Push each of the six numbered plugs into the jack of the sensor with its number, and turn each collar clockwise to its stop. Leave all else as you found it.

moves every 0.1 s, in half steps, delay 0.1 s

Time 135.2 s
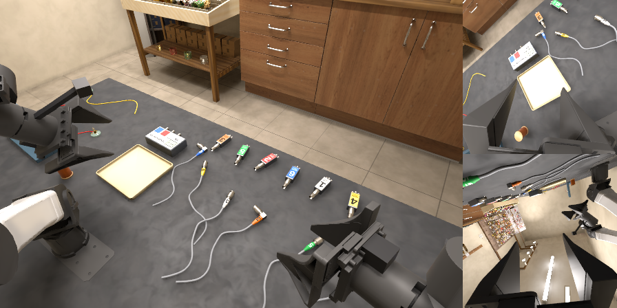C543 R521597303436512575424485437075 L436588359544577546514544411075

hold
R506502510497500496500 L500502500499504502500
R514506525495498493479 L502506501499508506500
R528514547489496486500 L504510502496516513500
R537526568481494479500 L507512504495522520500
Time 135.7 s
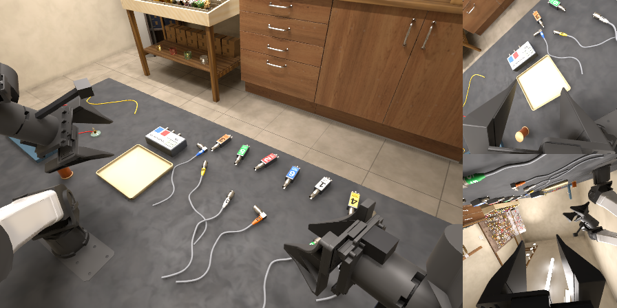C543 R523598307435518574424486437054 L436589359543580542507544410075

R544532587478494473500 L509514504495528522500
R547536598475492470500 L511516505496530525500
R549536598475492470500 L513518506498530526500
R549534594473492469500 L513518509500530527460
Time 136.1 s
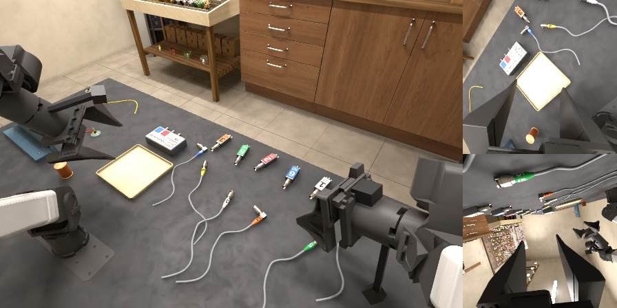C543 R532604324438540567424490435054 L438592359538587532482540410075

R549534590473492469500 L515518510498530526460
R552538589473492469500 L517518511501530525460
R552540589474492471500 L520518510501530525477
R553536587474494471500 L521516511504530524500
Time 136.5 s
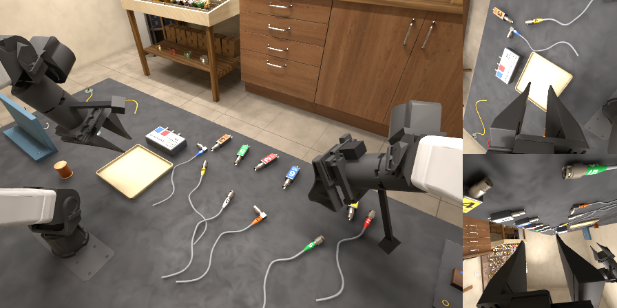C543 R542610341445562555426494433054 L441596360529593524457535417025

R545530576478494473500 L523516512505530525500
R533524559483494480500 L526516511507532526500
R519516534488496487500 L530516508508532524500
R508508515 L532516507508532524500
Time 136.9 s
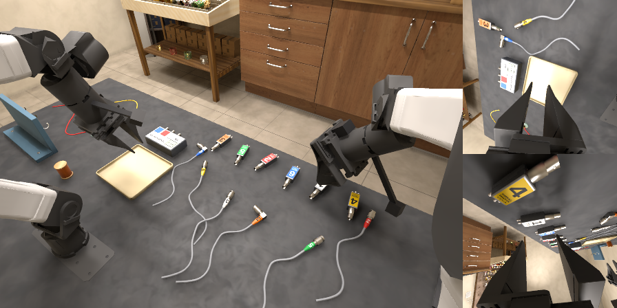C543 R548615353452575546427496431054 L446599362518596523436529429025

L536516505511532523500
L538516504511534523500
L541516503511534523500
L543516504513532522500
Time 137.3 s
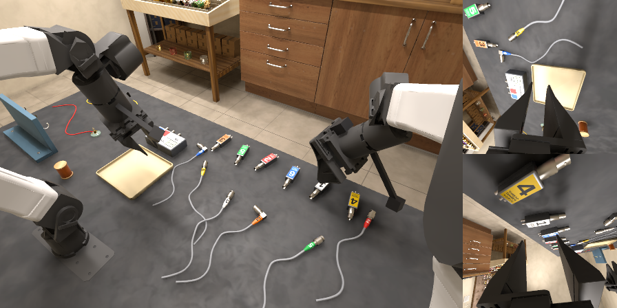C543 R548615353453576545427496431054 L452601362510596525420523444025

L544516502514532521500
L546516498514532521500
L547516495514534521500
L549516491517534520500
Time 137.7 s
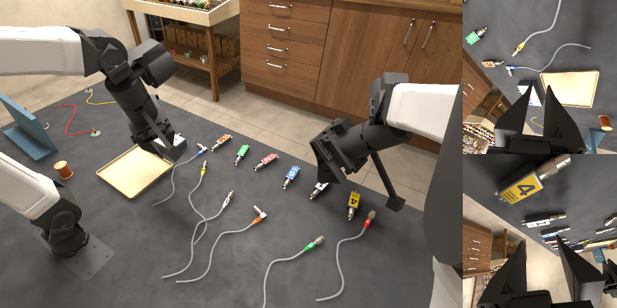C543 R548615353453576545427496431054 L461605362502594533407514467025

L550514489518534518500
L552514486519534516500
L552514481519534516500
L551514479519532516500
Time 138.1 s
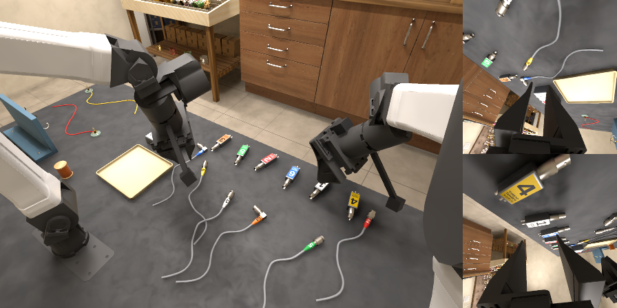C543 R548615353453576545427496431054 L471607359501590544401506490025

L553512475520532514500
L557512471522534513500
L557512466522534513500
L556512461522534513500
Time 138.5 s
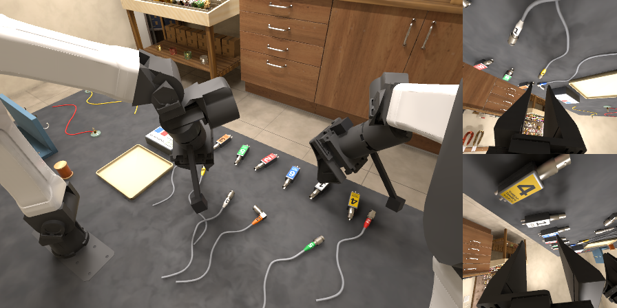C543 R548615353453576545427496431054 L481610354503583555401496511025

L554512455521532511500
L554512451522532509500
L546510454519528507500
L534508463515522505500
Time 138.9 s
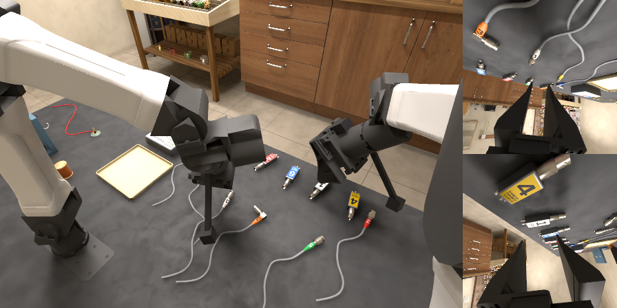C543 R548615353453576545427496431054 L490612346510576564405489528025

L521504477510514503500
hold
L504500497502502501500
hold
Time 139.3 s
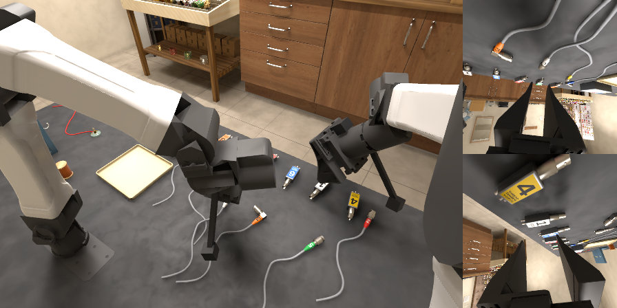C543 R548615353453576545427496431054 L493612342514573567408485535025

L502500501
R502506501497500496500 L500508504501502503500
R503514499494500495500 L498520508500506504500
R503522495491500491500 L496536513498508508500
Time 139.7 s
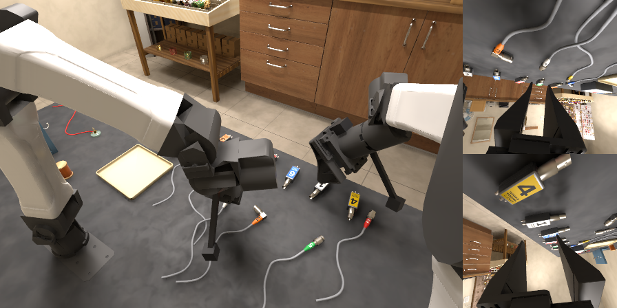C543 R549616353454577544427496431054 L493614342514573567408484536025

R502530492489500490500 L494552517496512512500
R501532494489500490500 L494556517496510509500
R502530496 L495550511496508507500
R501524498 L496534507
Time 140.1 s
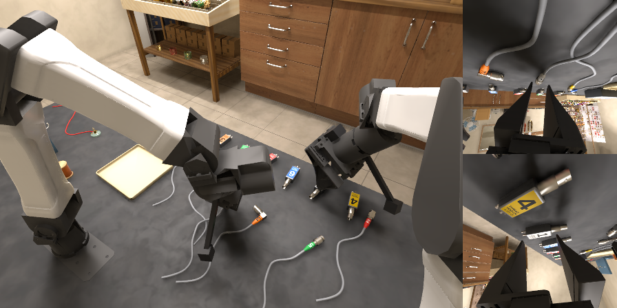C543 R549621352459582539427495432054 L492623345513575564412479542025

R500516500 L498520504
R500510500 L502510501
R500506500
hold
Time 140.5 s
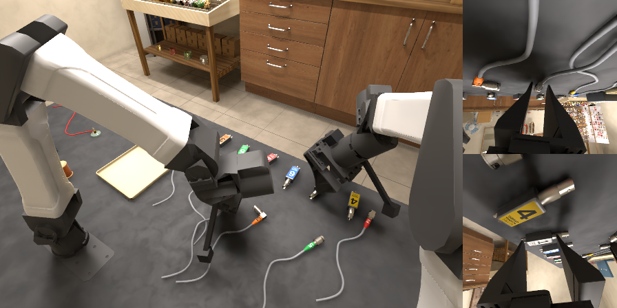C543 R549623352458582539427495432054 L492625346513576564412479543025

R500502500500500500460 L500506500498500499475
R500502500500500500460
R499504502500500500460
R502504501501500498490
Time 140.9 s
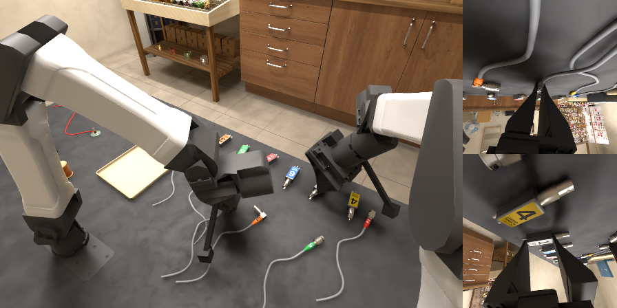C543 R549623352458582539427495432043 L492625346514576564412479543008

R502502501501500498490
R502502501500500500490
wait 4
L500490500502500501500
R500500500 L502474501
L501456503496498498500
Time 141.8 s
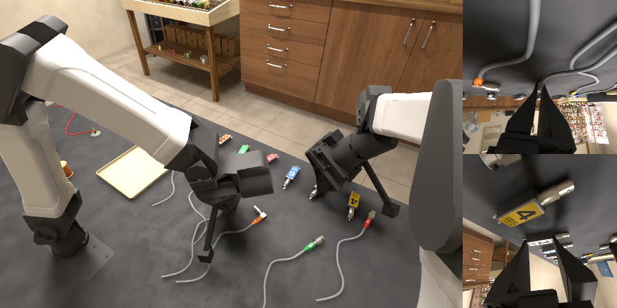C543 R549623352458582539427495432043 L492624346513575564412479543008

R500498500 L500448500489496495500
R500488500 L499452502481494488500
R500474500 L498462504472492484500
R496458500501502503500 L499470506467490481500
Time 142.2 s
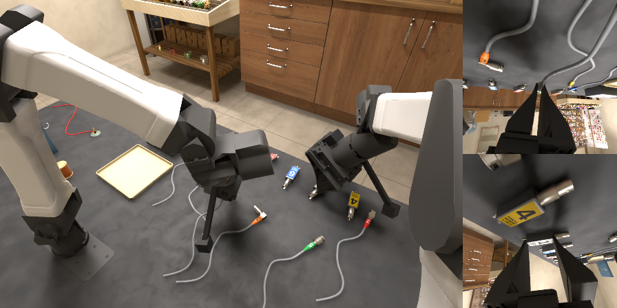C543 R549622352458582539427495432043 L492617346514579560411484542008

R488450501504506509500 L500474504465490480500
R475456501507514517500 L500474504465490480500
R463468502510520525500 L500474504465490480500
R460478500510524530500 L500474504465490480500
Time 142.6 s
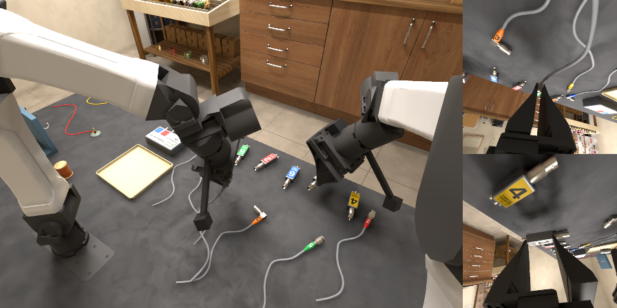C543 R546614352455578544424492436043 L492611347522589540407507536008

R456480503512526530500 L498474504464490478500
R456480503513526531500 L498474504464490478500
R456480503513526531500 L498474504464490478500
R457480501511524532500 L498472504465490480500
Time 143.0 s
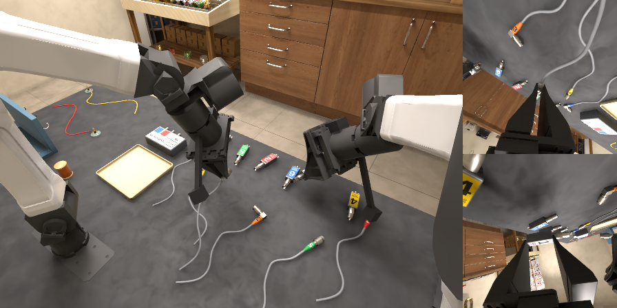C543 R538611352450565557416480449043 L492606348533592521407527526008

R457478501511524532500 L498470504463490479500
R458480503513526531500 L500470504463488479500
R458480503513526531500 L501470503464488478500
R458482503512526530500 L500472504463488479500
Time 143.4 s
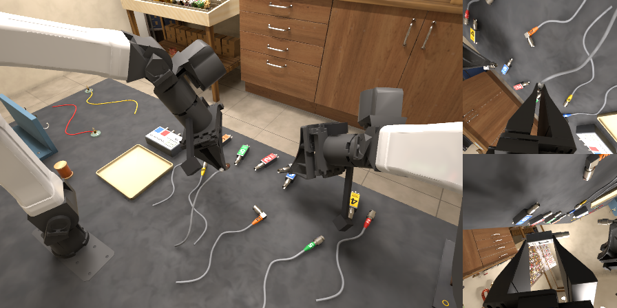C543 R530607352449550570414466461043 L491601348544590502411544511008

R459480502512526530500 L500472504463490479500
R460480500512526530500 L500472504463490479500
R460480500513526531500 L500472504463490479500
R459480502513526531500 L499472506463488479500
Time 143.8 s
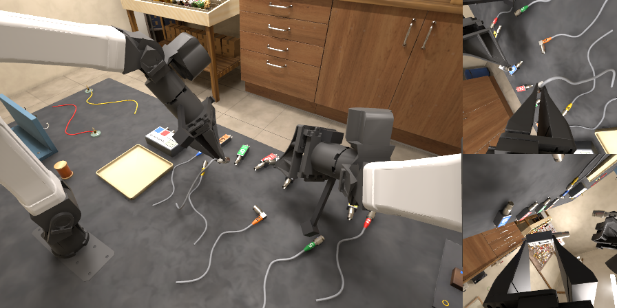C543 R523604353453535581417452473043 L491596349556581485417556493008

R460480504513526531500 L499470506463488479500
R460480504513528531500 L499470506464490478500
R461480503513528531500 L499470506464490478500
R462482501513526531500 L499470506463490479500
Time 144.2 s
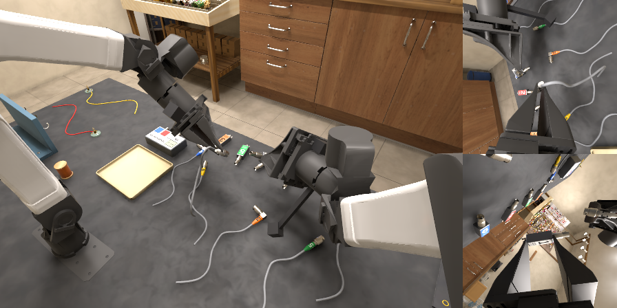C543 R515601353463519591424437483043 L491591350568568472426562474008

R462482501514526530500 L498470508465490480500
R462482501514526530500 L496470507465490480500
R464482500514526530500 L495468506463490479500
R470484501512520526500 L495468506463490479500
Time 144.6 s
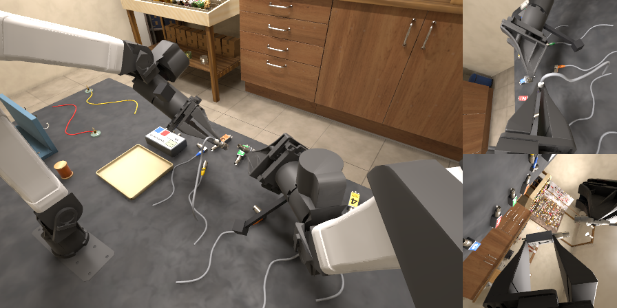C543 R508599353477506597435425489043 L491585351578551463437563455008

R478486500508514520500 L496468507463490479500
R488490501505508512500 L499470506463490479500
R496492500 L497472505467492481500
L496478504472494484500
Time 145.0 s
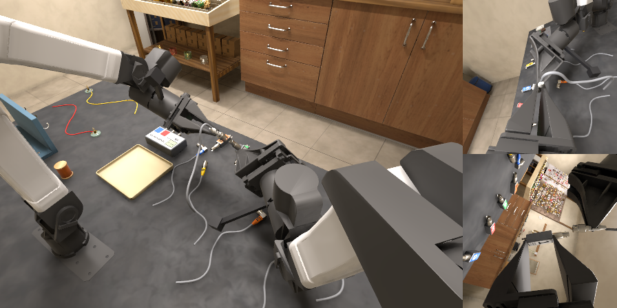C543 R505598353485500599442419491043 L490580353586531459448557436008

L496484503480496490500
L497490501489498495500
L498494499495500497500
hold
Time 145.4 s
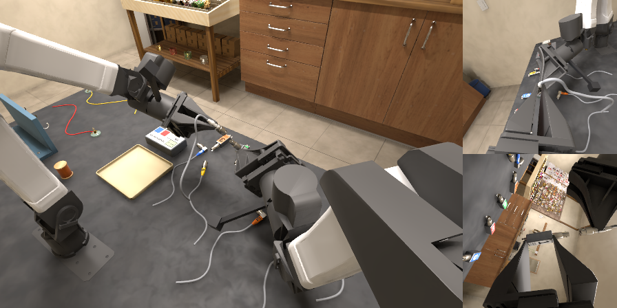C543 R504598353485501599442419491043 L490577353588521458453553429008

hold
hold
hold
hold
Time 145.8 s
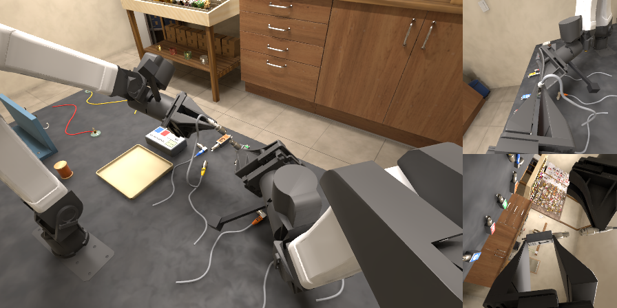C543 R504598353485501599442419491043 L490577353588521457453552429008

hold
hold
hold
hold
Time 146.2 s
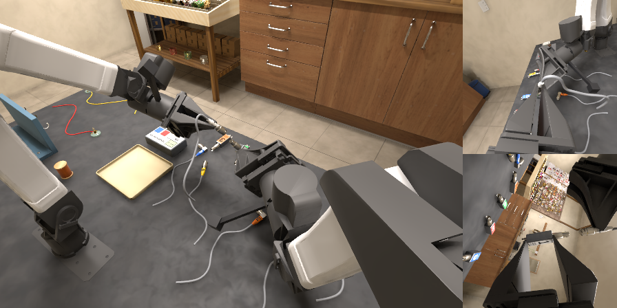C543 R504598353485501599442419491043 L490577353588521457453552429008

hold
hold
hold
hold
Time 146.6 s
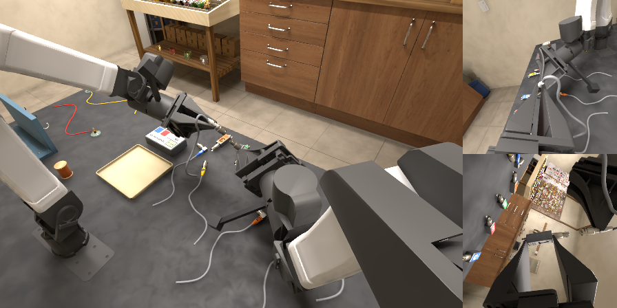C543 R504598353485501599442419491043 L490577353588521457453552429008

hold
hold
hold
hold
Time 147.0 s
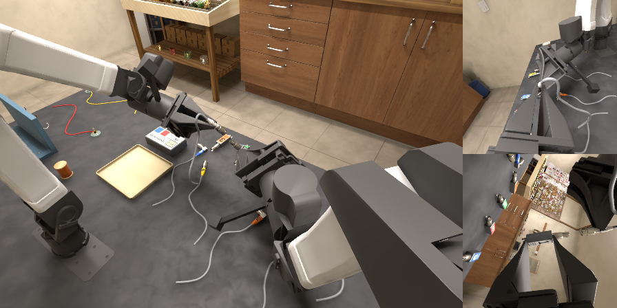C543 R504598353485501599442419491043 L490577353588521457453552429008

hold
hold
R500494500496494500500 L508512502500512500500
R502492501491486500500 L515524505500520500500
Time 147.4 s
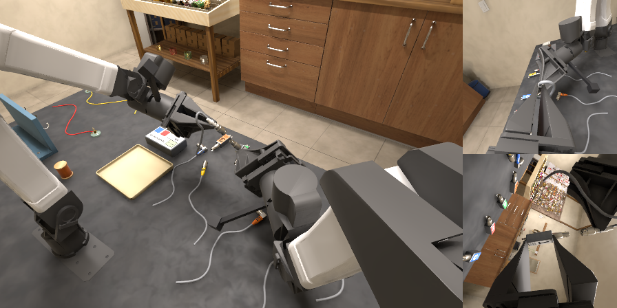C543 R505598353484501599442419492043 L490577353588520457453552429008

L515524505500518500500
R500494500497494501500 L508516502
L504510500
L504508500
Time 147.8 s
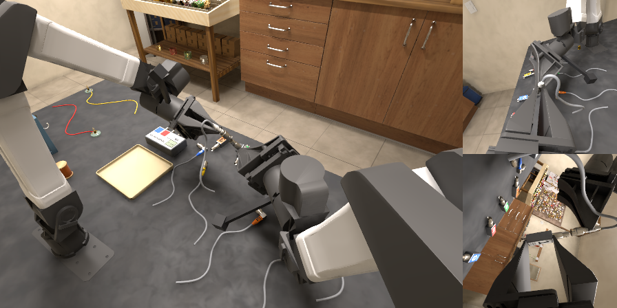C543 R505597353478505597442419492043 L492581354583521449446552434008

L504506500
L504506500
R497488501505498503500 L504506500
R493478501507496504500 L504510502503498504500
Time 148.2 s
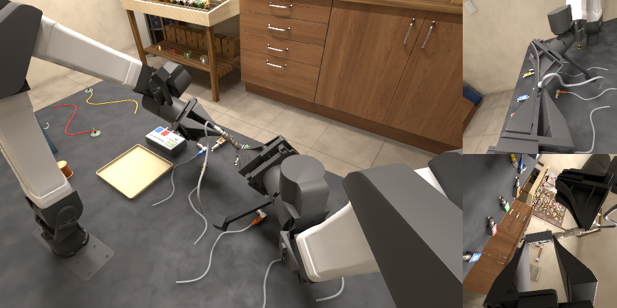C543 R505598353479506597442419492043 L493582354583520449446552434008

R488466501513494506500 L503516504506496505500
R484454501519492507500 L504522504507496508500
R484452501 L504522504
R485452499519492507500 L504520504506496510500
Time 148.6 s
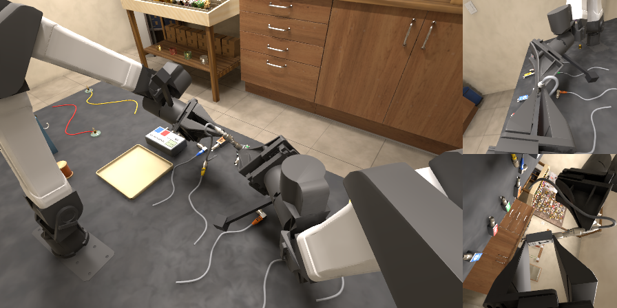C543 R505597353478506597442419492043 L493582354584521449447553434008

hold
hold
hold
hold
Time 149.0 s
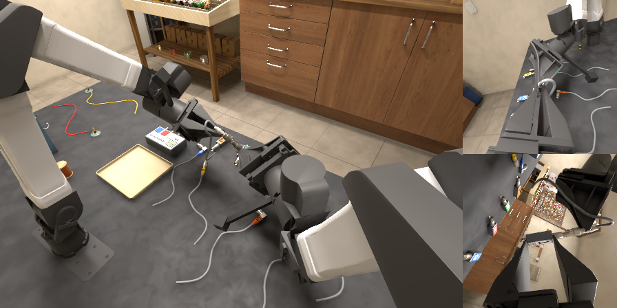C543 R505597353478505597442419492043 L493582354584521449447553434008

hold
hold
hold
hold
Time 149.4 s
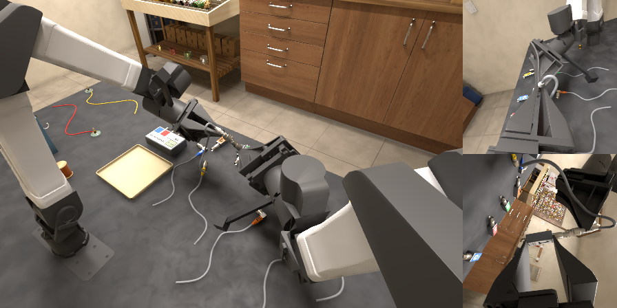C543 R505597353478505597442419492043 L493582354584521449447553434008

hold
hold
hold
R491468500513494506500 L503514499504498506500
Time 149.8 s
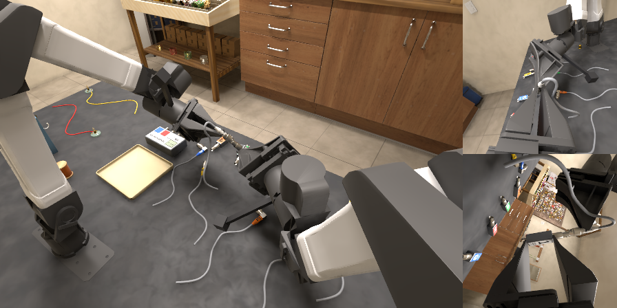C543 R505597353478505597442419492043 L493582354584521449447553434008

R496480500507496504500 L501506494503500504500
R494480499 L499506493
R491480500 L500508496503498504500
R493480501 L502508501
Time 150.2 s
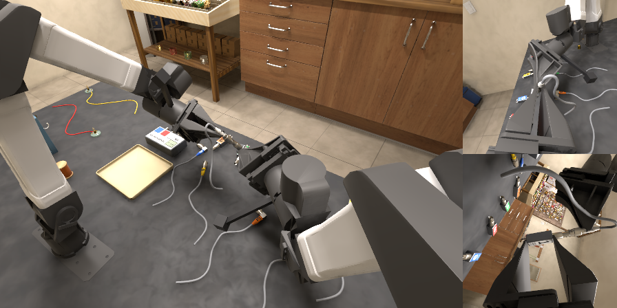C543 R505597353478506597442419492043 L493582352583520448446553434008

L505506507
L506506510
L505506512
R493480501 L504506509
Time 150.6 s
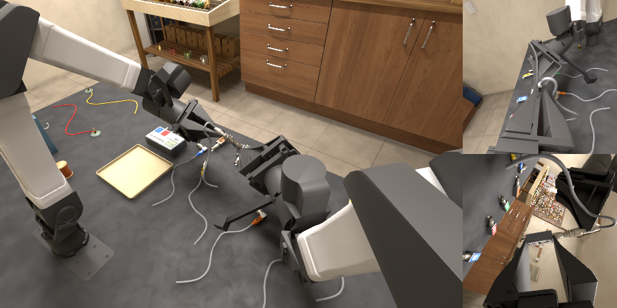C543 R505597353478505597442419491043 L493582353583520449447552434008

R493476501509496504500 L504508509504498504500
R487468498513494506500 L504516506506496505500
R483458498516492508500 L504522504507496508500
R483456498 L504524504509496509500
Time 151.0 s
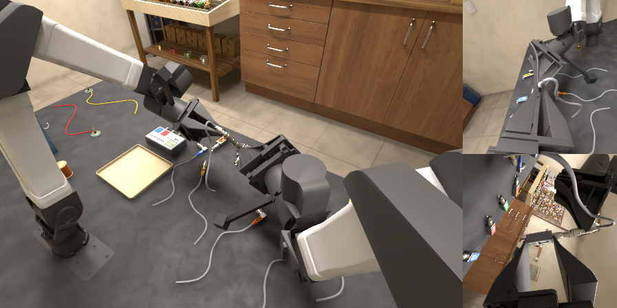C543 R504597353478505597442419491043 L493582354583520449446552434008

hold
hold
hold
hold
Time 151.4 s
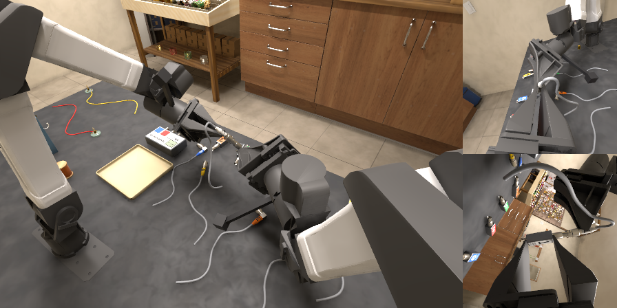C543 R504597353478505597443419491043 L493582353583521449446552434008

hold
hold
hold
hold
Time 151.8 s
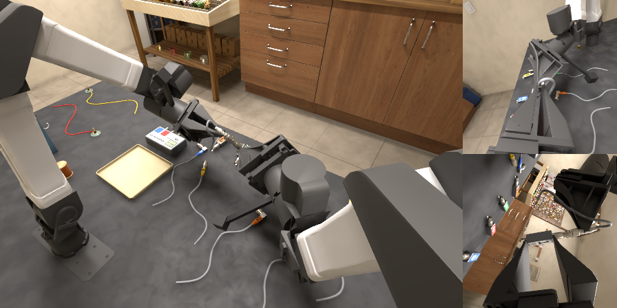C543 R504597353478505597443419491043 L493582353583521449446552434008

hold
hold
R480450499513480506500 L509530509517506511500
R479442498508468506500 L512538508528516512500
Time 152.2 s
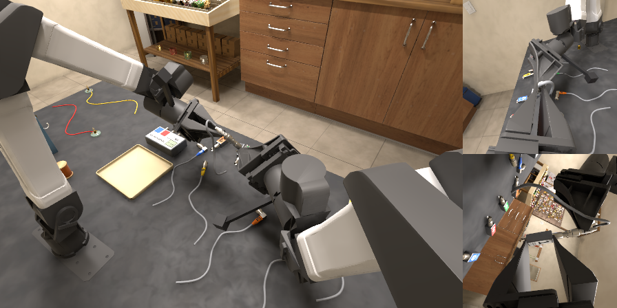C543 R504597353478505597443419491043 L493582353583521449446552434008

R477444497502460505500 L509538509533524510500
R475446496500458504500 L505534507535526511500
R473446495502460505500 L501530507530524511500
R471442495507462508500 L499530506529520510500
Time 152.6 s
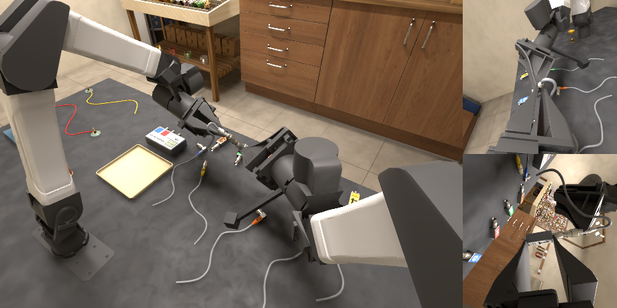C543 R505597353464517592442419493043 L495583354575528440438560450008

R462422495521464513500 L501542512531514509500
R454402493532464516500 L504554515533510510500
R450398488532460516500 L503560517538512510500
R445400484529452514500 L501564521542518510500
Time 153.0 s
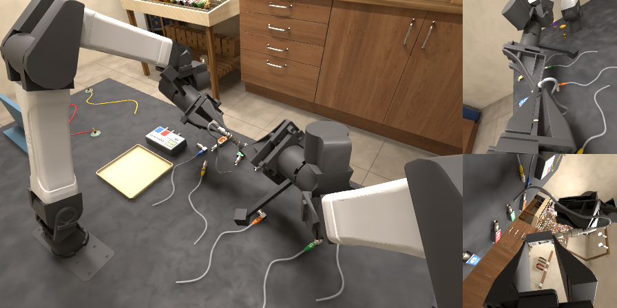C543 R506596354457521588444418492043 L495583354571532437435563458008

R438388480532444516500 L503572526551522510500
R432374475535436520500 L505580534559524507500
R431376472534434522500 L509580536560524505500
R430380469531434522500 L510578538558524505500
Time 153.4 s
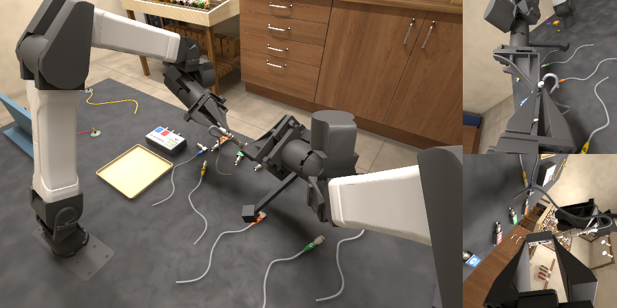C543 R506596354448528581444417493043 L496584355565538434431567471008

R431384468529434523500 L512576539557522502500
R434388467526436524500 L512574542557522497500
R434388467529440528500 L512574542555518494500
hold
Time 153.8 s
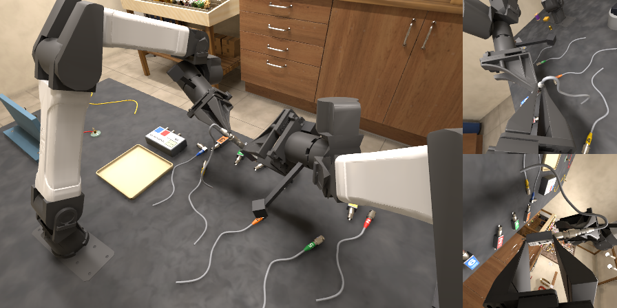C543 R506596354441534573444418492043 L496584355558544431428567482008

hold
R434390467535452529500
hold
hold
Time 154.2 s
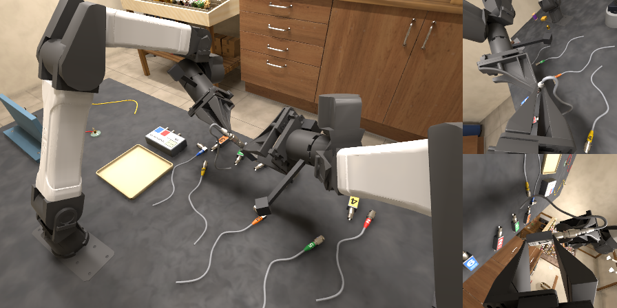C543 R506595354440534572444418492043 L496584355558544431428567482008

hold
hold
hold
hold
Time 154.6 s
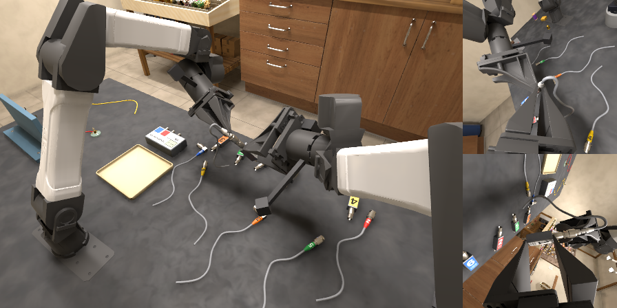C543 R506595354440534572444418492043 L496584355558544431428567482008

R436394468533454528500 L512572539546510494500
R447410480529464523500 L512564535538508495500
R461428494524474519500 L511552528531504496500
R470446498520482514500 L508540520522502496500
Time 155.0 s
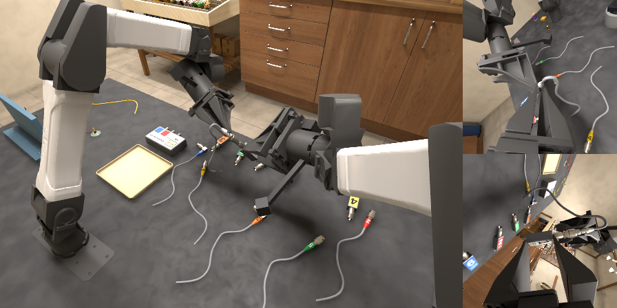C543 R506596354440535572443418493043 L496584355557544431427566482008

R480464499515490510500 L504526513515502496500
R490480502509496504500 L502512505508502497500
R501494503502500501500 L500502500502500501519
R501496503502502501500 L501500498500500500500
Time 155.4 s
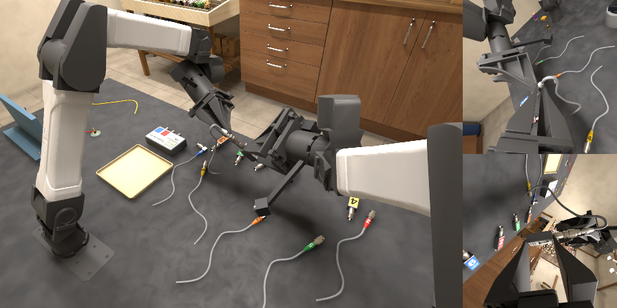C543 R507597354442536573442418494043 L496584355558543431428567481008

R501496503
R499494502
R497494501502500501500 L501504503503498499500
R494494504504510496500 L502514505508490497500
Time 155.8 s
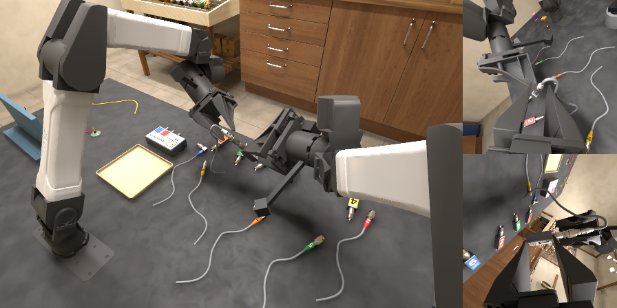C543 R507598354443536574442419495043 L496584355558543431427566480027

R494496508508522488500 L505524507514480498500
R493498510511528483500 L509530509517472497500
R494498508511530483500 L510528512515472496500
R495496506509522487500 L507520508511478496500
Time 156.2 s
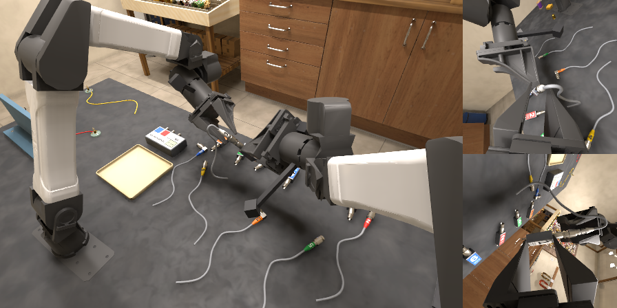C543 R506598355456538582435424500043 L497588356567547443432569477027

R496496504506514492500 L503512504505486498500
R498494504
hold
hold
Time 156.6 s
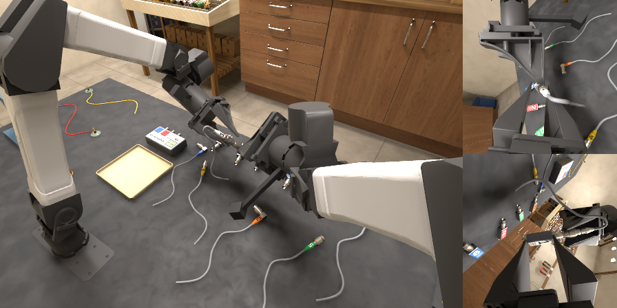C543 R506598355465538586431428504043 L498590357572548450435571474027

L500500500502500501473
hold
hold
hold
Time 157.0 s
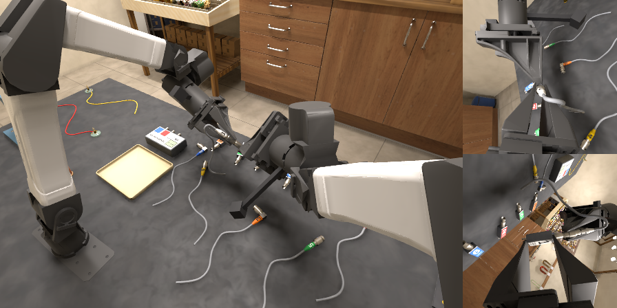C543 R506598356465538586431428504043 L498591357572549450434571474013

R497494501500498500500 L502498501501502498500
R499494502490488502500 L500498500510510498500
R499492502480478504500 L500498500521520497500
R498492499473470504500 L499500502528526498500
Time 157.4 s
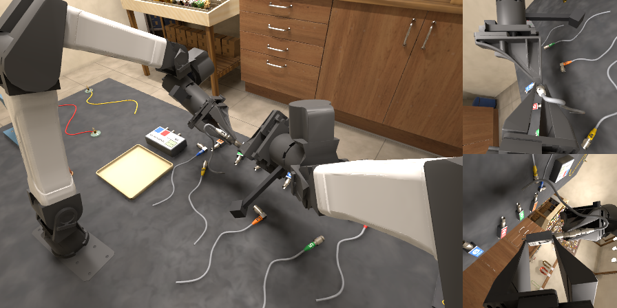C543 R506598356464540584431428504043 L498590357571549450434572477013

R498492499471468504500 L500502500530530497500
R500494500470468503500 L500504500532530498500
R500492500471468504500 L499504502532530498500
R500492500470468505500 L499504502532530498500
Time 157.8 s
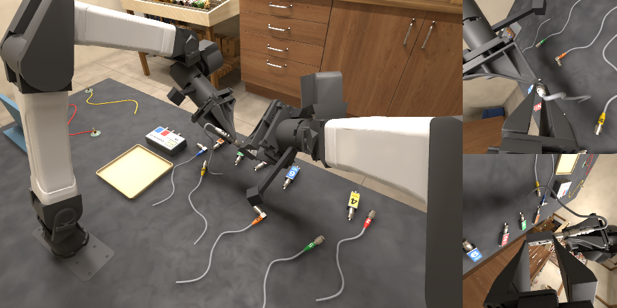C543 R506597356447555564431428505043 L498591357561559448434574507013

R499492502470468505500 L499504502532530498500
R497494501470468505500 L499504502532530498500
R498492504470468505500 L499504502532530498500
R498492504470468505500 L499504502532530498500
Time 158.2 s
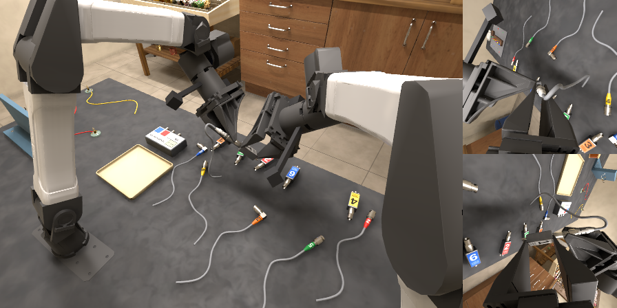C543 R507596356435564541432427506043 L497591357552569450439571534013

R499494502473472504500 L498502499530530499500
R505504503483482498500 L492498494517522502500
R514516503493492492500 L486492488504512504500
R514518503498498490500
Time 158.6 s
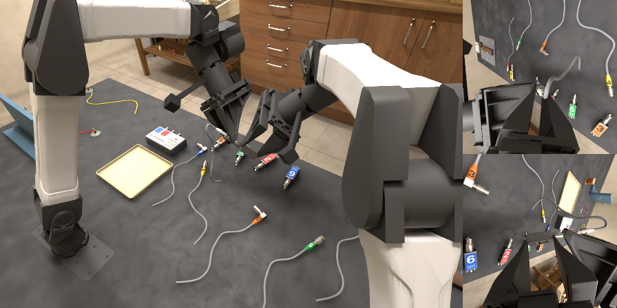C543 R507596357430568521431428505043 L497591357545576454445565553013

L487494489
hold
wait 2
R506508501500500496500 L497498496497502501500
R501500503502502501500 L503500504501500498514
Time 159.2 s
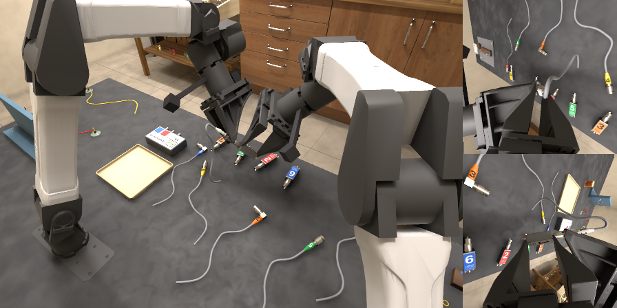C543 R507596357430568520431428505043 L497591357545577454445564553012

R501500503 L504502502
R499498502502500501500
L500500500
R500498500
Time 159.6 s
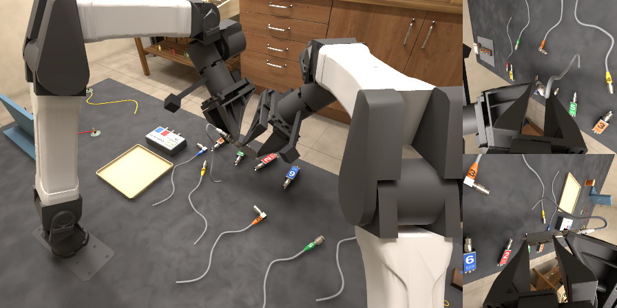C543 R507596357429568521432427505043 L497591358545577455445564554026

R501508489 L501500498500500500500
R503520477 L500500500
R507532463503498499500 L500504504504504497500
R514538455506496496500 L500506509507510495500
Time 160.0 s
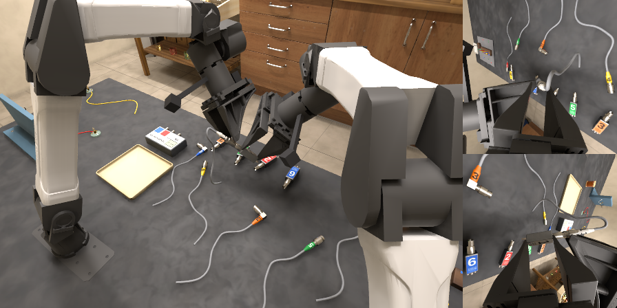C543 R507599354430568521431427505043 L497591358545577455445564554026

R522530462513492491500 L502514519516518490500
R530514472520486488500 L503520526521526488527
R537498485524480483500 L504522533525528486500
R541490489526478479500 L505524534526530484500
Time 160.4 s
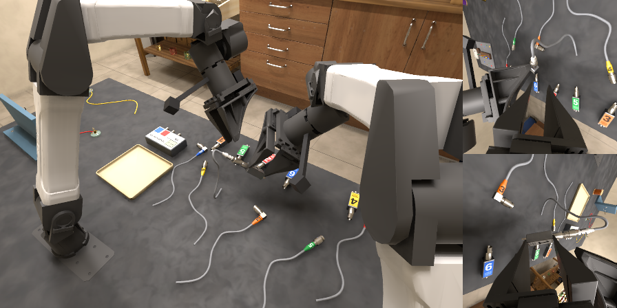C543 R512604348433570523427432494043 L498594362545578457457561566047

R543488490527478478500 L505524534526530484500
R542486492529478479500 L505524534526532484500
R544486493529478479500 L505522534526532484500
R544486493528478480500 L505522534526532484500
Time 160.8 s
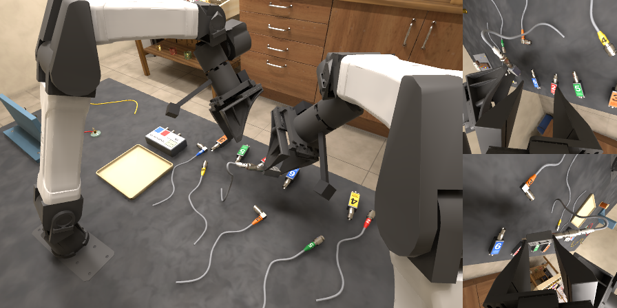C543 R520602347440575527420446472043 L499598368545580461478552582053

R542486492528478480500 L505524534526530484500
R540486491529476479500 L505524534526530484500
R542486492529476479500 L505524534526530484500
R543486495529476479500 L505524534526532484500
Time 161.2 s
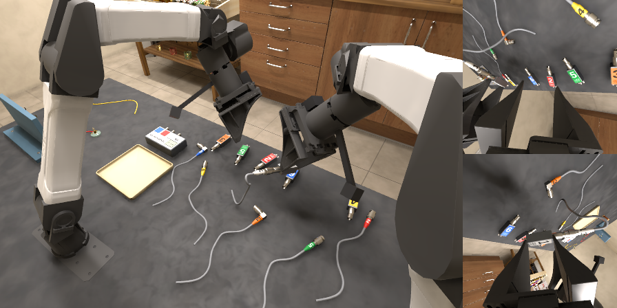C543 R528599345446578532420465452043 L500602374546582466500539592053

R543486495529478479500 L505524534525532486500
R543488495529478479500 L507524535526532484500
R540504500524482483500 L505522534526530484500
R538522508518486487500 L505522534526530484500
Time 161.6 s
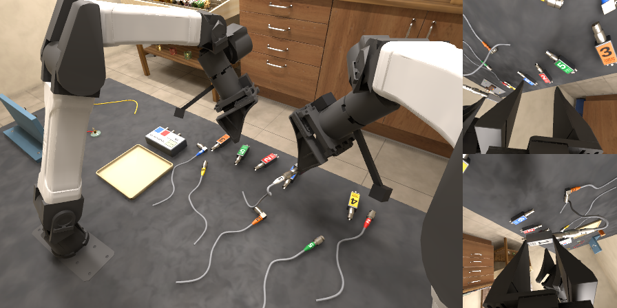C543 R536597344452579539425486436043 L501606380548582469523522595053

R538548519512492490500 L505520534526530484500
R537566530 L506518532523530485500
R537582534503498499500 L505514525520524488500
R534586535 L504512518515518492500
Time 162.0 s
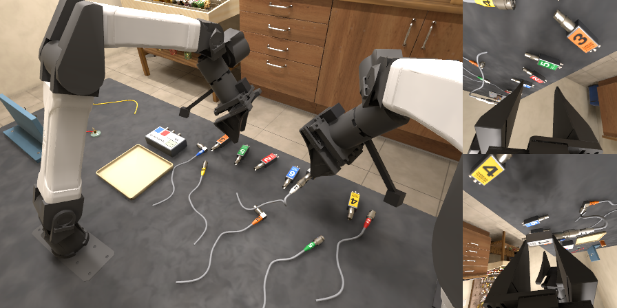C543 R543607347454579541427494432043 L502610386551582473542504591053

R529576528 L502508510
R522560522 L502502505504504497500
R515538514
R507522508502500501516
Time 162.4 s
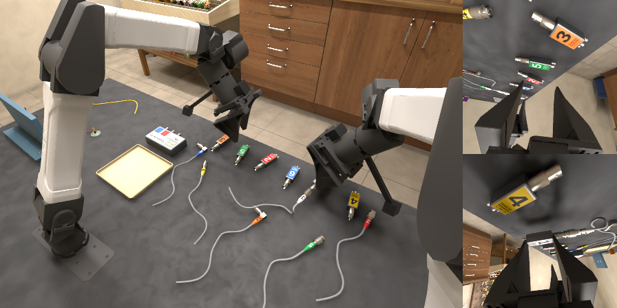C543 R548620352454579541427494432043 L502611388552581474547499588053

hold
hold
R501502503
hold
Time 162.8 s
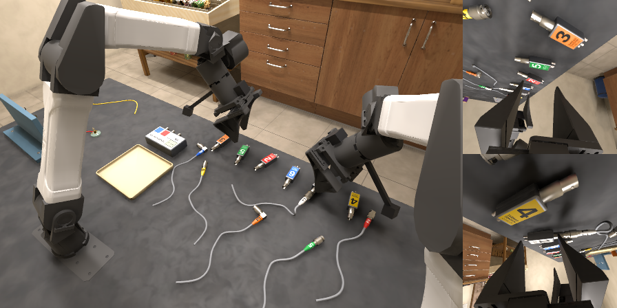C543 R549622353454578542427494432059 L502611388552581474547499588053

hold
hold
L500512500
L499524497500500500500
L500538496501500503500
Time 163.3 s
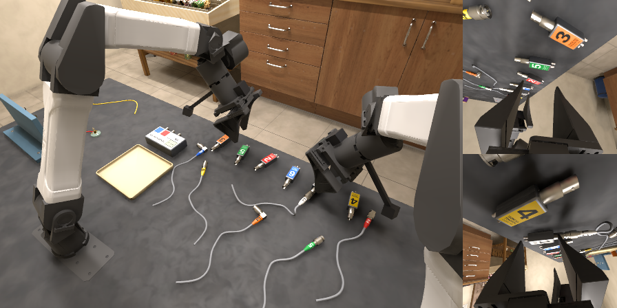C543 R549622353454578542427494432059 L502613387552582474547499588053

L500546496
L500544496499502502500
L500536496499502502500
L499526497
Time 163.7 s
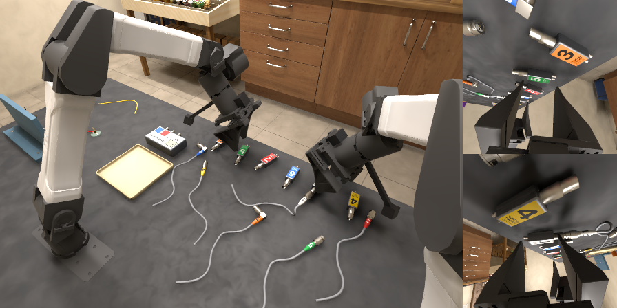C543 R549622353454578542427494432059 L502620386550582473548499588053

L499520497
hold
hold
hold
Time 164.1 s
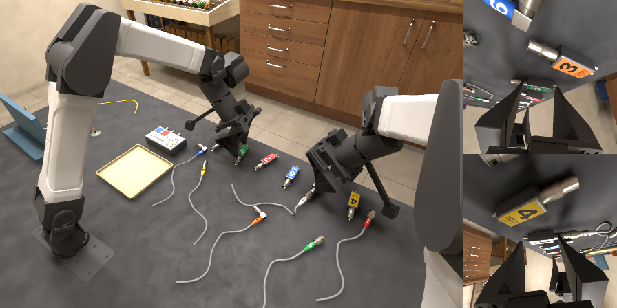C543 R549622353454578542427494432059 L502623386550582473548500588053

L502502501500500500460
L502502501500500500460
L502500501500500500460
L500500500500500500490
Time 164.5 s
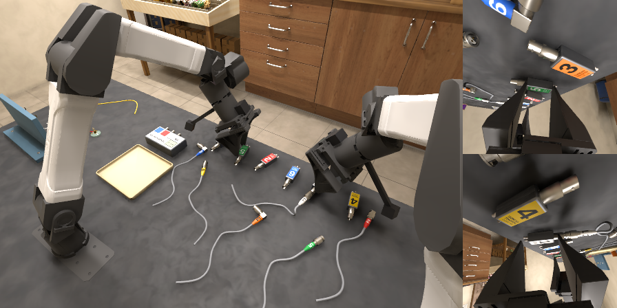C543 R549622353454578542427494432059 L502623386550582473548500588043

L500500500500500500490
L500502500500500500490
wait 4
R498486504 L500490500
R498472504502500501467 L501476498
R497462496502508501500 L506454492503500499500
R493460487501514503500 L512436486505500498500
R491470478501526503500 L522426471511500496500
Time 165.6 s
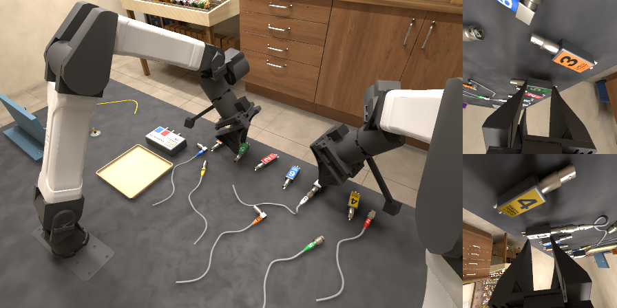C543 R549617353455578544425494434026 L503618385550582474548499588043

R488486474501534503500 L530422457517500497500
R489496472501538503500 L539418446519500498500
R491498473501540503500 L544416439521500499500
R489498472501542503500 L543416437521500497500
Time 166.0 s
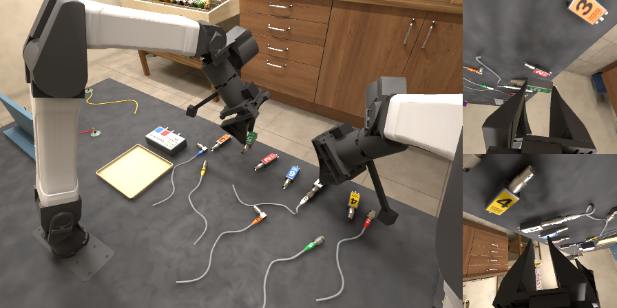C543 R547615348464577553413493451026 L509603377551584482548489587043

R489498472501542503500 L540416437521498497500
R489498472501540503500 L541418440521498497500
R489498472501540503500 L541424445521500497500
R488498471501542503500 L532436454517500497500
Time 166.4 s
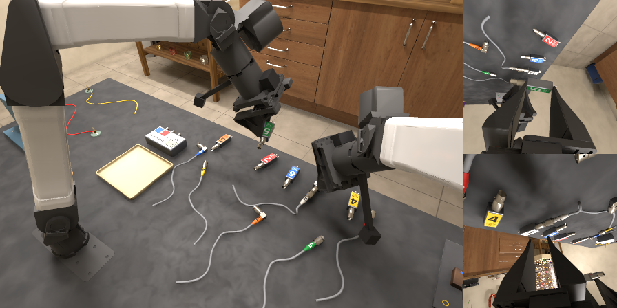C543 R545614343476576560404492472026 L516590367553585493548478585043

R488500470500542504500 L522452464513500497500
R488498470500542504500 L513472479507500499500
R488498470501542503500
R488498470503542504500
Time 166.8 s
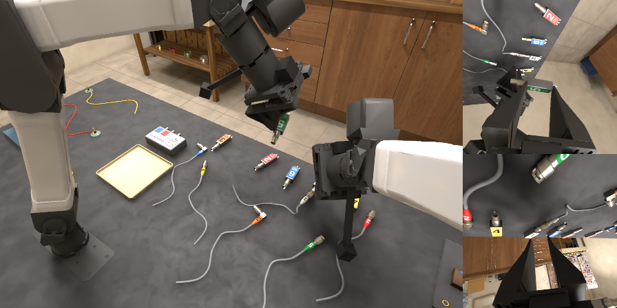C543 R542614337493575565401489502026 L521580360554584500548469582043

R488498470503542504500
R488498471501542503500
R490500470501542503500
R491500469501542503500
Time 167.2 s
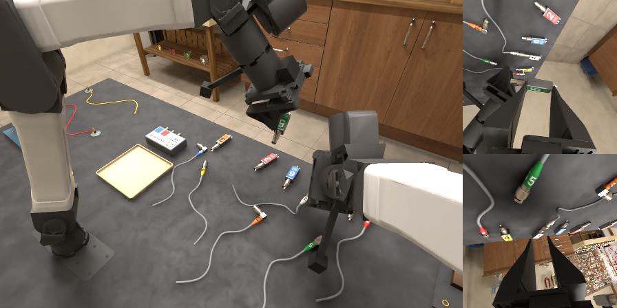C543 R540614332507575566404487525026 L521580360554584500548469582043

R490500466501540503500
R489500468501542503500
R489500468501542503500
R488500470501542503500
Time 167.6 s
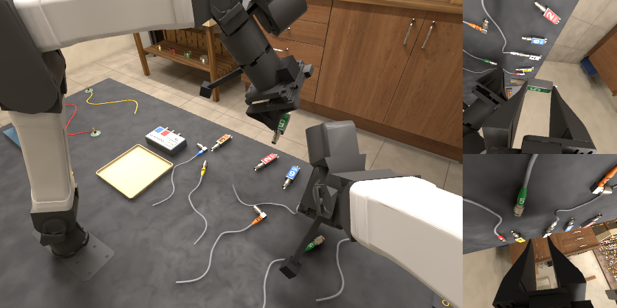C543 R538614327523575563414485549026 L521580360554584500548469582043

R487498469501542503500
R488498467500542504500
R489498468501540503500
R493498474501532503500
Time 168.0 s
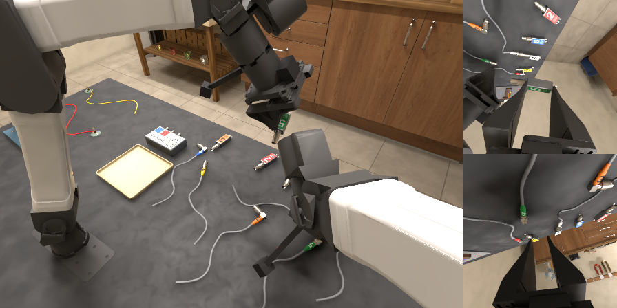C543 R536613320539575553433483572026 L521580360554584500548469582043

R496498482501524503500
R496500491500514500500
hold
hold
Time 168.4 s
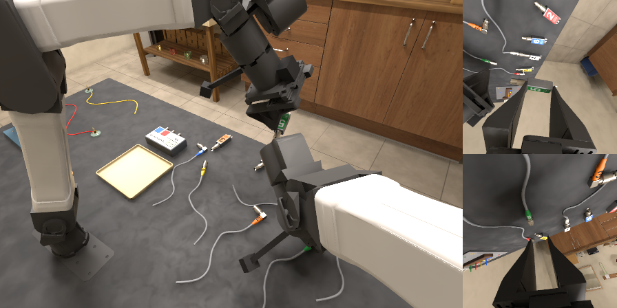C543 R534613317545575548444482581026 L521580360554584500548469582043

hold
R502512496496504500500
R502526492494506499500
R501544489489510499500
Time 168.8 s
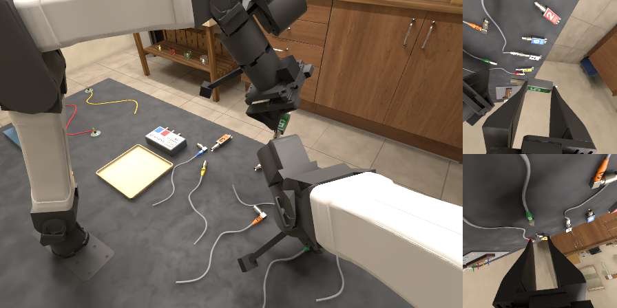C543 R534615317546576546446484582026 L521580360554584500548469582043

R503554490487512498500
R501552494490510497500
R502542496494506499500
R501528498
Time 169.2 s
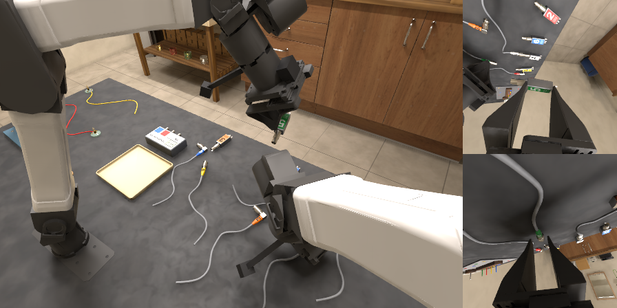C543 R535624315550578538451490586026 L521580360554584500548469582043

R500518500
hold
R497508501500500500474
hold
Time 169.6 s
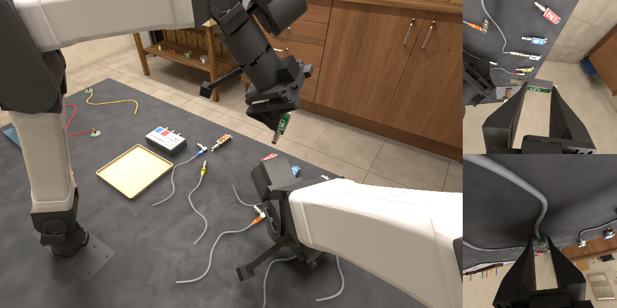C543 R535626315550578537450491586026 L521580360554584500548469582043

R495506506
hold
hold
hold
R496492500500500504500 L502502501496496498500
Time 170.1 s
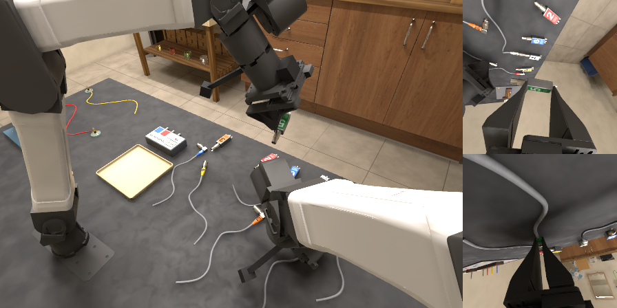C543 R536626315552577537450492586007 L521580360554584500548469582043

R499476497499500502500 L504504502489494495500
R499458502500498504500 L505508503481494488500
R496448509504494509500 L506512505475492483500
R490448520508488515500 L506512505471490481500
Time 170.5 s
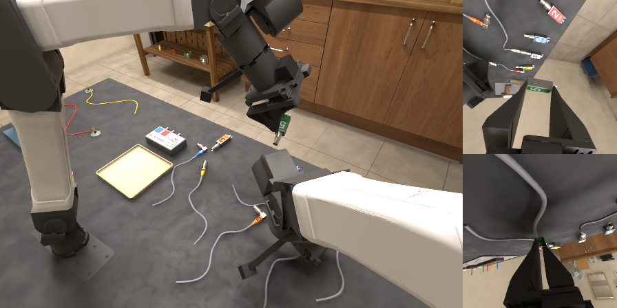C543 R536620315550578538449491586007 L521582360559581494543476587043

R485452526512482521500 L506512505470490480500
R483456529514478525500 L506512505470490480500
R482460531515476528500 L506512505471490478500
R480460535517474529500 L506512505471490478500
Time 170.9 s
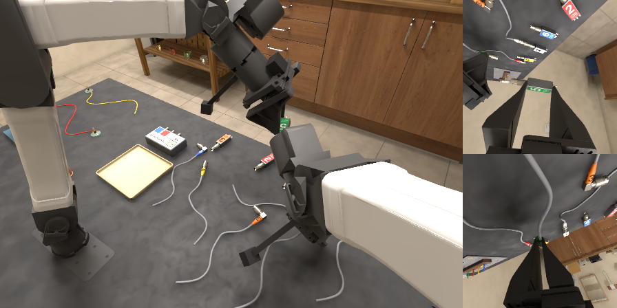C543 R533611320532581549441476577007 L522585361569571483534489593043

R480460535517474529500 L506512505470490480500
R482458536517476529500 L506512505470490480500
R482456536517476529500 L504512504470490480500
R482456536520476528500 L504508504477492484500
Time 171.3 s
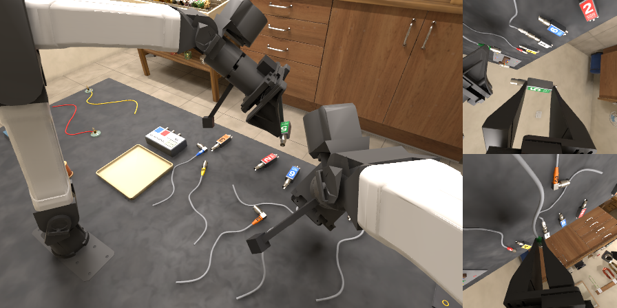C543 R529604326508580560437457564007 L523588362578558476527504596043

R481456533520474528500 L504504502483496489500
R482458531517474529500 L504500502490498493500
R479458532517474529500
R482458531517476529500
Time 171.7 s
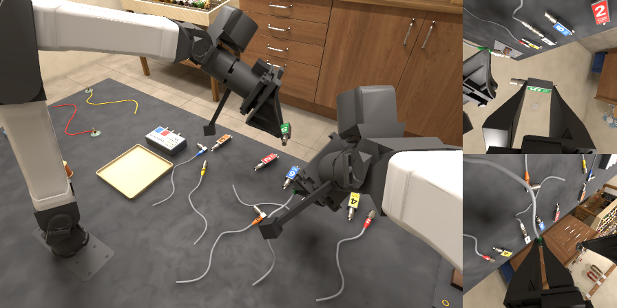C543 R526597331483572568437439548007 L523589363581552473525510596043

R482456531517476529500
R483456529517476529500
R484460528516476526500
R487468522514480521500
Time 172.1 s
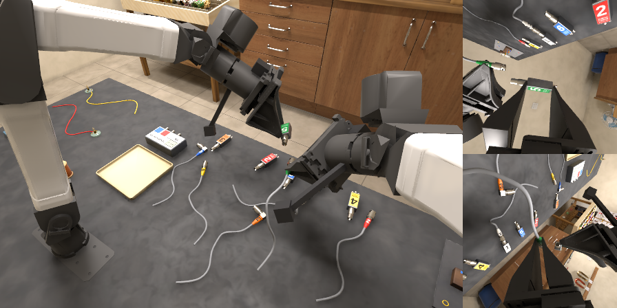C543 R523589337461559570443424532007 L523589363581552473525510596043

R489476517510486516500
R493486510
R496492504503496504500
hold
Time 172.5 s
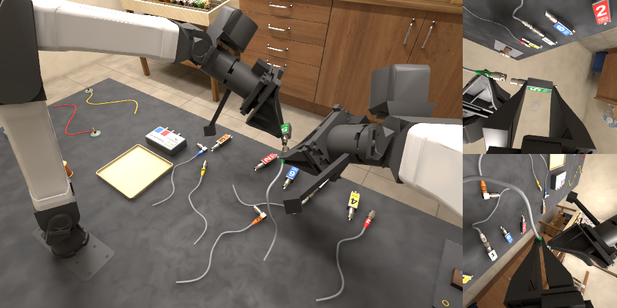C543 R521586339452554570447419526007 L523589363581552473525510596043

R499498502
hold
hold
hold
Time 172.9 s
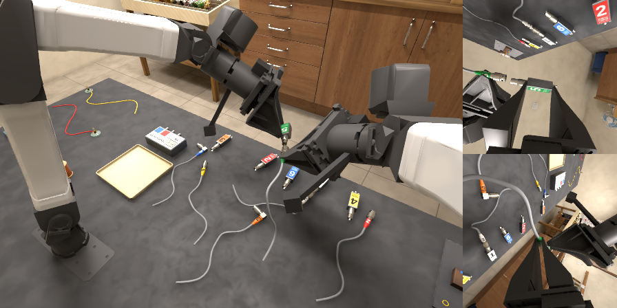C543 R521586339452554570447419526007 L523589363581552473525510596043

hold
hold
hold
hold
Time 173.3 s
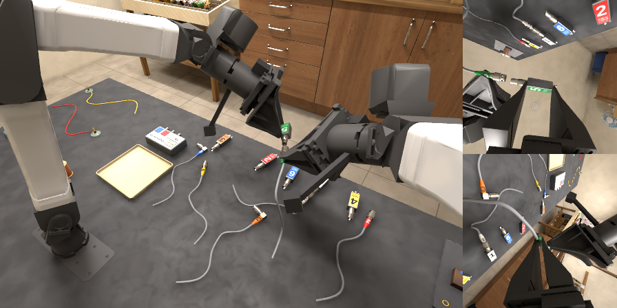C543 R521586339452554570447419526007 L523589363581552473525510596043

hold
hold
hold
hold
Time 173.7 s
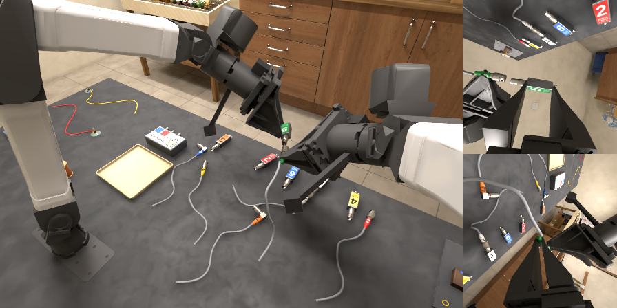C543 R521586339452553570447419526007 L523589363581552473525510596043

hold
hold
hold
hold
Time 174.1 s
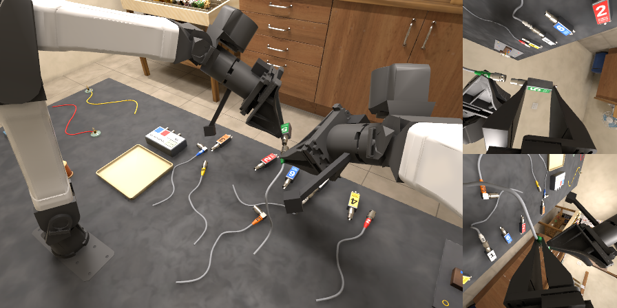C543 R521586339452553570447419525007 L523589363581552473525510596043

hold
hold
R497496505499496502500
R496492509497492501500 L502496501
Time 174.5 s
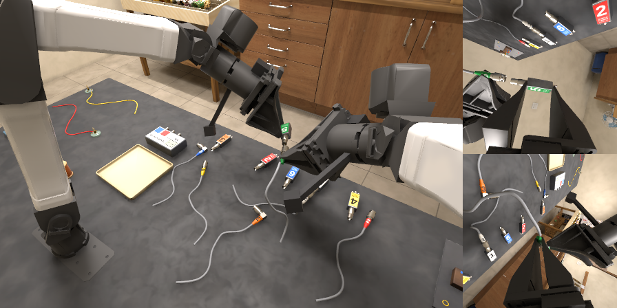C543 R521586339451554569447419525007 L523589363581552473525510596043

R496494509
R500498509
R500500509
R500500509
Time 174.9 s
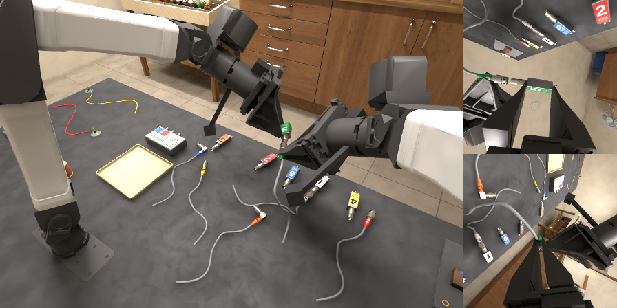C543 R521585341450554567446419525007 L523589363581552473525510596043

R501500507
R501502507
R503500508 L501496494498502499500
R504498511503502499500 L499496488496504500500
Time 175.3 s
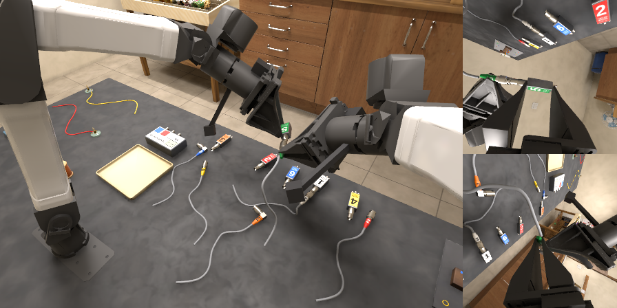C543 R521586342449554567447419525007 L523588362581552473526510596043

R508494515507506495500 L495498479490506502500
R514492521510506494500 L492498471486508502500
R514492521511506492500 L493498470
hold
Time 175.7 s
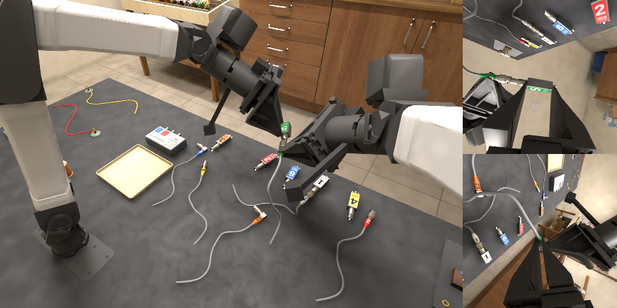C543 R521586342450554567446419525007 L523588362581552472526511596043

R512492520510506494500 L492500471486508502500
hold
hold
hold
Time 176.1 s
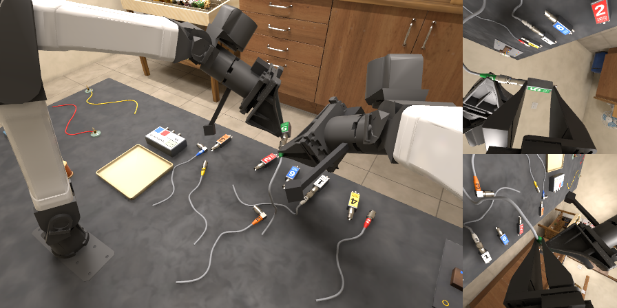C543 R521586342450554568447419525007 L523588362581552472526511596043

hold
hold
hold
hold
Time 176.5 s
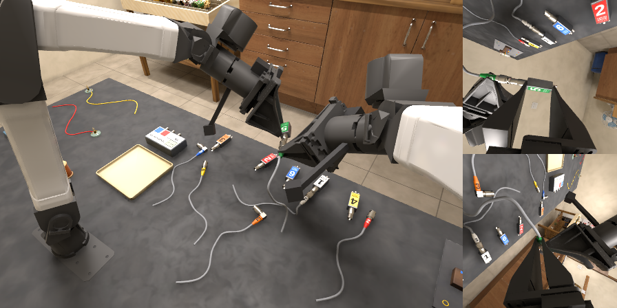C543 R521586342450554568447419525007 L523588362581552472526511596043

hold
hold
R513494511506504496500 L496498482491504500500
R514494503504502497500 L498500490496502500500
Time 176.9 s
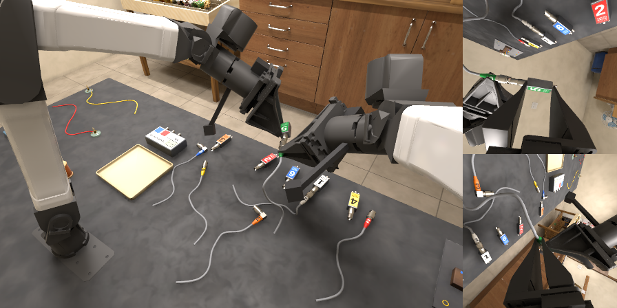C543 R521585342450554567447419525007 L523588362581552472526511596043

R515496501504502497500 L498500490
R513498504
R505498507
R499498506
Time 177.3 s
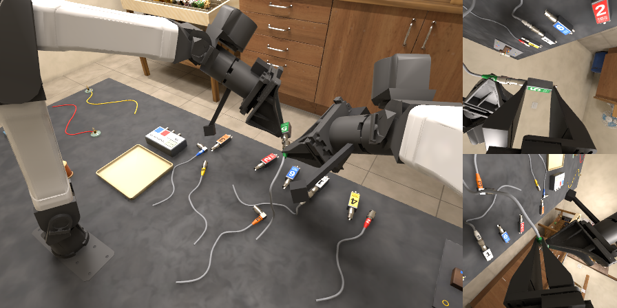C543 R522585342450554568447419525007 L523588362581552473526511596043

R494498508
R493498510
R493496510
R496496512 L497498487493504501500
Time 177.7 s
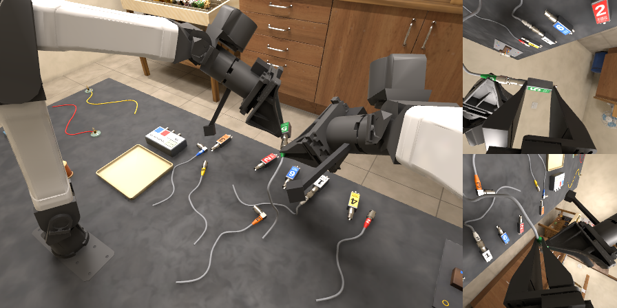C543 R521585342450554568446420525007 L523588362581552473526511596043

R506494514506502496500 L495498479490506502500
R514492516509504496500 L493498474488508501500
R514492516509504496500 L494498472
L493500474488508501500
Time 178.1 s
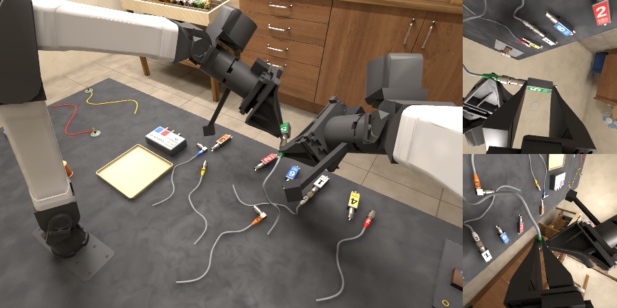C543 R521586342451555568446420525007 L523588362581552472526512596043

hold
R510492516509504496500
hold
hold
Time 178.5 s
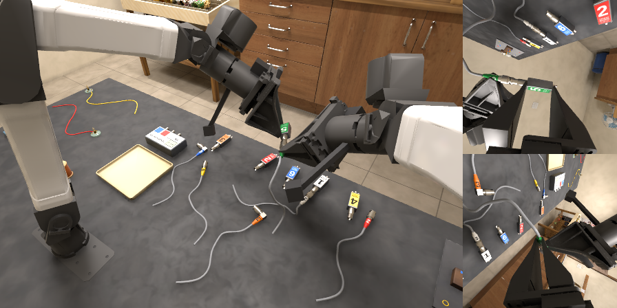C543 R521586342451554568446420525007 L523588362581551471527512596043

hold
hold
hold
hold
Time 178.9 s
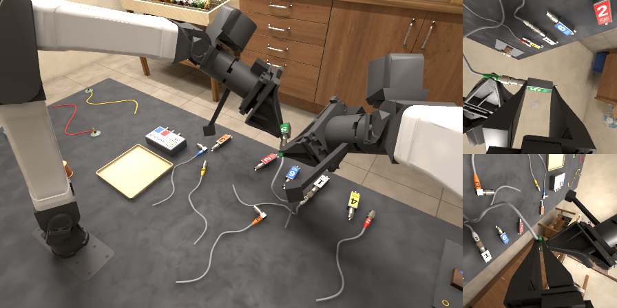C543 R521586342451554568446420525007 L523588362581551471527512596043

hold
hold
hold
R518494527512508504500 L493500470484508492500
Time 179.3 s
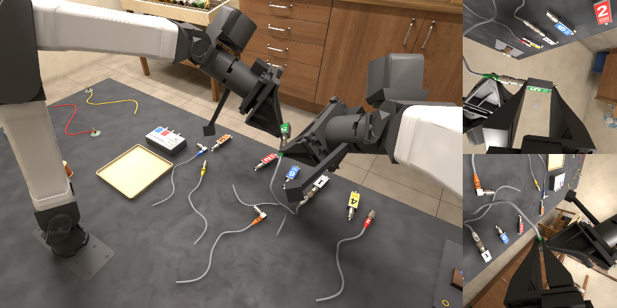C543 R521586342451554568446420525007 L523588362581551471527512596043

R523494534516510513500 L491500464478508482500
R523494534518512518500 L490500462476508477500
R523492530519514516500 L488498456476512477500
R534490539521520504500 L481496435470522485500
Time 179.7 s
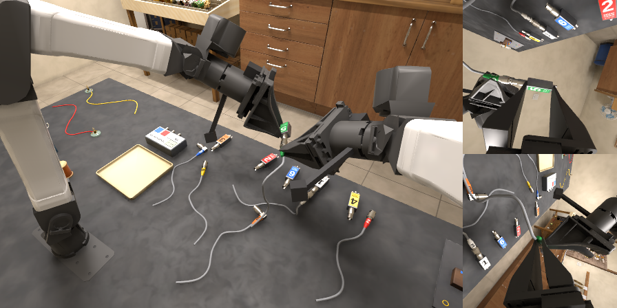C543 R522586343445546570457413524007 L523589362587540472526511596043

R544488551521526490500 L475494416462530495500
R547490553521528488500 L473494411462534496500
R552492553522530491500 L471496407459536493500
R562490560526538493500 L463494392454544490500
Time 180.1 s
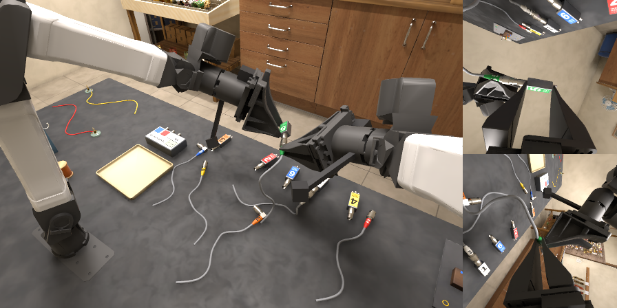C543 R522586344443539572466409522007 L523589361591530472527510596043

R574490571527546491500 L456492377449554490500
R576492572526548493500 L456494375451558491500
R574496566524548492500 L454496378457558492500
R574498566521548486500
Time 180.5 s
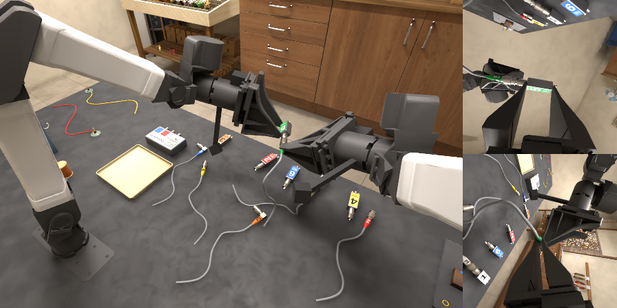C543 R523586344441530575477405520007 L523589361594518471528509596043

L455496381
L456494382459560506500
hold
L455494381461560507500
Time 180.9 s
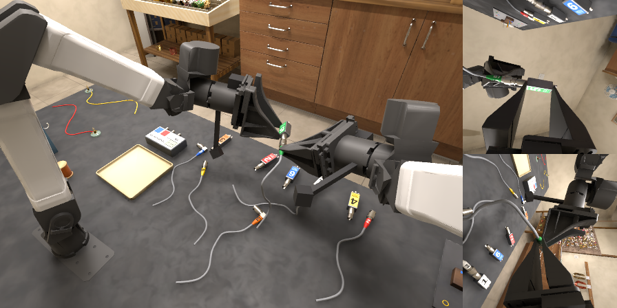C543 R523586344440529575479404520007 L523589360594516471528509596043

hold
hold
hold
hold
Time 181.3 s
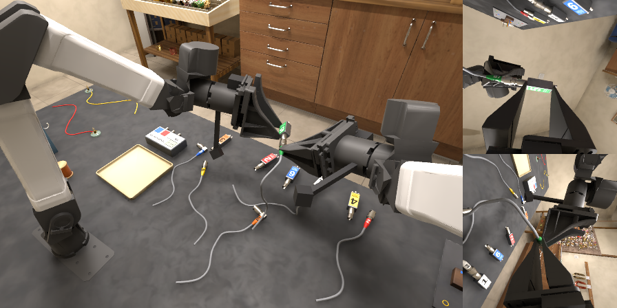C543 R522586344440529575479404520007 L523589360594516471528508596043

hold
hold
hold
hold
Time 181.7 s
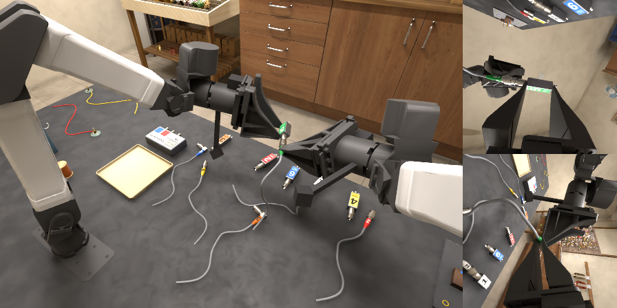C543 R522586344440529575479404520007 L523589360594516471528508596043

hold
R561494557514540480500 L464492402469550504500
R545494545513530484500 L474492422476540504500
R531496531509522487500 L482494442483530503500
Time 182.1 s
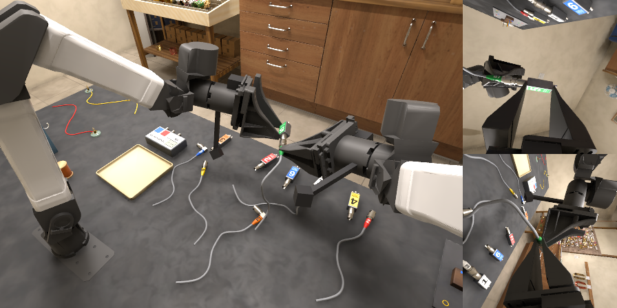C543 R522586344439529574479404520007 L523589361595516472527508596043

R520498519506514492500 L489494463488518501500
R507498508502506496500 L496494485496508500500
R496498498499498502520 L501496503500498500500
R497498496499498502500 L502494505501496498500
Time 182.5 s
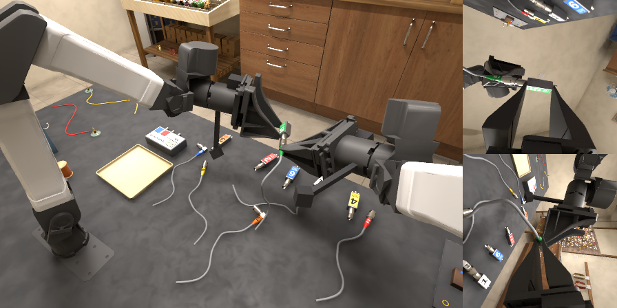C543 R521585343438528573479404519018 L523589362595516474525507597043

L501496503
R502500501 L501496498
R501500503 L501494498499502502500
R499496511496502489500 L500490500498502513500
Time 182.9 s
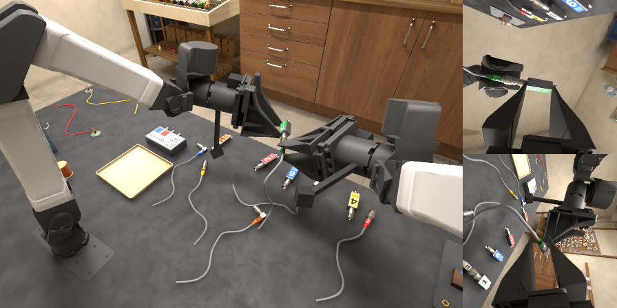C543 R521585343437528573479404519027 L523589363595517475524507597043

R499492520492502480500 L496488503496504525500
R498490526491502473500 L493486505496504534500
R495492527489500472500 L491484504496504538500
R494494526489498472500 L492486507496502538500
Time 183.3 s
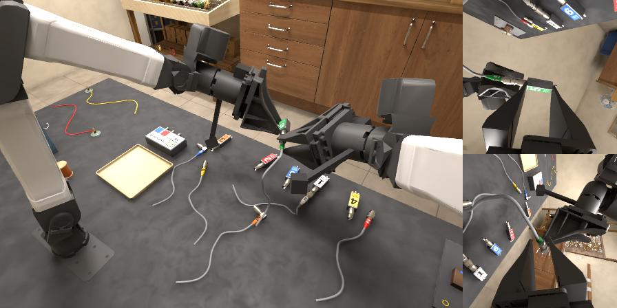C543 R521583347443541571466409525027 L522587363590535473524514596043

R494494526488498471500 L493486505496502538500
R494492526488498470500 L493486505496502538500
R493492523489498472500 L491486504497504537500
R494496517493498479500 L494490504497502528500
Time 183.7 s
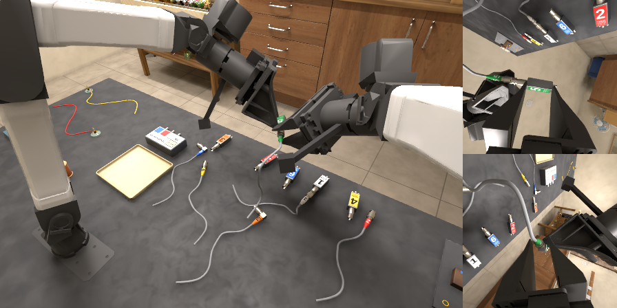C543 R519582352451556567450419530027 L521584365577556471521522595043

R496498509496498487500 L495494502498502517500
hold
R499500502
hold
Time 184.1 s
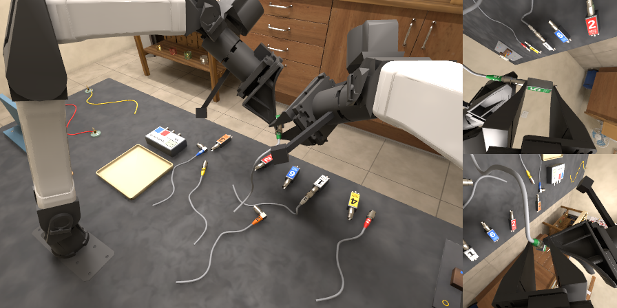C543 R519581353454560566445423531027 L520584365573562470519524595043

R502502501500500500473
hold
hold
L503498499
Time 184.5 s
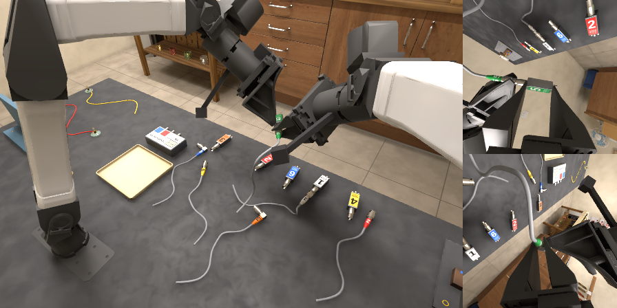C543 R519582353454560565445423532013 L520584365573562470519524595043

R499498502501500503500 L503498499499500497500
R499498502504504515500 L504500500497496483500
R496496503504508531500 L504500500495492470500
R496492503506510541500 L504498497495490462500
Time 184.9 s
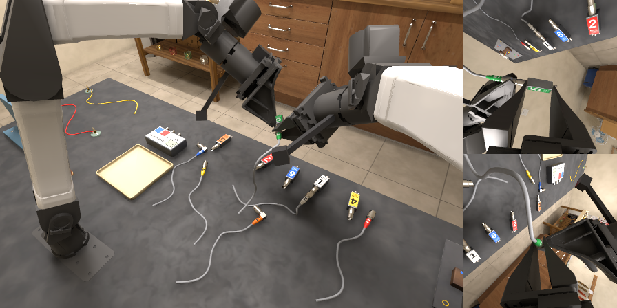C543 R519582353451556567452419533013 L520585365578555471518524595043

R497492501507510544500 L504498497495490457500
R498494499508510542500 L501498498495490457500
R498496499506510541500 L501498498495490457500
R498496499505510543500 L502498496495490457500
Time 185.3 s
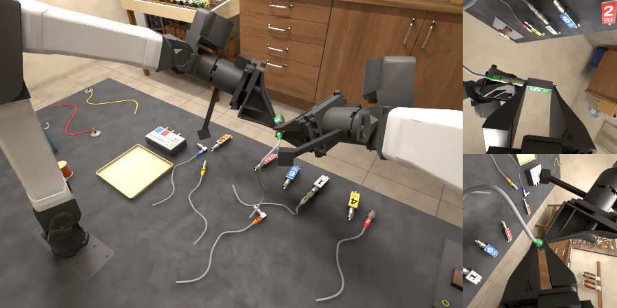C543 R519582353444538573478408532013 L520585365592532476517522596043

R499498497505510543500 L502498496494490459500
R499498497505510543500 L502498496494490459500
R499498497506510541500 L502498496494490459500
R499500497506510541500 L501498498495490457500
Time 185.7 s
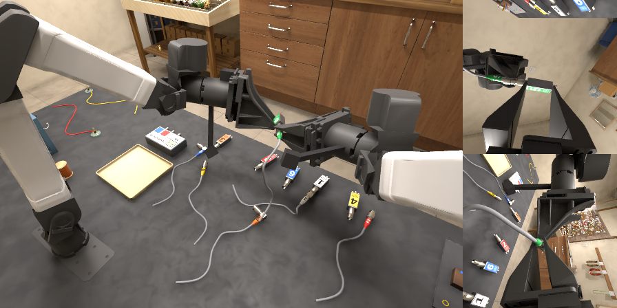C543 R520581353442520579506404528013 L520586365598507483515522596043

R497500496505508538500 L500498500496488460500
R492496489504500529500 L500496509498486472500
R488494483502492514500 L500496522500484487500
R490494484 L501496525500486496500
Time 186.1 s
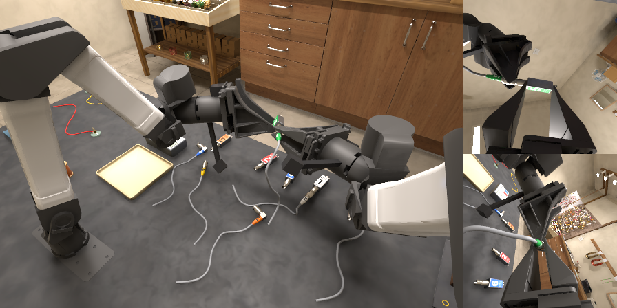C543 R519581352442507581524406525013 L520587365599490488514522597043

hold
R490496488502492501500
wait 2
R495498493502496501500 L501496512501492498500
R499498497502498501514 L498494499501500498500
R500498500503500499500 L498494499501500498500
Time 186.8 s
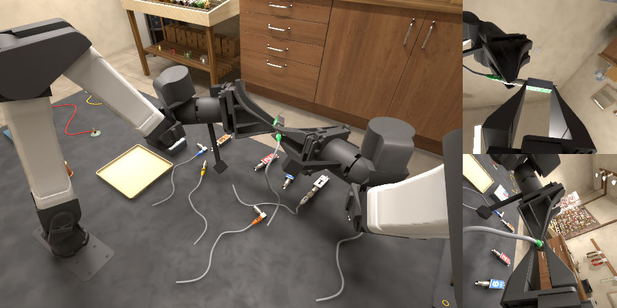C543 R519581352442507581524406525013 L520587365599490488514522596043

hold
hold
hold
hold
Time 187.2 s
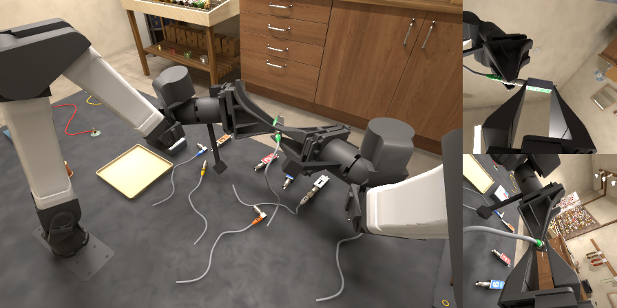C543 R519581352442506581524406525027 L520587364599490487515522596043

R501498498
R513498491
R527500482501500498527 L499496502500500500500
R547504474502500496500 L496498504503502504500
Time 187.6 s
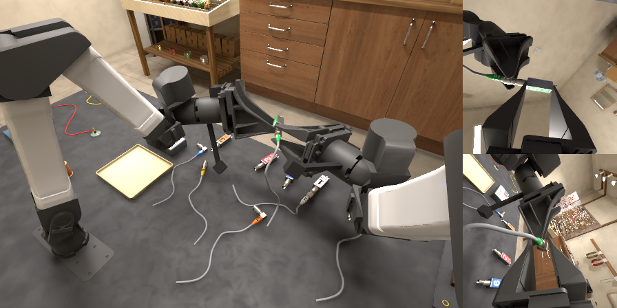C543 R521581351442506581524406525049 L520587364599490487515522596043

R557512471502500492500 L493500505506504510500
R553520484505498482500 L485504508512508517500
R540524500507498472500 L479506510516512526500
R529524514509498464500 L475508510518514531500
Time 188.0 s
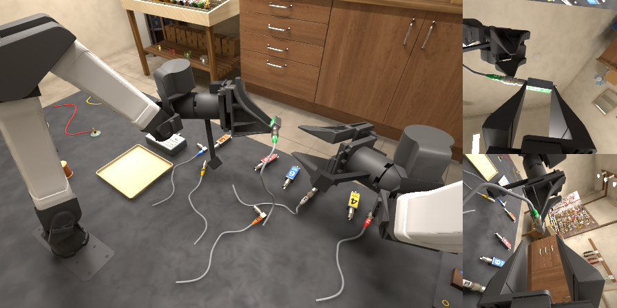C543 R530584348442510581514403522054 L518588366598502482517518597043

R524524519508498462500 L475508510518516531500
R521520520508496462500 L473508509518516531500
R522520518509494460500 L473508509518514531500
R523518516509494460500 L473508509520514532500
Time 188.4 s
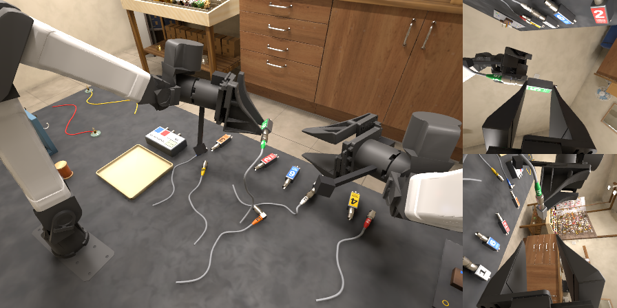C543 R535588351444520580488402517054 L513591368593525475523511597043

R524518514509492460500 L473510509518516531500
R525518513506490461500 L473510509518516531500
R526520511506488461500 L473510509517514533500
R525520508506488461500 L474512512519514534500
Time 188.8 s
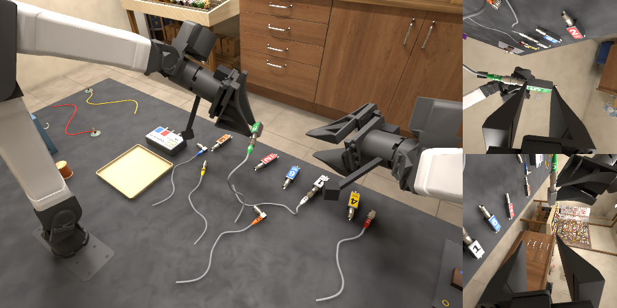C543 R539591353446529579466407511054 L508593369585545470530506595043

R524518505508486462500 L473512513519514534500
R523518503507484463500 L472514511520516532500
R524520501507482463500 L472512511520514532500
R526520497505482462500 L471514512519514534500
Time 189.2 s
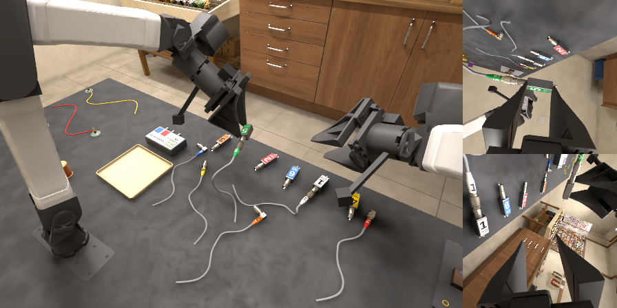C543 R544595354447540575441419501054 L502596372567568471538501592043

R527518496505480462500 L470514514519514534500
R526518493506478465500 L476522517516514530500
R526518493505478467500 L484532519512512524500
R527518491505476467500 L496552530508508515500
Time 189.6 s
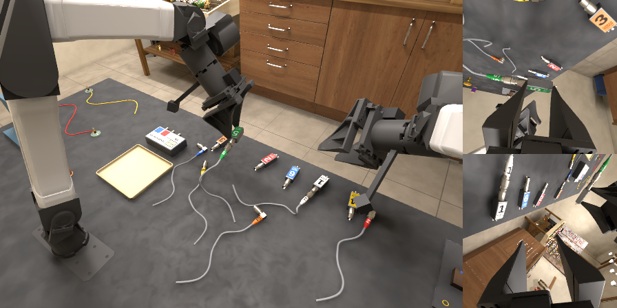C543 R548599353447550569425435489054 L498600375550583474546500589043

R528518489507474468500 L508570538504504509500
R527520487506472470500 L517580542
R525520486505472471500 L518582545
R523518485505470471500 L516576539
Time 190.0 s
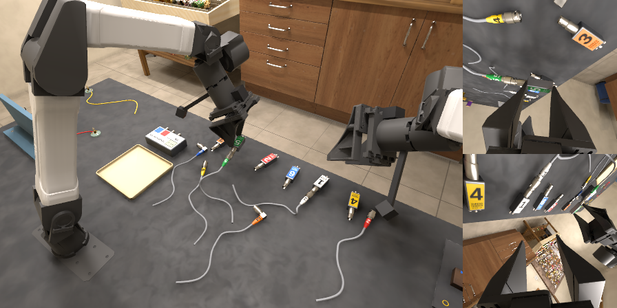C543 R553602351447558562417452473054 L500614382546585475547500588043

R521518484507470472500 L514562530
R522518482506468474500 L511542519
R522520482508468475500 L508524511501500498516
R521520484507466477500 L504510504
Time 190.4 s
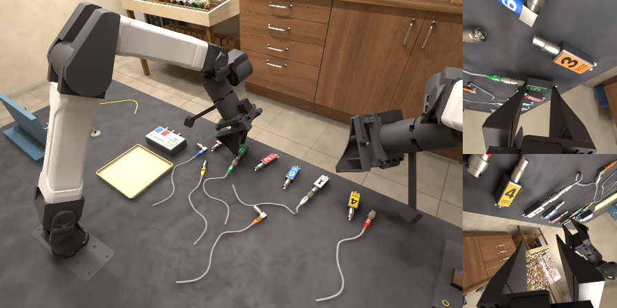C543 R557605348445564554417468454054 L502622386546585475547500588056

R519518485506466479500 L503504504
R517518484508464479500
R515518483509464482500
R515518483509464482500
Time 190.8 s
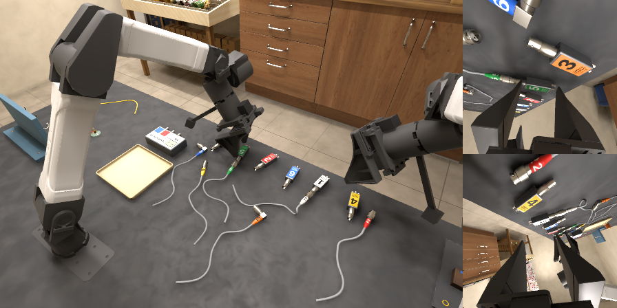C543 R560609345443569544427482434054 L502623387546585475547500588059

R513516482508464484500
R512510481510462485500
R509504482509464487500
R507500486507470490500
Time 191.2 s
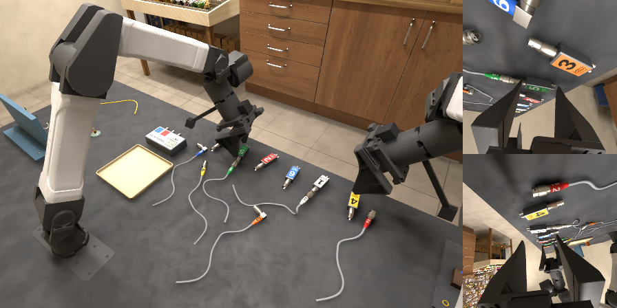C543 R563611341441573535443493418054 L502623387546585475547500588059

R507498490505478494500
hold
hold
hold
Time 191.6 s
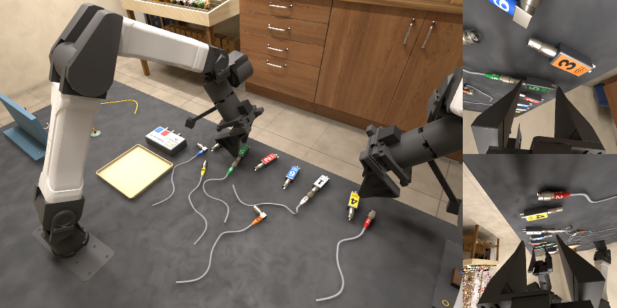C543 R563610340439573531451496413054 L502623387546585475547500588059

R501512498
R504524497
R504540497500498500500
R504550497
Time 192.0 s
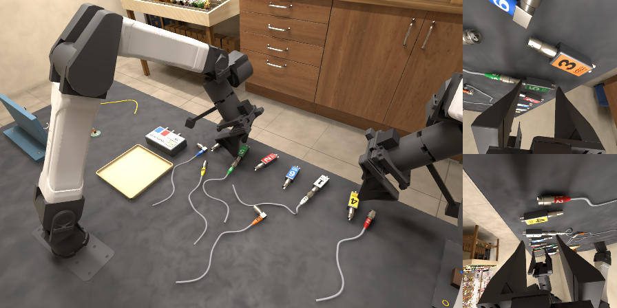C543 R564614340439573531451496413054 L502623387546585475547500588059

R503550499
R503542499
R500530500
R500520500
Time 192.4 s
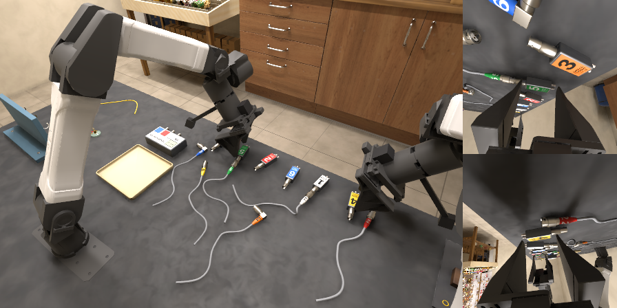C543 R564622340439573530452496413054 L502623387546585475547500588059

hold
hold
R500502500
R500502500500500500460
R500502500500500500460
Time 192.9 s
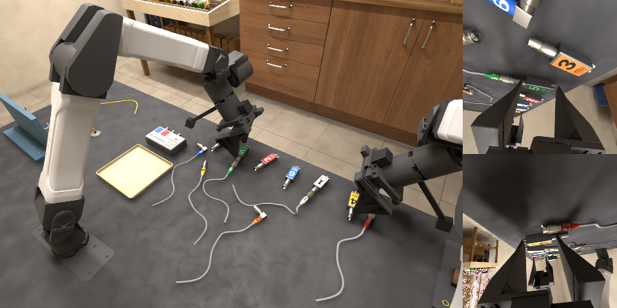C543 R564623340439573530451496413054 L502623387546585475547500588059

R500502500500500500460
R501502498500500500490
R501504498500500500490
R500504500500500500490
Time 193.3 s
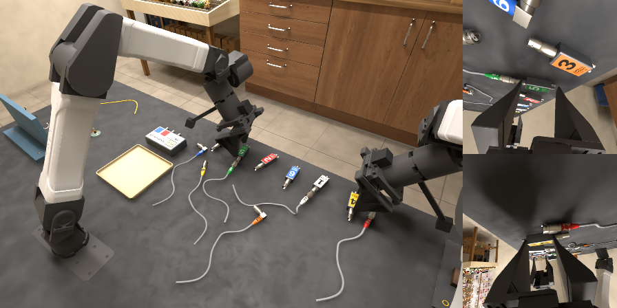C543 R564623340439573531451496413043 L502623387546585475547500588059

hold
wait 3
R503490499 L502486501
R503474499 L502472501501498498467
R494454504 L499460497501492498500
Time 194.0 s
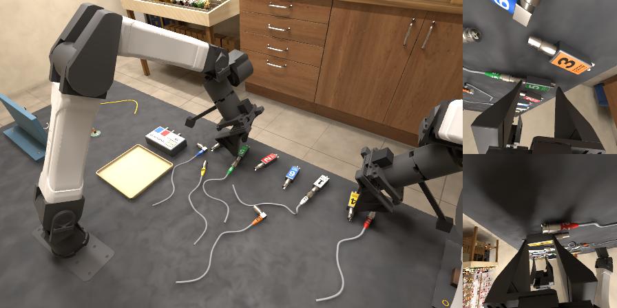C543 R564621339439573531451496413043 L502621387547585476547499588059

R482440509503500495500 L494458495501484498500
R459434520504502491500 L488468492499474497500
R434434529506502487500 L486484488497466496500
R418434535507502486500 L485494486497462496500
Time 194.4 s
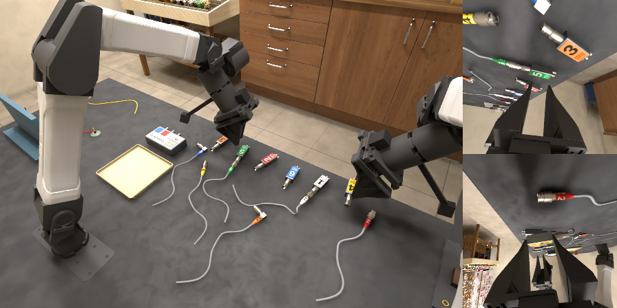C543 R557610343443575533451500413043 L500615385551584482534499594026

R413434535507504486500 L483496489500460496500
R408436536510504485500 L483498489500460496500
R407436538510504485500 L481498488500460496500
R407436538508504484500 L481498488498458495500
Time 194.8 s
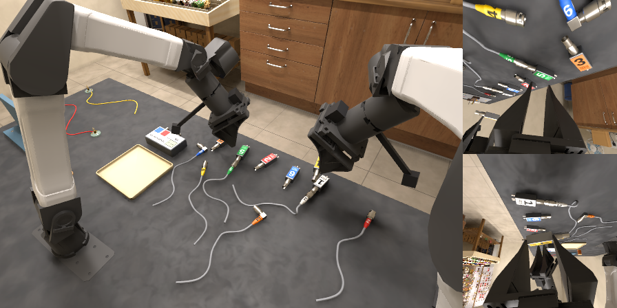C543 R540598350451578538450510414043 L497614383556583496509499600026

R410438536508504484500 L480498490498458495500
R426450528508504488500 L481500488498458495500
R445464520504504491500 L481500488500458496500
R470480512503502495500 L482498487500460496500
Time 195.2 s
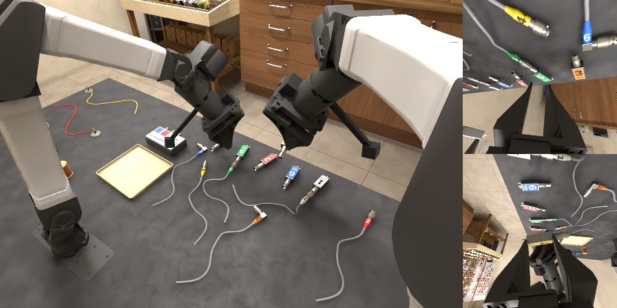C543 R526588355458580543449518416043 L494614381558581511481500598026

L481498488500460496500
L479498487498458495500
R499500502 L479498487498458495500
L481498488498458495500
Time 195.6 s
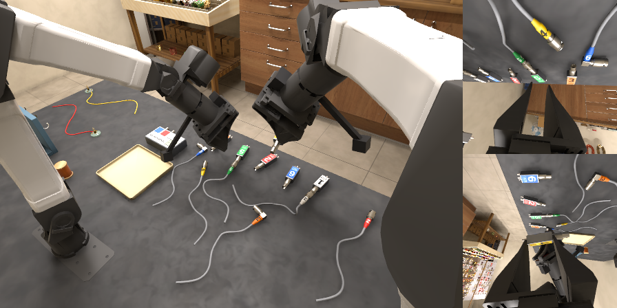C543 R524587356459580543449519416043 L490614379556579524459502591026

L481498488500458496500
L481498488500458496500
L481498488500460496500
L479498487498460495500
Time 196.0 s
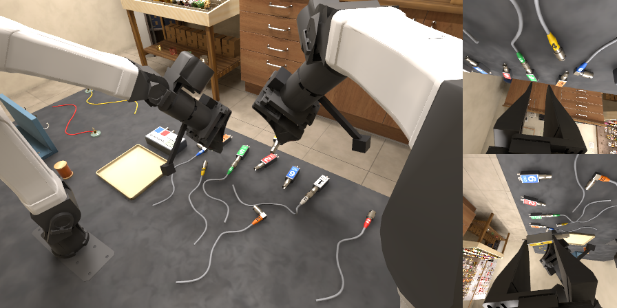C543 R524587356459580543449519416043 L486614376549578539434504575026

L478498487499458493500
L478498487499458493500
L478498487500458496500
L478498487500458496500
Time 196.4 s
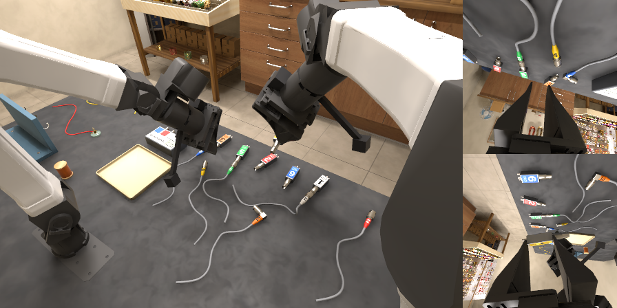C543 R524587356459580543449519416043 L482614374540576551417507555026

L478498487500458496500
L478498487498460495500
L480500486497462496500
L484500487499468497500
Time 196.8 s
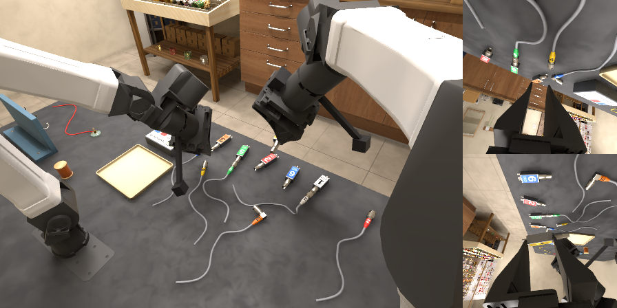C543 R524587356459580543449519416043 L478613371528576559406510532026

L487500491499476497500
L493500496501486498500
L496500498
hold
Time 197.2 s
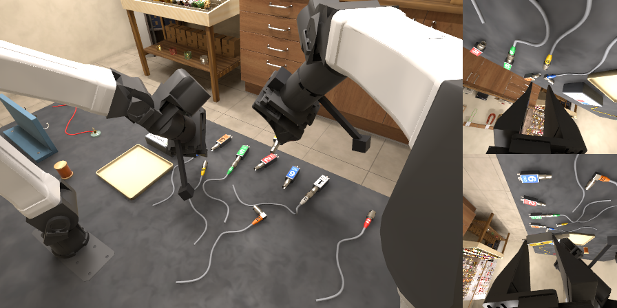C543 R524587356459580543449519416043 L477613370522575562403511521026

hold
L498512499
L497524496499498502500
L498542495
L498554495
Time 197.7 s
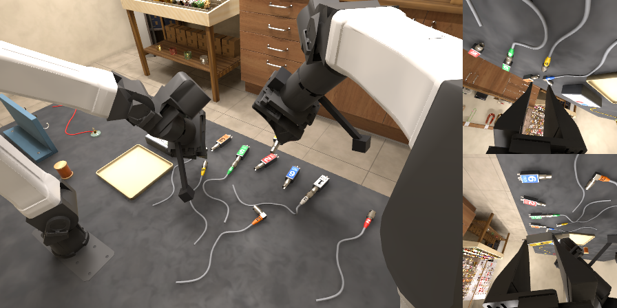C543 R524587356459580543449519416043 L477616370521576562403511520026

L497552496
L499542497
L501528498
L502516501
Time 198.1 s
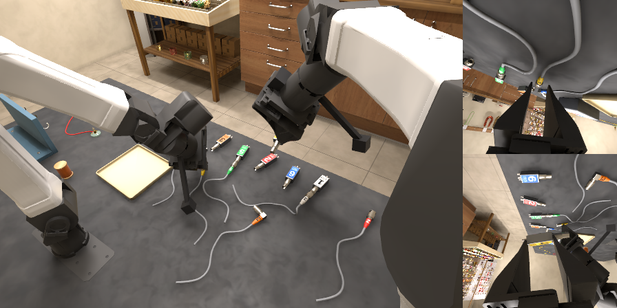C543 R524587356459580543449519416043 L476625369521576561403510520026

hold
L502504501500500500474
L503504499500500500500
hold
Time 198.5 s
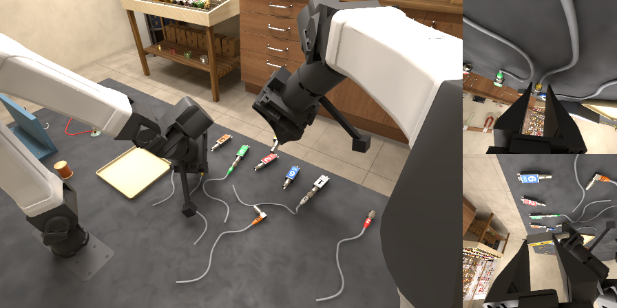C543 R524587356459580543449519416043 L475626369519576562402508520010

hold
hold
L505502498
hold
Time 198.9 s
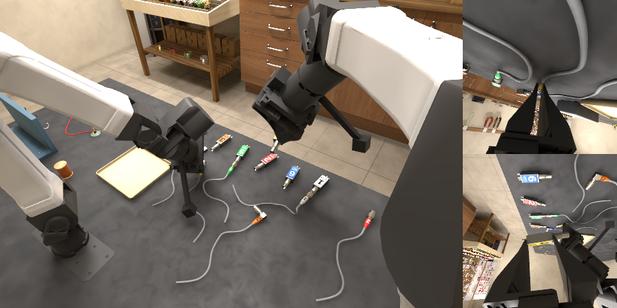C543 R524587356459580543449519416043 L476626369520576562402509520008

hold
hold
R501504503 L501490498498500499500
R501508507502502501500 L497476496499500502500
R500508509504502502500 L496456487503502504500
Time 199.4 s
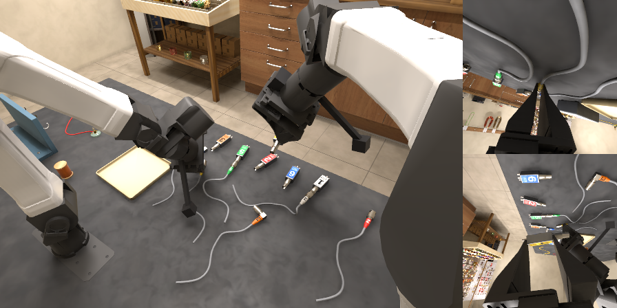C543 R525588356459580544449519416043 L476624369520576562402508520008

R500508509 L491442473506502505500
R499504506 L489438450512506513500
L489442434517510520500
R499500502502500501500 L509448433523514525500
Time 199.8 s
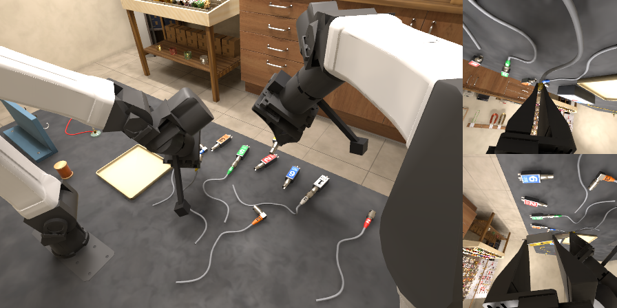C543 R524589357459580544448520417043 L474615363517574565403502524008

L536452442527516527500
L565458455527516527500
L584462462526516529500
L596464465527516527500
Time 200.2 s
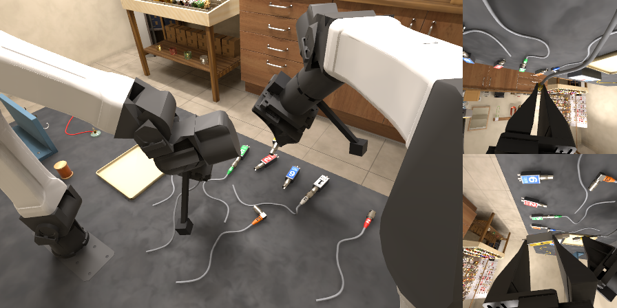C543 R524590357459580544448520417043 L482606352513565575407481532008

L600464465527516527500
L600466465525516526500
L595470467525516526500
L576476473521512522500
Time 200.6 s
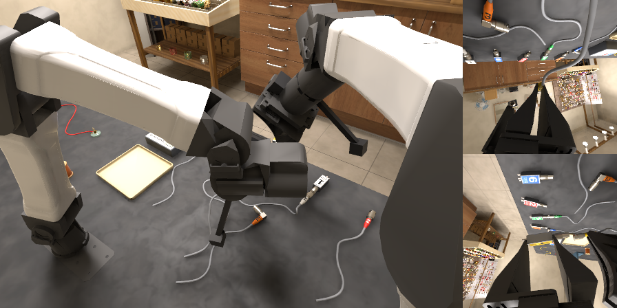C543 R524590357459580544448520417043 L503599345511552584418458538008

L554482482514508516500
L530488490509506509500
hold
hold
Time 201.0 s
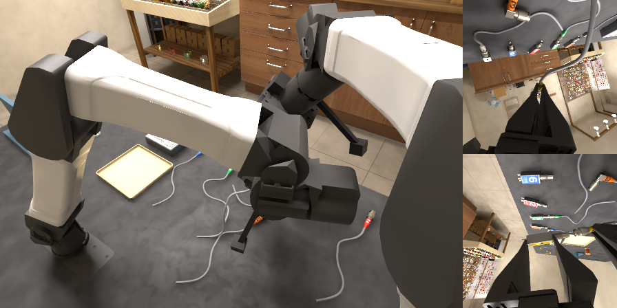C543 R524590357459580544448520417043 L510597342512547587422450538008

hold
hold
hold
hold
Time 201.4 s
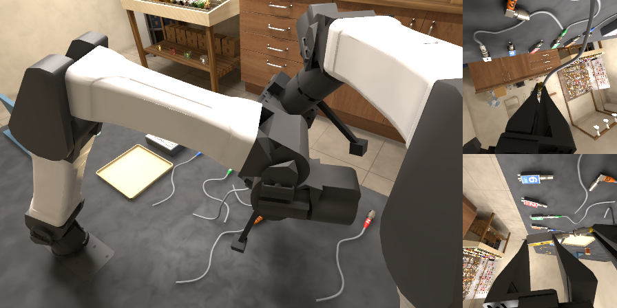C543 R524590357459580544448520417043 L510597342512547587422450538008

hold
hold
hold
hold
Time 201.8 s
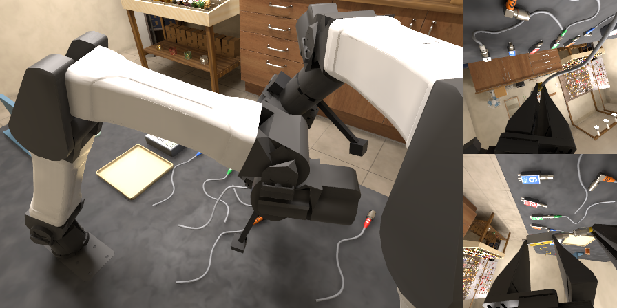C543 R524590357459580544448520417043 L510597342512548587422449538008

hold
hold
hold
hold
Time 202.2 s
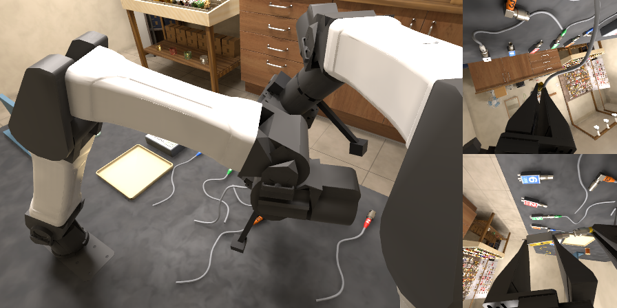C543 R524590357459580544448520417043 L510597342512548587423449538008

hold
hold
hold
R500498504501500498500 L504496504498496504500
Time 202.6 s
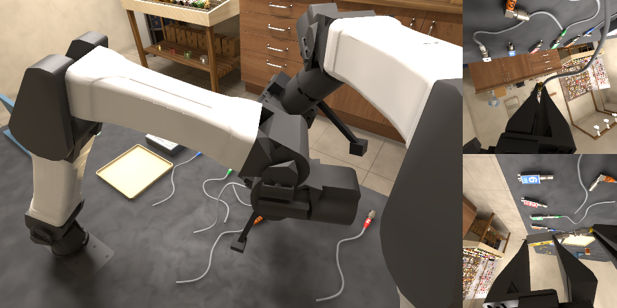C543 R524590357459580544448520417043 L510597342512548587423449538008

L507492508495494506500
R501498503501502498500 L507492508495496506500
L503494508
L503496508
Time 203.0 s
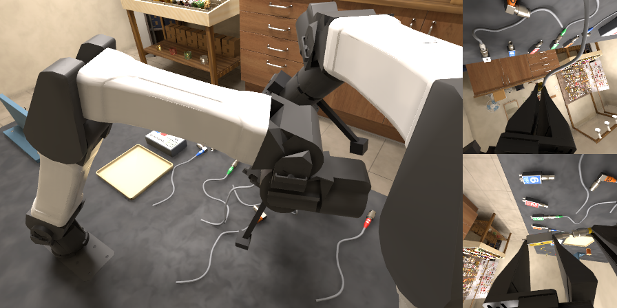C543 R524589358460580545448520417043 L511595344508550586423448537008

R500498500500500500500 L504498506
R498500495497500501500 L504496506503500499500
R495502488495500502500 L504494506504500497500
R491508478489500504500 L507492508506500496500
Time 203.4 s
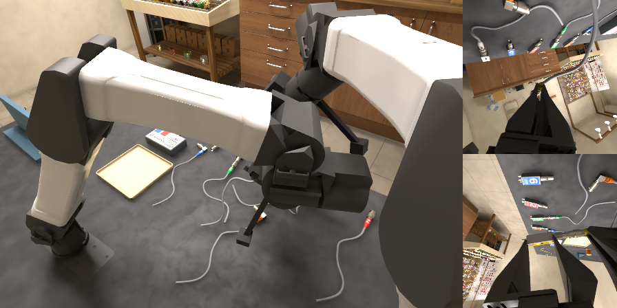C543 R524590357460580544448520417043 L512595345508550586423448537008

R488512467484498505500 L508488511509500496500
R488512467483498507500 L507486513
R488512467 L507486513
hold
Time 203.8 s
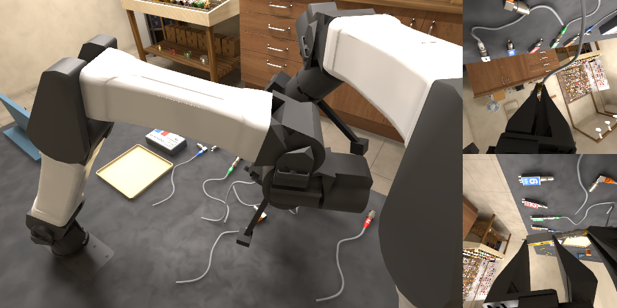C543 R524590357460581543448519417043 L512595345508550586423448537008

hold
hold
hold
hold
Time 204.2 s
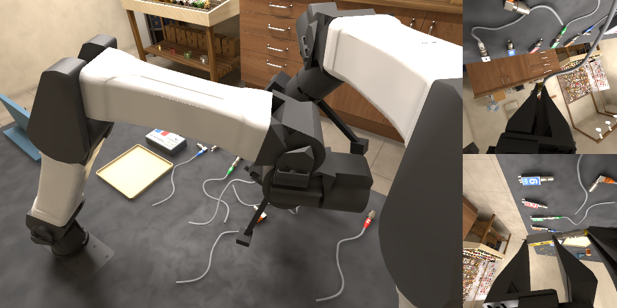C543 R524590357460581543448519417043 L512595345508550586423448537008

hold
hold
hold
hold
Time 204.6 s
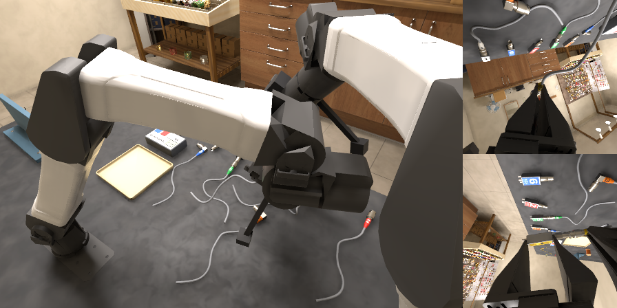C543 R524590357460581543448519417043 L512595345508550586423448537008

R492506480491500504500 L501492507506500496500
R496500494496500503500 L497496505503500499500
R497500496497500501500 L497498505
R496500494 L502500505
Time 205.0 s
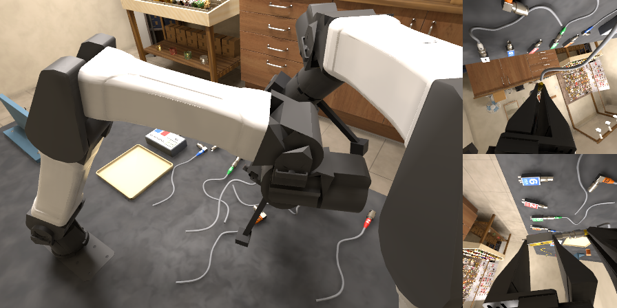C543 R524589357460580544448520417043 L511595345508550586423448537008

R497504487495500502500 L506500505
R496506485494500504500 L506496505505500498500
R492508476488500505500 L507490508508500497500
R488508470486500506500 L507484513510500494500
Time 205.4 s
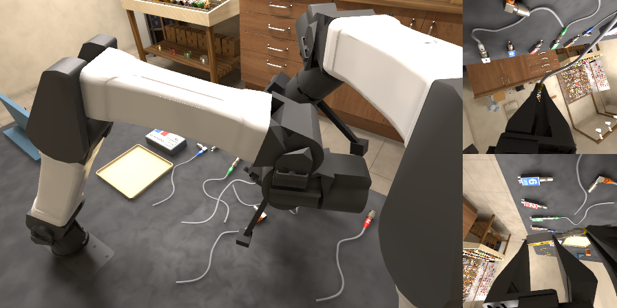C543 R524590357460581543448519417043 L512596345508550586423448537008

R489508468486498506500
hold
L504488511
R488508471486500506500
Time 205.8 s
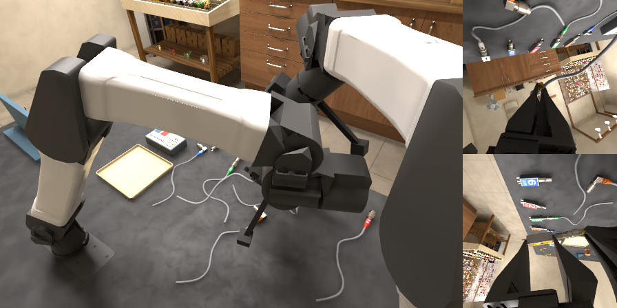C543 R524590356459581543448518416043 L512595345509550586423449537008

hold
hold
hold
hold
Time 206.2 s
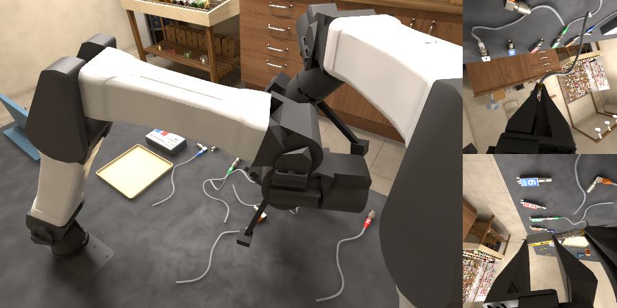C543 R524590356460581543448518416043 L512596345509550586423449537008

hold
hold
hold
hold
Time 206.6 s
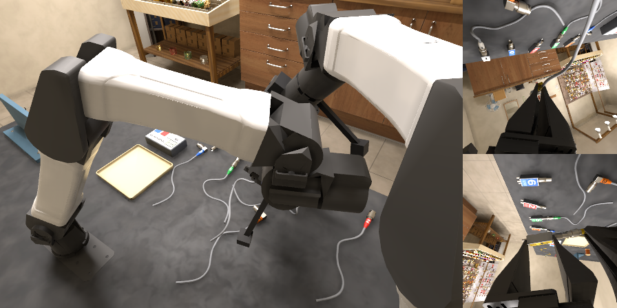C543 R524590356460581543448518416043 L512596345509550586423449537008

hold
hold
R486512462488496519500 L510484521505500482500
R482514455490494533500 L515480528500502469500
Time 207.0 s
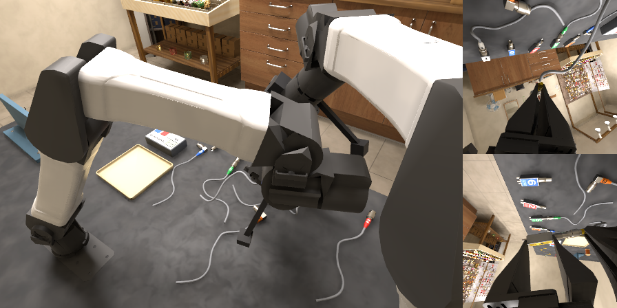C543 R524590356458580544448518416043 L512596345510551586422451538008

R479514453493492541500 L517478529496504462500
R474516449490490542500 L513474527499504462500
R464522424473490540500 L516464530511498465500
R453530398454492537500 L520452539522492469500
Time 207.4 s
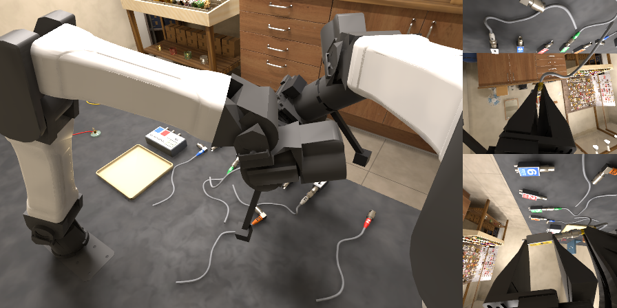C543 R525590356444567549449518416043 L513595346523556580416469545008

R445534383444492539500 L524446546526488466500
R439536371439490545500 L526440551525486459500
R432534363433490554500 L529432557524484452500
R427532356428490558500 L530426560527482446500
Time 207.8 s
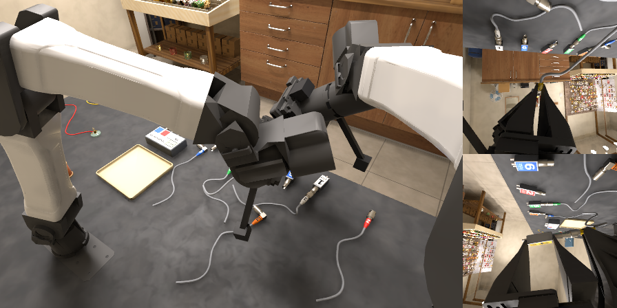C543 R524591355438561549450516415043 L514595346528557577415477548008

R427528360430490559500 L530420564530478445500
R428528363432488560500 L531420563528478445500
R430526368434488561500 L533418564528476445500
R431524369434488561500 L533416564528476445500
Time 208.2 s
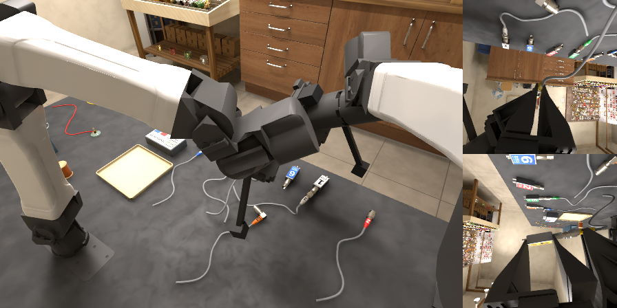C543 R524591355430551550451517414043 L514595346536558573415488551008

R430524371430488554500 L533414564531474448500
hold
hold
hold
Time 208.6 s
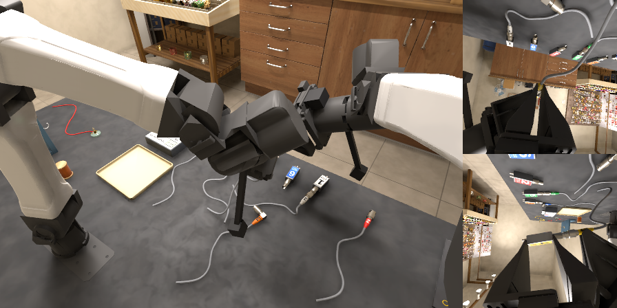C543 R524591355428547550451517414043 L514595346539557572415492552008

hold
R444524393439490537500 L527430554527474464500
R455522417453490528500 L523442543522480473500
R468518439468492520500 L518456531516486481500
R480514461480496512500 L511472519511492487500
R493508483493498505500 L504488509505496494500
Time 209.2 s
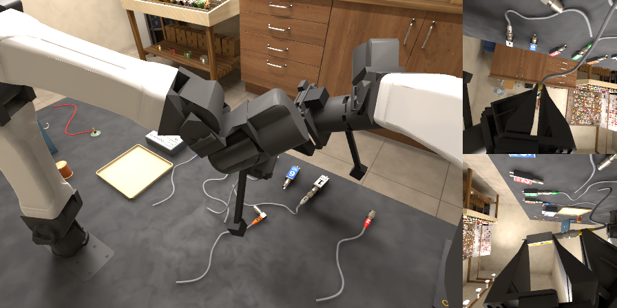C543 R524590356428546552450518415043 L513595346539559571416491554008

R504498504504500497500 L499498502503498499519
R506498505504500496500 L499498502500498500500
L499498502
hold
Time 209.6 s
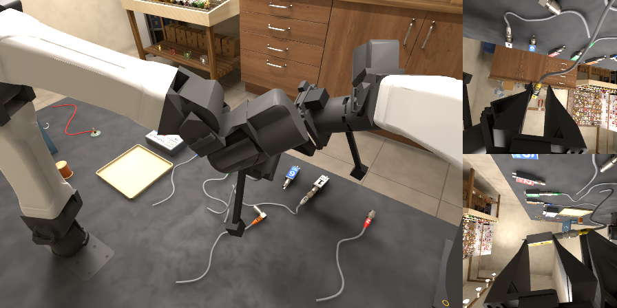C543 R525590357430546554450522416043 L513595345539560570416491554027

R499500497 L502500501502500496500
R505508494496502509500 L508502502501504489500
R509516491491506518500 L514506503501506480500
R514522489488508523500 L522508505500508473500
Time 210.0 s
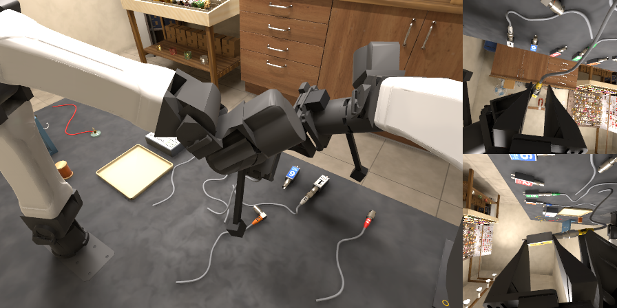C543 R526591356429545554448517416043 L514596345544557570417496555027

R516522490488510523500 L528510512498508472500
R516522490490510524500 L532512516496508471500
R514522489490510524500 L532512516496508471500
R509516491493506519500 L523510512497506479500
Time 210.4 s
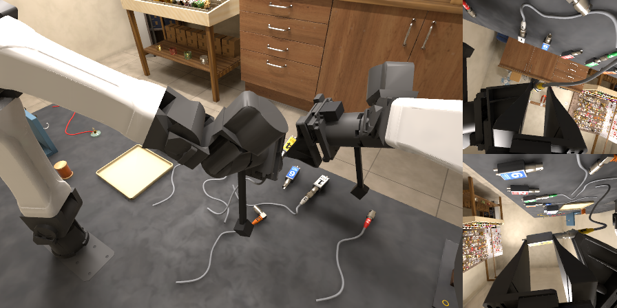C543 R529596354426538556440502420043 L520599348557549566420512559027

R504508496 L513506506499504488500
R503502499500502504500
hold
hold
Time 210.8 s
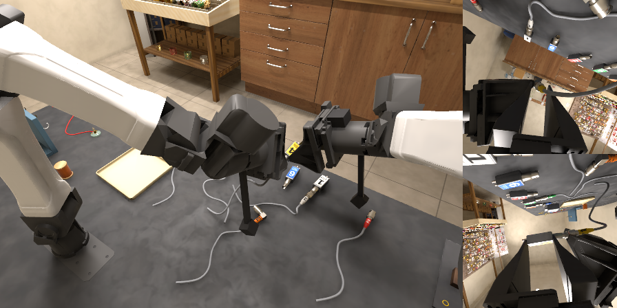C543 R530598353426536557439498421043 L521600348560546565422516560027

L500498500499500497473
hold
hold
L500500500502500501500
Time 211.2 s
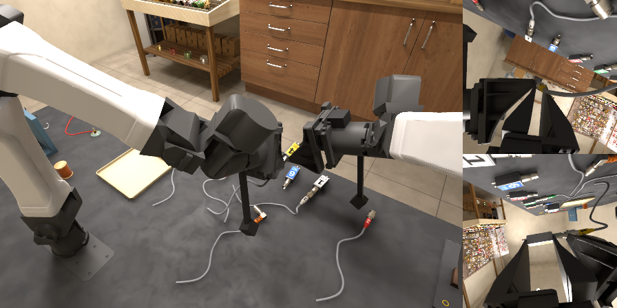C543 R530598353426536557439498421043 L521599348560546565422518560013

R499496502498498499500 L499500502503500504500
R499494502492500489500 L498498504509500513500
R499494502482500478500 L498498504519500525500
R499496502478502469500 L495500506525498535500
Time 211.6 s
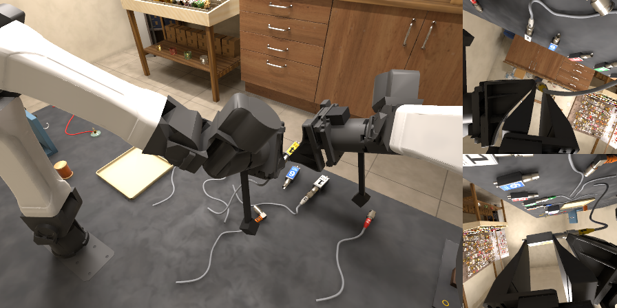C543 R530597354428544554439498421043 L522599348558547567422509562013

R498498499475500465500 L494502504528498539500
R498498499474500467500 L494500504528498539500
R496498498472500466500 L496500504528500539500
R496496498472502466500 L496500504526500538500
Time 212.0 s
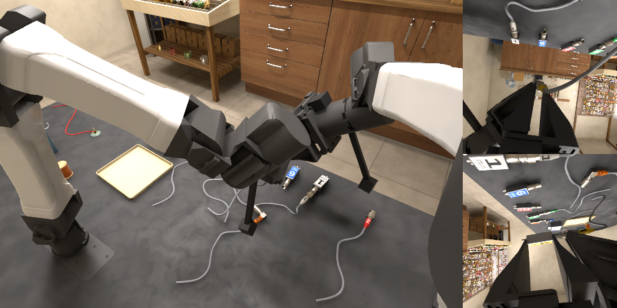C543 R530597354441567545438499421043 L521599349547547575423480560013

R498498499473502464500 L496500504526500538500
R496498498475500465500 L494500504528498539500
R496500498474500467500 L494500504528498539500
R497500496472500466500 L495500502526500538500
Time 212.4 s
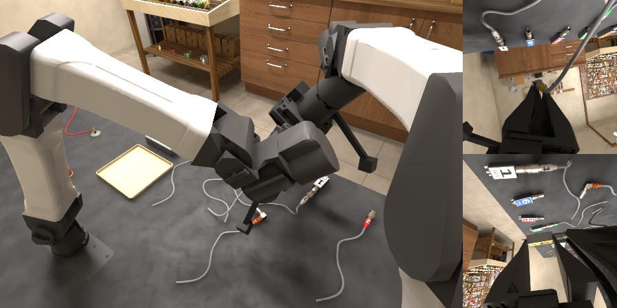C543 R530596354459585533437500422043 L521598349536543583430453554013

R499500497474500467500 L496500500524500537500
R506496514489502472500 L492502498516500530500
R514494530505502480500 L485506495508502524500
R513494531513502488500
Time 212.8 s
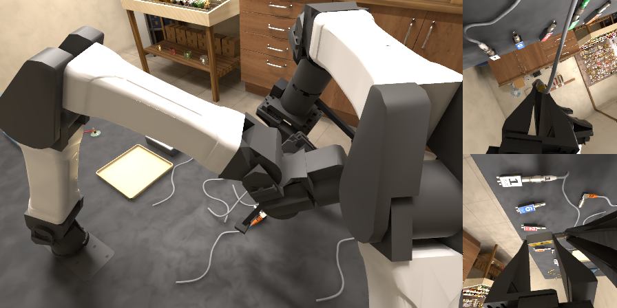C543 R529596355473593524438502422043 L521598349529539588438438548013

hold
L491508496499504511500
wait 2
R506498514506500496500 L495502497500502504500
R497500501502500501500 L499498502502500501514
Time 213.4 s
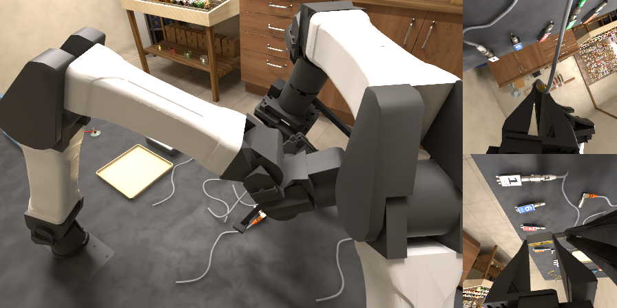C543 R529596355473593524438502422043 L520598349529538588438438548013

R496500498 L499496502502500501500
hold
R502498505503502499500
hold
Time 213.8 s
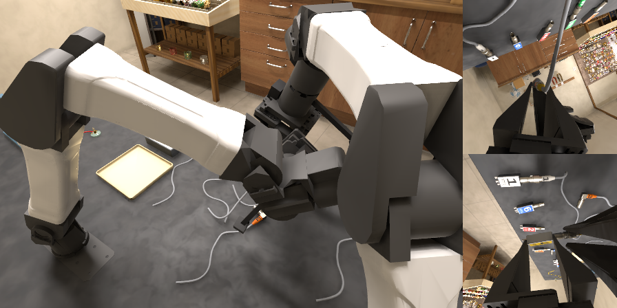C543 R528596354472593523438501422043 L520598349529538588437438547027

L500496496505500507500
L502494492509500513500
R502502505504500504500 L502492487514500521500
R502504510508500511500 L501490485518500527500
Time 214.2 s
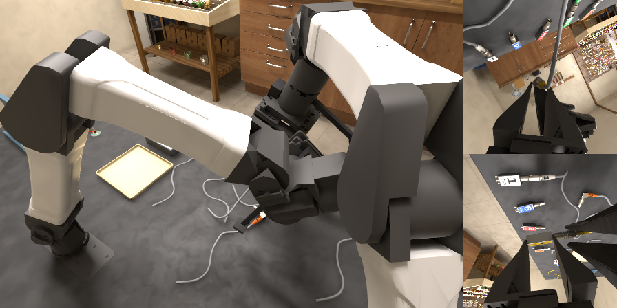C543 R529596355472593524437501422043 L521597348526535590442431544027

R498506517516500521500 L500486482521498530500
R498506521521498529500 L496482485519498530493
R502506519524498532500 L484472501509496522500
R512506508523498530500 L468460520499496515500
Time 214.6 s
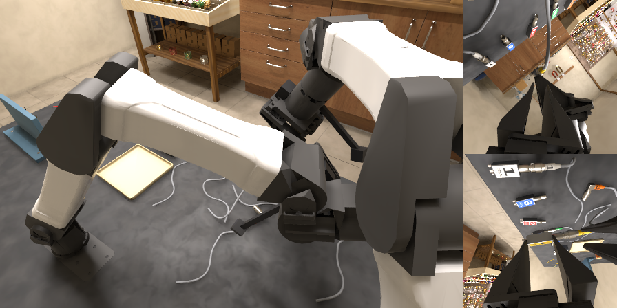C543 R529598358457584534438500422043 L520593346519530594455418535020

R532500485518496522500 L453456537488496505500
R556492461511494514500 L440460553479494498500
R575486439 L431486562472492493500
R586484427501494503500 L429518565470492492500
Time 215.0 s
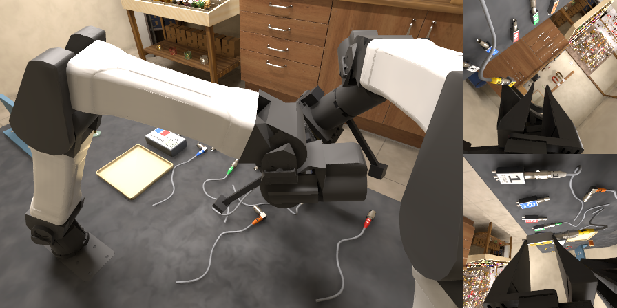C543 R538597352448576539440500420043 L510587355515540590454422543020

R589488417499492502500 L427542566469492491500
R586494413498490504500 L426554568469492491500
R571506417496488503500 L426556568469492491500
R556522428497486501500 L428556567469492491500
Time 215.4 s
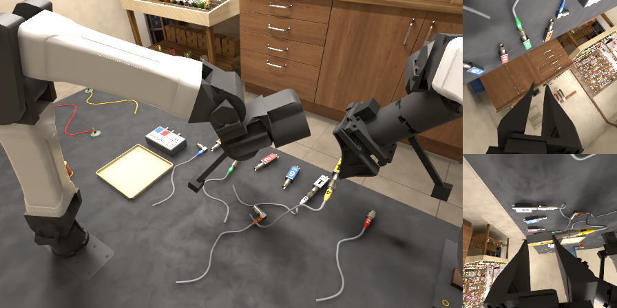C543 R553596338446576536443499418043 L497595366513555583448433553020

R540546460497488501500 L430556568469494491500
R531566496 L428556571469494491500
R524582523 L427554571470492492500
R522588536 L428552567470492492500
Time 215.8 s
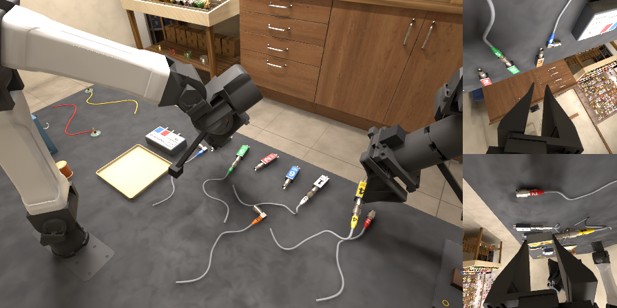C543 R561606332444577531449497414043 L484605379512570570442448562020

R519582538 L443542552477494493500
R514568534 L460530536483496494500
R510548525 L477516520
R505526516501500503516 L491506509
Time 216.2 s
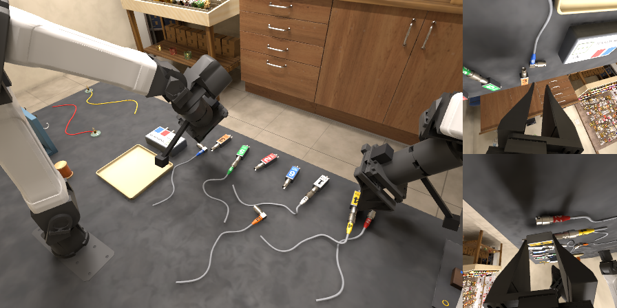C543 R564621338444577531448497414043 L474613388513579560437459566020

R502512510
R500504504
hold
hold
hold
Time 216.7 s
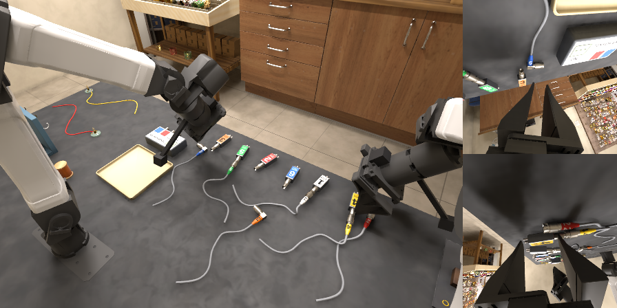C543 R565623340444577531448497414059 L473613389513579560437460566020

R501488503502500501500 L501512498497502501500
R500474504502502501495 L502526496497504501500
R488460510 L503544495497506501500
R472454520502502501500 L504552497498506499500
R452460534501504503500 L504548497
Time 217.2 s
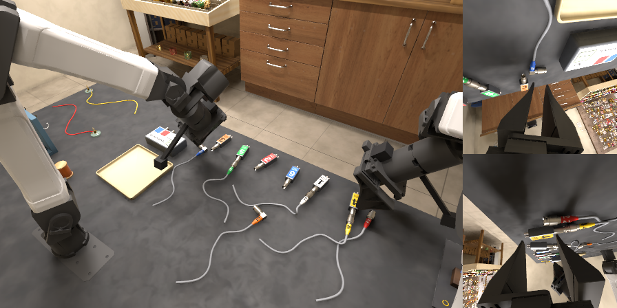C543 R564618341444576532448497415054 L473618388513580559439460568020

R431470548500506504500 L504540497498504499500
R419480558500506504500 L500526500
R415486562502506505500 L500516500500502500480
R413490562 L502508501500500500500
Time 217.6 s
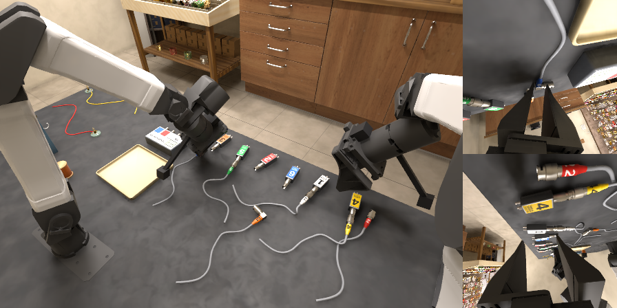C543 R551613350443575534445496417054 L474625388515580558440461570020

R416490561500504504500
R433490549501504503500
R452494534499504502500
R473496518
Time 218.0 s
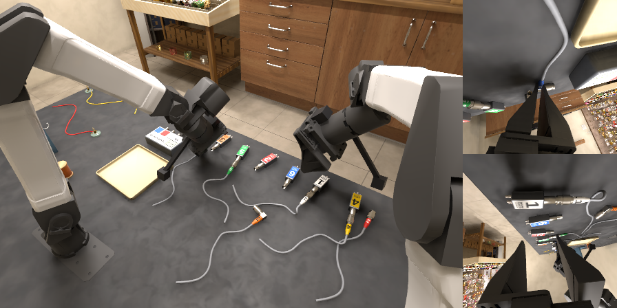C543 R537611360442573536443496418054 L474625388515580558440461570007

R487498507500502500500
R496500503
hold
hold
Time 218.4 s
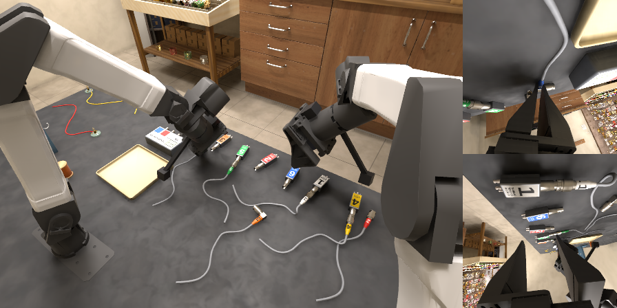C543 R535610362442573537442495418054 L474625388515580558440461570007

hold
R502510501
R500524500498500499500
R500540500
R501550498
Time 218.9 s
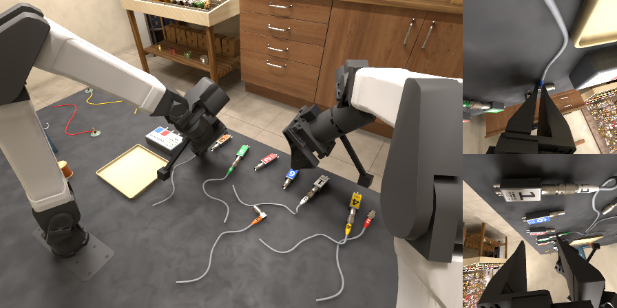C543 R534614362442573536443495418054 L474625388515580558440461570007

R498550499498500499500
R500542500
R500530500
R500520500
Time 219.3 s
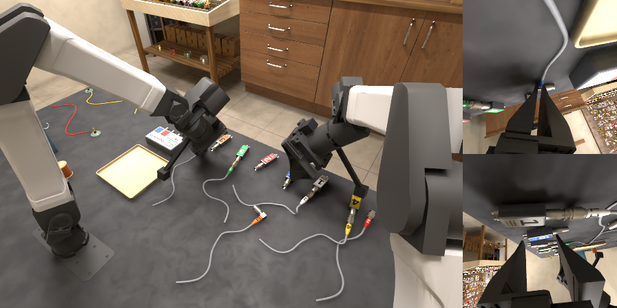C543 R534622362442574535443494418054 L474625388515580558440461570007

hold
hold
hold
R501504498499500497460
R501504498499500497460
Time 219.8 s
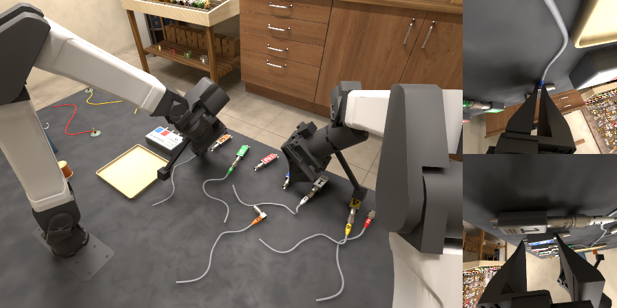C543 R534623362442574535443494418054 L474625388515580558440461570007

R502502501500500500460
R502502501500502500490
R500502500500500500490
R500502500500500500490
R500502500
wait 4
R500488500 L500490500
R501472498 L500474500499502502500
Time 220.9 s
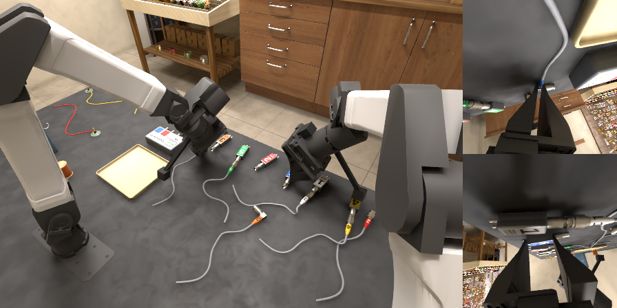C543 R534623362443574536443495418043 L474625388515580558440461570007

R501452498505496503500 L507458495500506500500
R499438497511492505500 L513452487504510497500
R495434493519486512500 L527458473506518492500
R490436488524482514500 L539466462510526489500
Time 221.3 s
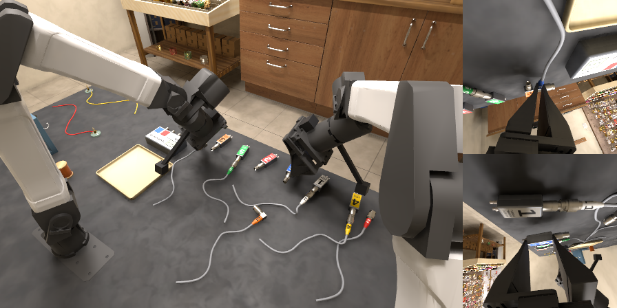C543 R534614361440571536445497416043 L476618386518579558443460572007

R488440485529478517500 L546476454511532487500
R485444486531476518500 L548480448512534486500
R487444487533476519500 L551480447513536484500
R487442487535476520500 L554480446514538485500
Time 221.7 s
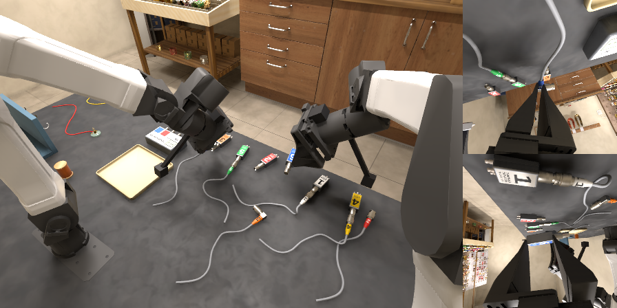C543 R532604358428557539457507410043 L484614378536573558455460580007

R487442487535476520500 L554480446514538485500
R487444487533478519500 L552482446513536484500
R487454489526482515500 L552482446513536484500
R490466493519486512500 L550482445513536484500
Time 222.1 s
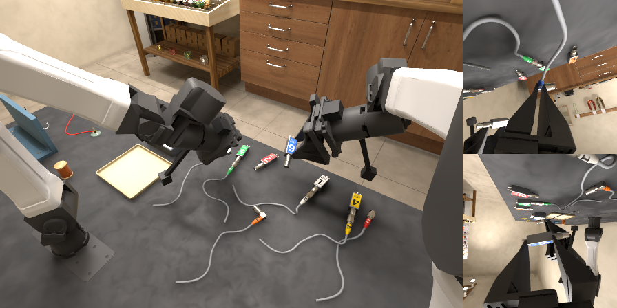C543 R530594356416540538469522407043 L494610367557564552470457585007

R496480496 L550480445514536485500
L550478445514536485500
L551476443513536484500
L553476444513536484500
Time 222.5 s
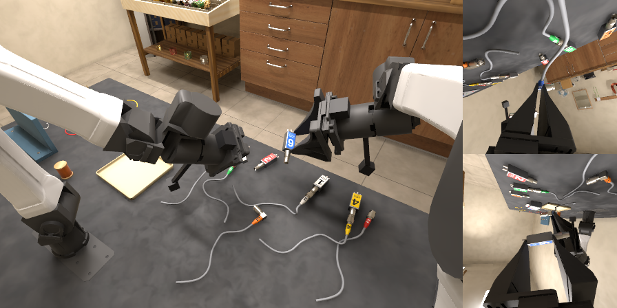C543 R529591355414535536472526407043 L503607357573554542486452586007

L553478444513538484500
L552478446514538485500
L550478445513536484500
L548478446513534484500
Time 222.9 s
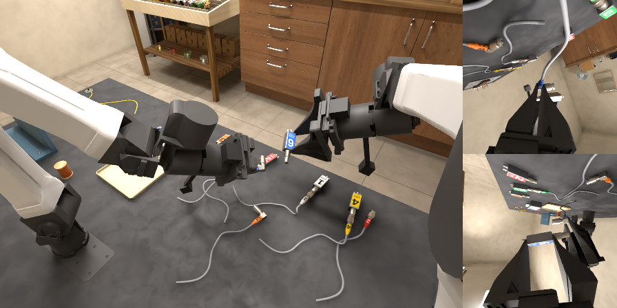C543 R529591355414535536472526407043 L511603348585544528500447585007

L539482454511528487500
L528486467509520491500
L515492483505512494500
L508494493
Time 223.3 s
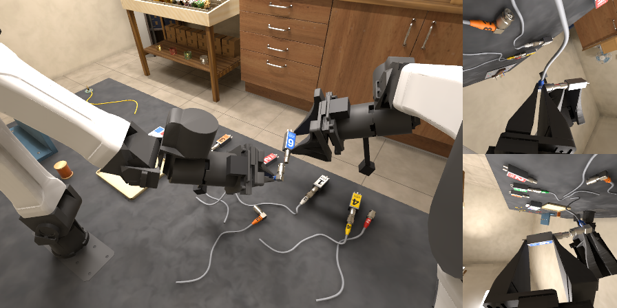C543 R529591355414535536472526407043 L519600339592536514511440579007

hold
hold
hold
hold
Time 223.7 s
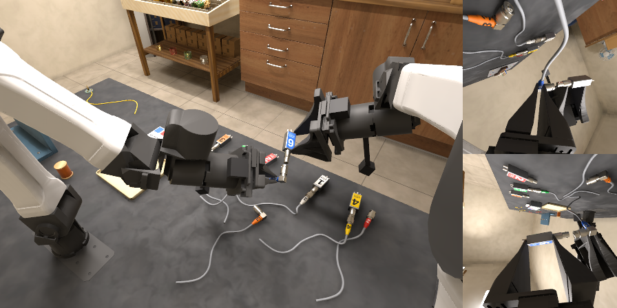C543 R529591355414535536472526407043 L519600338593535513512440579007

hold
hold
hold
hold
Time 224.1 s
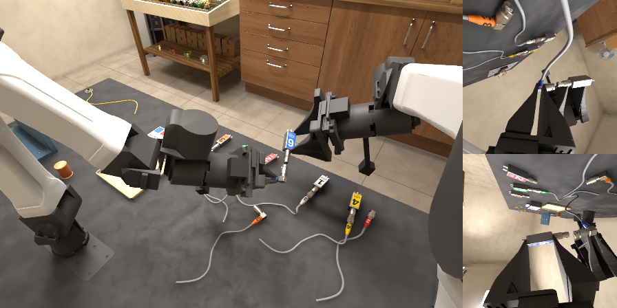C543 R529591355414535536472526407043 L519600338593535513512440579007

hold
hold
hold
hold
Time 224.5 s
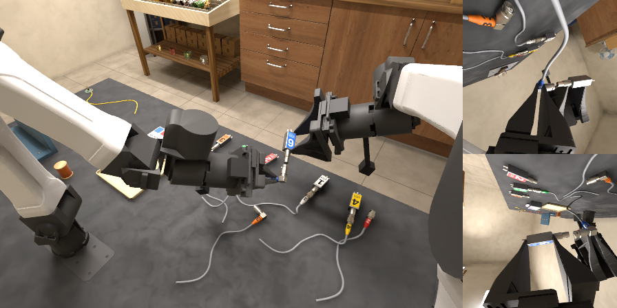C543 R529591355414535536472526407043 L519600338593535513512440579007

hold
hold
hold
L504498504494498499500
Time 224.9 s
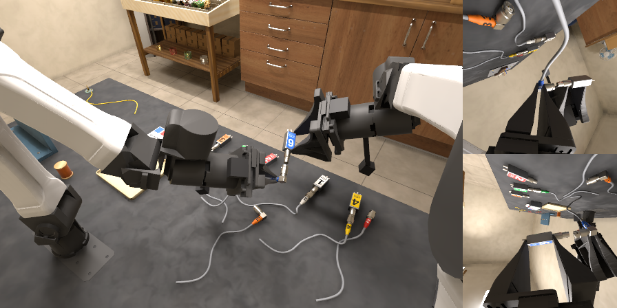C543 R529591355414535536472526407043 L519600338593535513512440579007

R499496502503498504500 L507498508487496498500
L507498508489496499500
L505498507
L504498506
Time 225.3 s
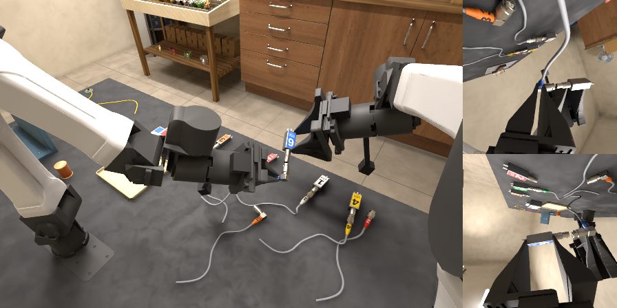C543 R529591355413534536473526408043 L520600340593535513510444582007

R498498499 L502498505
R497498496499500502500 L501496507499498497500
R496500494495500502500 L502492510502496496500
R496502487491500504500 L502486514503492495500
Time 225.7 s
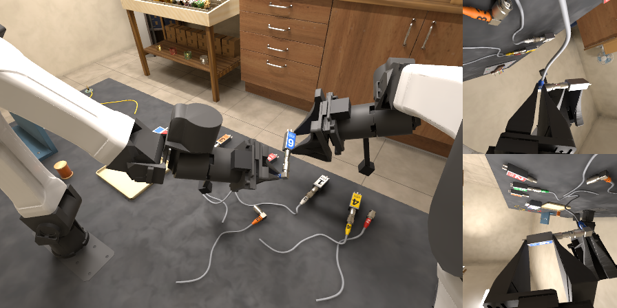C543 R529591355413535535473526407043 L520599341593535513509444583007

R494504481486500506500 L503482521504488493500
R492504480 L503482521
L501482521505490494500
hold
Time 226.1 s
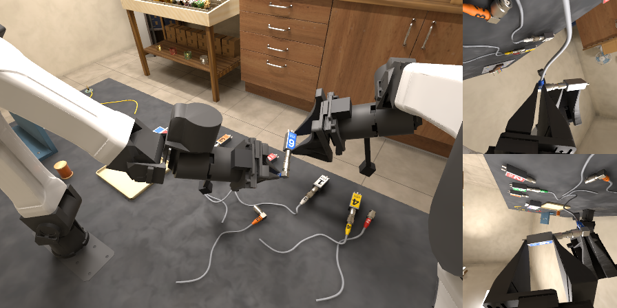C543 R529591354413535535472524407043 L520599341593534515507445583007

L502484519
hold
R493504483
hold
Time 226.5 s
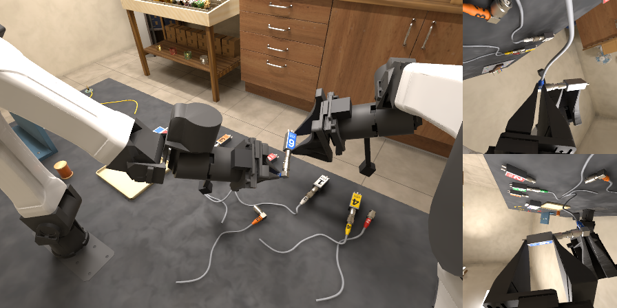C543 R529591354413535535472524407043 L520599341593534515507445583007

hold
hold
hold
hold
R490506475480504495500 L505474530511484501500
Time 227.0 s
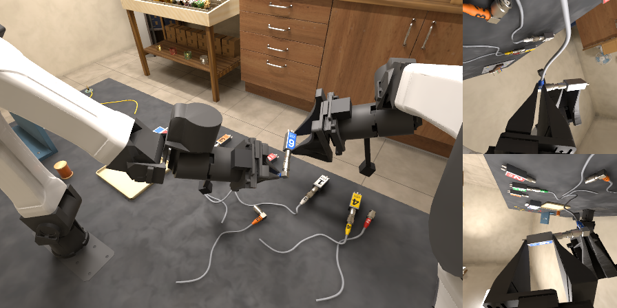C543 R529591354413535535473524407043 L520599341593534515507445583007

R488510467473506487500 L507466539515478510500
R485510463470508480500 L507464539516476517500
R484512461468506479500 L506466537518476518500
R483512458468508479500 L506466532520476519500
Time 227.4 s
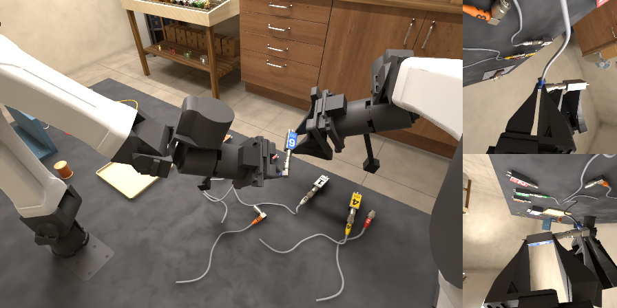C543 R529591354420547537472525407043 L520599342587546519512444582007

R483514453465508480500 L507466530521476517500
R483514453465508480500 L507466530521478517500
R480516445462508481500 L508464533521478515500
R475520420452506494500 L510452547523472503500
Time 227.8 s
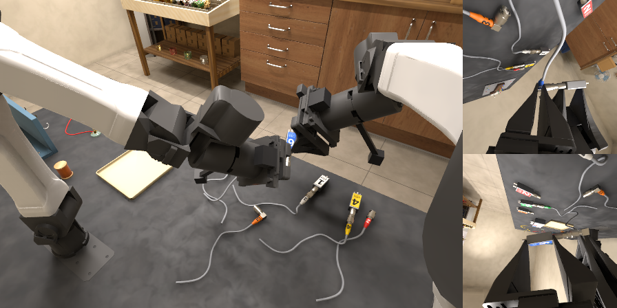C543 R528591354432563538472525407043 L520598342575560527517443580007

R471524394441504506500 L512440560527468487500
R469526384436504511500 L512438564530468484500
R465528373431506508500 L511436568535468488500
R461528351419506506500 L511424580539462488500
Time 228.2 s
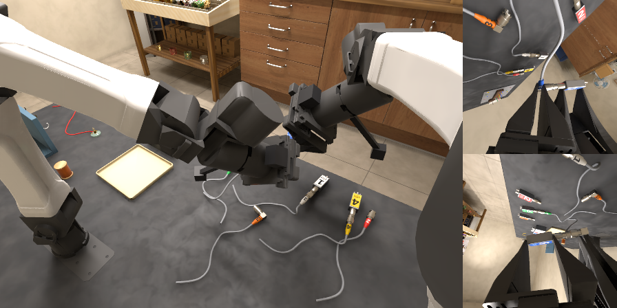C543 R528591352438570536473524407043 L520597342570564532517442580007

R457530324406508509500 L511414590546456485500
R456530321405508515500 L510412592546456480500
R455528323407510520500 L510414592
L510414592545462473500
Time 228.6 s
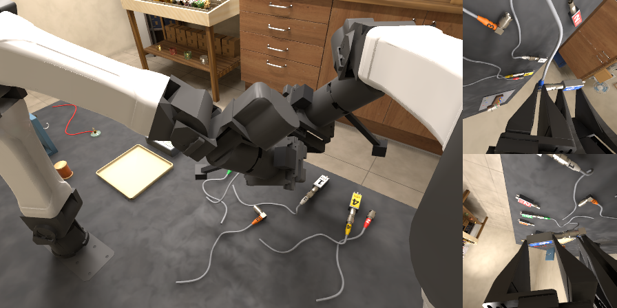C543 R528592351444575534473523406043 L520597342564568536517442580007

hold
hold
R463526351425506520500 L511430575537468476500
R469522379438504516500 L512446557530474481500
R477518412455502513500 L510460543523482485500
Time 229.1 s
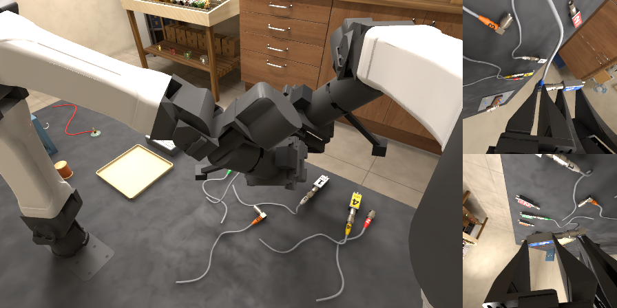C543 R528592351445576535474524406043 L520597342564568535517443580007

R484510443470502510500 L506474528516488490500
R490502475487500507500 L504490515509494496500
R497496501501500503500 L501502503503500499520
R498494508504500502500 L498506499500502500500
R497494510505500503500 L496504498499502502500
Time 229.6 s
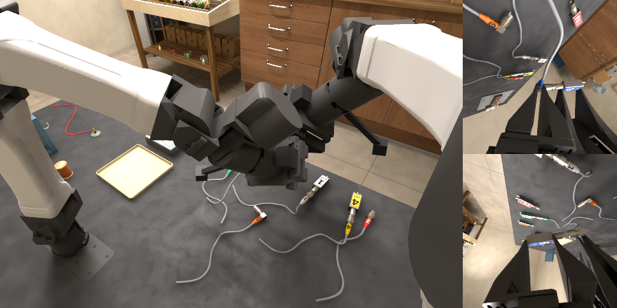C543 R529591352445575537474526407043 L520597341564569534518443580007

R499496506502504505500 L492488498502498501500
R500500504499508511500 L484476496502496501500
R504500502496516516500 L481474502504492500500
R506502501495524522500 L488476505506490501500
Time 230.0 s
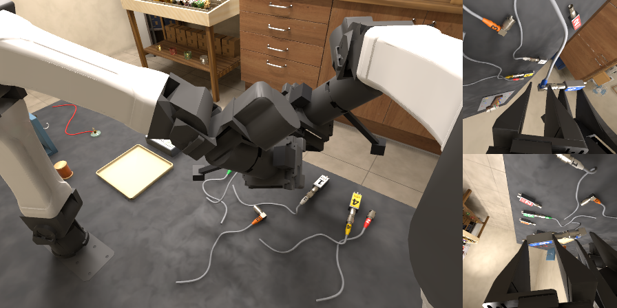C543 R529591354444573539469526408043 L518596340563569535518444581027

R506502501494528526500 L498482508508486502500
R506502501495528529500 L504488511508486502500
R505504498495528529500 L505494512510486503500
R506506496495528527500 L507496513511488501500
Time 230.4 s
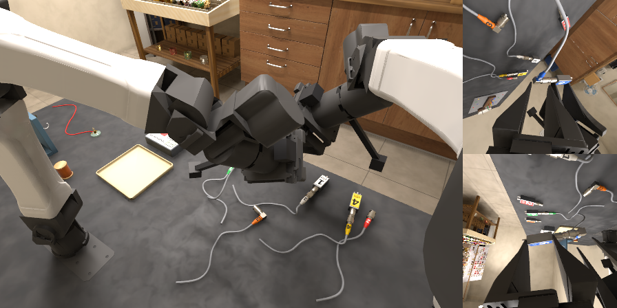C543 R531592354440565547450515415043 L518593341560568543512440579027

R504506496494528526500 L510498512511488501500
R504506496494528526500 L510498512512488499500
R504506496495528529500 L510500512512488499500
R503506495495528529500 L509500509512490499500
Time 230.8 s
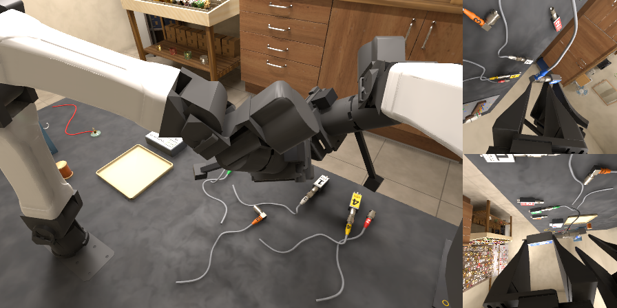C543 R532593353440558554436504424043 L519592343556565551507435576027

R499506493495528529500 L510500507512490499500
R496506491492528530500 L510500507513490497500
R492506489491528531500 L511502505512492495500
R488504487492526534500 L514504503510492494500
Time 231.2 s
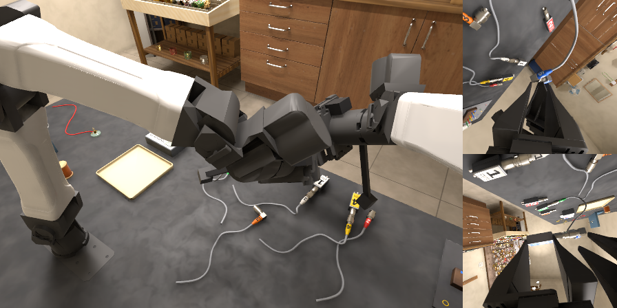C543 R534596352444551566420489440043 L521592345552560561502428569027

R487504487493524532500 L517506502511492492500
R487506489495520529500 L513506502512494495500
R492502494497512519500 L508504502
R495500497500506509500 L504502502504498497500
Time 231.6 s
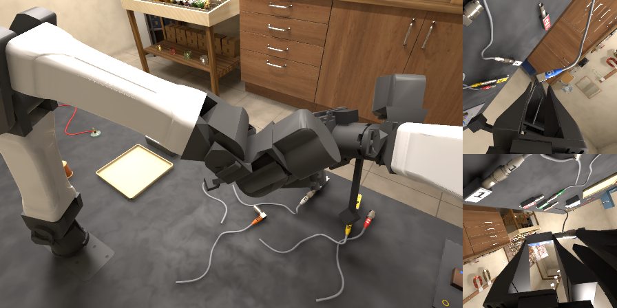C543 R533597350446544572416473454043 L523593345551554566497424565027

hold
hold
L495504502502500501500
R502494501 L490508506
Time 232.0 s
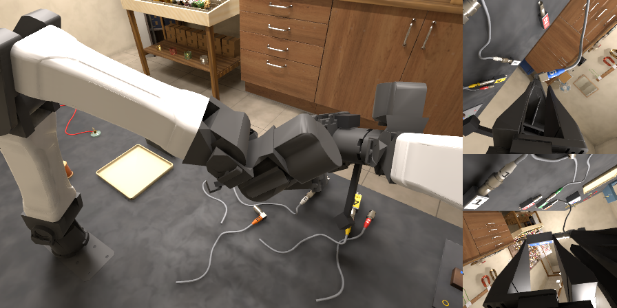C543 R532598350447543573415470456043 L523593346551553568495423564027

L492510512502500501500
L497508514503500499500
R499496502 L504508513
L510506512
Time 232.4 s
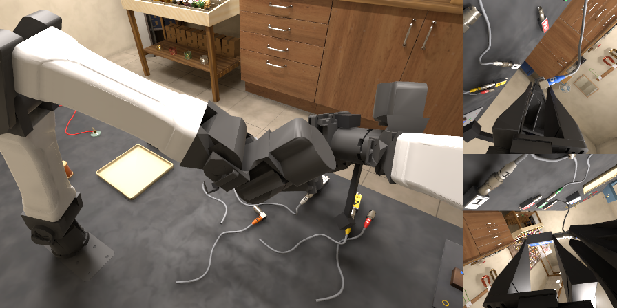C543 R532598350447543573415470456043 L522595348551552569496422562027

hold
hold
hold
hold
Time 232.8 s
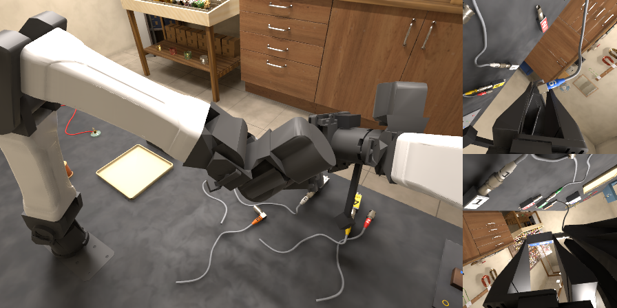C543 R532598350447543573415470456043 L523596349551552569495422562027

hold
hold
L498498499
L495498497499502502500
L498498499
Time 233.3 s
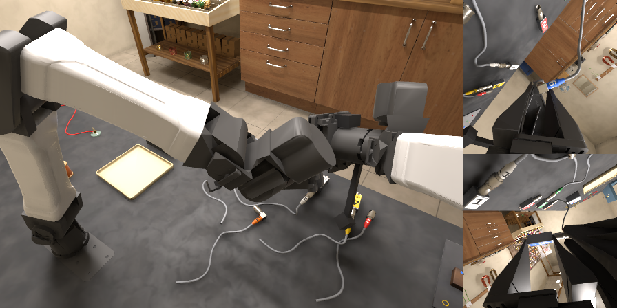C543 R532598350447543573415470456043 L523596349551552569496422562027

L504500502
L505500503
L507502504
hold
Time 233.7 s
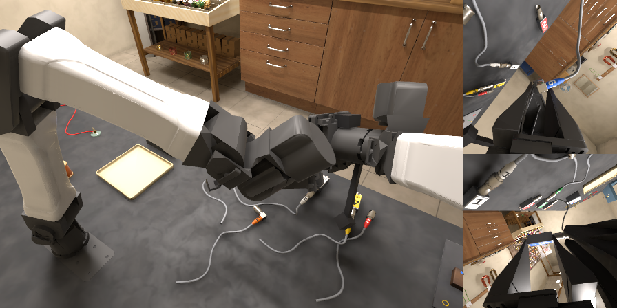C543 R532598350447543573415470456043 L523596349551552568496422563027

L504500500500502500500
hold
L500502500500500500473
L500502500500500500500
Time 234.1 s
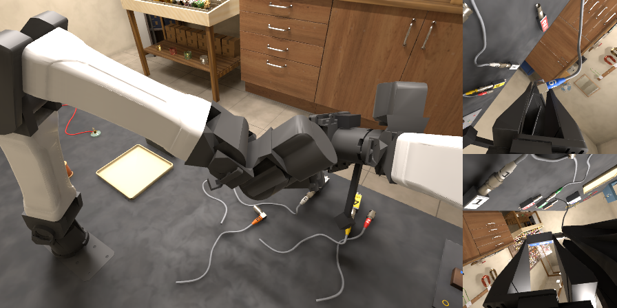C543 R532598350447543573415470456043 L523596349551552568497422563027

hold
hold
R498494504496498498500 L500500500507502504500
R498494504487494494500 L502500501519506512500
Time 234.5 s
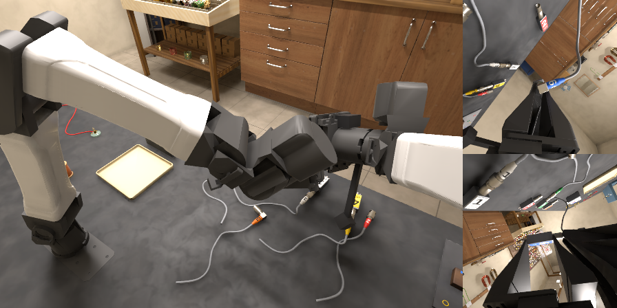C543 R532598350447543573415470456043 L523596349551552568497422562013

R498494504479492489500 L501500503531510518500
R499494502475492487500 L499502502537512521500
R499494502475492487500 L499502502538512522500
R498494504475492487500 L500502500538512522500
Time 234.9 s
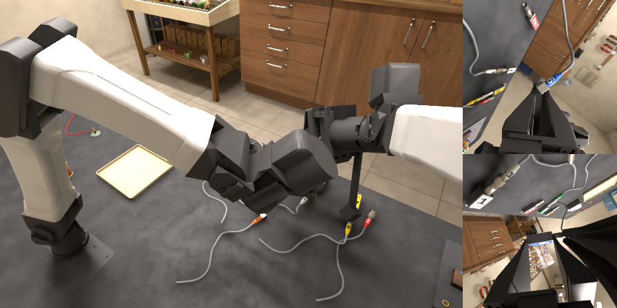C543 R532597350448557563415470457043 L524596349552544574509412546013

R498494504475492487500 L500502500538512522500
R498494504475492487500 L500502500537512521500
R498494504475492487500 L501502498537512521500
R499496502475492487500 L501504498538512522500
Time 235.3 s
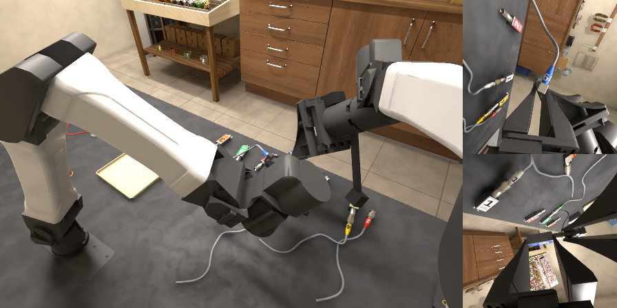C543 R532597350450571550415470458043 L524596349553531579523405522013

R499496502476492486500 L501502498539512520500
R498496504476492486500 L501502498538512519500
R497496505475492487500 L501502498538512519500
R499496506473492487500 L501502498538512522500
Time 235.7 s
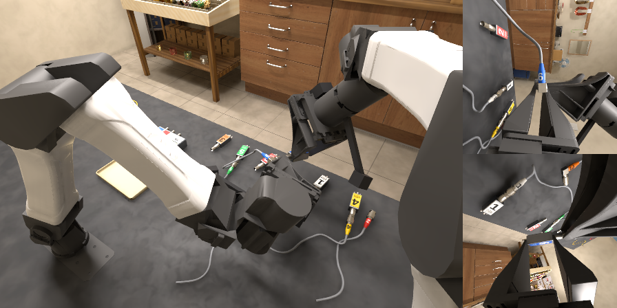C543 R532596350455581536414470459043 L525596349556520581534406500013

R506498510482494487500 L497500501533508519500
R519502521497498483500 L490500502521500513500
R526506524506500483500 L487500503510496507500
R526506524 L489500504504494504500
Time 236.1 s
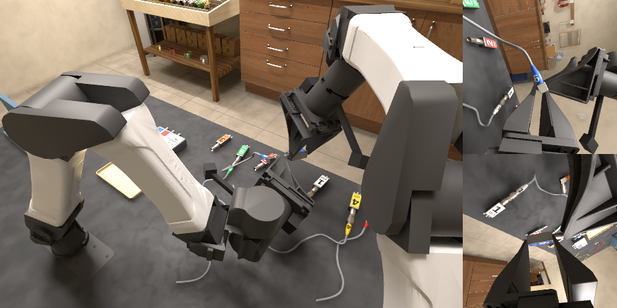C543 R532596351459589523414471459043 L524595349558509581540411480012

hold
hold
hold
R510500512505500494500 L496500500504498502500
R498498504502500501500 L500500500502500501514
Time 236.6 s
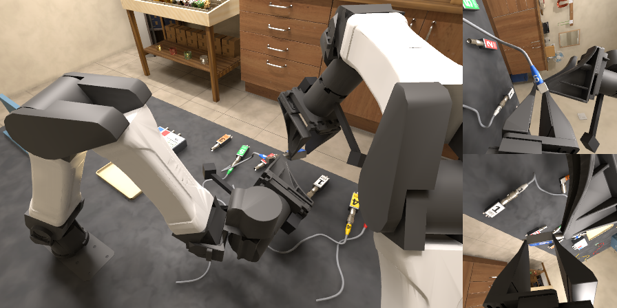C543 R532596351459589522414471459043 L524595349558508581540411480012

R495498502499500502500
L500502500
hold
R503500504
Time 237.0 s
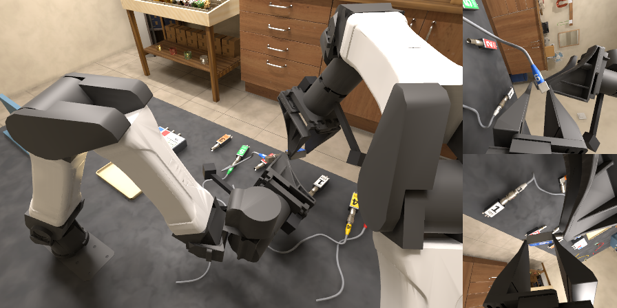C543 R531595351458588522414470458043 L524595349559508581540411480026

R504500513 L496502491
R508500520503498499500 L488502485
R523502516509492500500 L473498495500502504500
R538508505515486501500 L460492518498504508527
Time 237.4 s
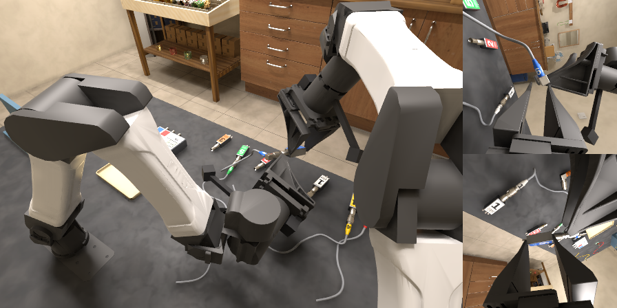C543 R532595354458588523414471457043 L523596348558508581541411480026

R545514491520480501500 L452490543495506511500
R542520479526474502500 L450492564489506513500
R521528484528472503500 L456502565478506509500
R496538496528472503500 L466512554467506508500
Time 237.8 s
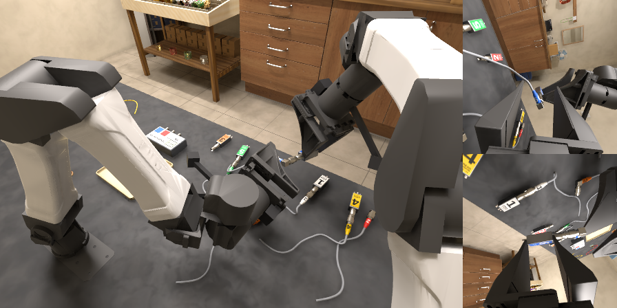C543 R540599352455585528422477442043 L514594356561515578545413482053

R470544512528470503500 L472518546461504507500
R450548520528470503500 L475520541458504508500
R445550529527472505500 L475522537456504507500
R453552532523476503500 L476522535456504507500
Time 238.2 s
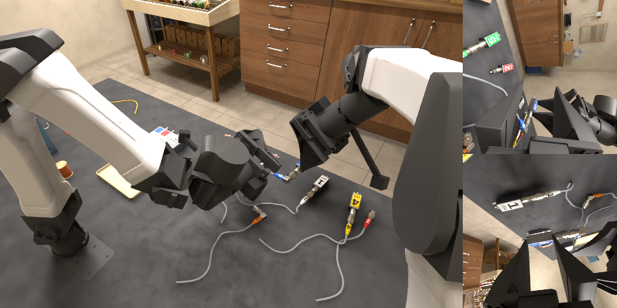C543 R534608354448579533434488426043 L510596365562536569549413502053

R472552538517482502500 L478522536456506507500
R495556538510490503500 L479520537457506505500
R506550532 L477518538457506505500
R511540528502498501500 L477516538457504505500
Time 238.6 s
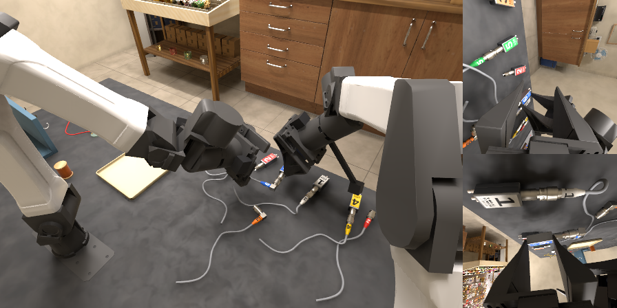C543 R530616360444575535442494419043 L506600371562554556552418521053

R508526520 L478516536457506505500
R505516512502498501516 L478516536457506505500
L476514535457506505500
L478512534457504505500
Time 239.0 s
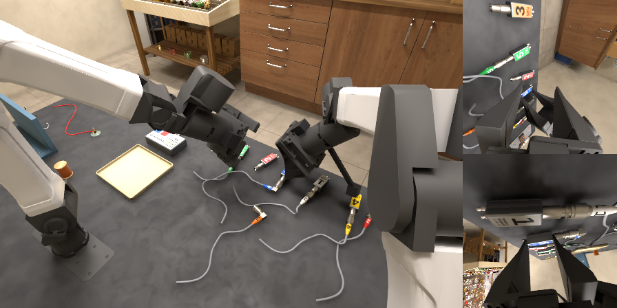C543 R532622363443575535442495419045 L502603378562569537556428541053

L479514532457506505500
L478514534457506505500
L480514535457506505500
L480514535457506505500
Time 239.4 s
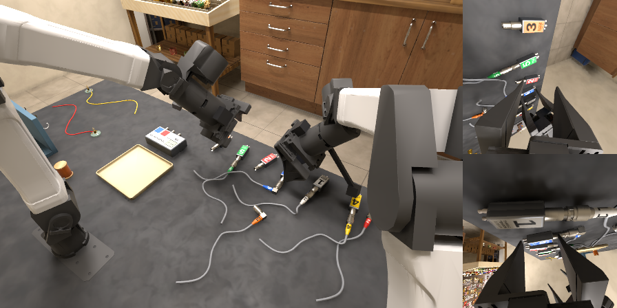C543 R532623363443575535442494418059 L498606385560579511561446558053

L479514532457506505500
L479514532458504503500
L480512535458504503500
L481512538457506505500
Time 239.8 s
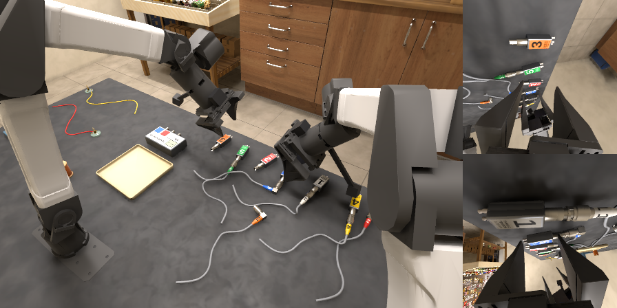C543 R532623363443575535442494418059 L494608392557581487564466568053

L480512535458506503500
L482510531460504504500
L485508526467504504500
L488508519476504504500
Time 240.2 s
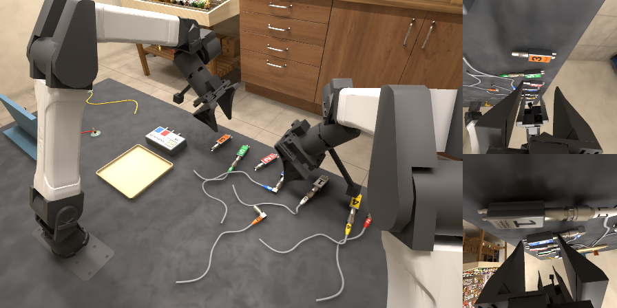C543 R532623363443575535442494418059 L491610398554576464567486573053

hold
L498502504496500500500
hold
hold
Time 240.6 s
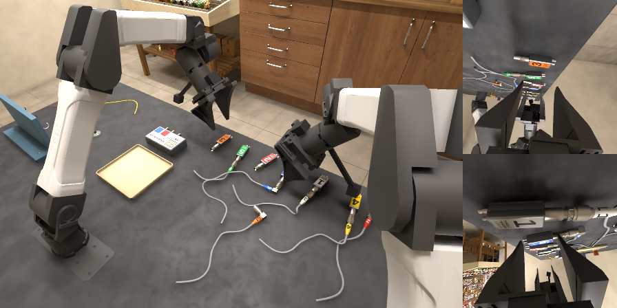C543 R532623363443575535442494418059 L490611400552574458568493573053

L500512500499500502500
L499526497499500506500
L496542496501500512500
L496550496502500514500
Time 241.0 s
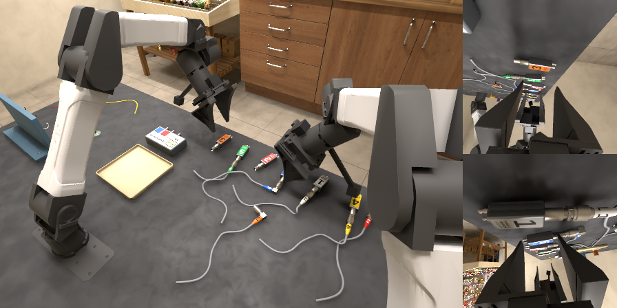C543 R532623363443575535442494418059 L490615399550576458569495573053

L497546496
L499538497501498507500
L501526498
L500518500
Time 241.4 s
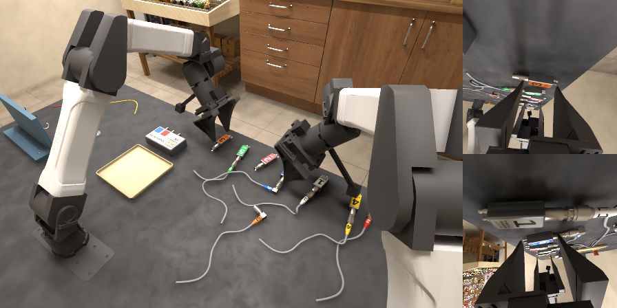C543 R532623363443575535442495418059 L489622399546579459568498573053

L500510500500500500500
hold
hold
L500502500500500500460
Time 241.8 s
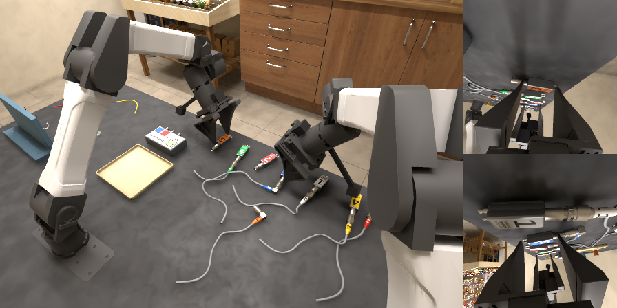C543 R532623363443575535442494418059 L489623399546579459568498573053

L500502500500500500460
L500502500500500500460
L500502500500500500490
L500502500500500500490
L500502500500500500490
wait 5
R499486502
R497472501500500500460 L500500500
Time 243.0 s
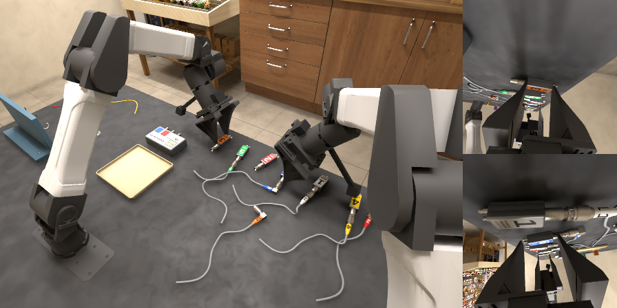C543 R532622363443575535442495418059 L489623399546579459568498573043

R496460496498506504500 L500488500498500499500
R496458491497514505500 L500474500
R489468486494524508500 L507456495500498496500
R487482482493532510500 L513446488500492491500
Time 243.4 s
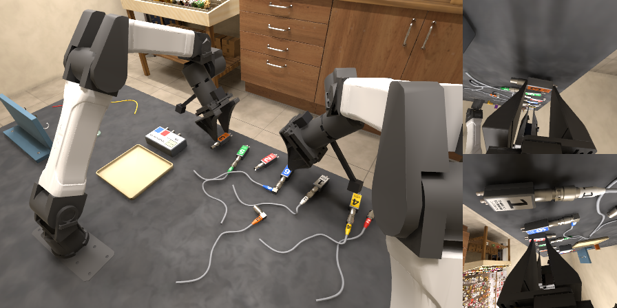C543 R531616362444574537438492422019 L489620399546578458568499573043

R482492478490536511500 L523448480500484482500
R480496477490538511500 L534456468498480477500
R482496478490540511500 L540464460496476471500
R482498478493540510500 L541466458497474470500
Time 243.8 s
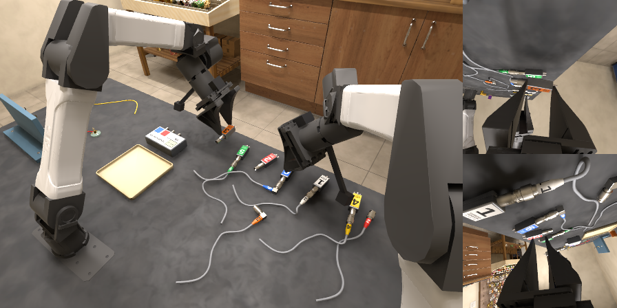C543 R527614358449572547421482442019 L495610394561571465558490581043

R482498478493538510500 L542466456497474470500
R483498476490538511500 L542466456497474470500
R481498475490540511500 L540466455497472470500
R481500475490540511500 L539468457497472470500
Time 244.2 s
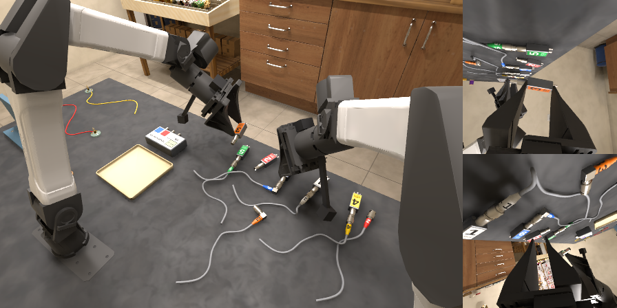C543 R524614353457572554410473464019 L503605386579557477540481590043

R483500476490540511500 L539470457500474469500
R483498476492538512500 L539470457500474469500
R483498476492540512500 L541470458499472470500
R483498476491540509500 L542468461499472470500
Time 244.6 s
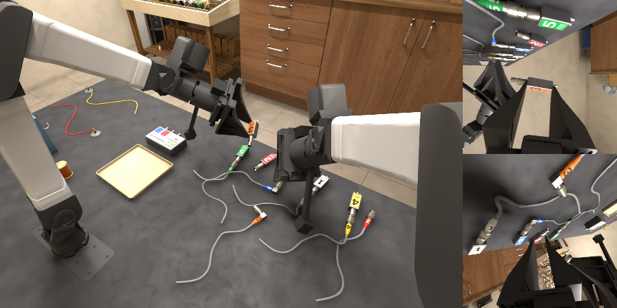C543 R521614349466572560407465489019 L510599378591540492519476595043

R483498476490540511500 L543468459500472469500
R484498474490540511500 L543468459500472469500
R482498473492540512500 L540466460500472469500
R481498475493540510500 L539466462500474469500
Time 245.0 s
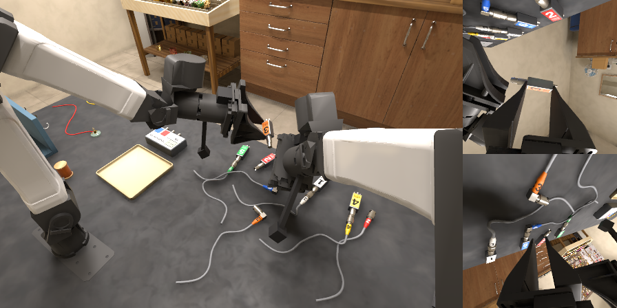C543 R517613344477574563410459516019 L518594370597522509497475597043

R483498476492540512500 L531472469500478473500
R483498476490540511500 L522478478499484479500
R483500476490540511500 L513486487
R485500477490540511500 L507492495501496494500
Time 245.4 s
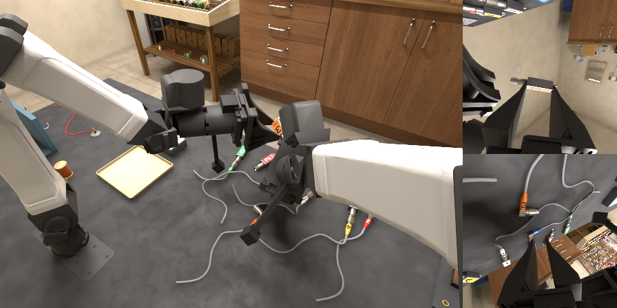C543 R514613339488577563421455540019 L522591366598510520483477596043

R483500476490540511500
R484498474490540511500
R484500474490538511500
R484500474490536511500
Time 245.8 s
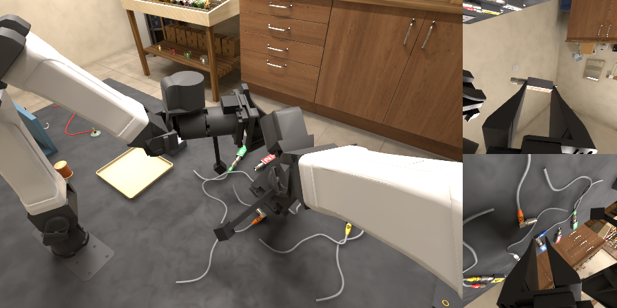C543 R511613335498580560437453561019 L522591365597509520482477596043

R488500479494532508500
R492500485495524506500
R496500491
hold
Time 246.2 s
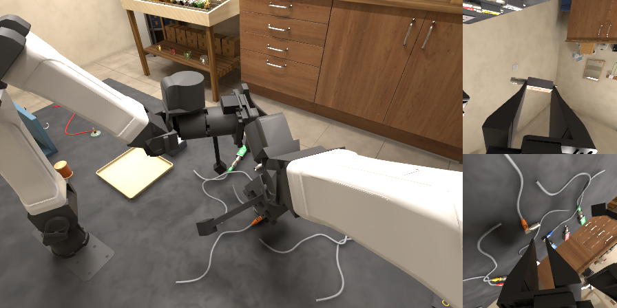C543 R509613332503582557449452572019 L522591365597509520482477596043

R500498500500502500500
R500498500
hold
R500502500
R503512499
R503524499
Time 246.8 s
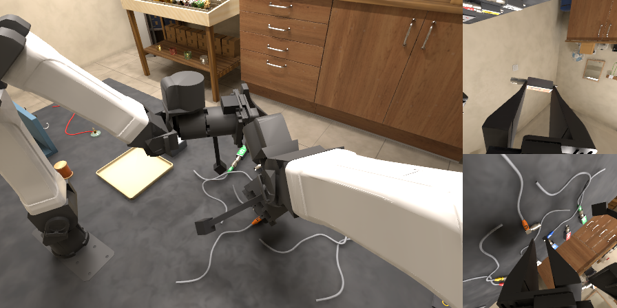C543 R509613332504582557450452572019 L522591365597509520482477596043

R504540497498500499500
R504548497
R501546498498498499500
R502538501
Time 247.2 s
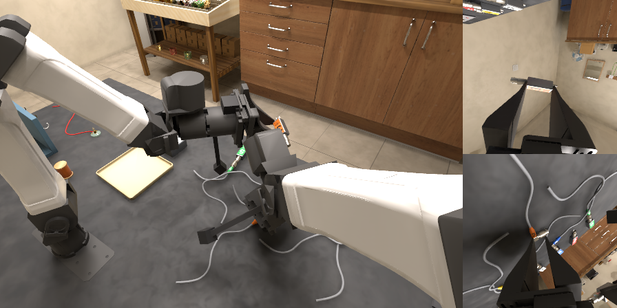C543 R509622331504583556450453573019 L522591365597509520482477596043

R501526503
R500516500
hold
R500506500500500500481
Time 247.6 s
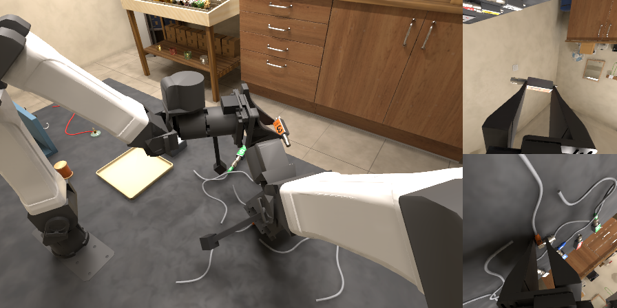C543 R509625331504583556449454573019 L522591365597509520482477596043

hold
hold
R500502500
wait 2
R501490498 L498492495499498497500
R503476499500502500500 L493490487500496496500
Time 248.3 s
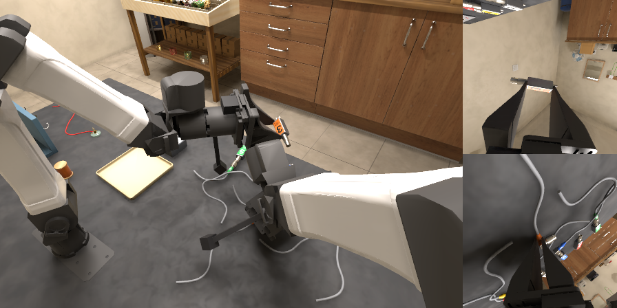C543 R509625332504583556449453573007 L522591365597509520482477596043

R504456500500504500500 L490486484499494493500
R511440505501508503500 L489486486499494493500
R521430513502516505500 L494488490500496496500
R531426518503524508500
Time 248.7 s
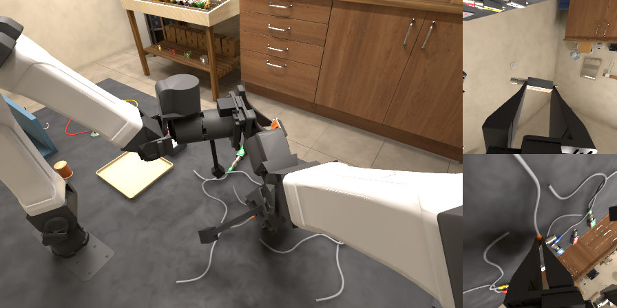C543 R511616332505583556452453574007 L520589363597507524478479595043

R539424520502530510500
R542422519502534510500
R542424519502536510500
R540428518504534511500
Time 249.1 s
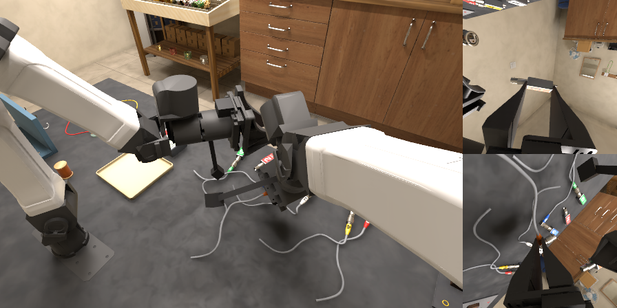C543 R518602336511583555470450581007 L520589362597507524478478595043

R532440516503528508500
R522456513501520507500
R514474507500512504500
R507490504
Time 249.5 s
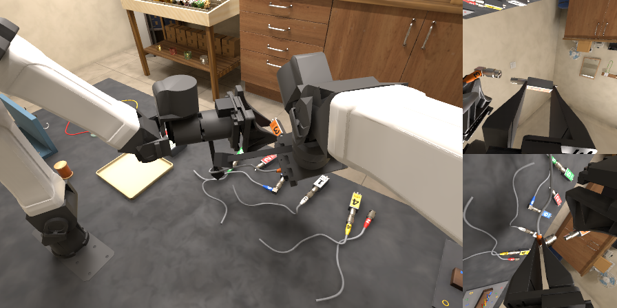C543 R523593338515583554485448584007 L520589362597507524478478595043

hold
R501498503
hold
hold
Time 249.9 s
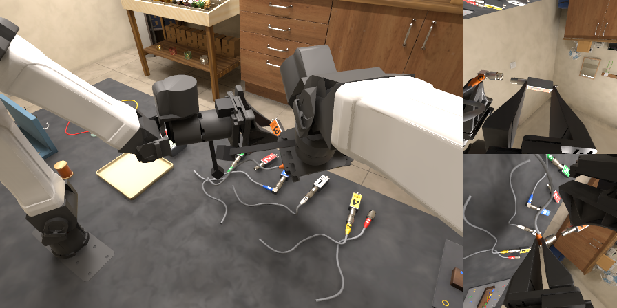C543 R524592338516583553488448585007 L520589362597507524478478595043

hold
hold
hold
hold
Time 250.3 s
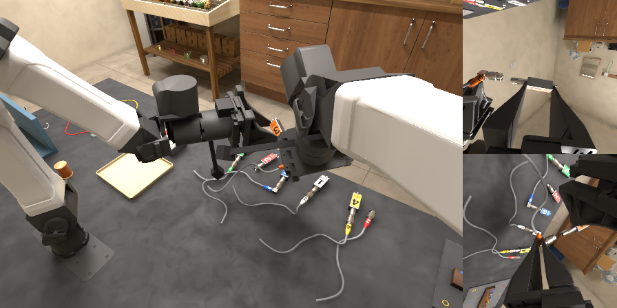C543 R524592338516583553488448585007 L520589362597507524478478595043

hold
hold
hold
hold
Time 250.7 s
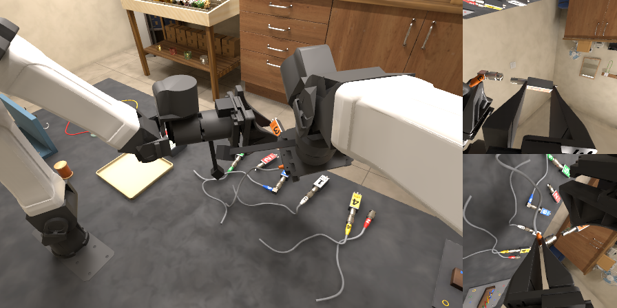C543 R524592338516583553488448585007 L520589362597507524478478595043

hold
hold
hold
hold
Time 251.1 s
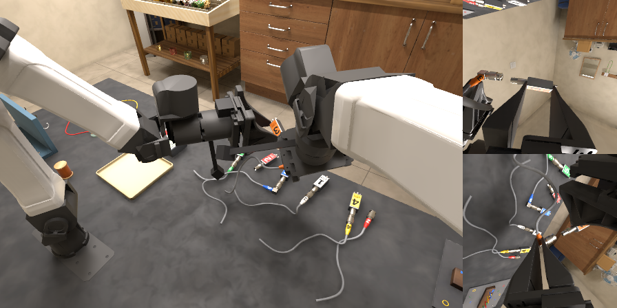C543 R524592338516583553488448585007 L520589362597507524478478595043

hold
R502496510508502502500
R501494516513502502500
R500494518
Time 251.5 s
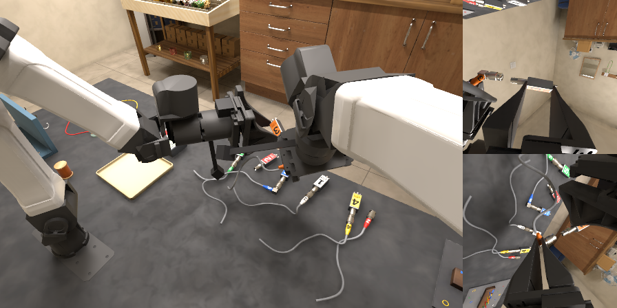C543 R524591339515582555488446584007 L520589362597507524478478595043

R499496515506500501500
R500496513
R500496513
R498496513
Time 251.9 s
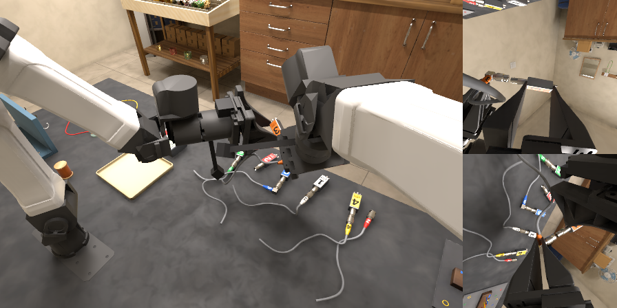C543 R524591341515581557488444582007 L520589362597507524478478595043

R498496513
R500492513504500502500 L502498496499502497500
R497488519508500502500 L503500490499504497500
R495478527514500503500 L505504482497510501500
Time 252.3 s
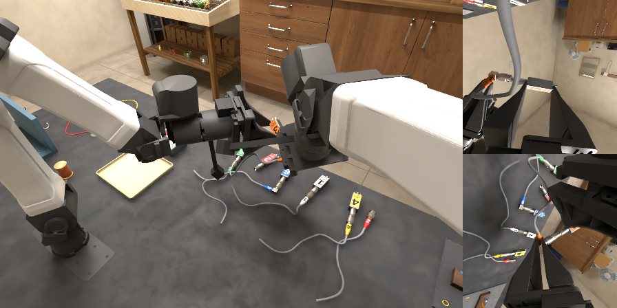C543 R523591342515581557488444582007 L520589362597506524478478595043

R495472536520500505500 L505506473495514502500
R495470538 L505506471
hold
R495470538521502504500
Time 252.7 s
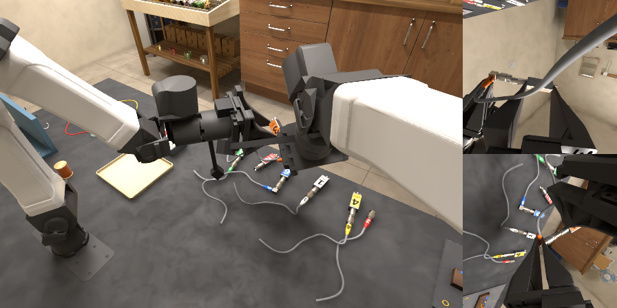C543 R523591342514581557488444582007 L520589362597507524478479595043

hold
hold
R495470536
hold
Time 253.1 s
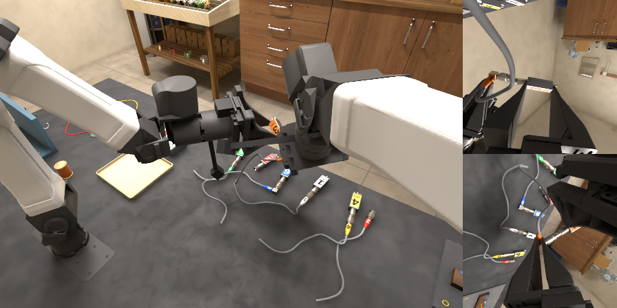C543 R523591342514581558488444582007 L520589362597507524478478595043

hold
hold
hold
hold
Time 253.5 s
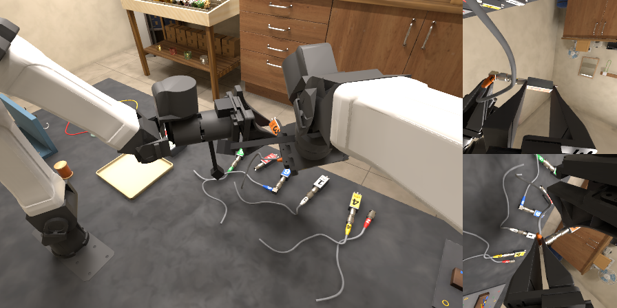C543 R523591342514581558488444582007 L520589362597507524478478595043

hold
R495478522514502503500 L504502484497510501500
R497486510508502502500 L502500492498504499500
R496486509506504501500 L502500492
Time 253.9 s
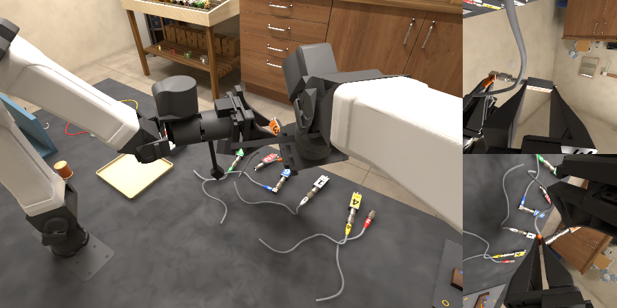C543 R523591342514580558488444582007 L520589362597507524478478595043

R495486511
R495484515508502502500 L505500489498506499500
R495482520512500504500 L504500487498508499500
R493478528515500505500 L505504480497510501500
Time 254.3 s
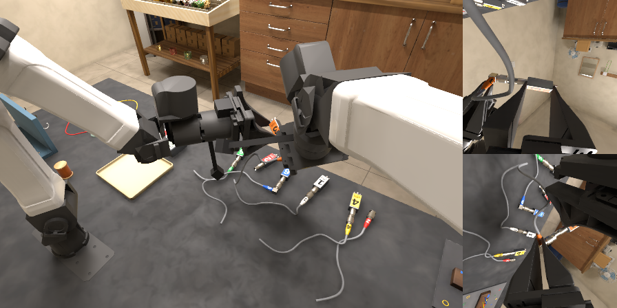C543 R523590342515581557488444582007 L520589362597506524478478595043

R494472535520500505500 L505506473495514502500
R493470537 L505506473
R491470536520500505500
L506506474
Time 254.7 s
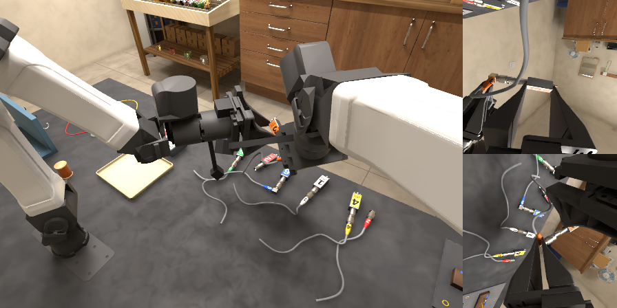C543 R523590342514580558488443582007 L520589362597507524478479595043

hold
hold
hold
hold
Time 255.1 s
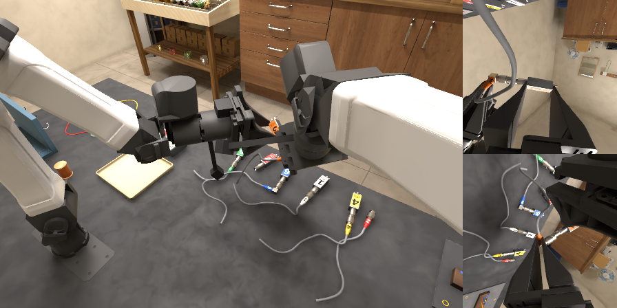C543 R523590342514580558488443582007 L520589362597507524478479595043

hold
hold
hold
hold
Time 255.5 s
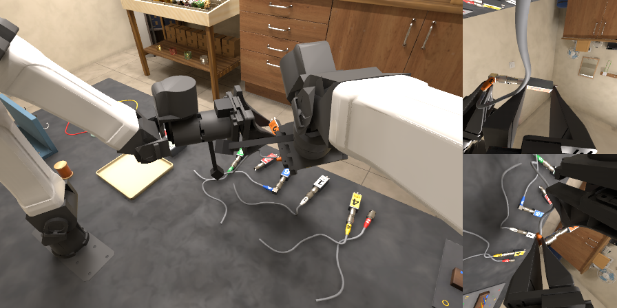C543 R523590342514580558488443582007 L520589362597507524478479595043

hold
R493482523513502504500 L504502484497510501500
R494492513507502504500 L502500492498504499500
R496494513505502503500 L504500493
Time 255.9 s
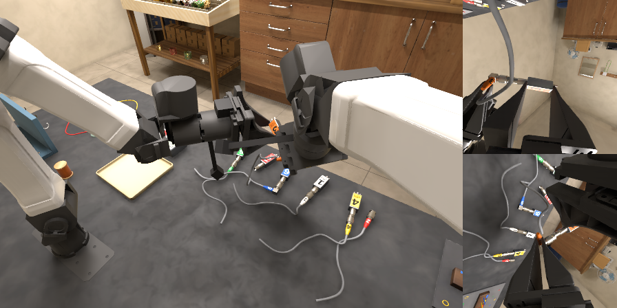C543 R523590342514580558488444582007 L520589362597507524478478595043

R495492515508502502500
R495492518 L504498488498506499500
R497488519512500504500 L504498487498508499500
R496480525513500504500 L505502482498510499500
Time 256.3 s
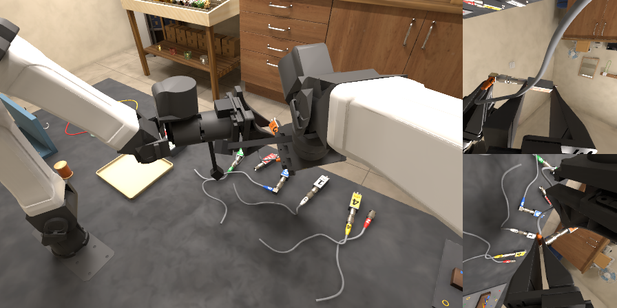C543 R522591342515580558489444582007 L520589362597507524478479595043

R493470532518500505500 L505504476496514500500
R493470532518500505500 L505504476
R495472531
L505506476
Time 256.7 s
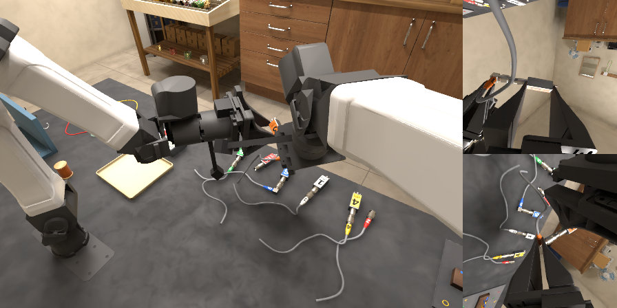C543 R522590343514580559489443581007 L520589362597506523478479595043

hold
hold
hold
hold
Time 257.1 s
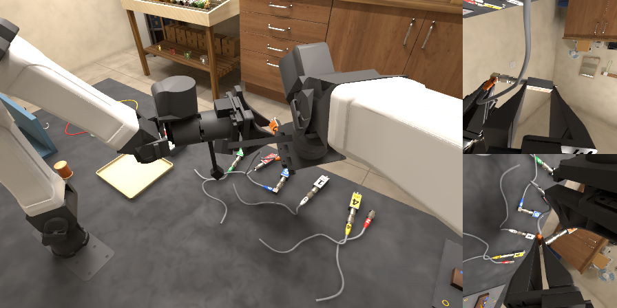C543 R522590343514580558488443581007 L520589362597506523478479595043

hold
hold
hold
hold
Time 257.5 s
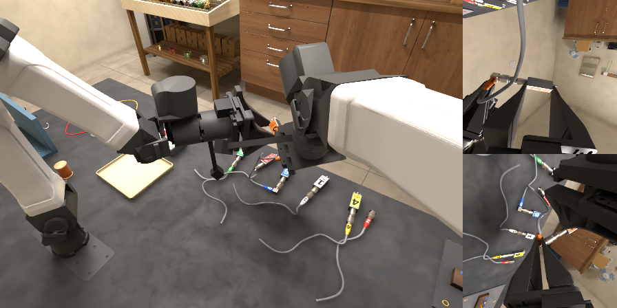C543 R522590343514580558488443581007 L520589362597506523478479595043

R488466546524504496500 L506508470491516513500
R485460557531506487500 L505510462487516525500
R487460556534508481500 L505510460484514532500
R487462552535508479500 L505510458482514531500
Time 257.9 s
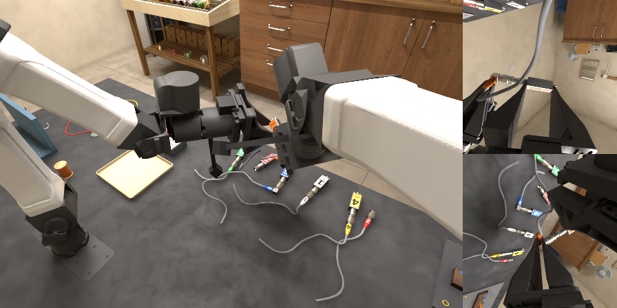C543 R522591344521577560484443580007 L520589362596515525479478595043

R486462549535508479500 L505510458479514532500
R486464546534508481500 L505510458479514532500
R484464546533508483500 L505510458479514532500
R481462546534508486500 L507512454478516529500
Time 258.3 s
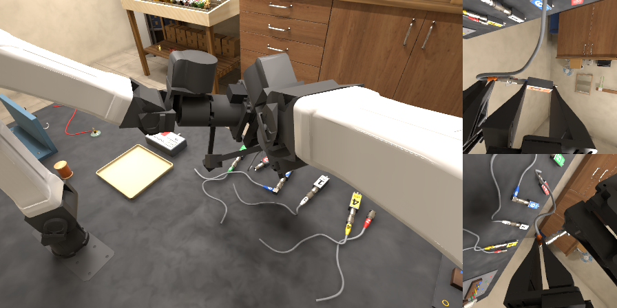C543 R522591344537569562475443578007 L520588362590534527480479596043

R473444563543506499500 L506516434473524522500
R465426579551500514500 L506522416469532513500
R461420581554500518500 L506524411465534512500
R460418583557502515500 L507526405463534515500
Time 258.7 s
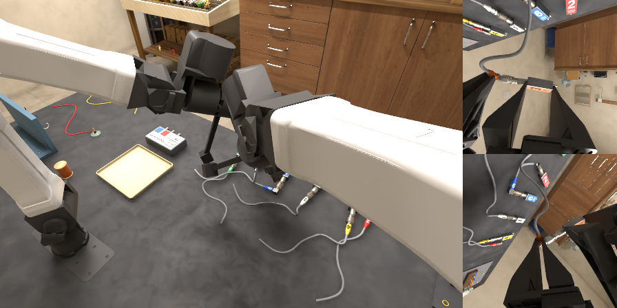C543 R522591344545563563470444577007 L520588361586544526481480596043

R453402593566502520500 L506526386454540520500
R443388604574500526500 L501530369447544520500
R443384605574500531500 L501530369447544516500
L500532370
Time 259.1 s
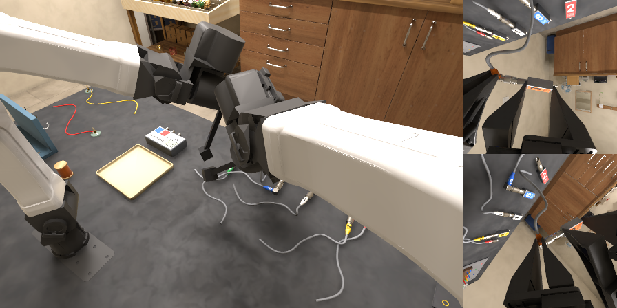C543 R522591345550557565465445575007 L520587360582552524484481597043

L499532372449544508500
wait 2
R454410587560500532500 L504526394460538504500
R464434571546500525500 L506520418470530503500
R475452555533500519500 L505516440479522503500
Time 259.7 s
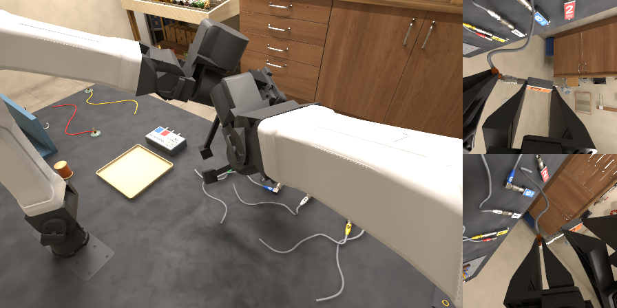C543 R522591345552556565464446576007 L520587361581552526483480596043

R483470534521500511500 L506512461487514500500
R490488515511500505500 L505506482494506499500
R497500501500500500520 L502498501499500497500
R498502499499500502500 L500498504501498498500
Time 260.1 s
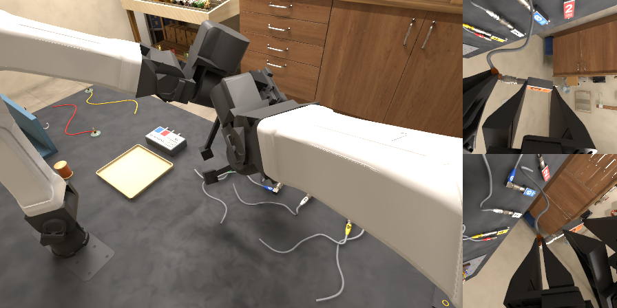C543 R523592344553556564462448577012 L520587362581551528481478596043

L501498503
hold
R496498503 L504496500498502499500
R487490498503496504500 L504494502498504499500
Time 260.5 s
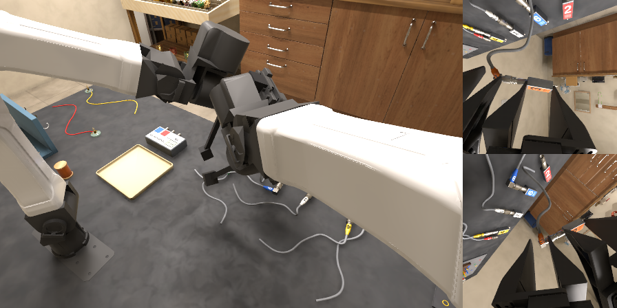C543 R523592344552557564463448577027 L520587363581552529480478596043

R479480494502490505500 L504494506497508501500
R479474501500480509500 L502492514496514504500
R487474513501472512500 L504490520494520508500
R490478524503468513500 L504490522493522510500
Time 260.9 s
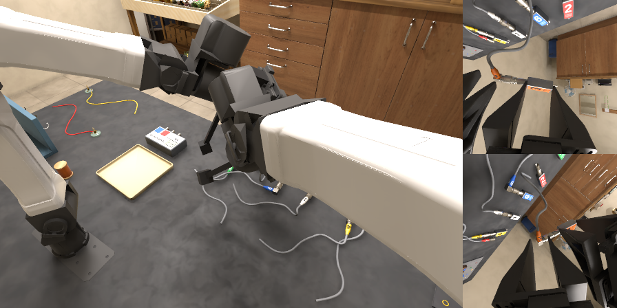C543 R520588344542559569457446572027 L520586365581555520489480597043

R498482530503466513500 L504492522493524510500
R501484534504466513500 L503492521491524509500
R503486535506466514500 L503492521491524509500
R504486536507468513500 L503492521493522510500
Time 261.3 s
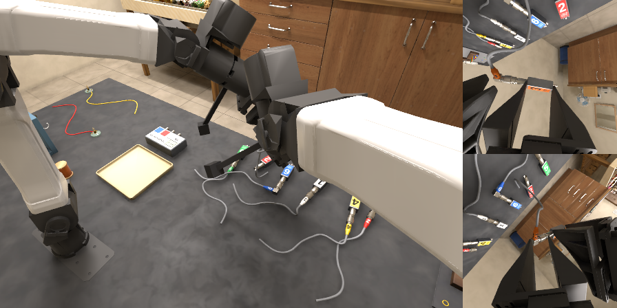C543 R520586349524560576449441563027 L521585368579561507503485599043

R505486534509468513500 L503492521493522510500
R504488536511468514500 L504494520491524509500
R504486536511468514500 L504496518490524511500
R506488537512468515500 L505496516490524511500
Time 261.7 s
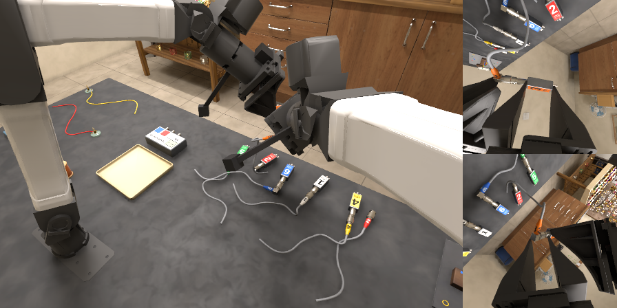C543 R521584356500557582442433547027 L521584373573567492520491598043

R505488538515470514500 L504494513488524510500
R501496538513470513500 L504494513491524509500
R495504538513474511500 L503496513492522507500
R490512529509482509500 L502498510496514504500
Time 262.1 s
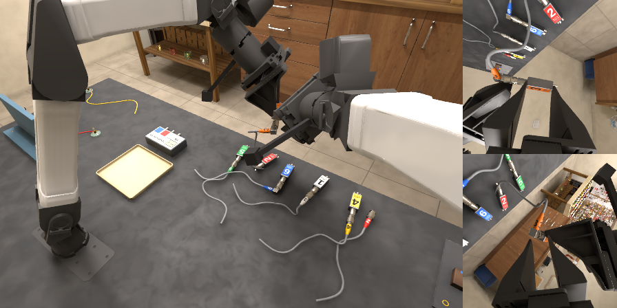C543 R521583363479549584441425530027 L521584376566571477534498594043

R487516518
R490510511
hold
hold
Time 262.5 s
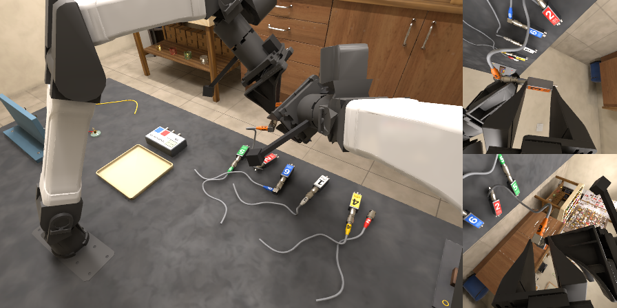C543 R519585365475547584442423526027 L521584376565572475536499593043

hold
R499500502500500500473
hold
hold
hold
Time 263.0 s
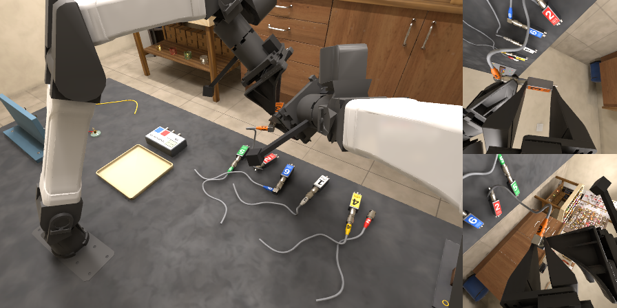C543 R519585366475547584442423526013 L521584376565572475536499593043

R500500500503500508500 L502498501496500491500
R500500500509502522500 L500498500491500478500
R496498500512500533500 L500498500488500465500
R497498501514500538500 L502496501488500458500
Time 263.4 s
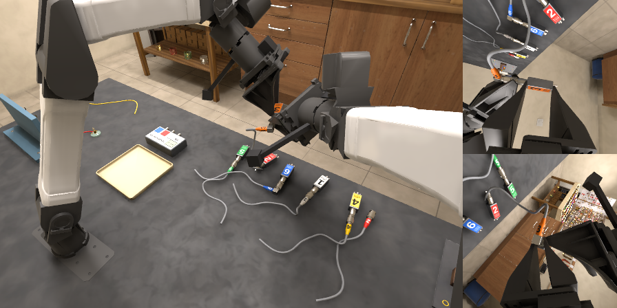C543 R519586366472542586449417524013 L521584377570566473536500593043

R498498499515500541500 L502496501486500457500
R498498499514500543500 L502498501486500457500
R499500497512500542500 L500500500486500457500
R499500497513500540500 L498500499486498457500
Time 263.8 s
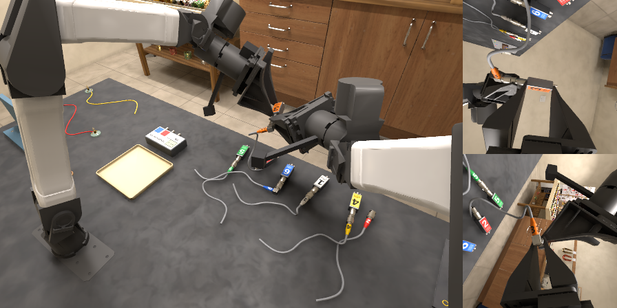C543 R519585366463523590476404515013 L521585377586539468535499594043

R499500497513500540500 L498500499487498460500
R499500497515500541500 L498500499487500460500
R498500499515500541500 L499502502487500460500
R496500498513500540500 L499502502487500460500
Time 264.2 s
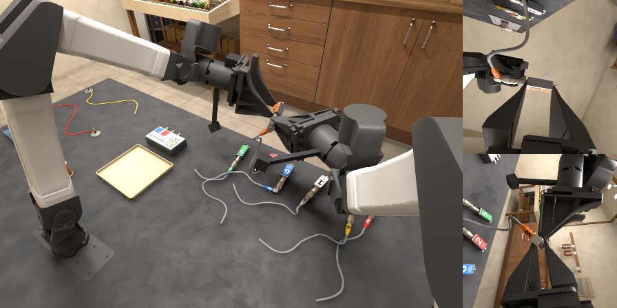C543 R519585366460504592502400505013 L521586377594513467533499594043

R493502492511496532500 L499500506492496467500
R485500481506490519500 L500494518499488479500
R481498479503488508500 L503490526504486488500
R482498482
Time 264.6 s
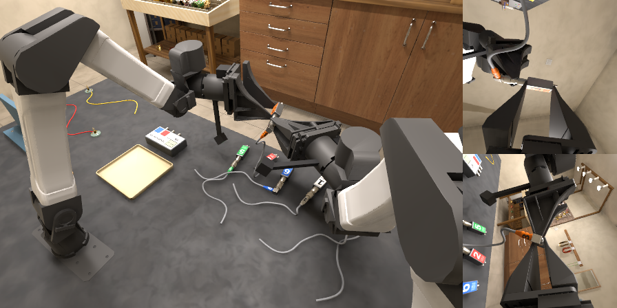C543 R519584365460493591515401499013 L521586377595498468532500595043

hold
R484500487
hold
R491498491500492500500 L503492521506488496500
R499498497502498501500 L499496506503496499500
R504498502502502501514 L496500500500500500500
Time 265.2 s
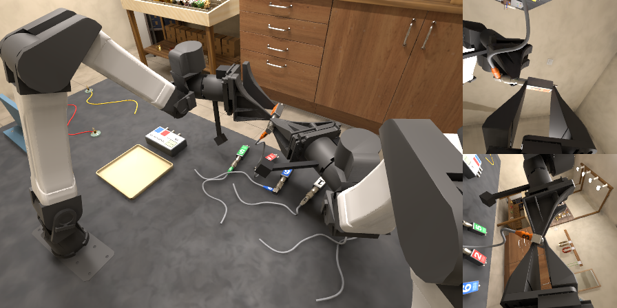C543 R519585364460493591515401499013 L520587377594499467533500594043

R502496501
L499498502
hold
R505498494
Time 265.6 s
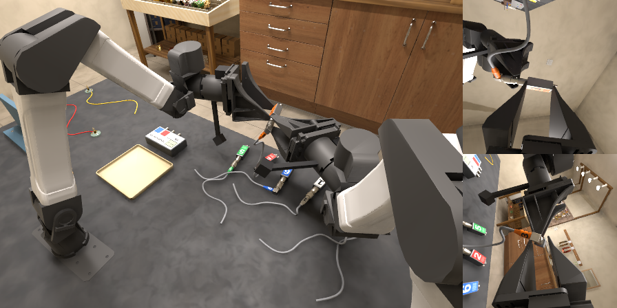C543 R519585365461493592515401499027 L520587376594499467533501594043

R516500481
R531506469498500499500 L498498504504500500500
R547512456497500496500 L495498506508502502500
R553516453493502487500 L490496511516508508500
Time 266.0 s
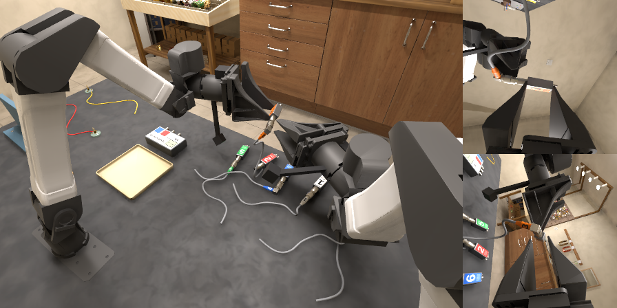C543 R525586360461494592515401500027 L519587377594500466534499594043

R550520458488502479500 L483494516523512512500
R543520468483502471500 L479492519529514514500
R537524471479502467500 L477492520531516518500
R533526474477504466500 L475492519531516518500
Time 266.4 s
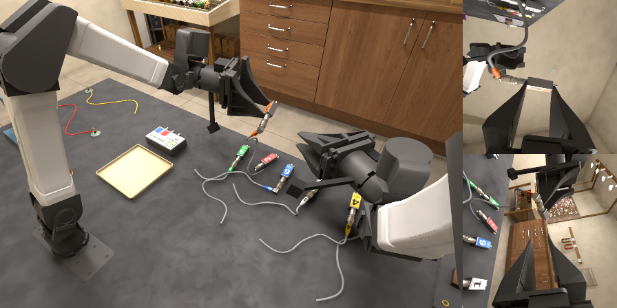C543 R533590353463510592498401510027 L516587380590515460542488590043

R531526478477504466500 L474490516531518518500
R531524478478504464500 L473494518533516519500
R533524479478504464500 L473496518533516519500
R534524477478504464500 L473498518533516519500
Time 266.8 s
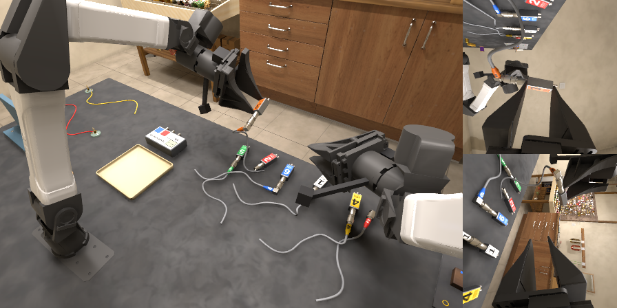C543 R539594349470531590476406525027 L511586384583535456553476581043

R535526475478504464500 L474498521533518519500
R536526473476504463500 L473498522532518521500
R536526473476504463500 L472500524532516521500
R536526473476504463500 L470500523534516522500
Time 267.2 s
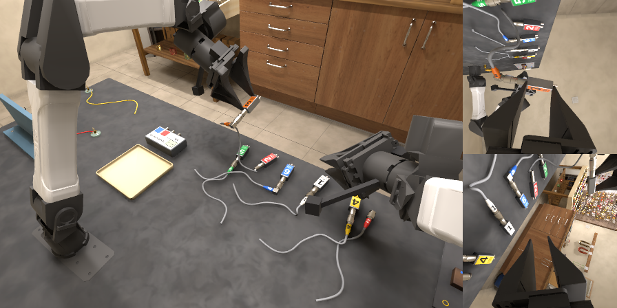C543 R545599344482550585456419539027 L506586388572555457565468568043

R535526475478504464500 L473500522534516522500
R537526476478504464500 L473508522530516520500
R538526474476504463500 L475518523523514521500
R538526474476504463500 L476540526514510521500
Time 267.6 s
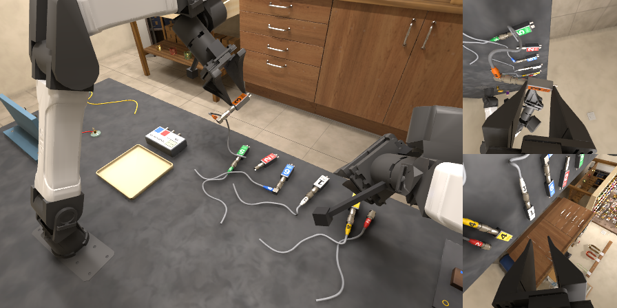C543 R552604340498565576441438551027 L501587392559572463576466555043

R539528472476504463500 L476568530503504521500
R539526472476504463500 L478588531493498523500
R539524472476504463500 L479598532487496522500
R539524472476504463500 L481600529484492523500
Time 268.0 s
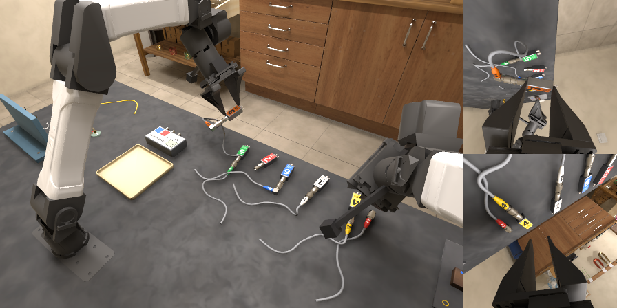C543 R559609335516574565430462561027 L497602398547579462581478555043

R539524472476504463500 L482600522482490522500
R535522475479502467500 L487590513484488519500
R528518480482502473500 L492576507487486516500
R518512487488502483500 L495556502492488512500
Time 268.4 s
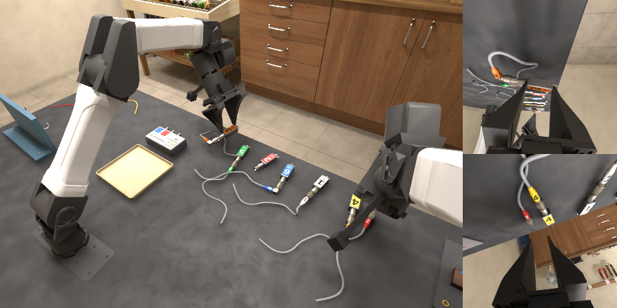C543 R565613330532577555426484565027 L494617401541581457579493561043

L496536500495492506500
L496518498496498503516
hold
hold
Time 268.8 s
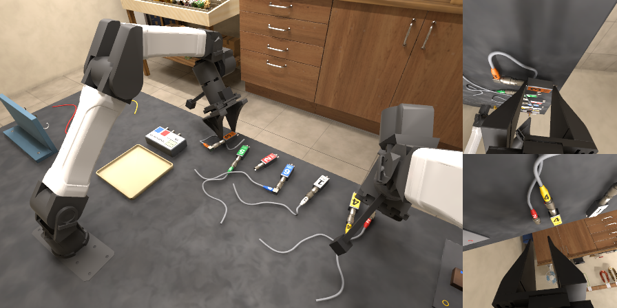C543 R567614329537577552426490567027 L494623401540580455576498565059

hold
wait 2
R499510497501498503500 L499492502504500497500
R497518496507498508500 L501476503508500493495
R496526496513498513500 L504454497512500490500
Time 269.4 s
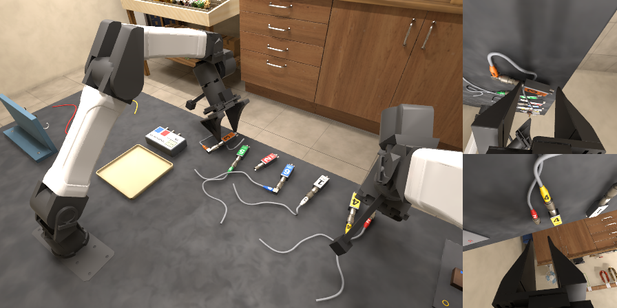C543 R567615329535577553426489566027 L493622401541580457576497565057

R496530496520500519500 L507440490513502488500
R495534497520500519500 L524448474508504493500
R495534497518500518500 L545464455504504497500
R496528498512500513500 L566482439501506503500
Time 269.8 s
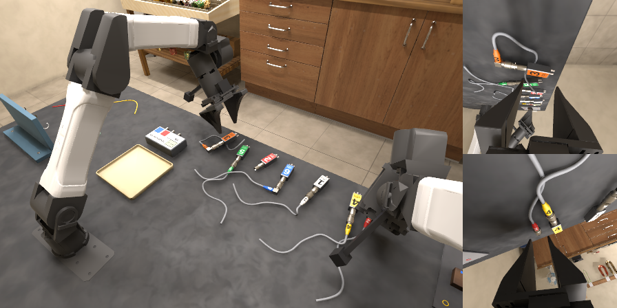C543 R566620328528575560427475564027 L495613399545581461576488563054

R498526499 L578490429500506504500
R500518500 L584494426497506505500
R500512500502500501473 L582498427496506507500
R500506500 L567500442
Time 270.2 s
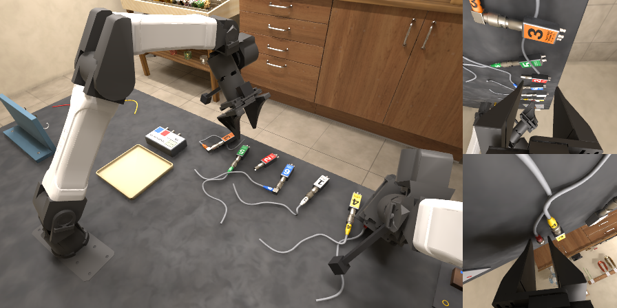C543 R566625328524573564429468563026 L511611385541581459579491560054

L548502457497502505500
L527502478
hold
hold
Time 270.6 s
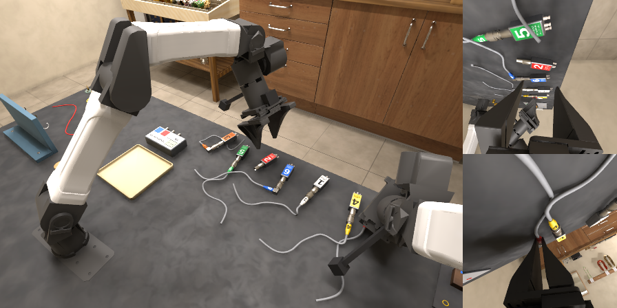C543 R566625328524572565429468562007 L519611378538582457581494559054

L500500500
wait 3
L499512502501500503500
L499526502499502506500
L498542504498500508500
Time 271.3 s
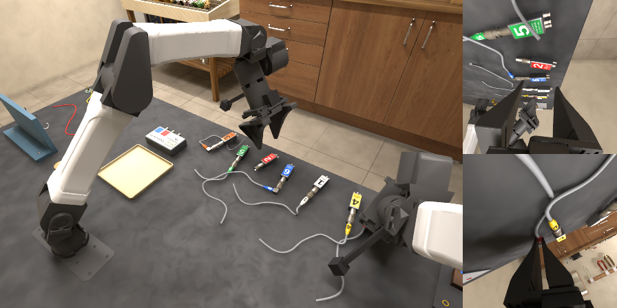C543 R566625328524572565429468562007 L519612378537582457581494559054

L497550501498500508500
L498548499499500506500
L500540500
L502528501499500502500
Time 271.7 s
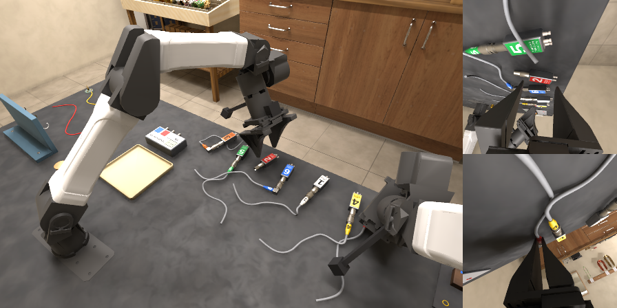C543 R566625328524572565429468562007 L519620378533583456581498558054

L503518499
L501510498
hold
hold
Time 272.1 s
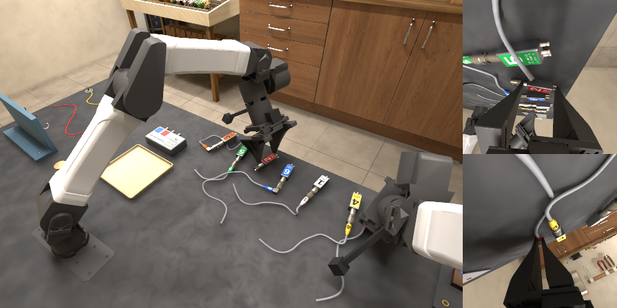C543 R566625328524572565429468562007 L519623378533583455581499558054

L500502500500500500460
L500502500500500500460
L500502500500500500460
L500502500500500500490
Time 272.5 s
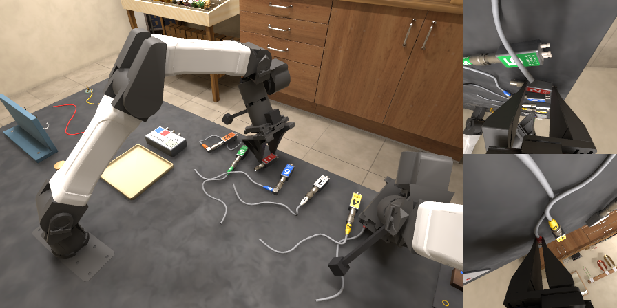C543 R566625328524572565429468562007 L519623378533583455581499558043

L500502500500500500490
L500502500500500500490
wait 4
R504502496498500499500 L499490502
R513502491 L499478502
R523500485498498499500 L503460499498498499500
R532498480 L504448497496496494500
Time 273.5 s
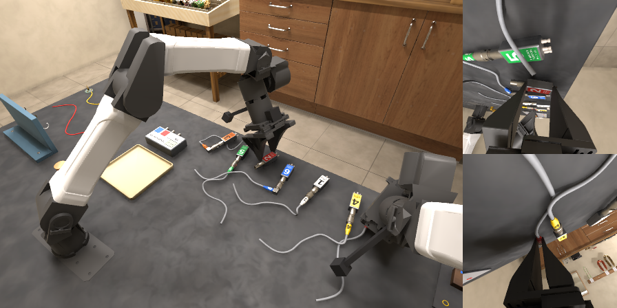C543 R568625327524572565429468562007 L519620378533583455581499559043

R532492480 L503448490489492486500
R530484484500500500500 L503454486484486479500
R518468491 L504460484481482475500
R498454499502498501500 L504462484480480472500
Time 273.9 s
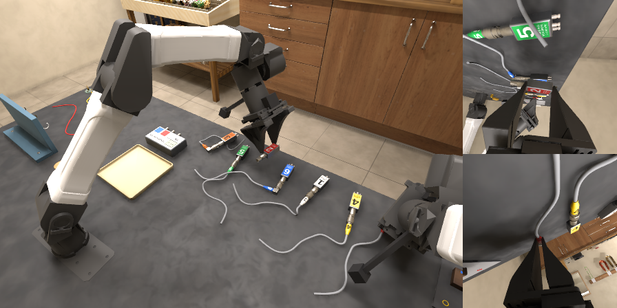C543 R573623324524573564428468562007 L519612376544576452577496564043

R465450512504496502500 L502464483479480471500
R433456522504494504500 L500464482477480470500
R408462532507494508500 L500464482477482470500
R395466539507492508500 L500462482477482470500
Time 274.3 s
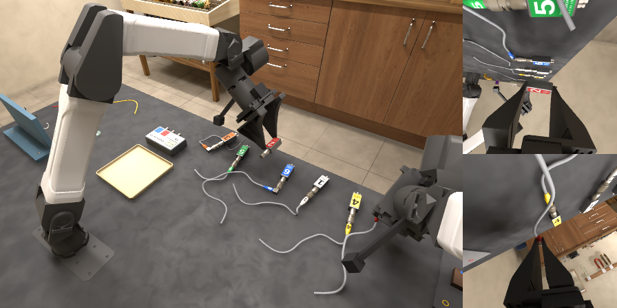C543 R563614328520572567427465559007 L520605373565557450566492575043

R389466543509492509500 L499464484479482471500
R389466543508492506500 L499466484480482472500
R392466542510492507500 L498472486484486479500
R394470541509492509500 L499478488488490485500
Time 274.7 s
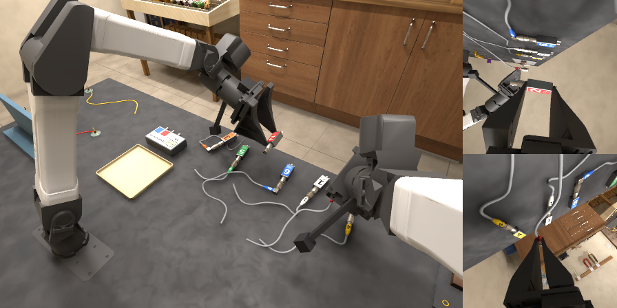C543 R542608336512568572426458553007 L520599370578539452555491583043

R395474539507492508500 L500488491491496491500
R394474541507492508500 L500494496
R395474539508492506500 L501496498499500497500
R399476536508494506500
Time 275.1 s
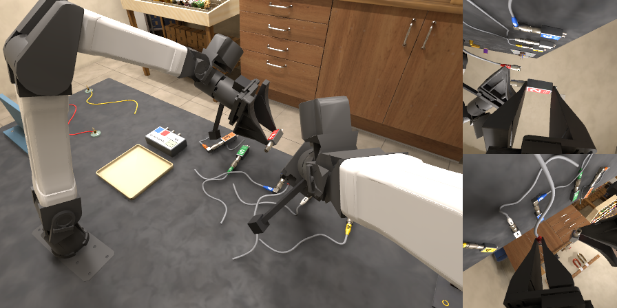C543 R523603343505565576426452546007 L520598369581535452553493584043

R418480530508496506500
R441484524504496504500
R468490515503498504500
R485494508
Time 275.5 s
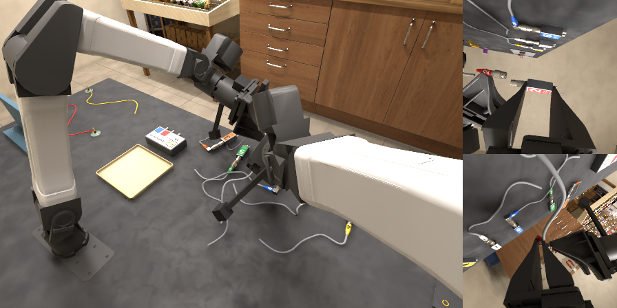C543 R510600347501563578426448543007 L520598369581535453553492585043

R496498503502500501500
hold
hold
hold
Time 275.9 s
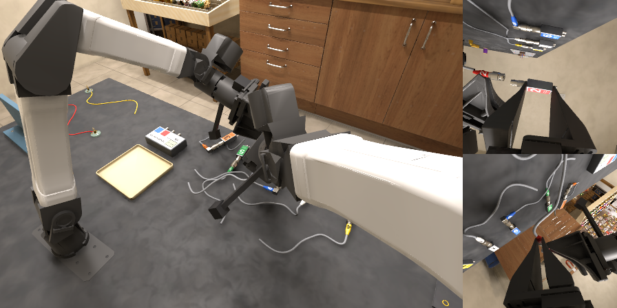C543 R510600347500563578426448542007 L520598369581535452553492584043

hold
hold
hold
hold
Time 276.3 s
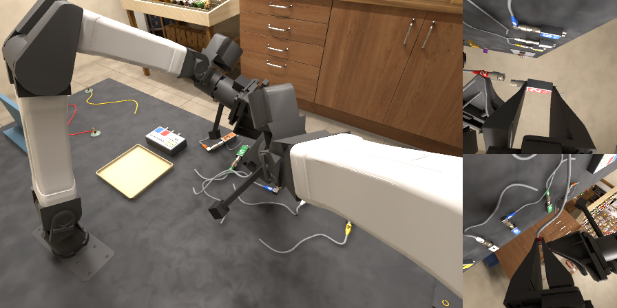C543 R510600347500563578426448542007 L520598369581535452553492584043

hold
R501498503
hold
hold
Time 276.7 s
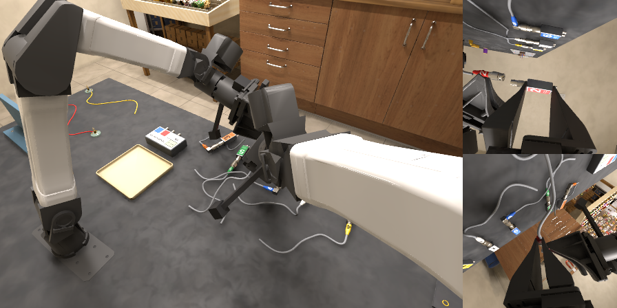C543 R510600347500563578426448542007 L520598369581535452553492584043

hold
hold
hold
hold
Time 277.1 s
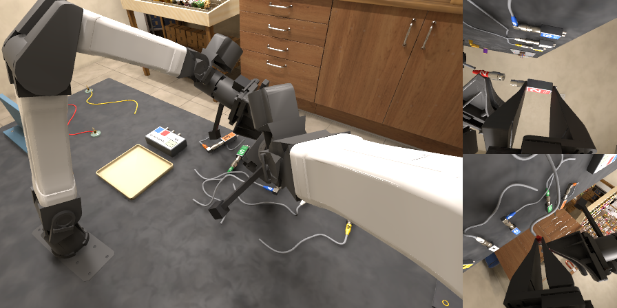C543 R510600347500563578426448542007 L520598369581535452553492584043

hold
hold
R504490506497498501500 L500498500
R507482508494498504500
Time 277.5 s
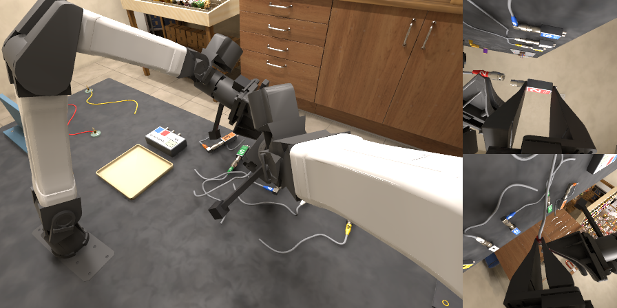C543 R510600348500564577426448543007 L520598369581535453553492585043

R506482510496498504500
R504490509 L502498501
R504496509
R504498511
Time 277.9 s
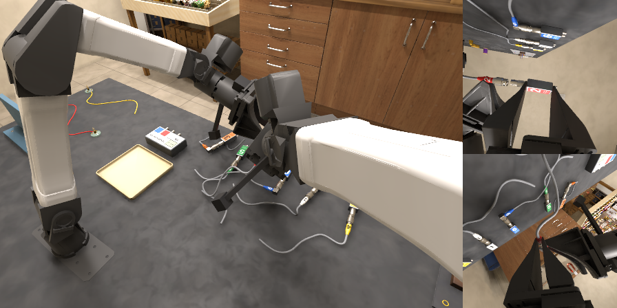C543 R511598349498566575426448543007 L520598369581535452553492585043

R504498509
R504496509 L500498500
R504494509503502499500 L500498496498502499500
R504492513505502498500 L498498490495502502500
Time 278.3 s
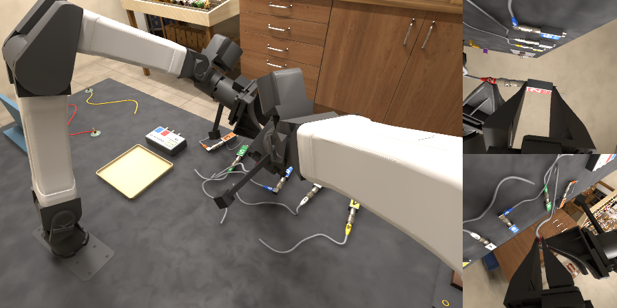C543 R512598350498566575426448543007 L520598369581535452553492584043

R509486518510504498500 L493498483489504504500
R512480524513506497500 L489500477485504504500
R512480524513508497500 L488500474
hold
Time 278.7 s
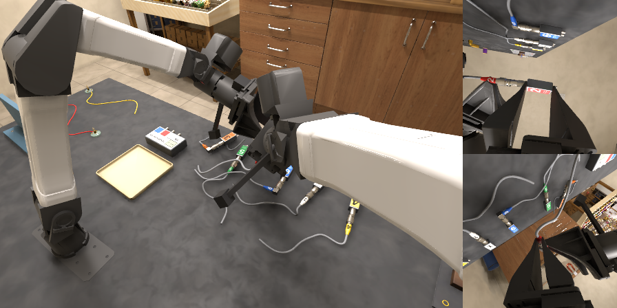C543 R512597351498565576426448543007 L520598369581534452553492584043

L488500474484506505500
hold
hold
hold
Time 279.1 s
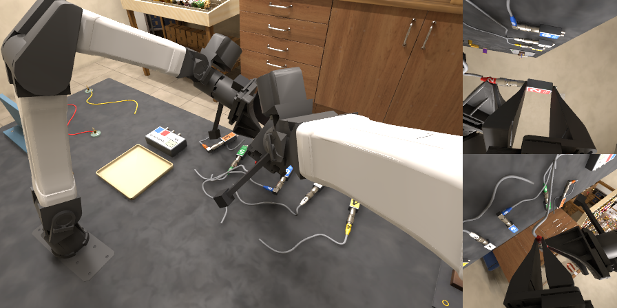C543 R512597350498565576426448543007 L520598369581534452553492584043

hold
hold
hold
hold
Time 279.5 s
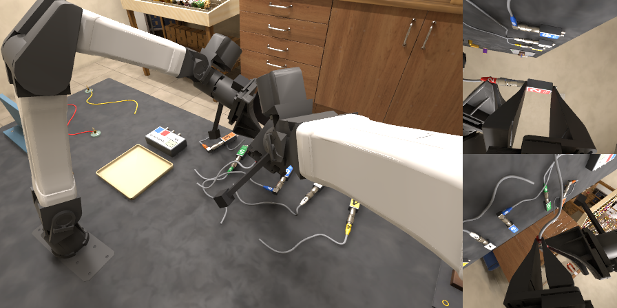C543 R512597350498565576426448543007 L520598369581534452553492584043

hold
hold
hold
hold
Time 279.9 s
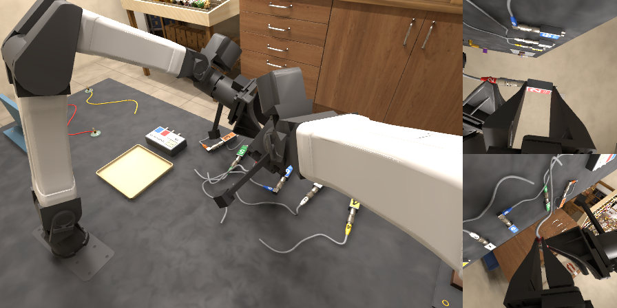C543 R512597350498565576426448543007 L520598369581534452553492584043

R506490514508504497500 L495500484490502502500
R501496507504502500500 L497500492495502502500
R502498505504502500500 L496500494497502501500
R506496505
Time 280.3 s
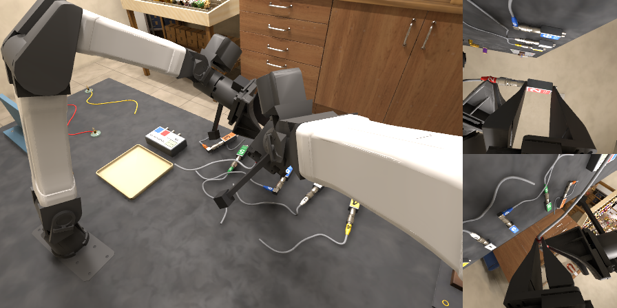C543 R512598350498566575426448543007 L519598369581535452553493584043

R510492507 L497500492496502500500
R511490510507504499500 L496498489493502501500
R513484518510506498500 L493498483490504502500
R513480522511508496500 L491500478487504504500
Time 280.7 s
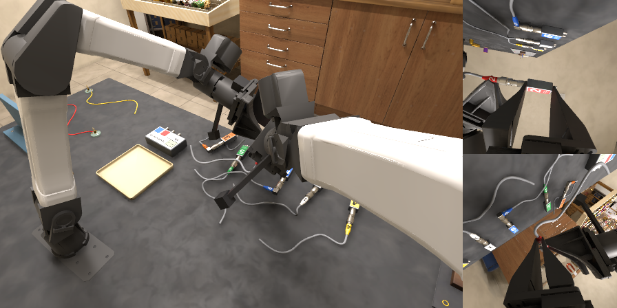C543 R512598350498565576427447542007 L519598369581534452553493584043

R513480522511508496500
L490500479
hold
hold
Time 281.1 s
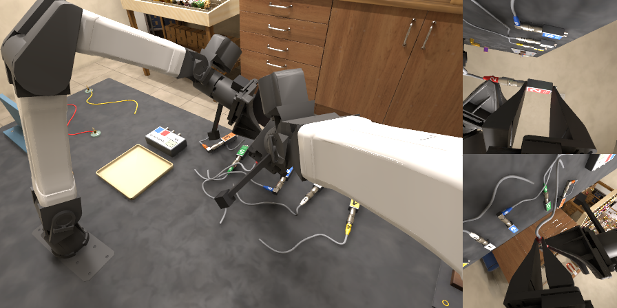C543 R512598350498565576427447543007 L519598368581534451553494584043

hold
hold
hold
hold
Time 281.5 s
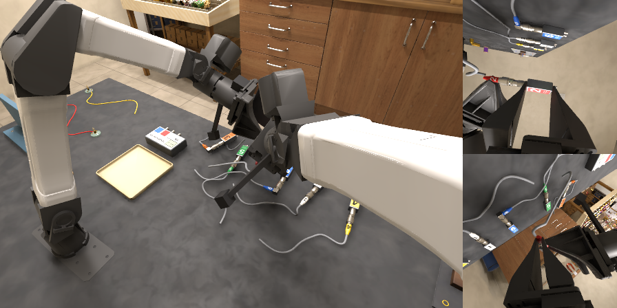C543 R512598350498565576427447543007 L519598368581534451553494584043

hold
hold
hold
R519476534510510485500 L488502471489506517500
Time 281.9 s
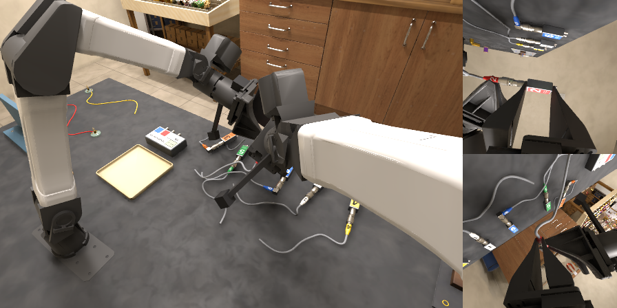C543 R512598350498565576427447543007 L519598368581534451553494584043

R523472543505512471500 L484502465494506530500
R522472545502512465500 L483502462495506540500
R520472541504512466500 L480502459493506541500
R516472539506512470500 L478500455490506538500
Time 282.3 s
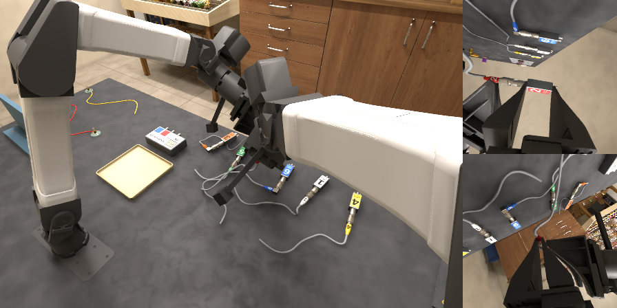C543 R513598352509571569419465547007 L519598369573552456554495584043

R515468541512512477500 L475500452485506530500
R523454556524516483500 L463498432470506528500
R530440573538520488500 L450498412454506529500
R534434580541524485500 L441500399448506537500
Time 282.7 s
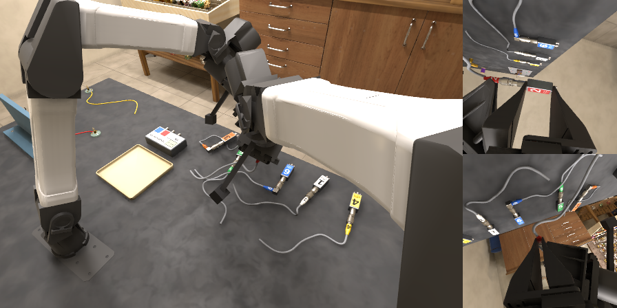C543 R513597352516573567417474549007 L519597368568560458555496583043

R536430585543526481500 L431500387444508546500
R541420592547528479500 L422496371437508554500
R544412600550530476500 L413492358433506558500
R545412603551530474500 L411488357432506560500
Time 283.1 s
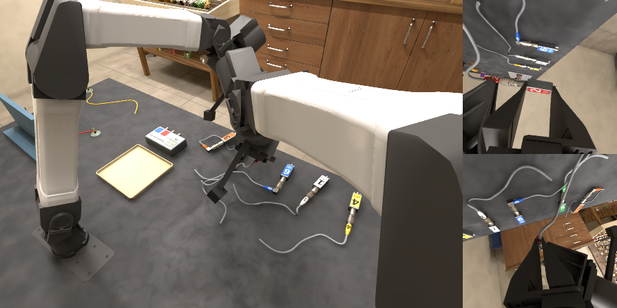C543 R513597353522574564415483550007 L518598368562567460556498583043

R543412602553530475500 L411488357432504560500
R541414601 L412488359430502554500
R541414601559528485500
L409488360425500547500
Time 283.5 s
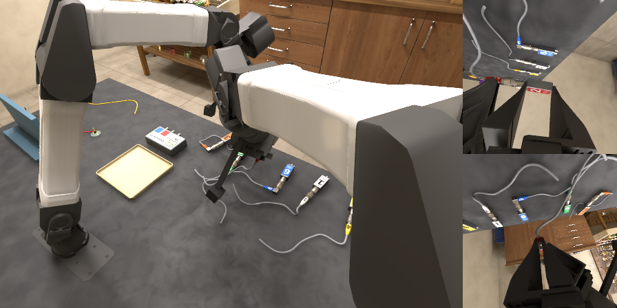C543 R513598353528574561414490551007 L518597367557573462556499583043

hold
R539412600
hold
R538416598559526489500 L412490364428500545500
R534430584549522491500 L424496384438500538500
R527444567540518491500 L438502410453502530500
R520460550530514495500 L455504435467502521500
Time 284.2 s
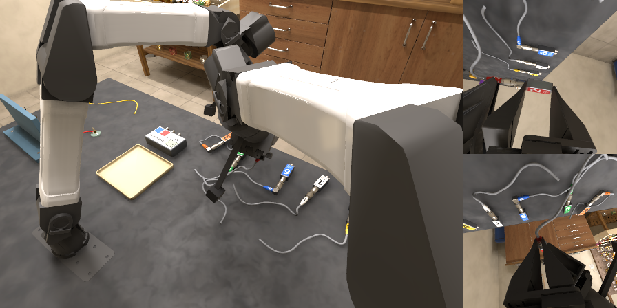C543 R513598352528575560414491551007 L518597368557573462556498583043

R512474533520508496500 L471506459480502512500
R507486517508504497500 L490504484491500504500
R501496503500500500520 L505500507503500499500
R500498500500500500500 L506500510505500498500
hold
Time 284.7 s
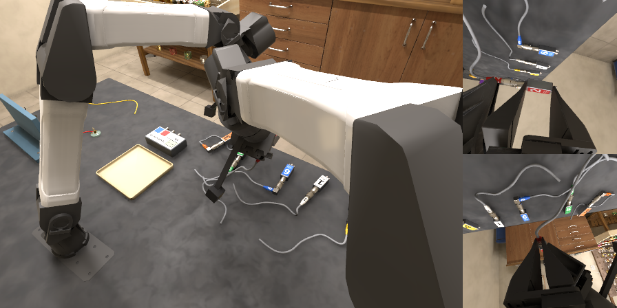C543 R513598351527576559414492550021 L519597369559573465556496583043

R500498504
R500498504504500500500 L501500498502502501500
R500502504513502496500 L500500496506502510500
R502506505525502490500 L500500496512500520500
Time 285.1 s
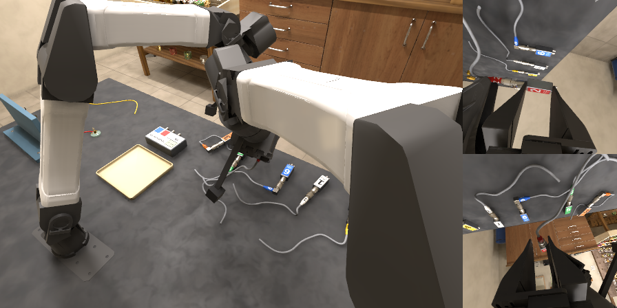C543 R512598351527576560414491550027 L519597370558574466556494583043

R506506514532504485500 L498500495515498528500
R511506523535504484500 L497500496519498530500
R513504527534506486500 L497500496518498531500
R514504525531508487500 L498500495517498529500
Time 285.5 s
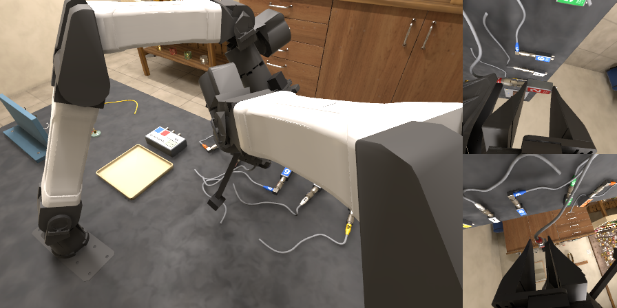C543 R513599354533562571414489550027 L519597369547584473556495583043

R511502519523508489500 L500500496512498521500
R506500514514504494500 L499500497507500513500
R503502508508502497500
R501502503
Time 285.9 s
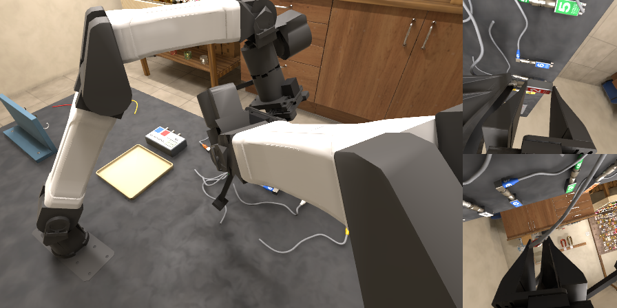C543 R515600358540548578415486552027 L519597368534592481556496583043

hold
R502500501498500499473
hold
R500500500
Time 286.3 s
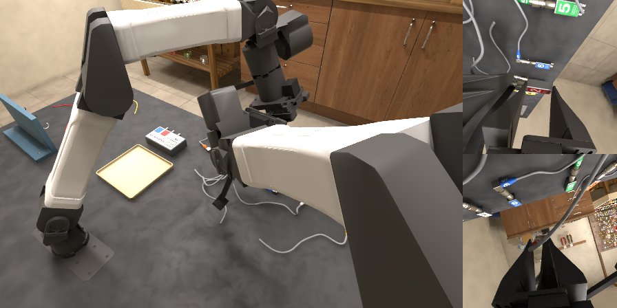C543 R515600358541547578416486552015 L519597368533592481556496583043

L503500499500498500500
R499500502504500502500 L502500501499498497500
R497500501509498513500 L502500501492498485500
R496498503518498527500 L503500499485500472500
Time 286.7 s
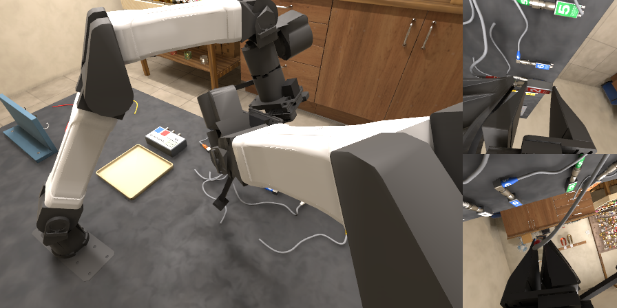C543 R516600358541546579416485552013 L518598369534592481556496583043

R494496504521498538500 L504498500479500465500
R494496504524498541500 L504498500479502462500
R495496502524498541500 L503498499478502460500
R495496502524498541500 L503496499478500460500
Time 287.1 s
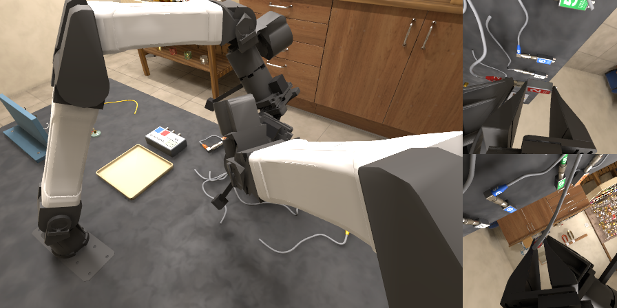C543 R515600358530544585421461548013 L518598369552580470555495583043

R496496500522500540500 L503496499478500460500
R496496500522500540500 L502496501478500460500
R496498500523498539500 L503498499478502460500
R496498500523498539500 L503498499480502461500
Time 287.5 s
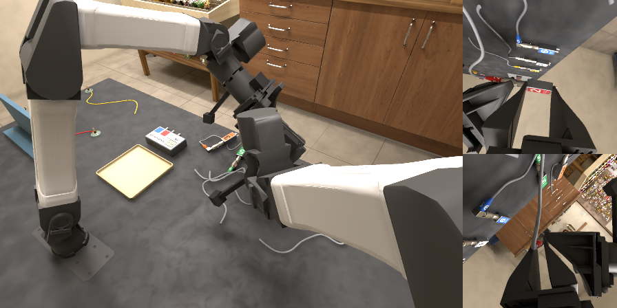C543 R515600358521538590433439541013 L518598369568563461554494584043

R496496500522498540500 L502496501479502462500
R496496500521498538500 L503496504480500463500
R489504495513494527500 L507494513494498472500
R482508491504492515500 L511490523507498481500
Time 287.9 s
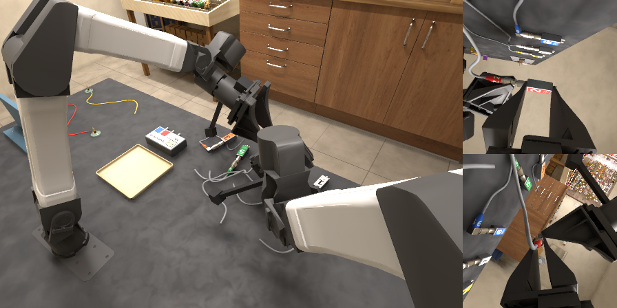C543 R514600358511528595450418529013 L518599369580538454552493585043

R482508491498492508500 L512488524513498487500
L512488524
hold
hold
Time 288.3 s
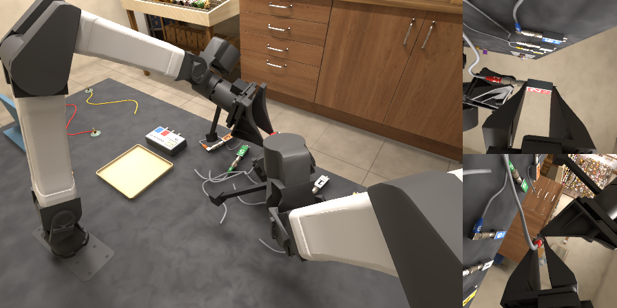C543 R514600358510526596452417528013 L518599369581536454552493585043

R493502496498498504500 L505494512507498495500
R498494499500500500514 L500500500501500498500
R500494500500502500500 L498500499500500500500
L501498503501500498500
hold
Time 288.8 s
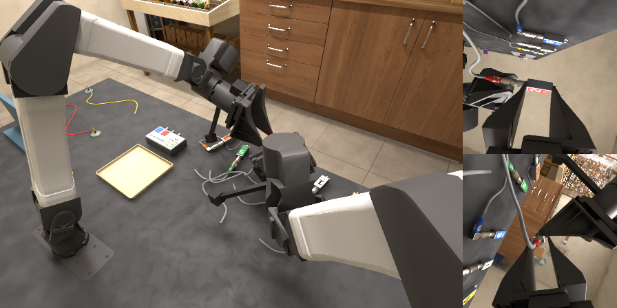C543 R514599357511526596452417528027 L518600369581536453552495585043

R500498500501500503500
R502496492504500506500 L502496501503500504500
R504494484507500513500 L502496501506500510500
R510494471513500522500 L504494502512500520500
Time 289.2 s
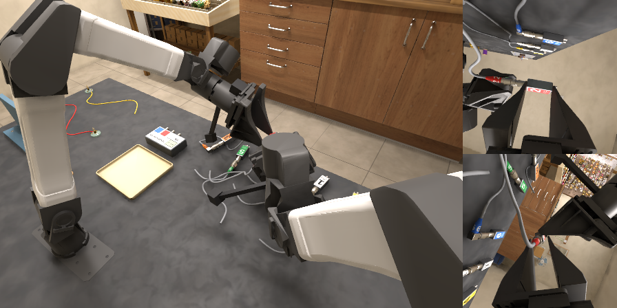C543 R514599357510525596454415527027 L518600369580538454552494585043

R517492462516500530513 L503496499516500526500
R521488454517498533500 L501496498518502531500
R521484454515496528500 L498500499519504534500
R525484454504494513500 L496508503521510530500
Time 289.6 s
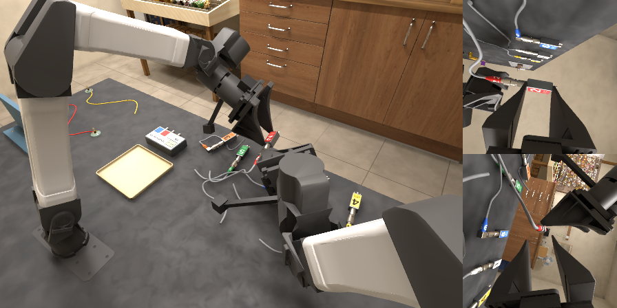C543 R517598350506517598470406518040 L518599369572556458553495585043

R533486456494492499500 L493518505518516527500
R539486459483490485500 L489530508517522524500
R542490461476488477500 L487536512516526521500
R544492462473486473500 L485540512517530520500
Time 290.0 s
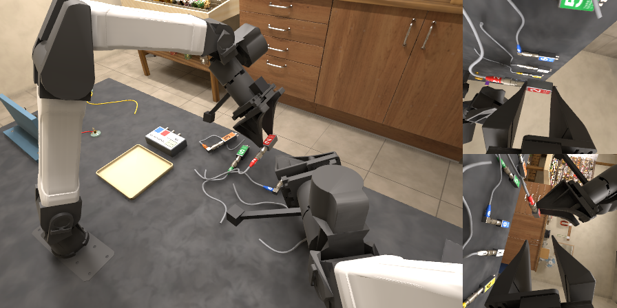C543 R524595342501522598467408521040 L516603370556572459563495578043

R544492462471484472500 L487540513515530519500
R542490461472484470500 L488542514515528519500
R540488460472486470500 L495544515513526518500
R540486460474486471500 L506550519510520512500
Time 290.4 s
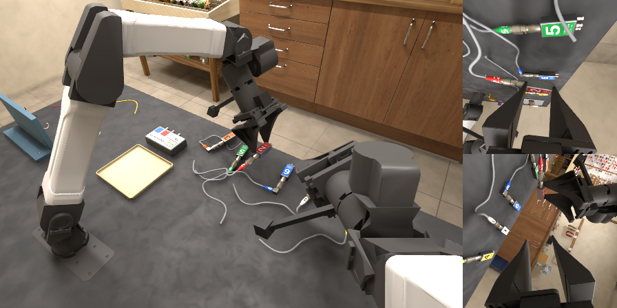C543 R532593335498539592448421532040 L514611373538583459577497564043

R540486460474486471500 L518556522505512507500
R540486460474484471500 L525552522
R542486461472486470500 L524542519502502501500
R545486460472486470500 L516526513
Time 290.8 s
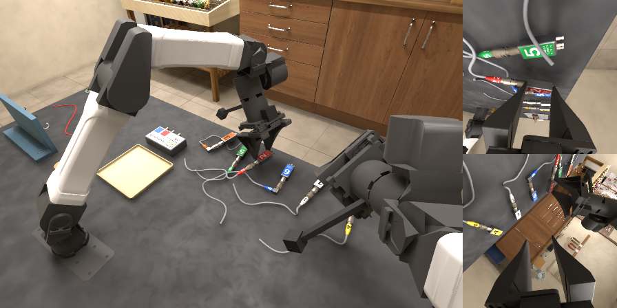C543 R539591327499555584431439539040 L517621377531586459581498558043

R545486460474486471500 L508516506500500500516
R545488460473484473500
R543488459473484473500
R544490457472484470500
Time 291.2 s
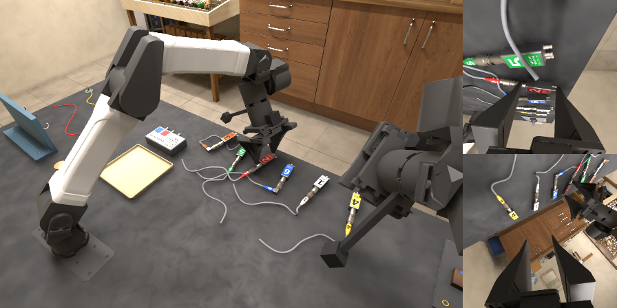C543 R548588320503568573418460541040 L518623378531586459581499559059

R546490458472486470500
R547490461472486470500
R546490463473486473500
R536490469479488478500
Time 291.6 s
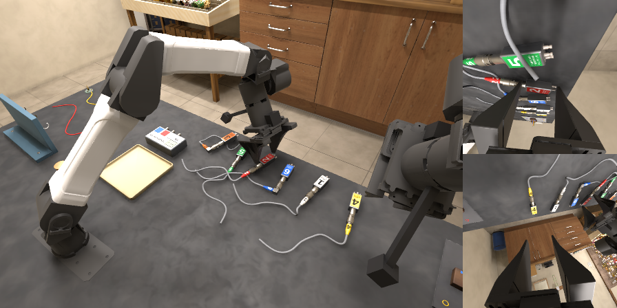C543 R557586312511579560409484538040 L518623378531586459581499559059

R525492477486492484500
R513496487491496491500
hold
hold
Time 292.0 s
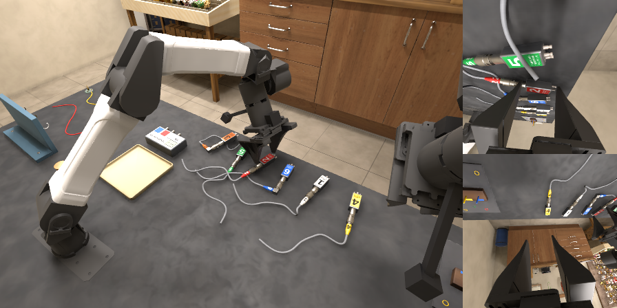C543 R561585308516583554406495535040 L518623378531586459581499559059

hold
L503490499501500498500
L501476498501500498481
L494456495
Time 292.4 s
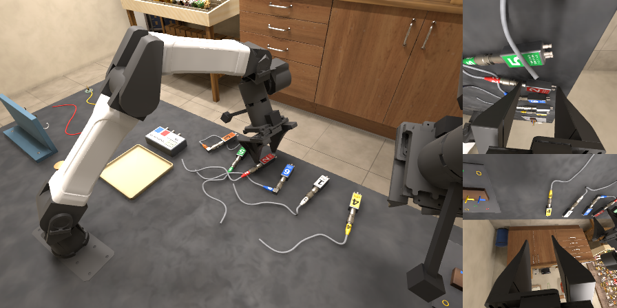C543 R561585308516583554406495535040 L518622378532586459581498559057

L486440488499500497500
L466430478
L450428470
L435430465
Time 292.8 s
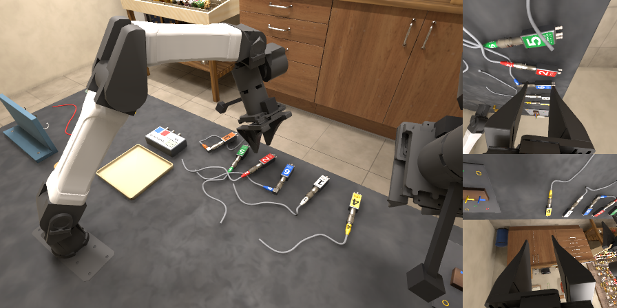C543 R561585308516583554406495535040 L513610375533585459581497559040

L427432463
L424434460
L429438460
L441450466
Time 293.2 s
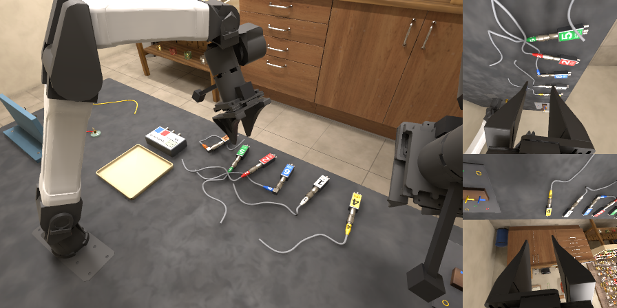C543 R561585308516583554406495535040 L499598368533585460581497559040

L458464477
L476480486
hold
hold
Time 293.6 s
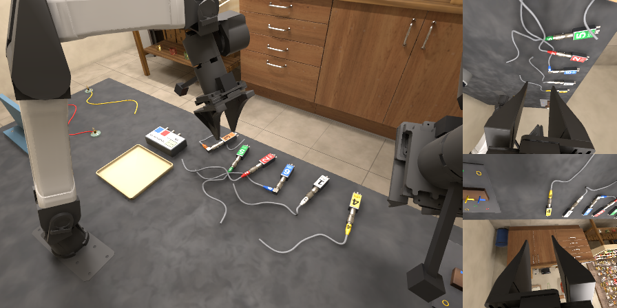C543 R561585308516583554406495535040 L494593365533585459581497559040

hold
hold
hold
hold
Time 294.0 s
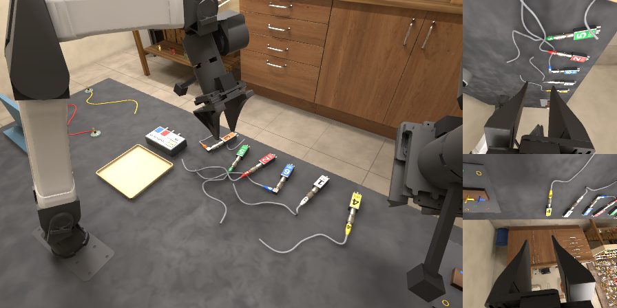C543 R561585308516583554406495535040 L494593365533585459581497559040

hold
hold
hold
hold
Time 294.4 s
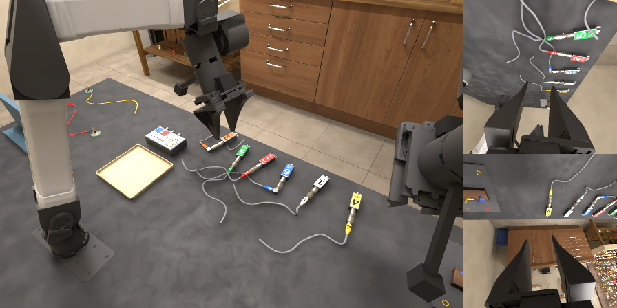C543 R561585308516583554406495535040 L494593365533585459581497559040

done
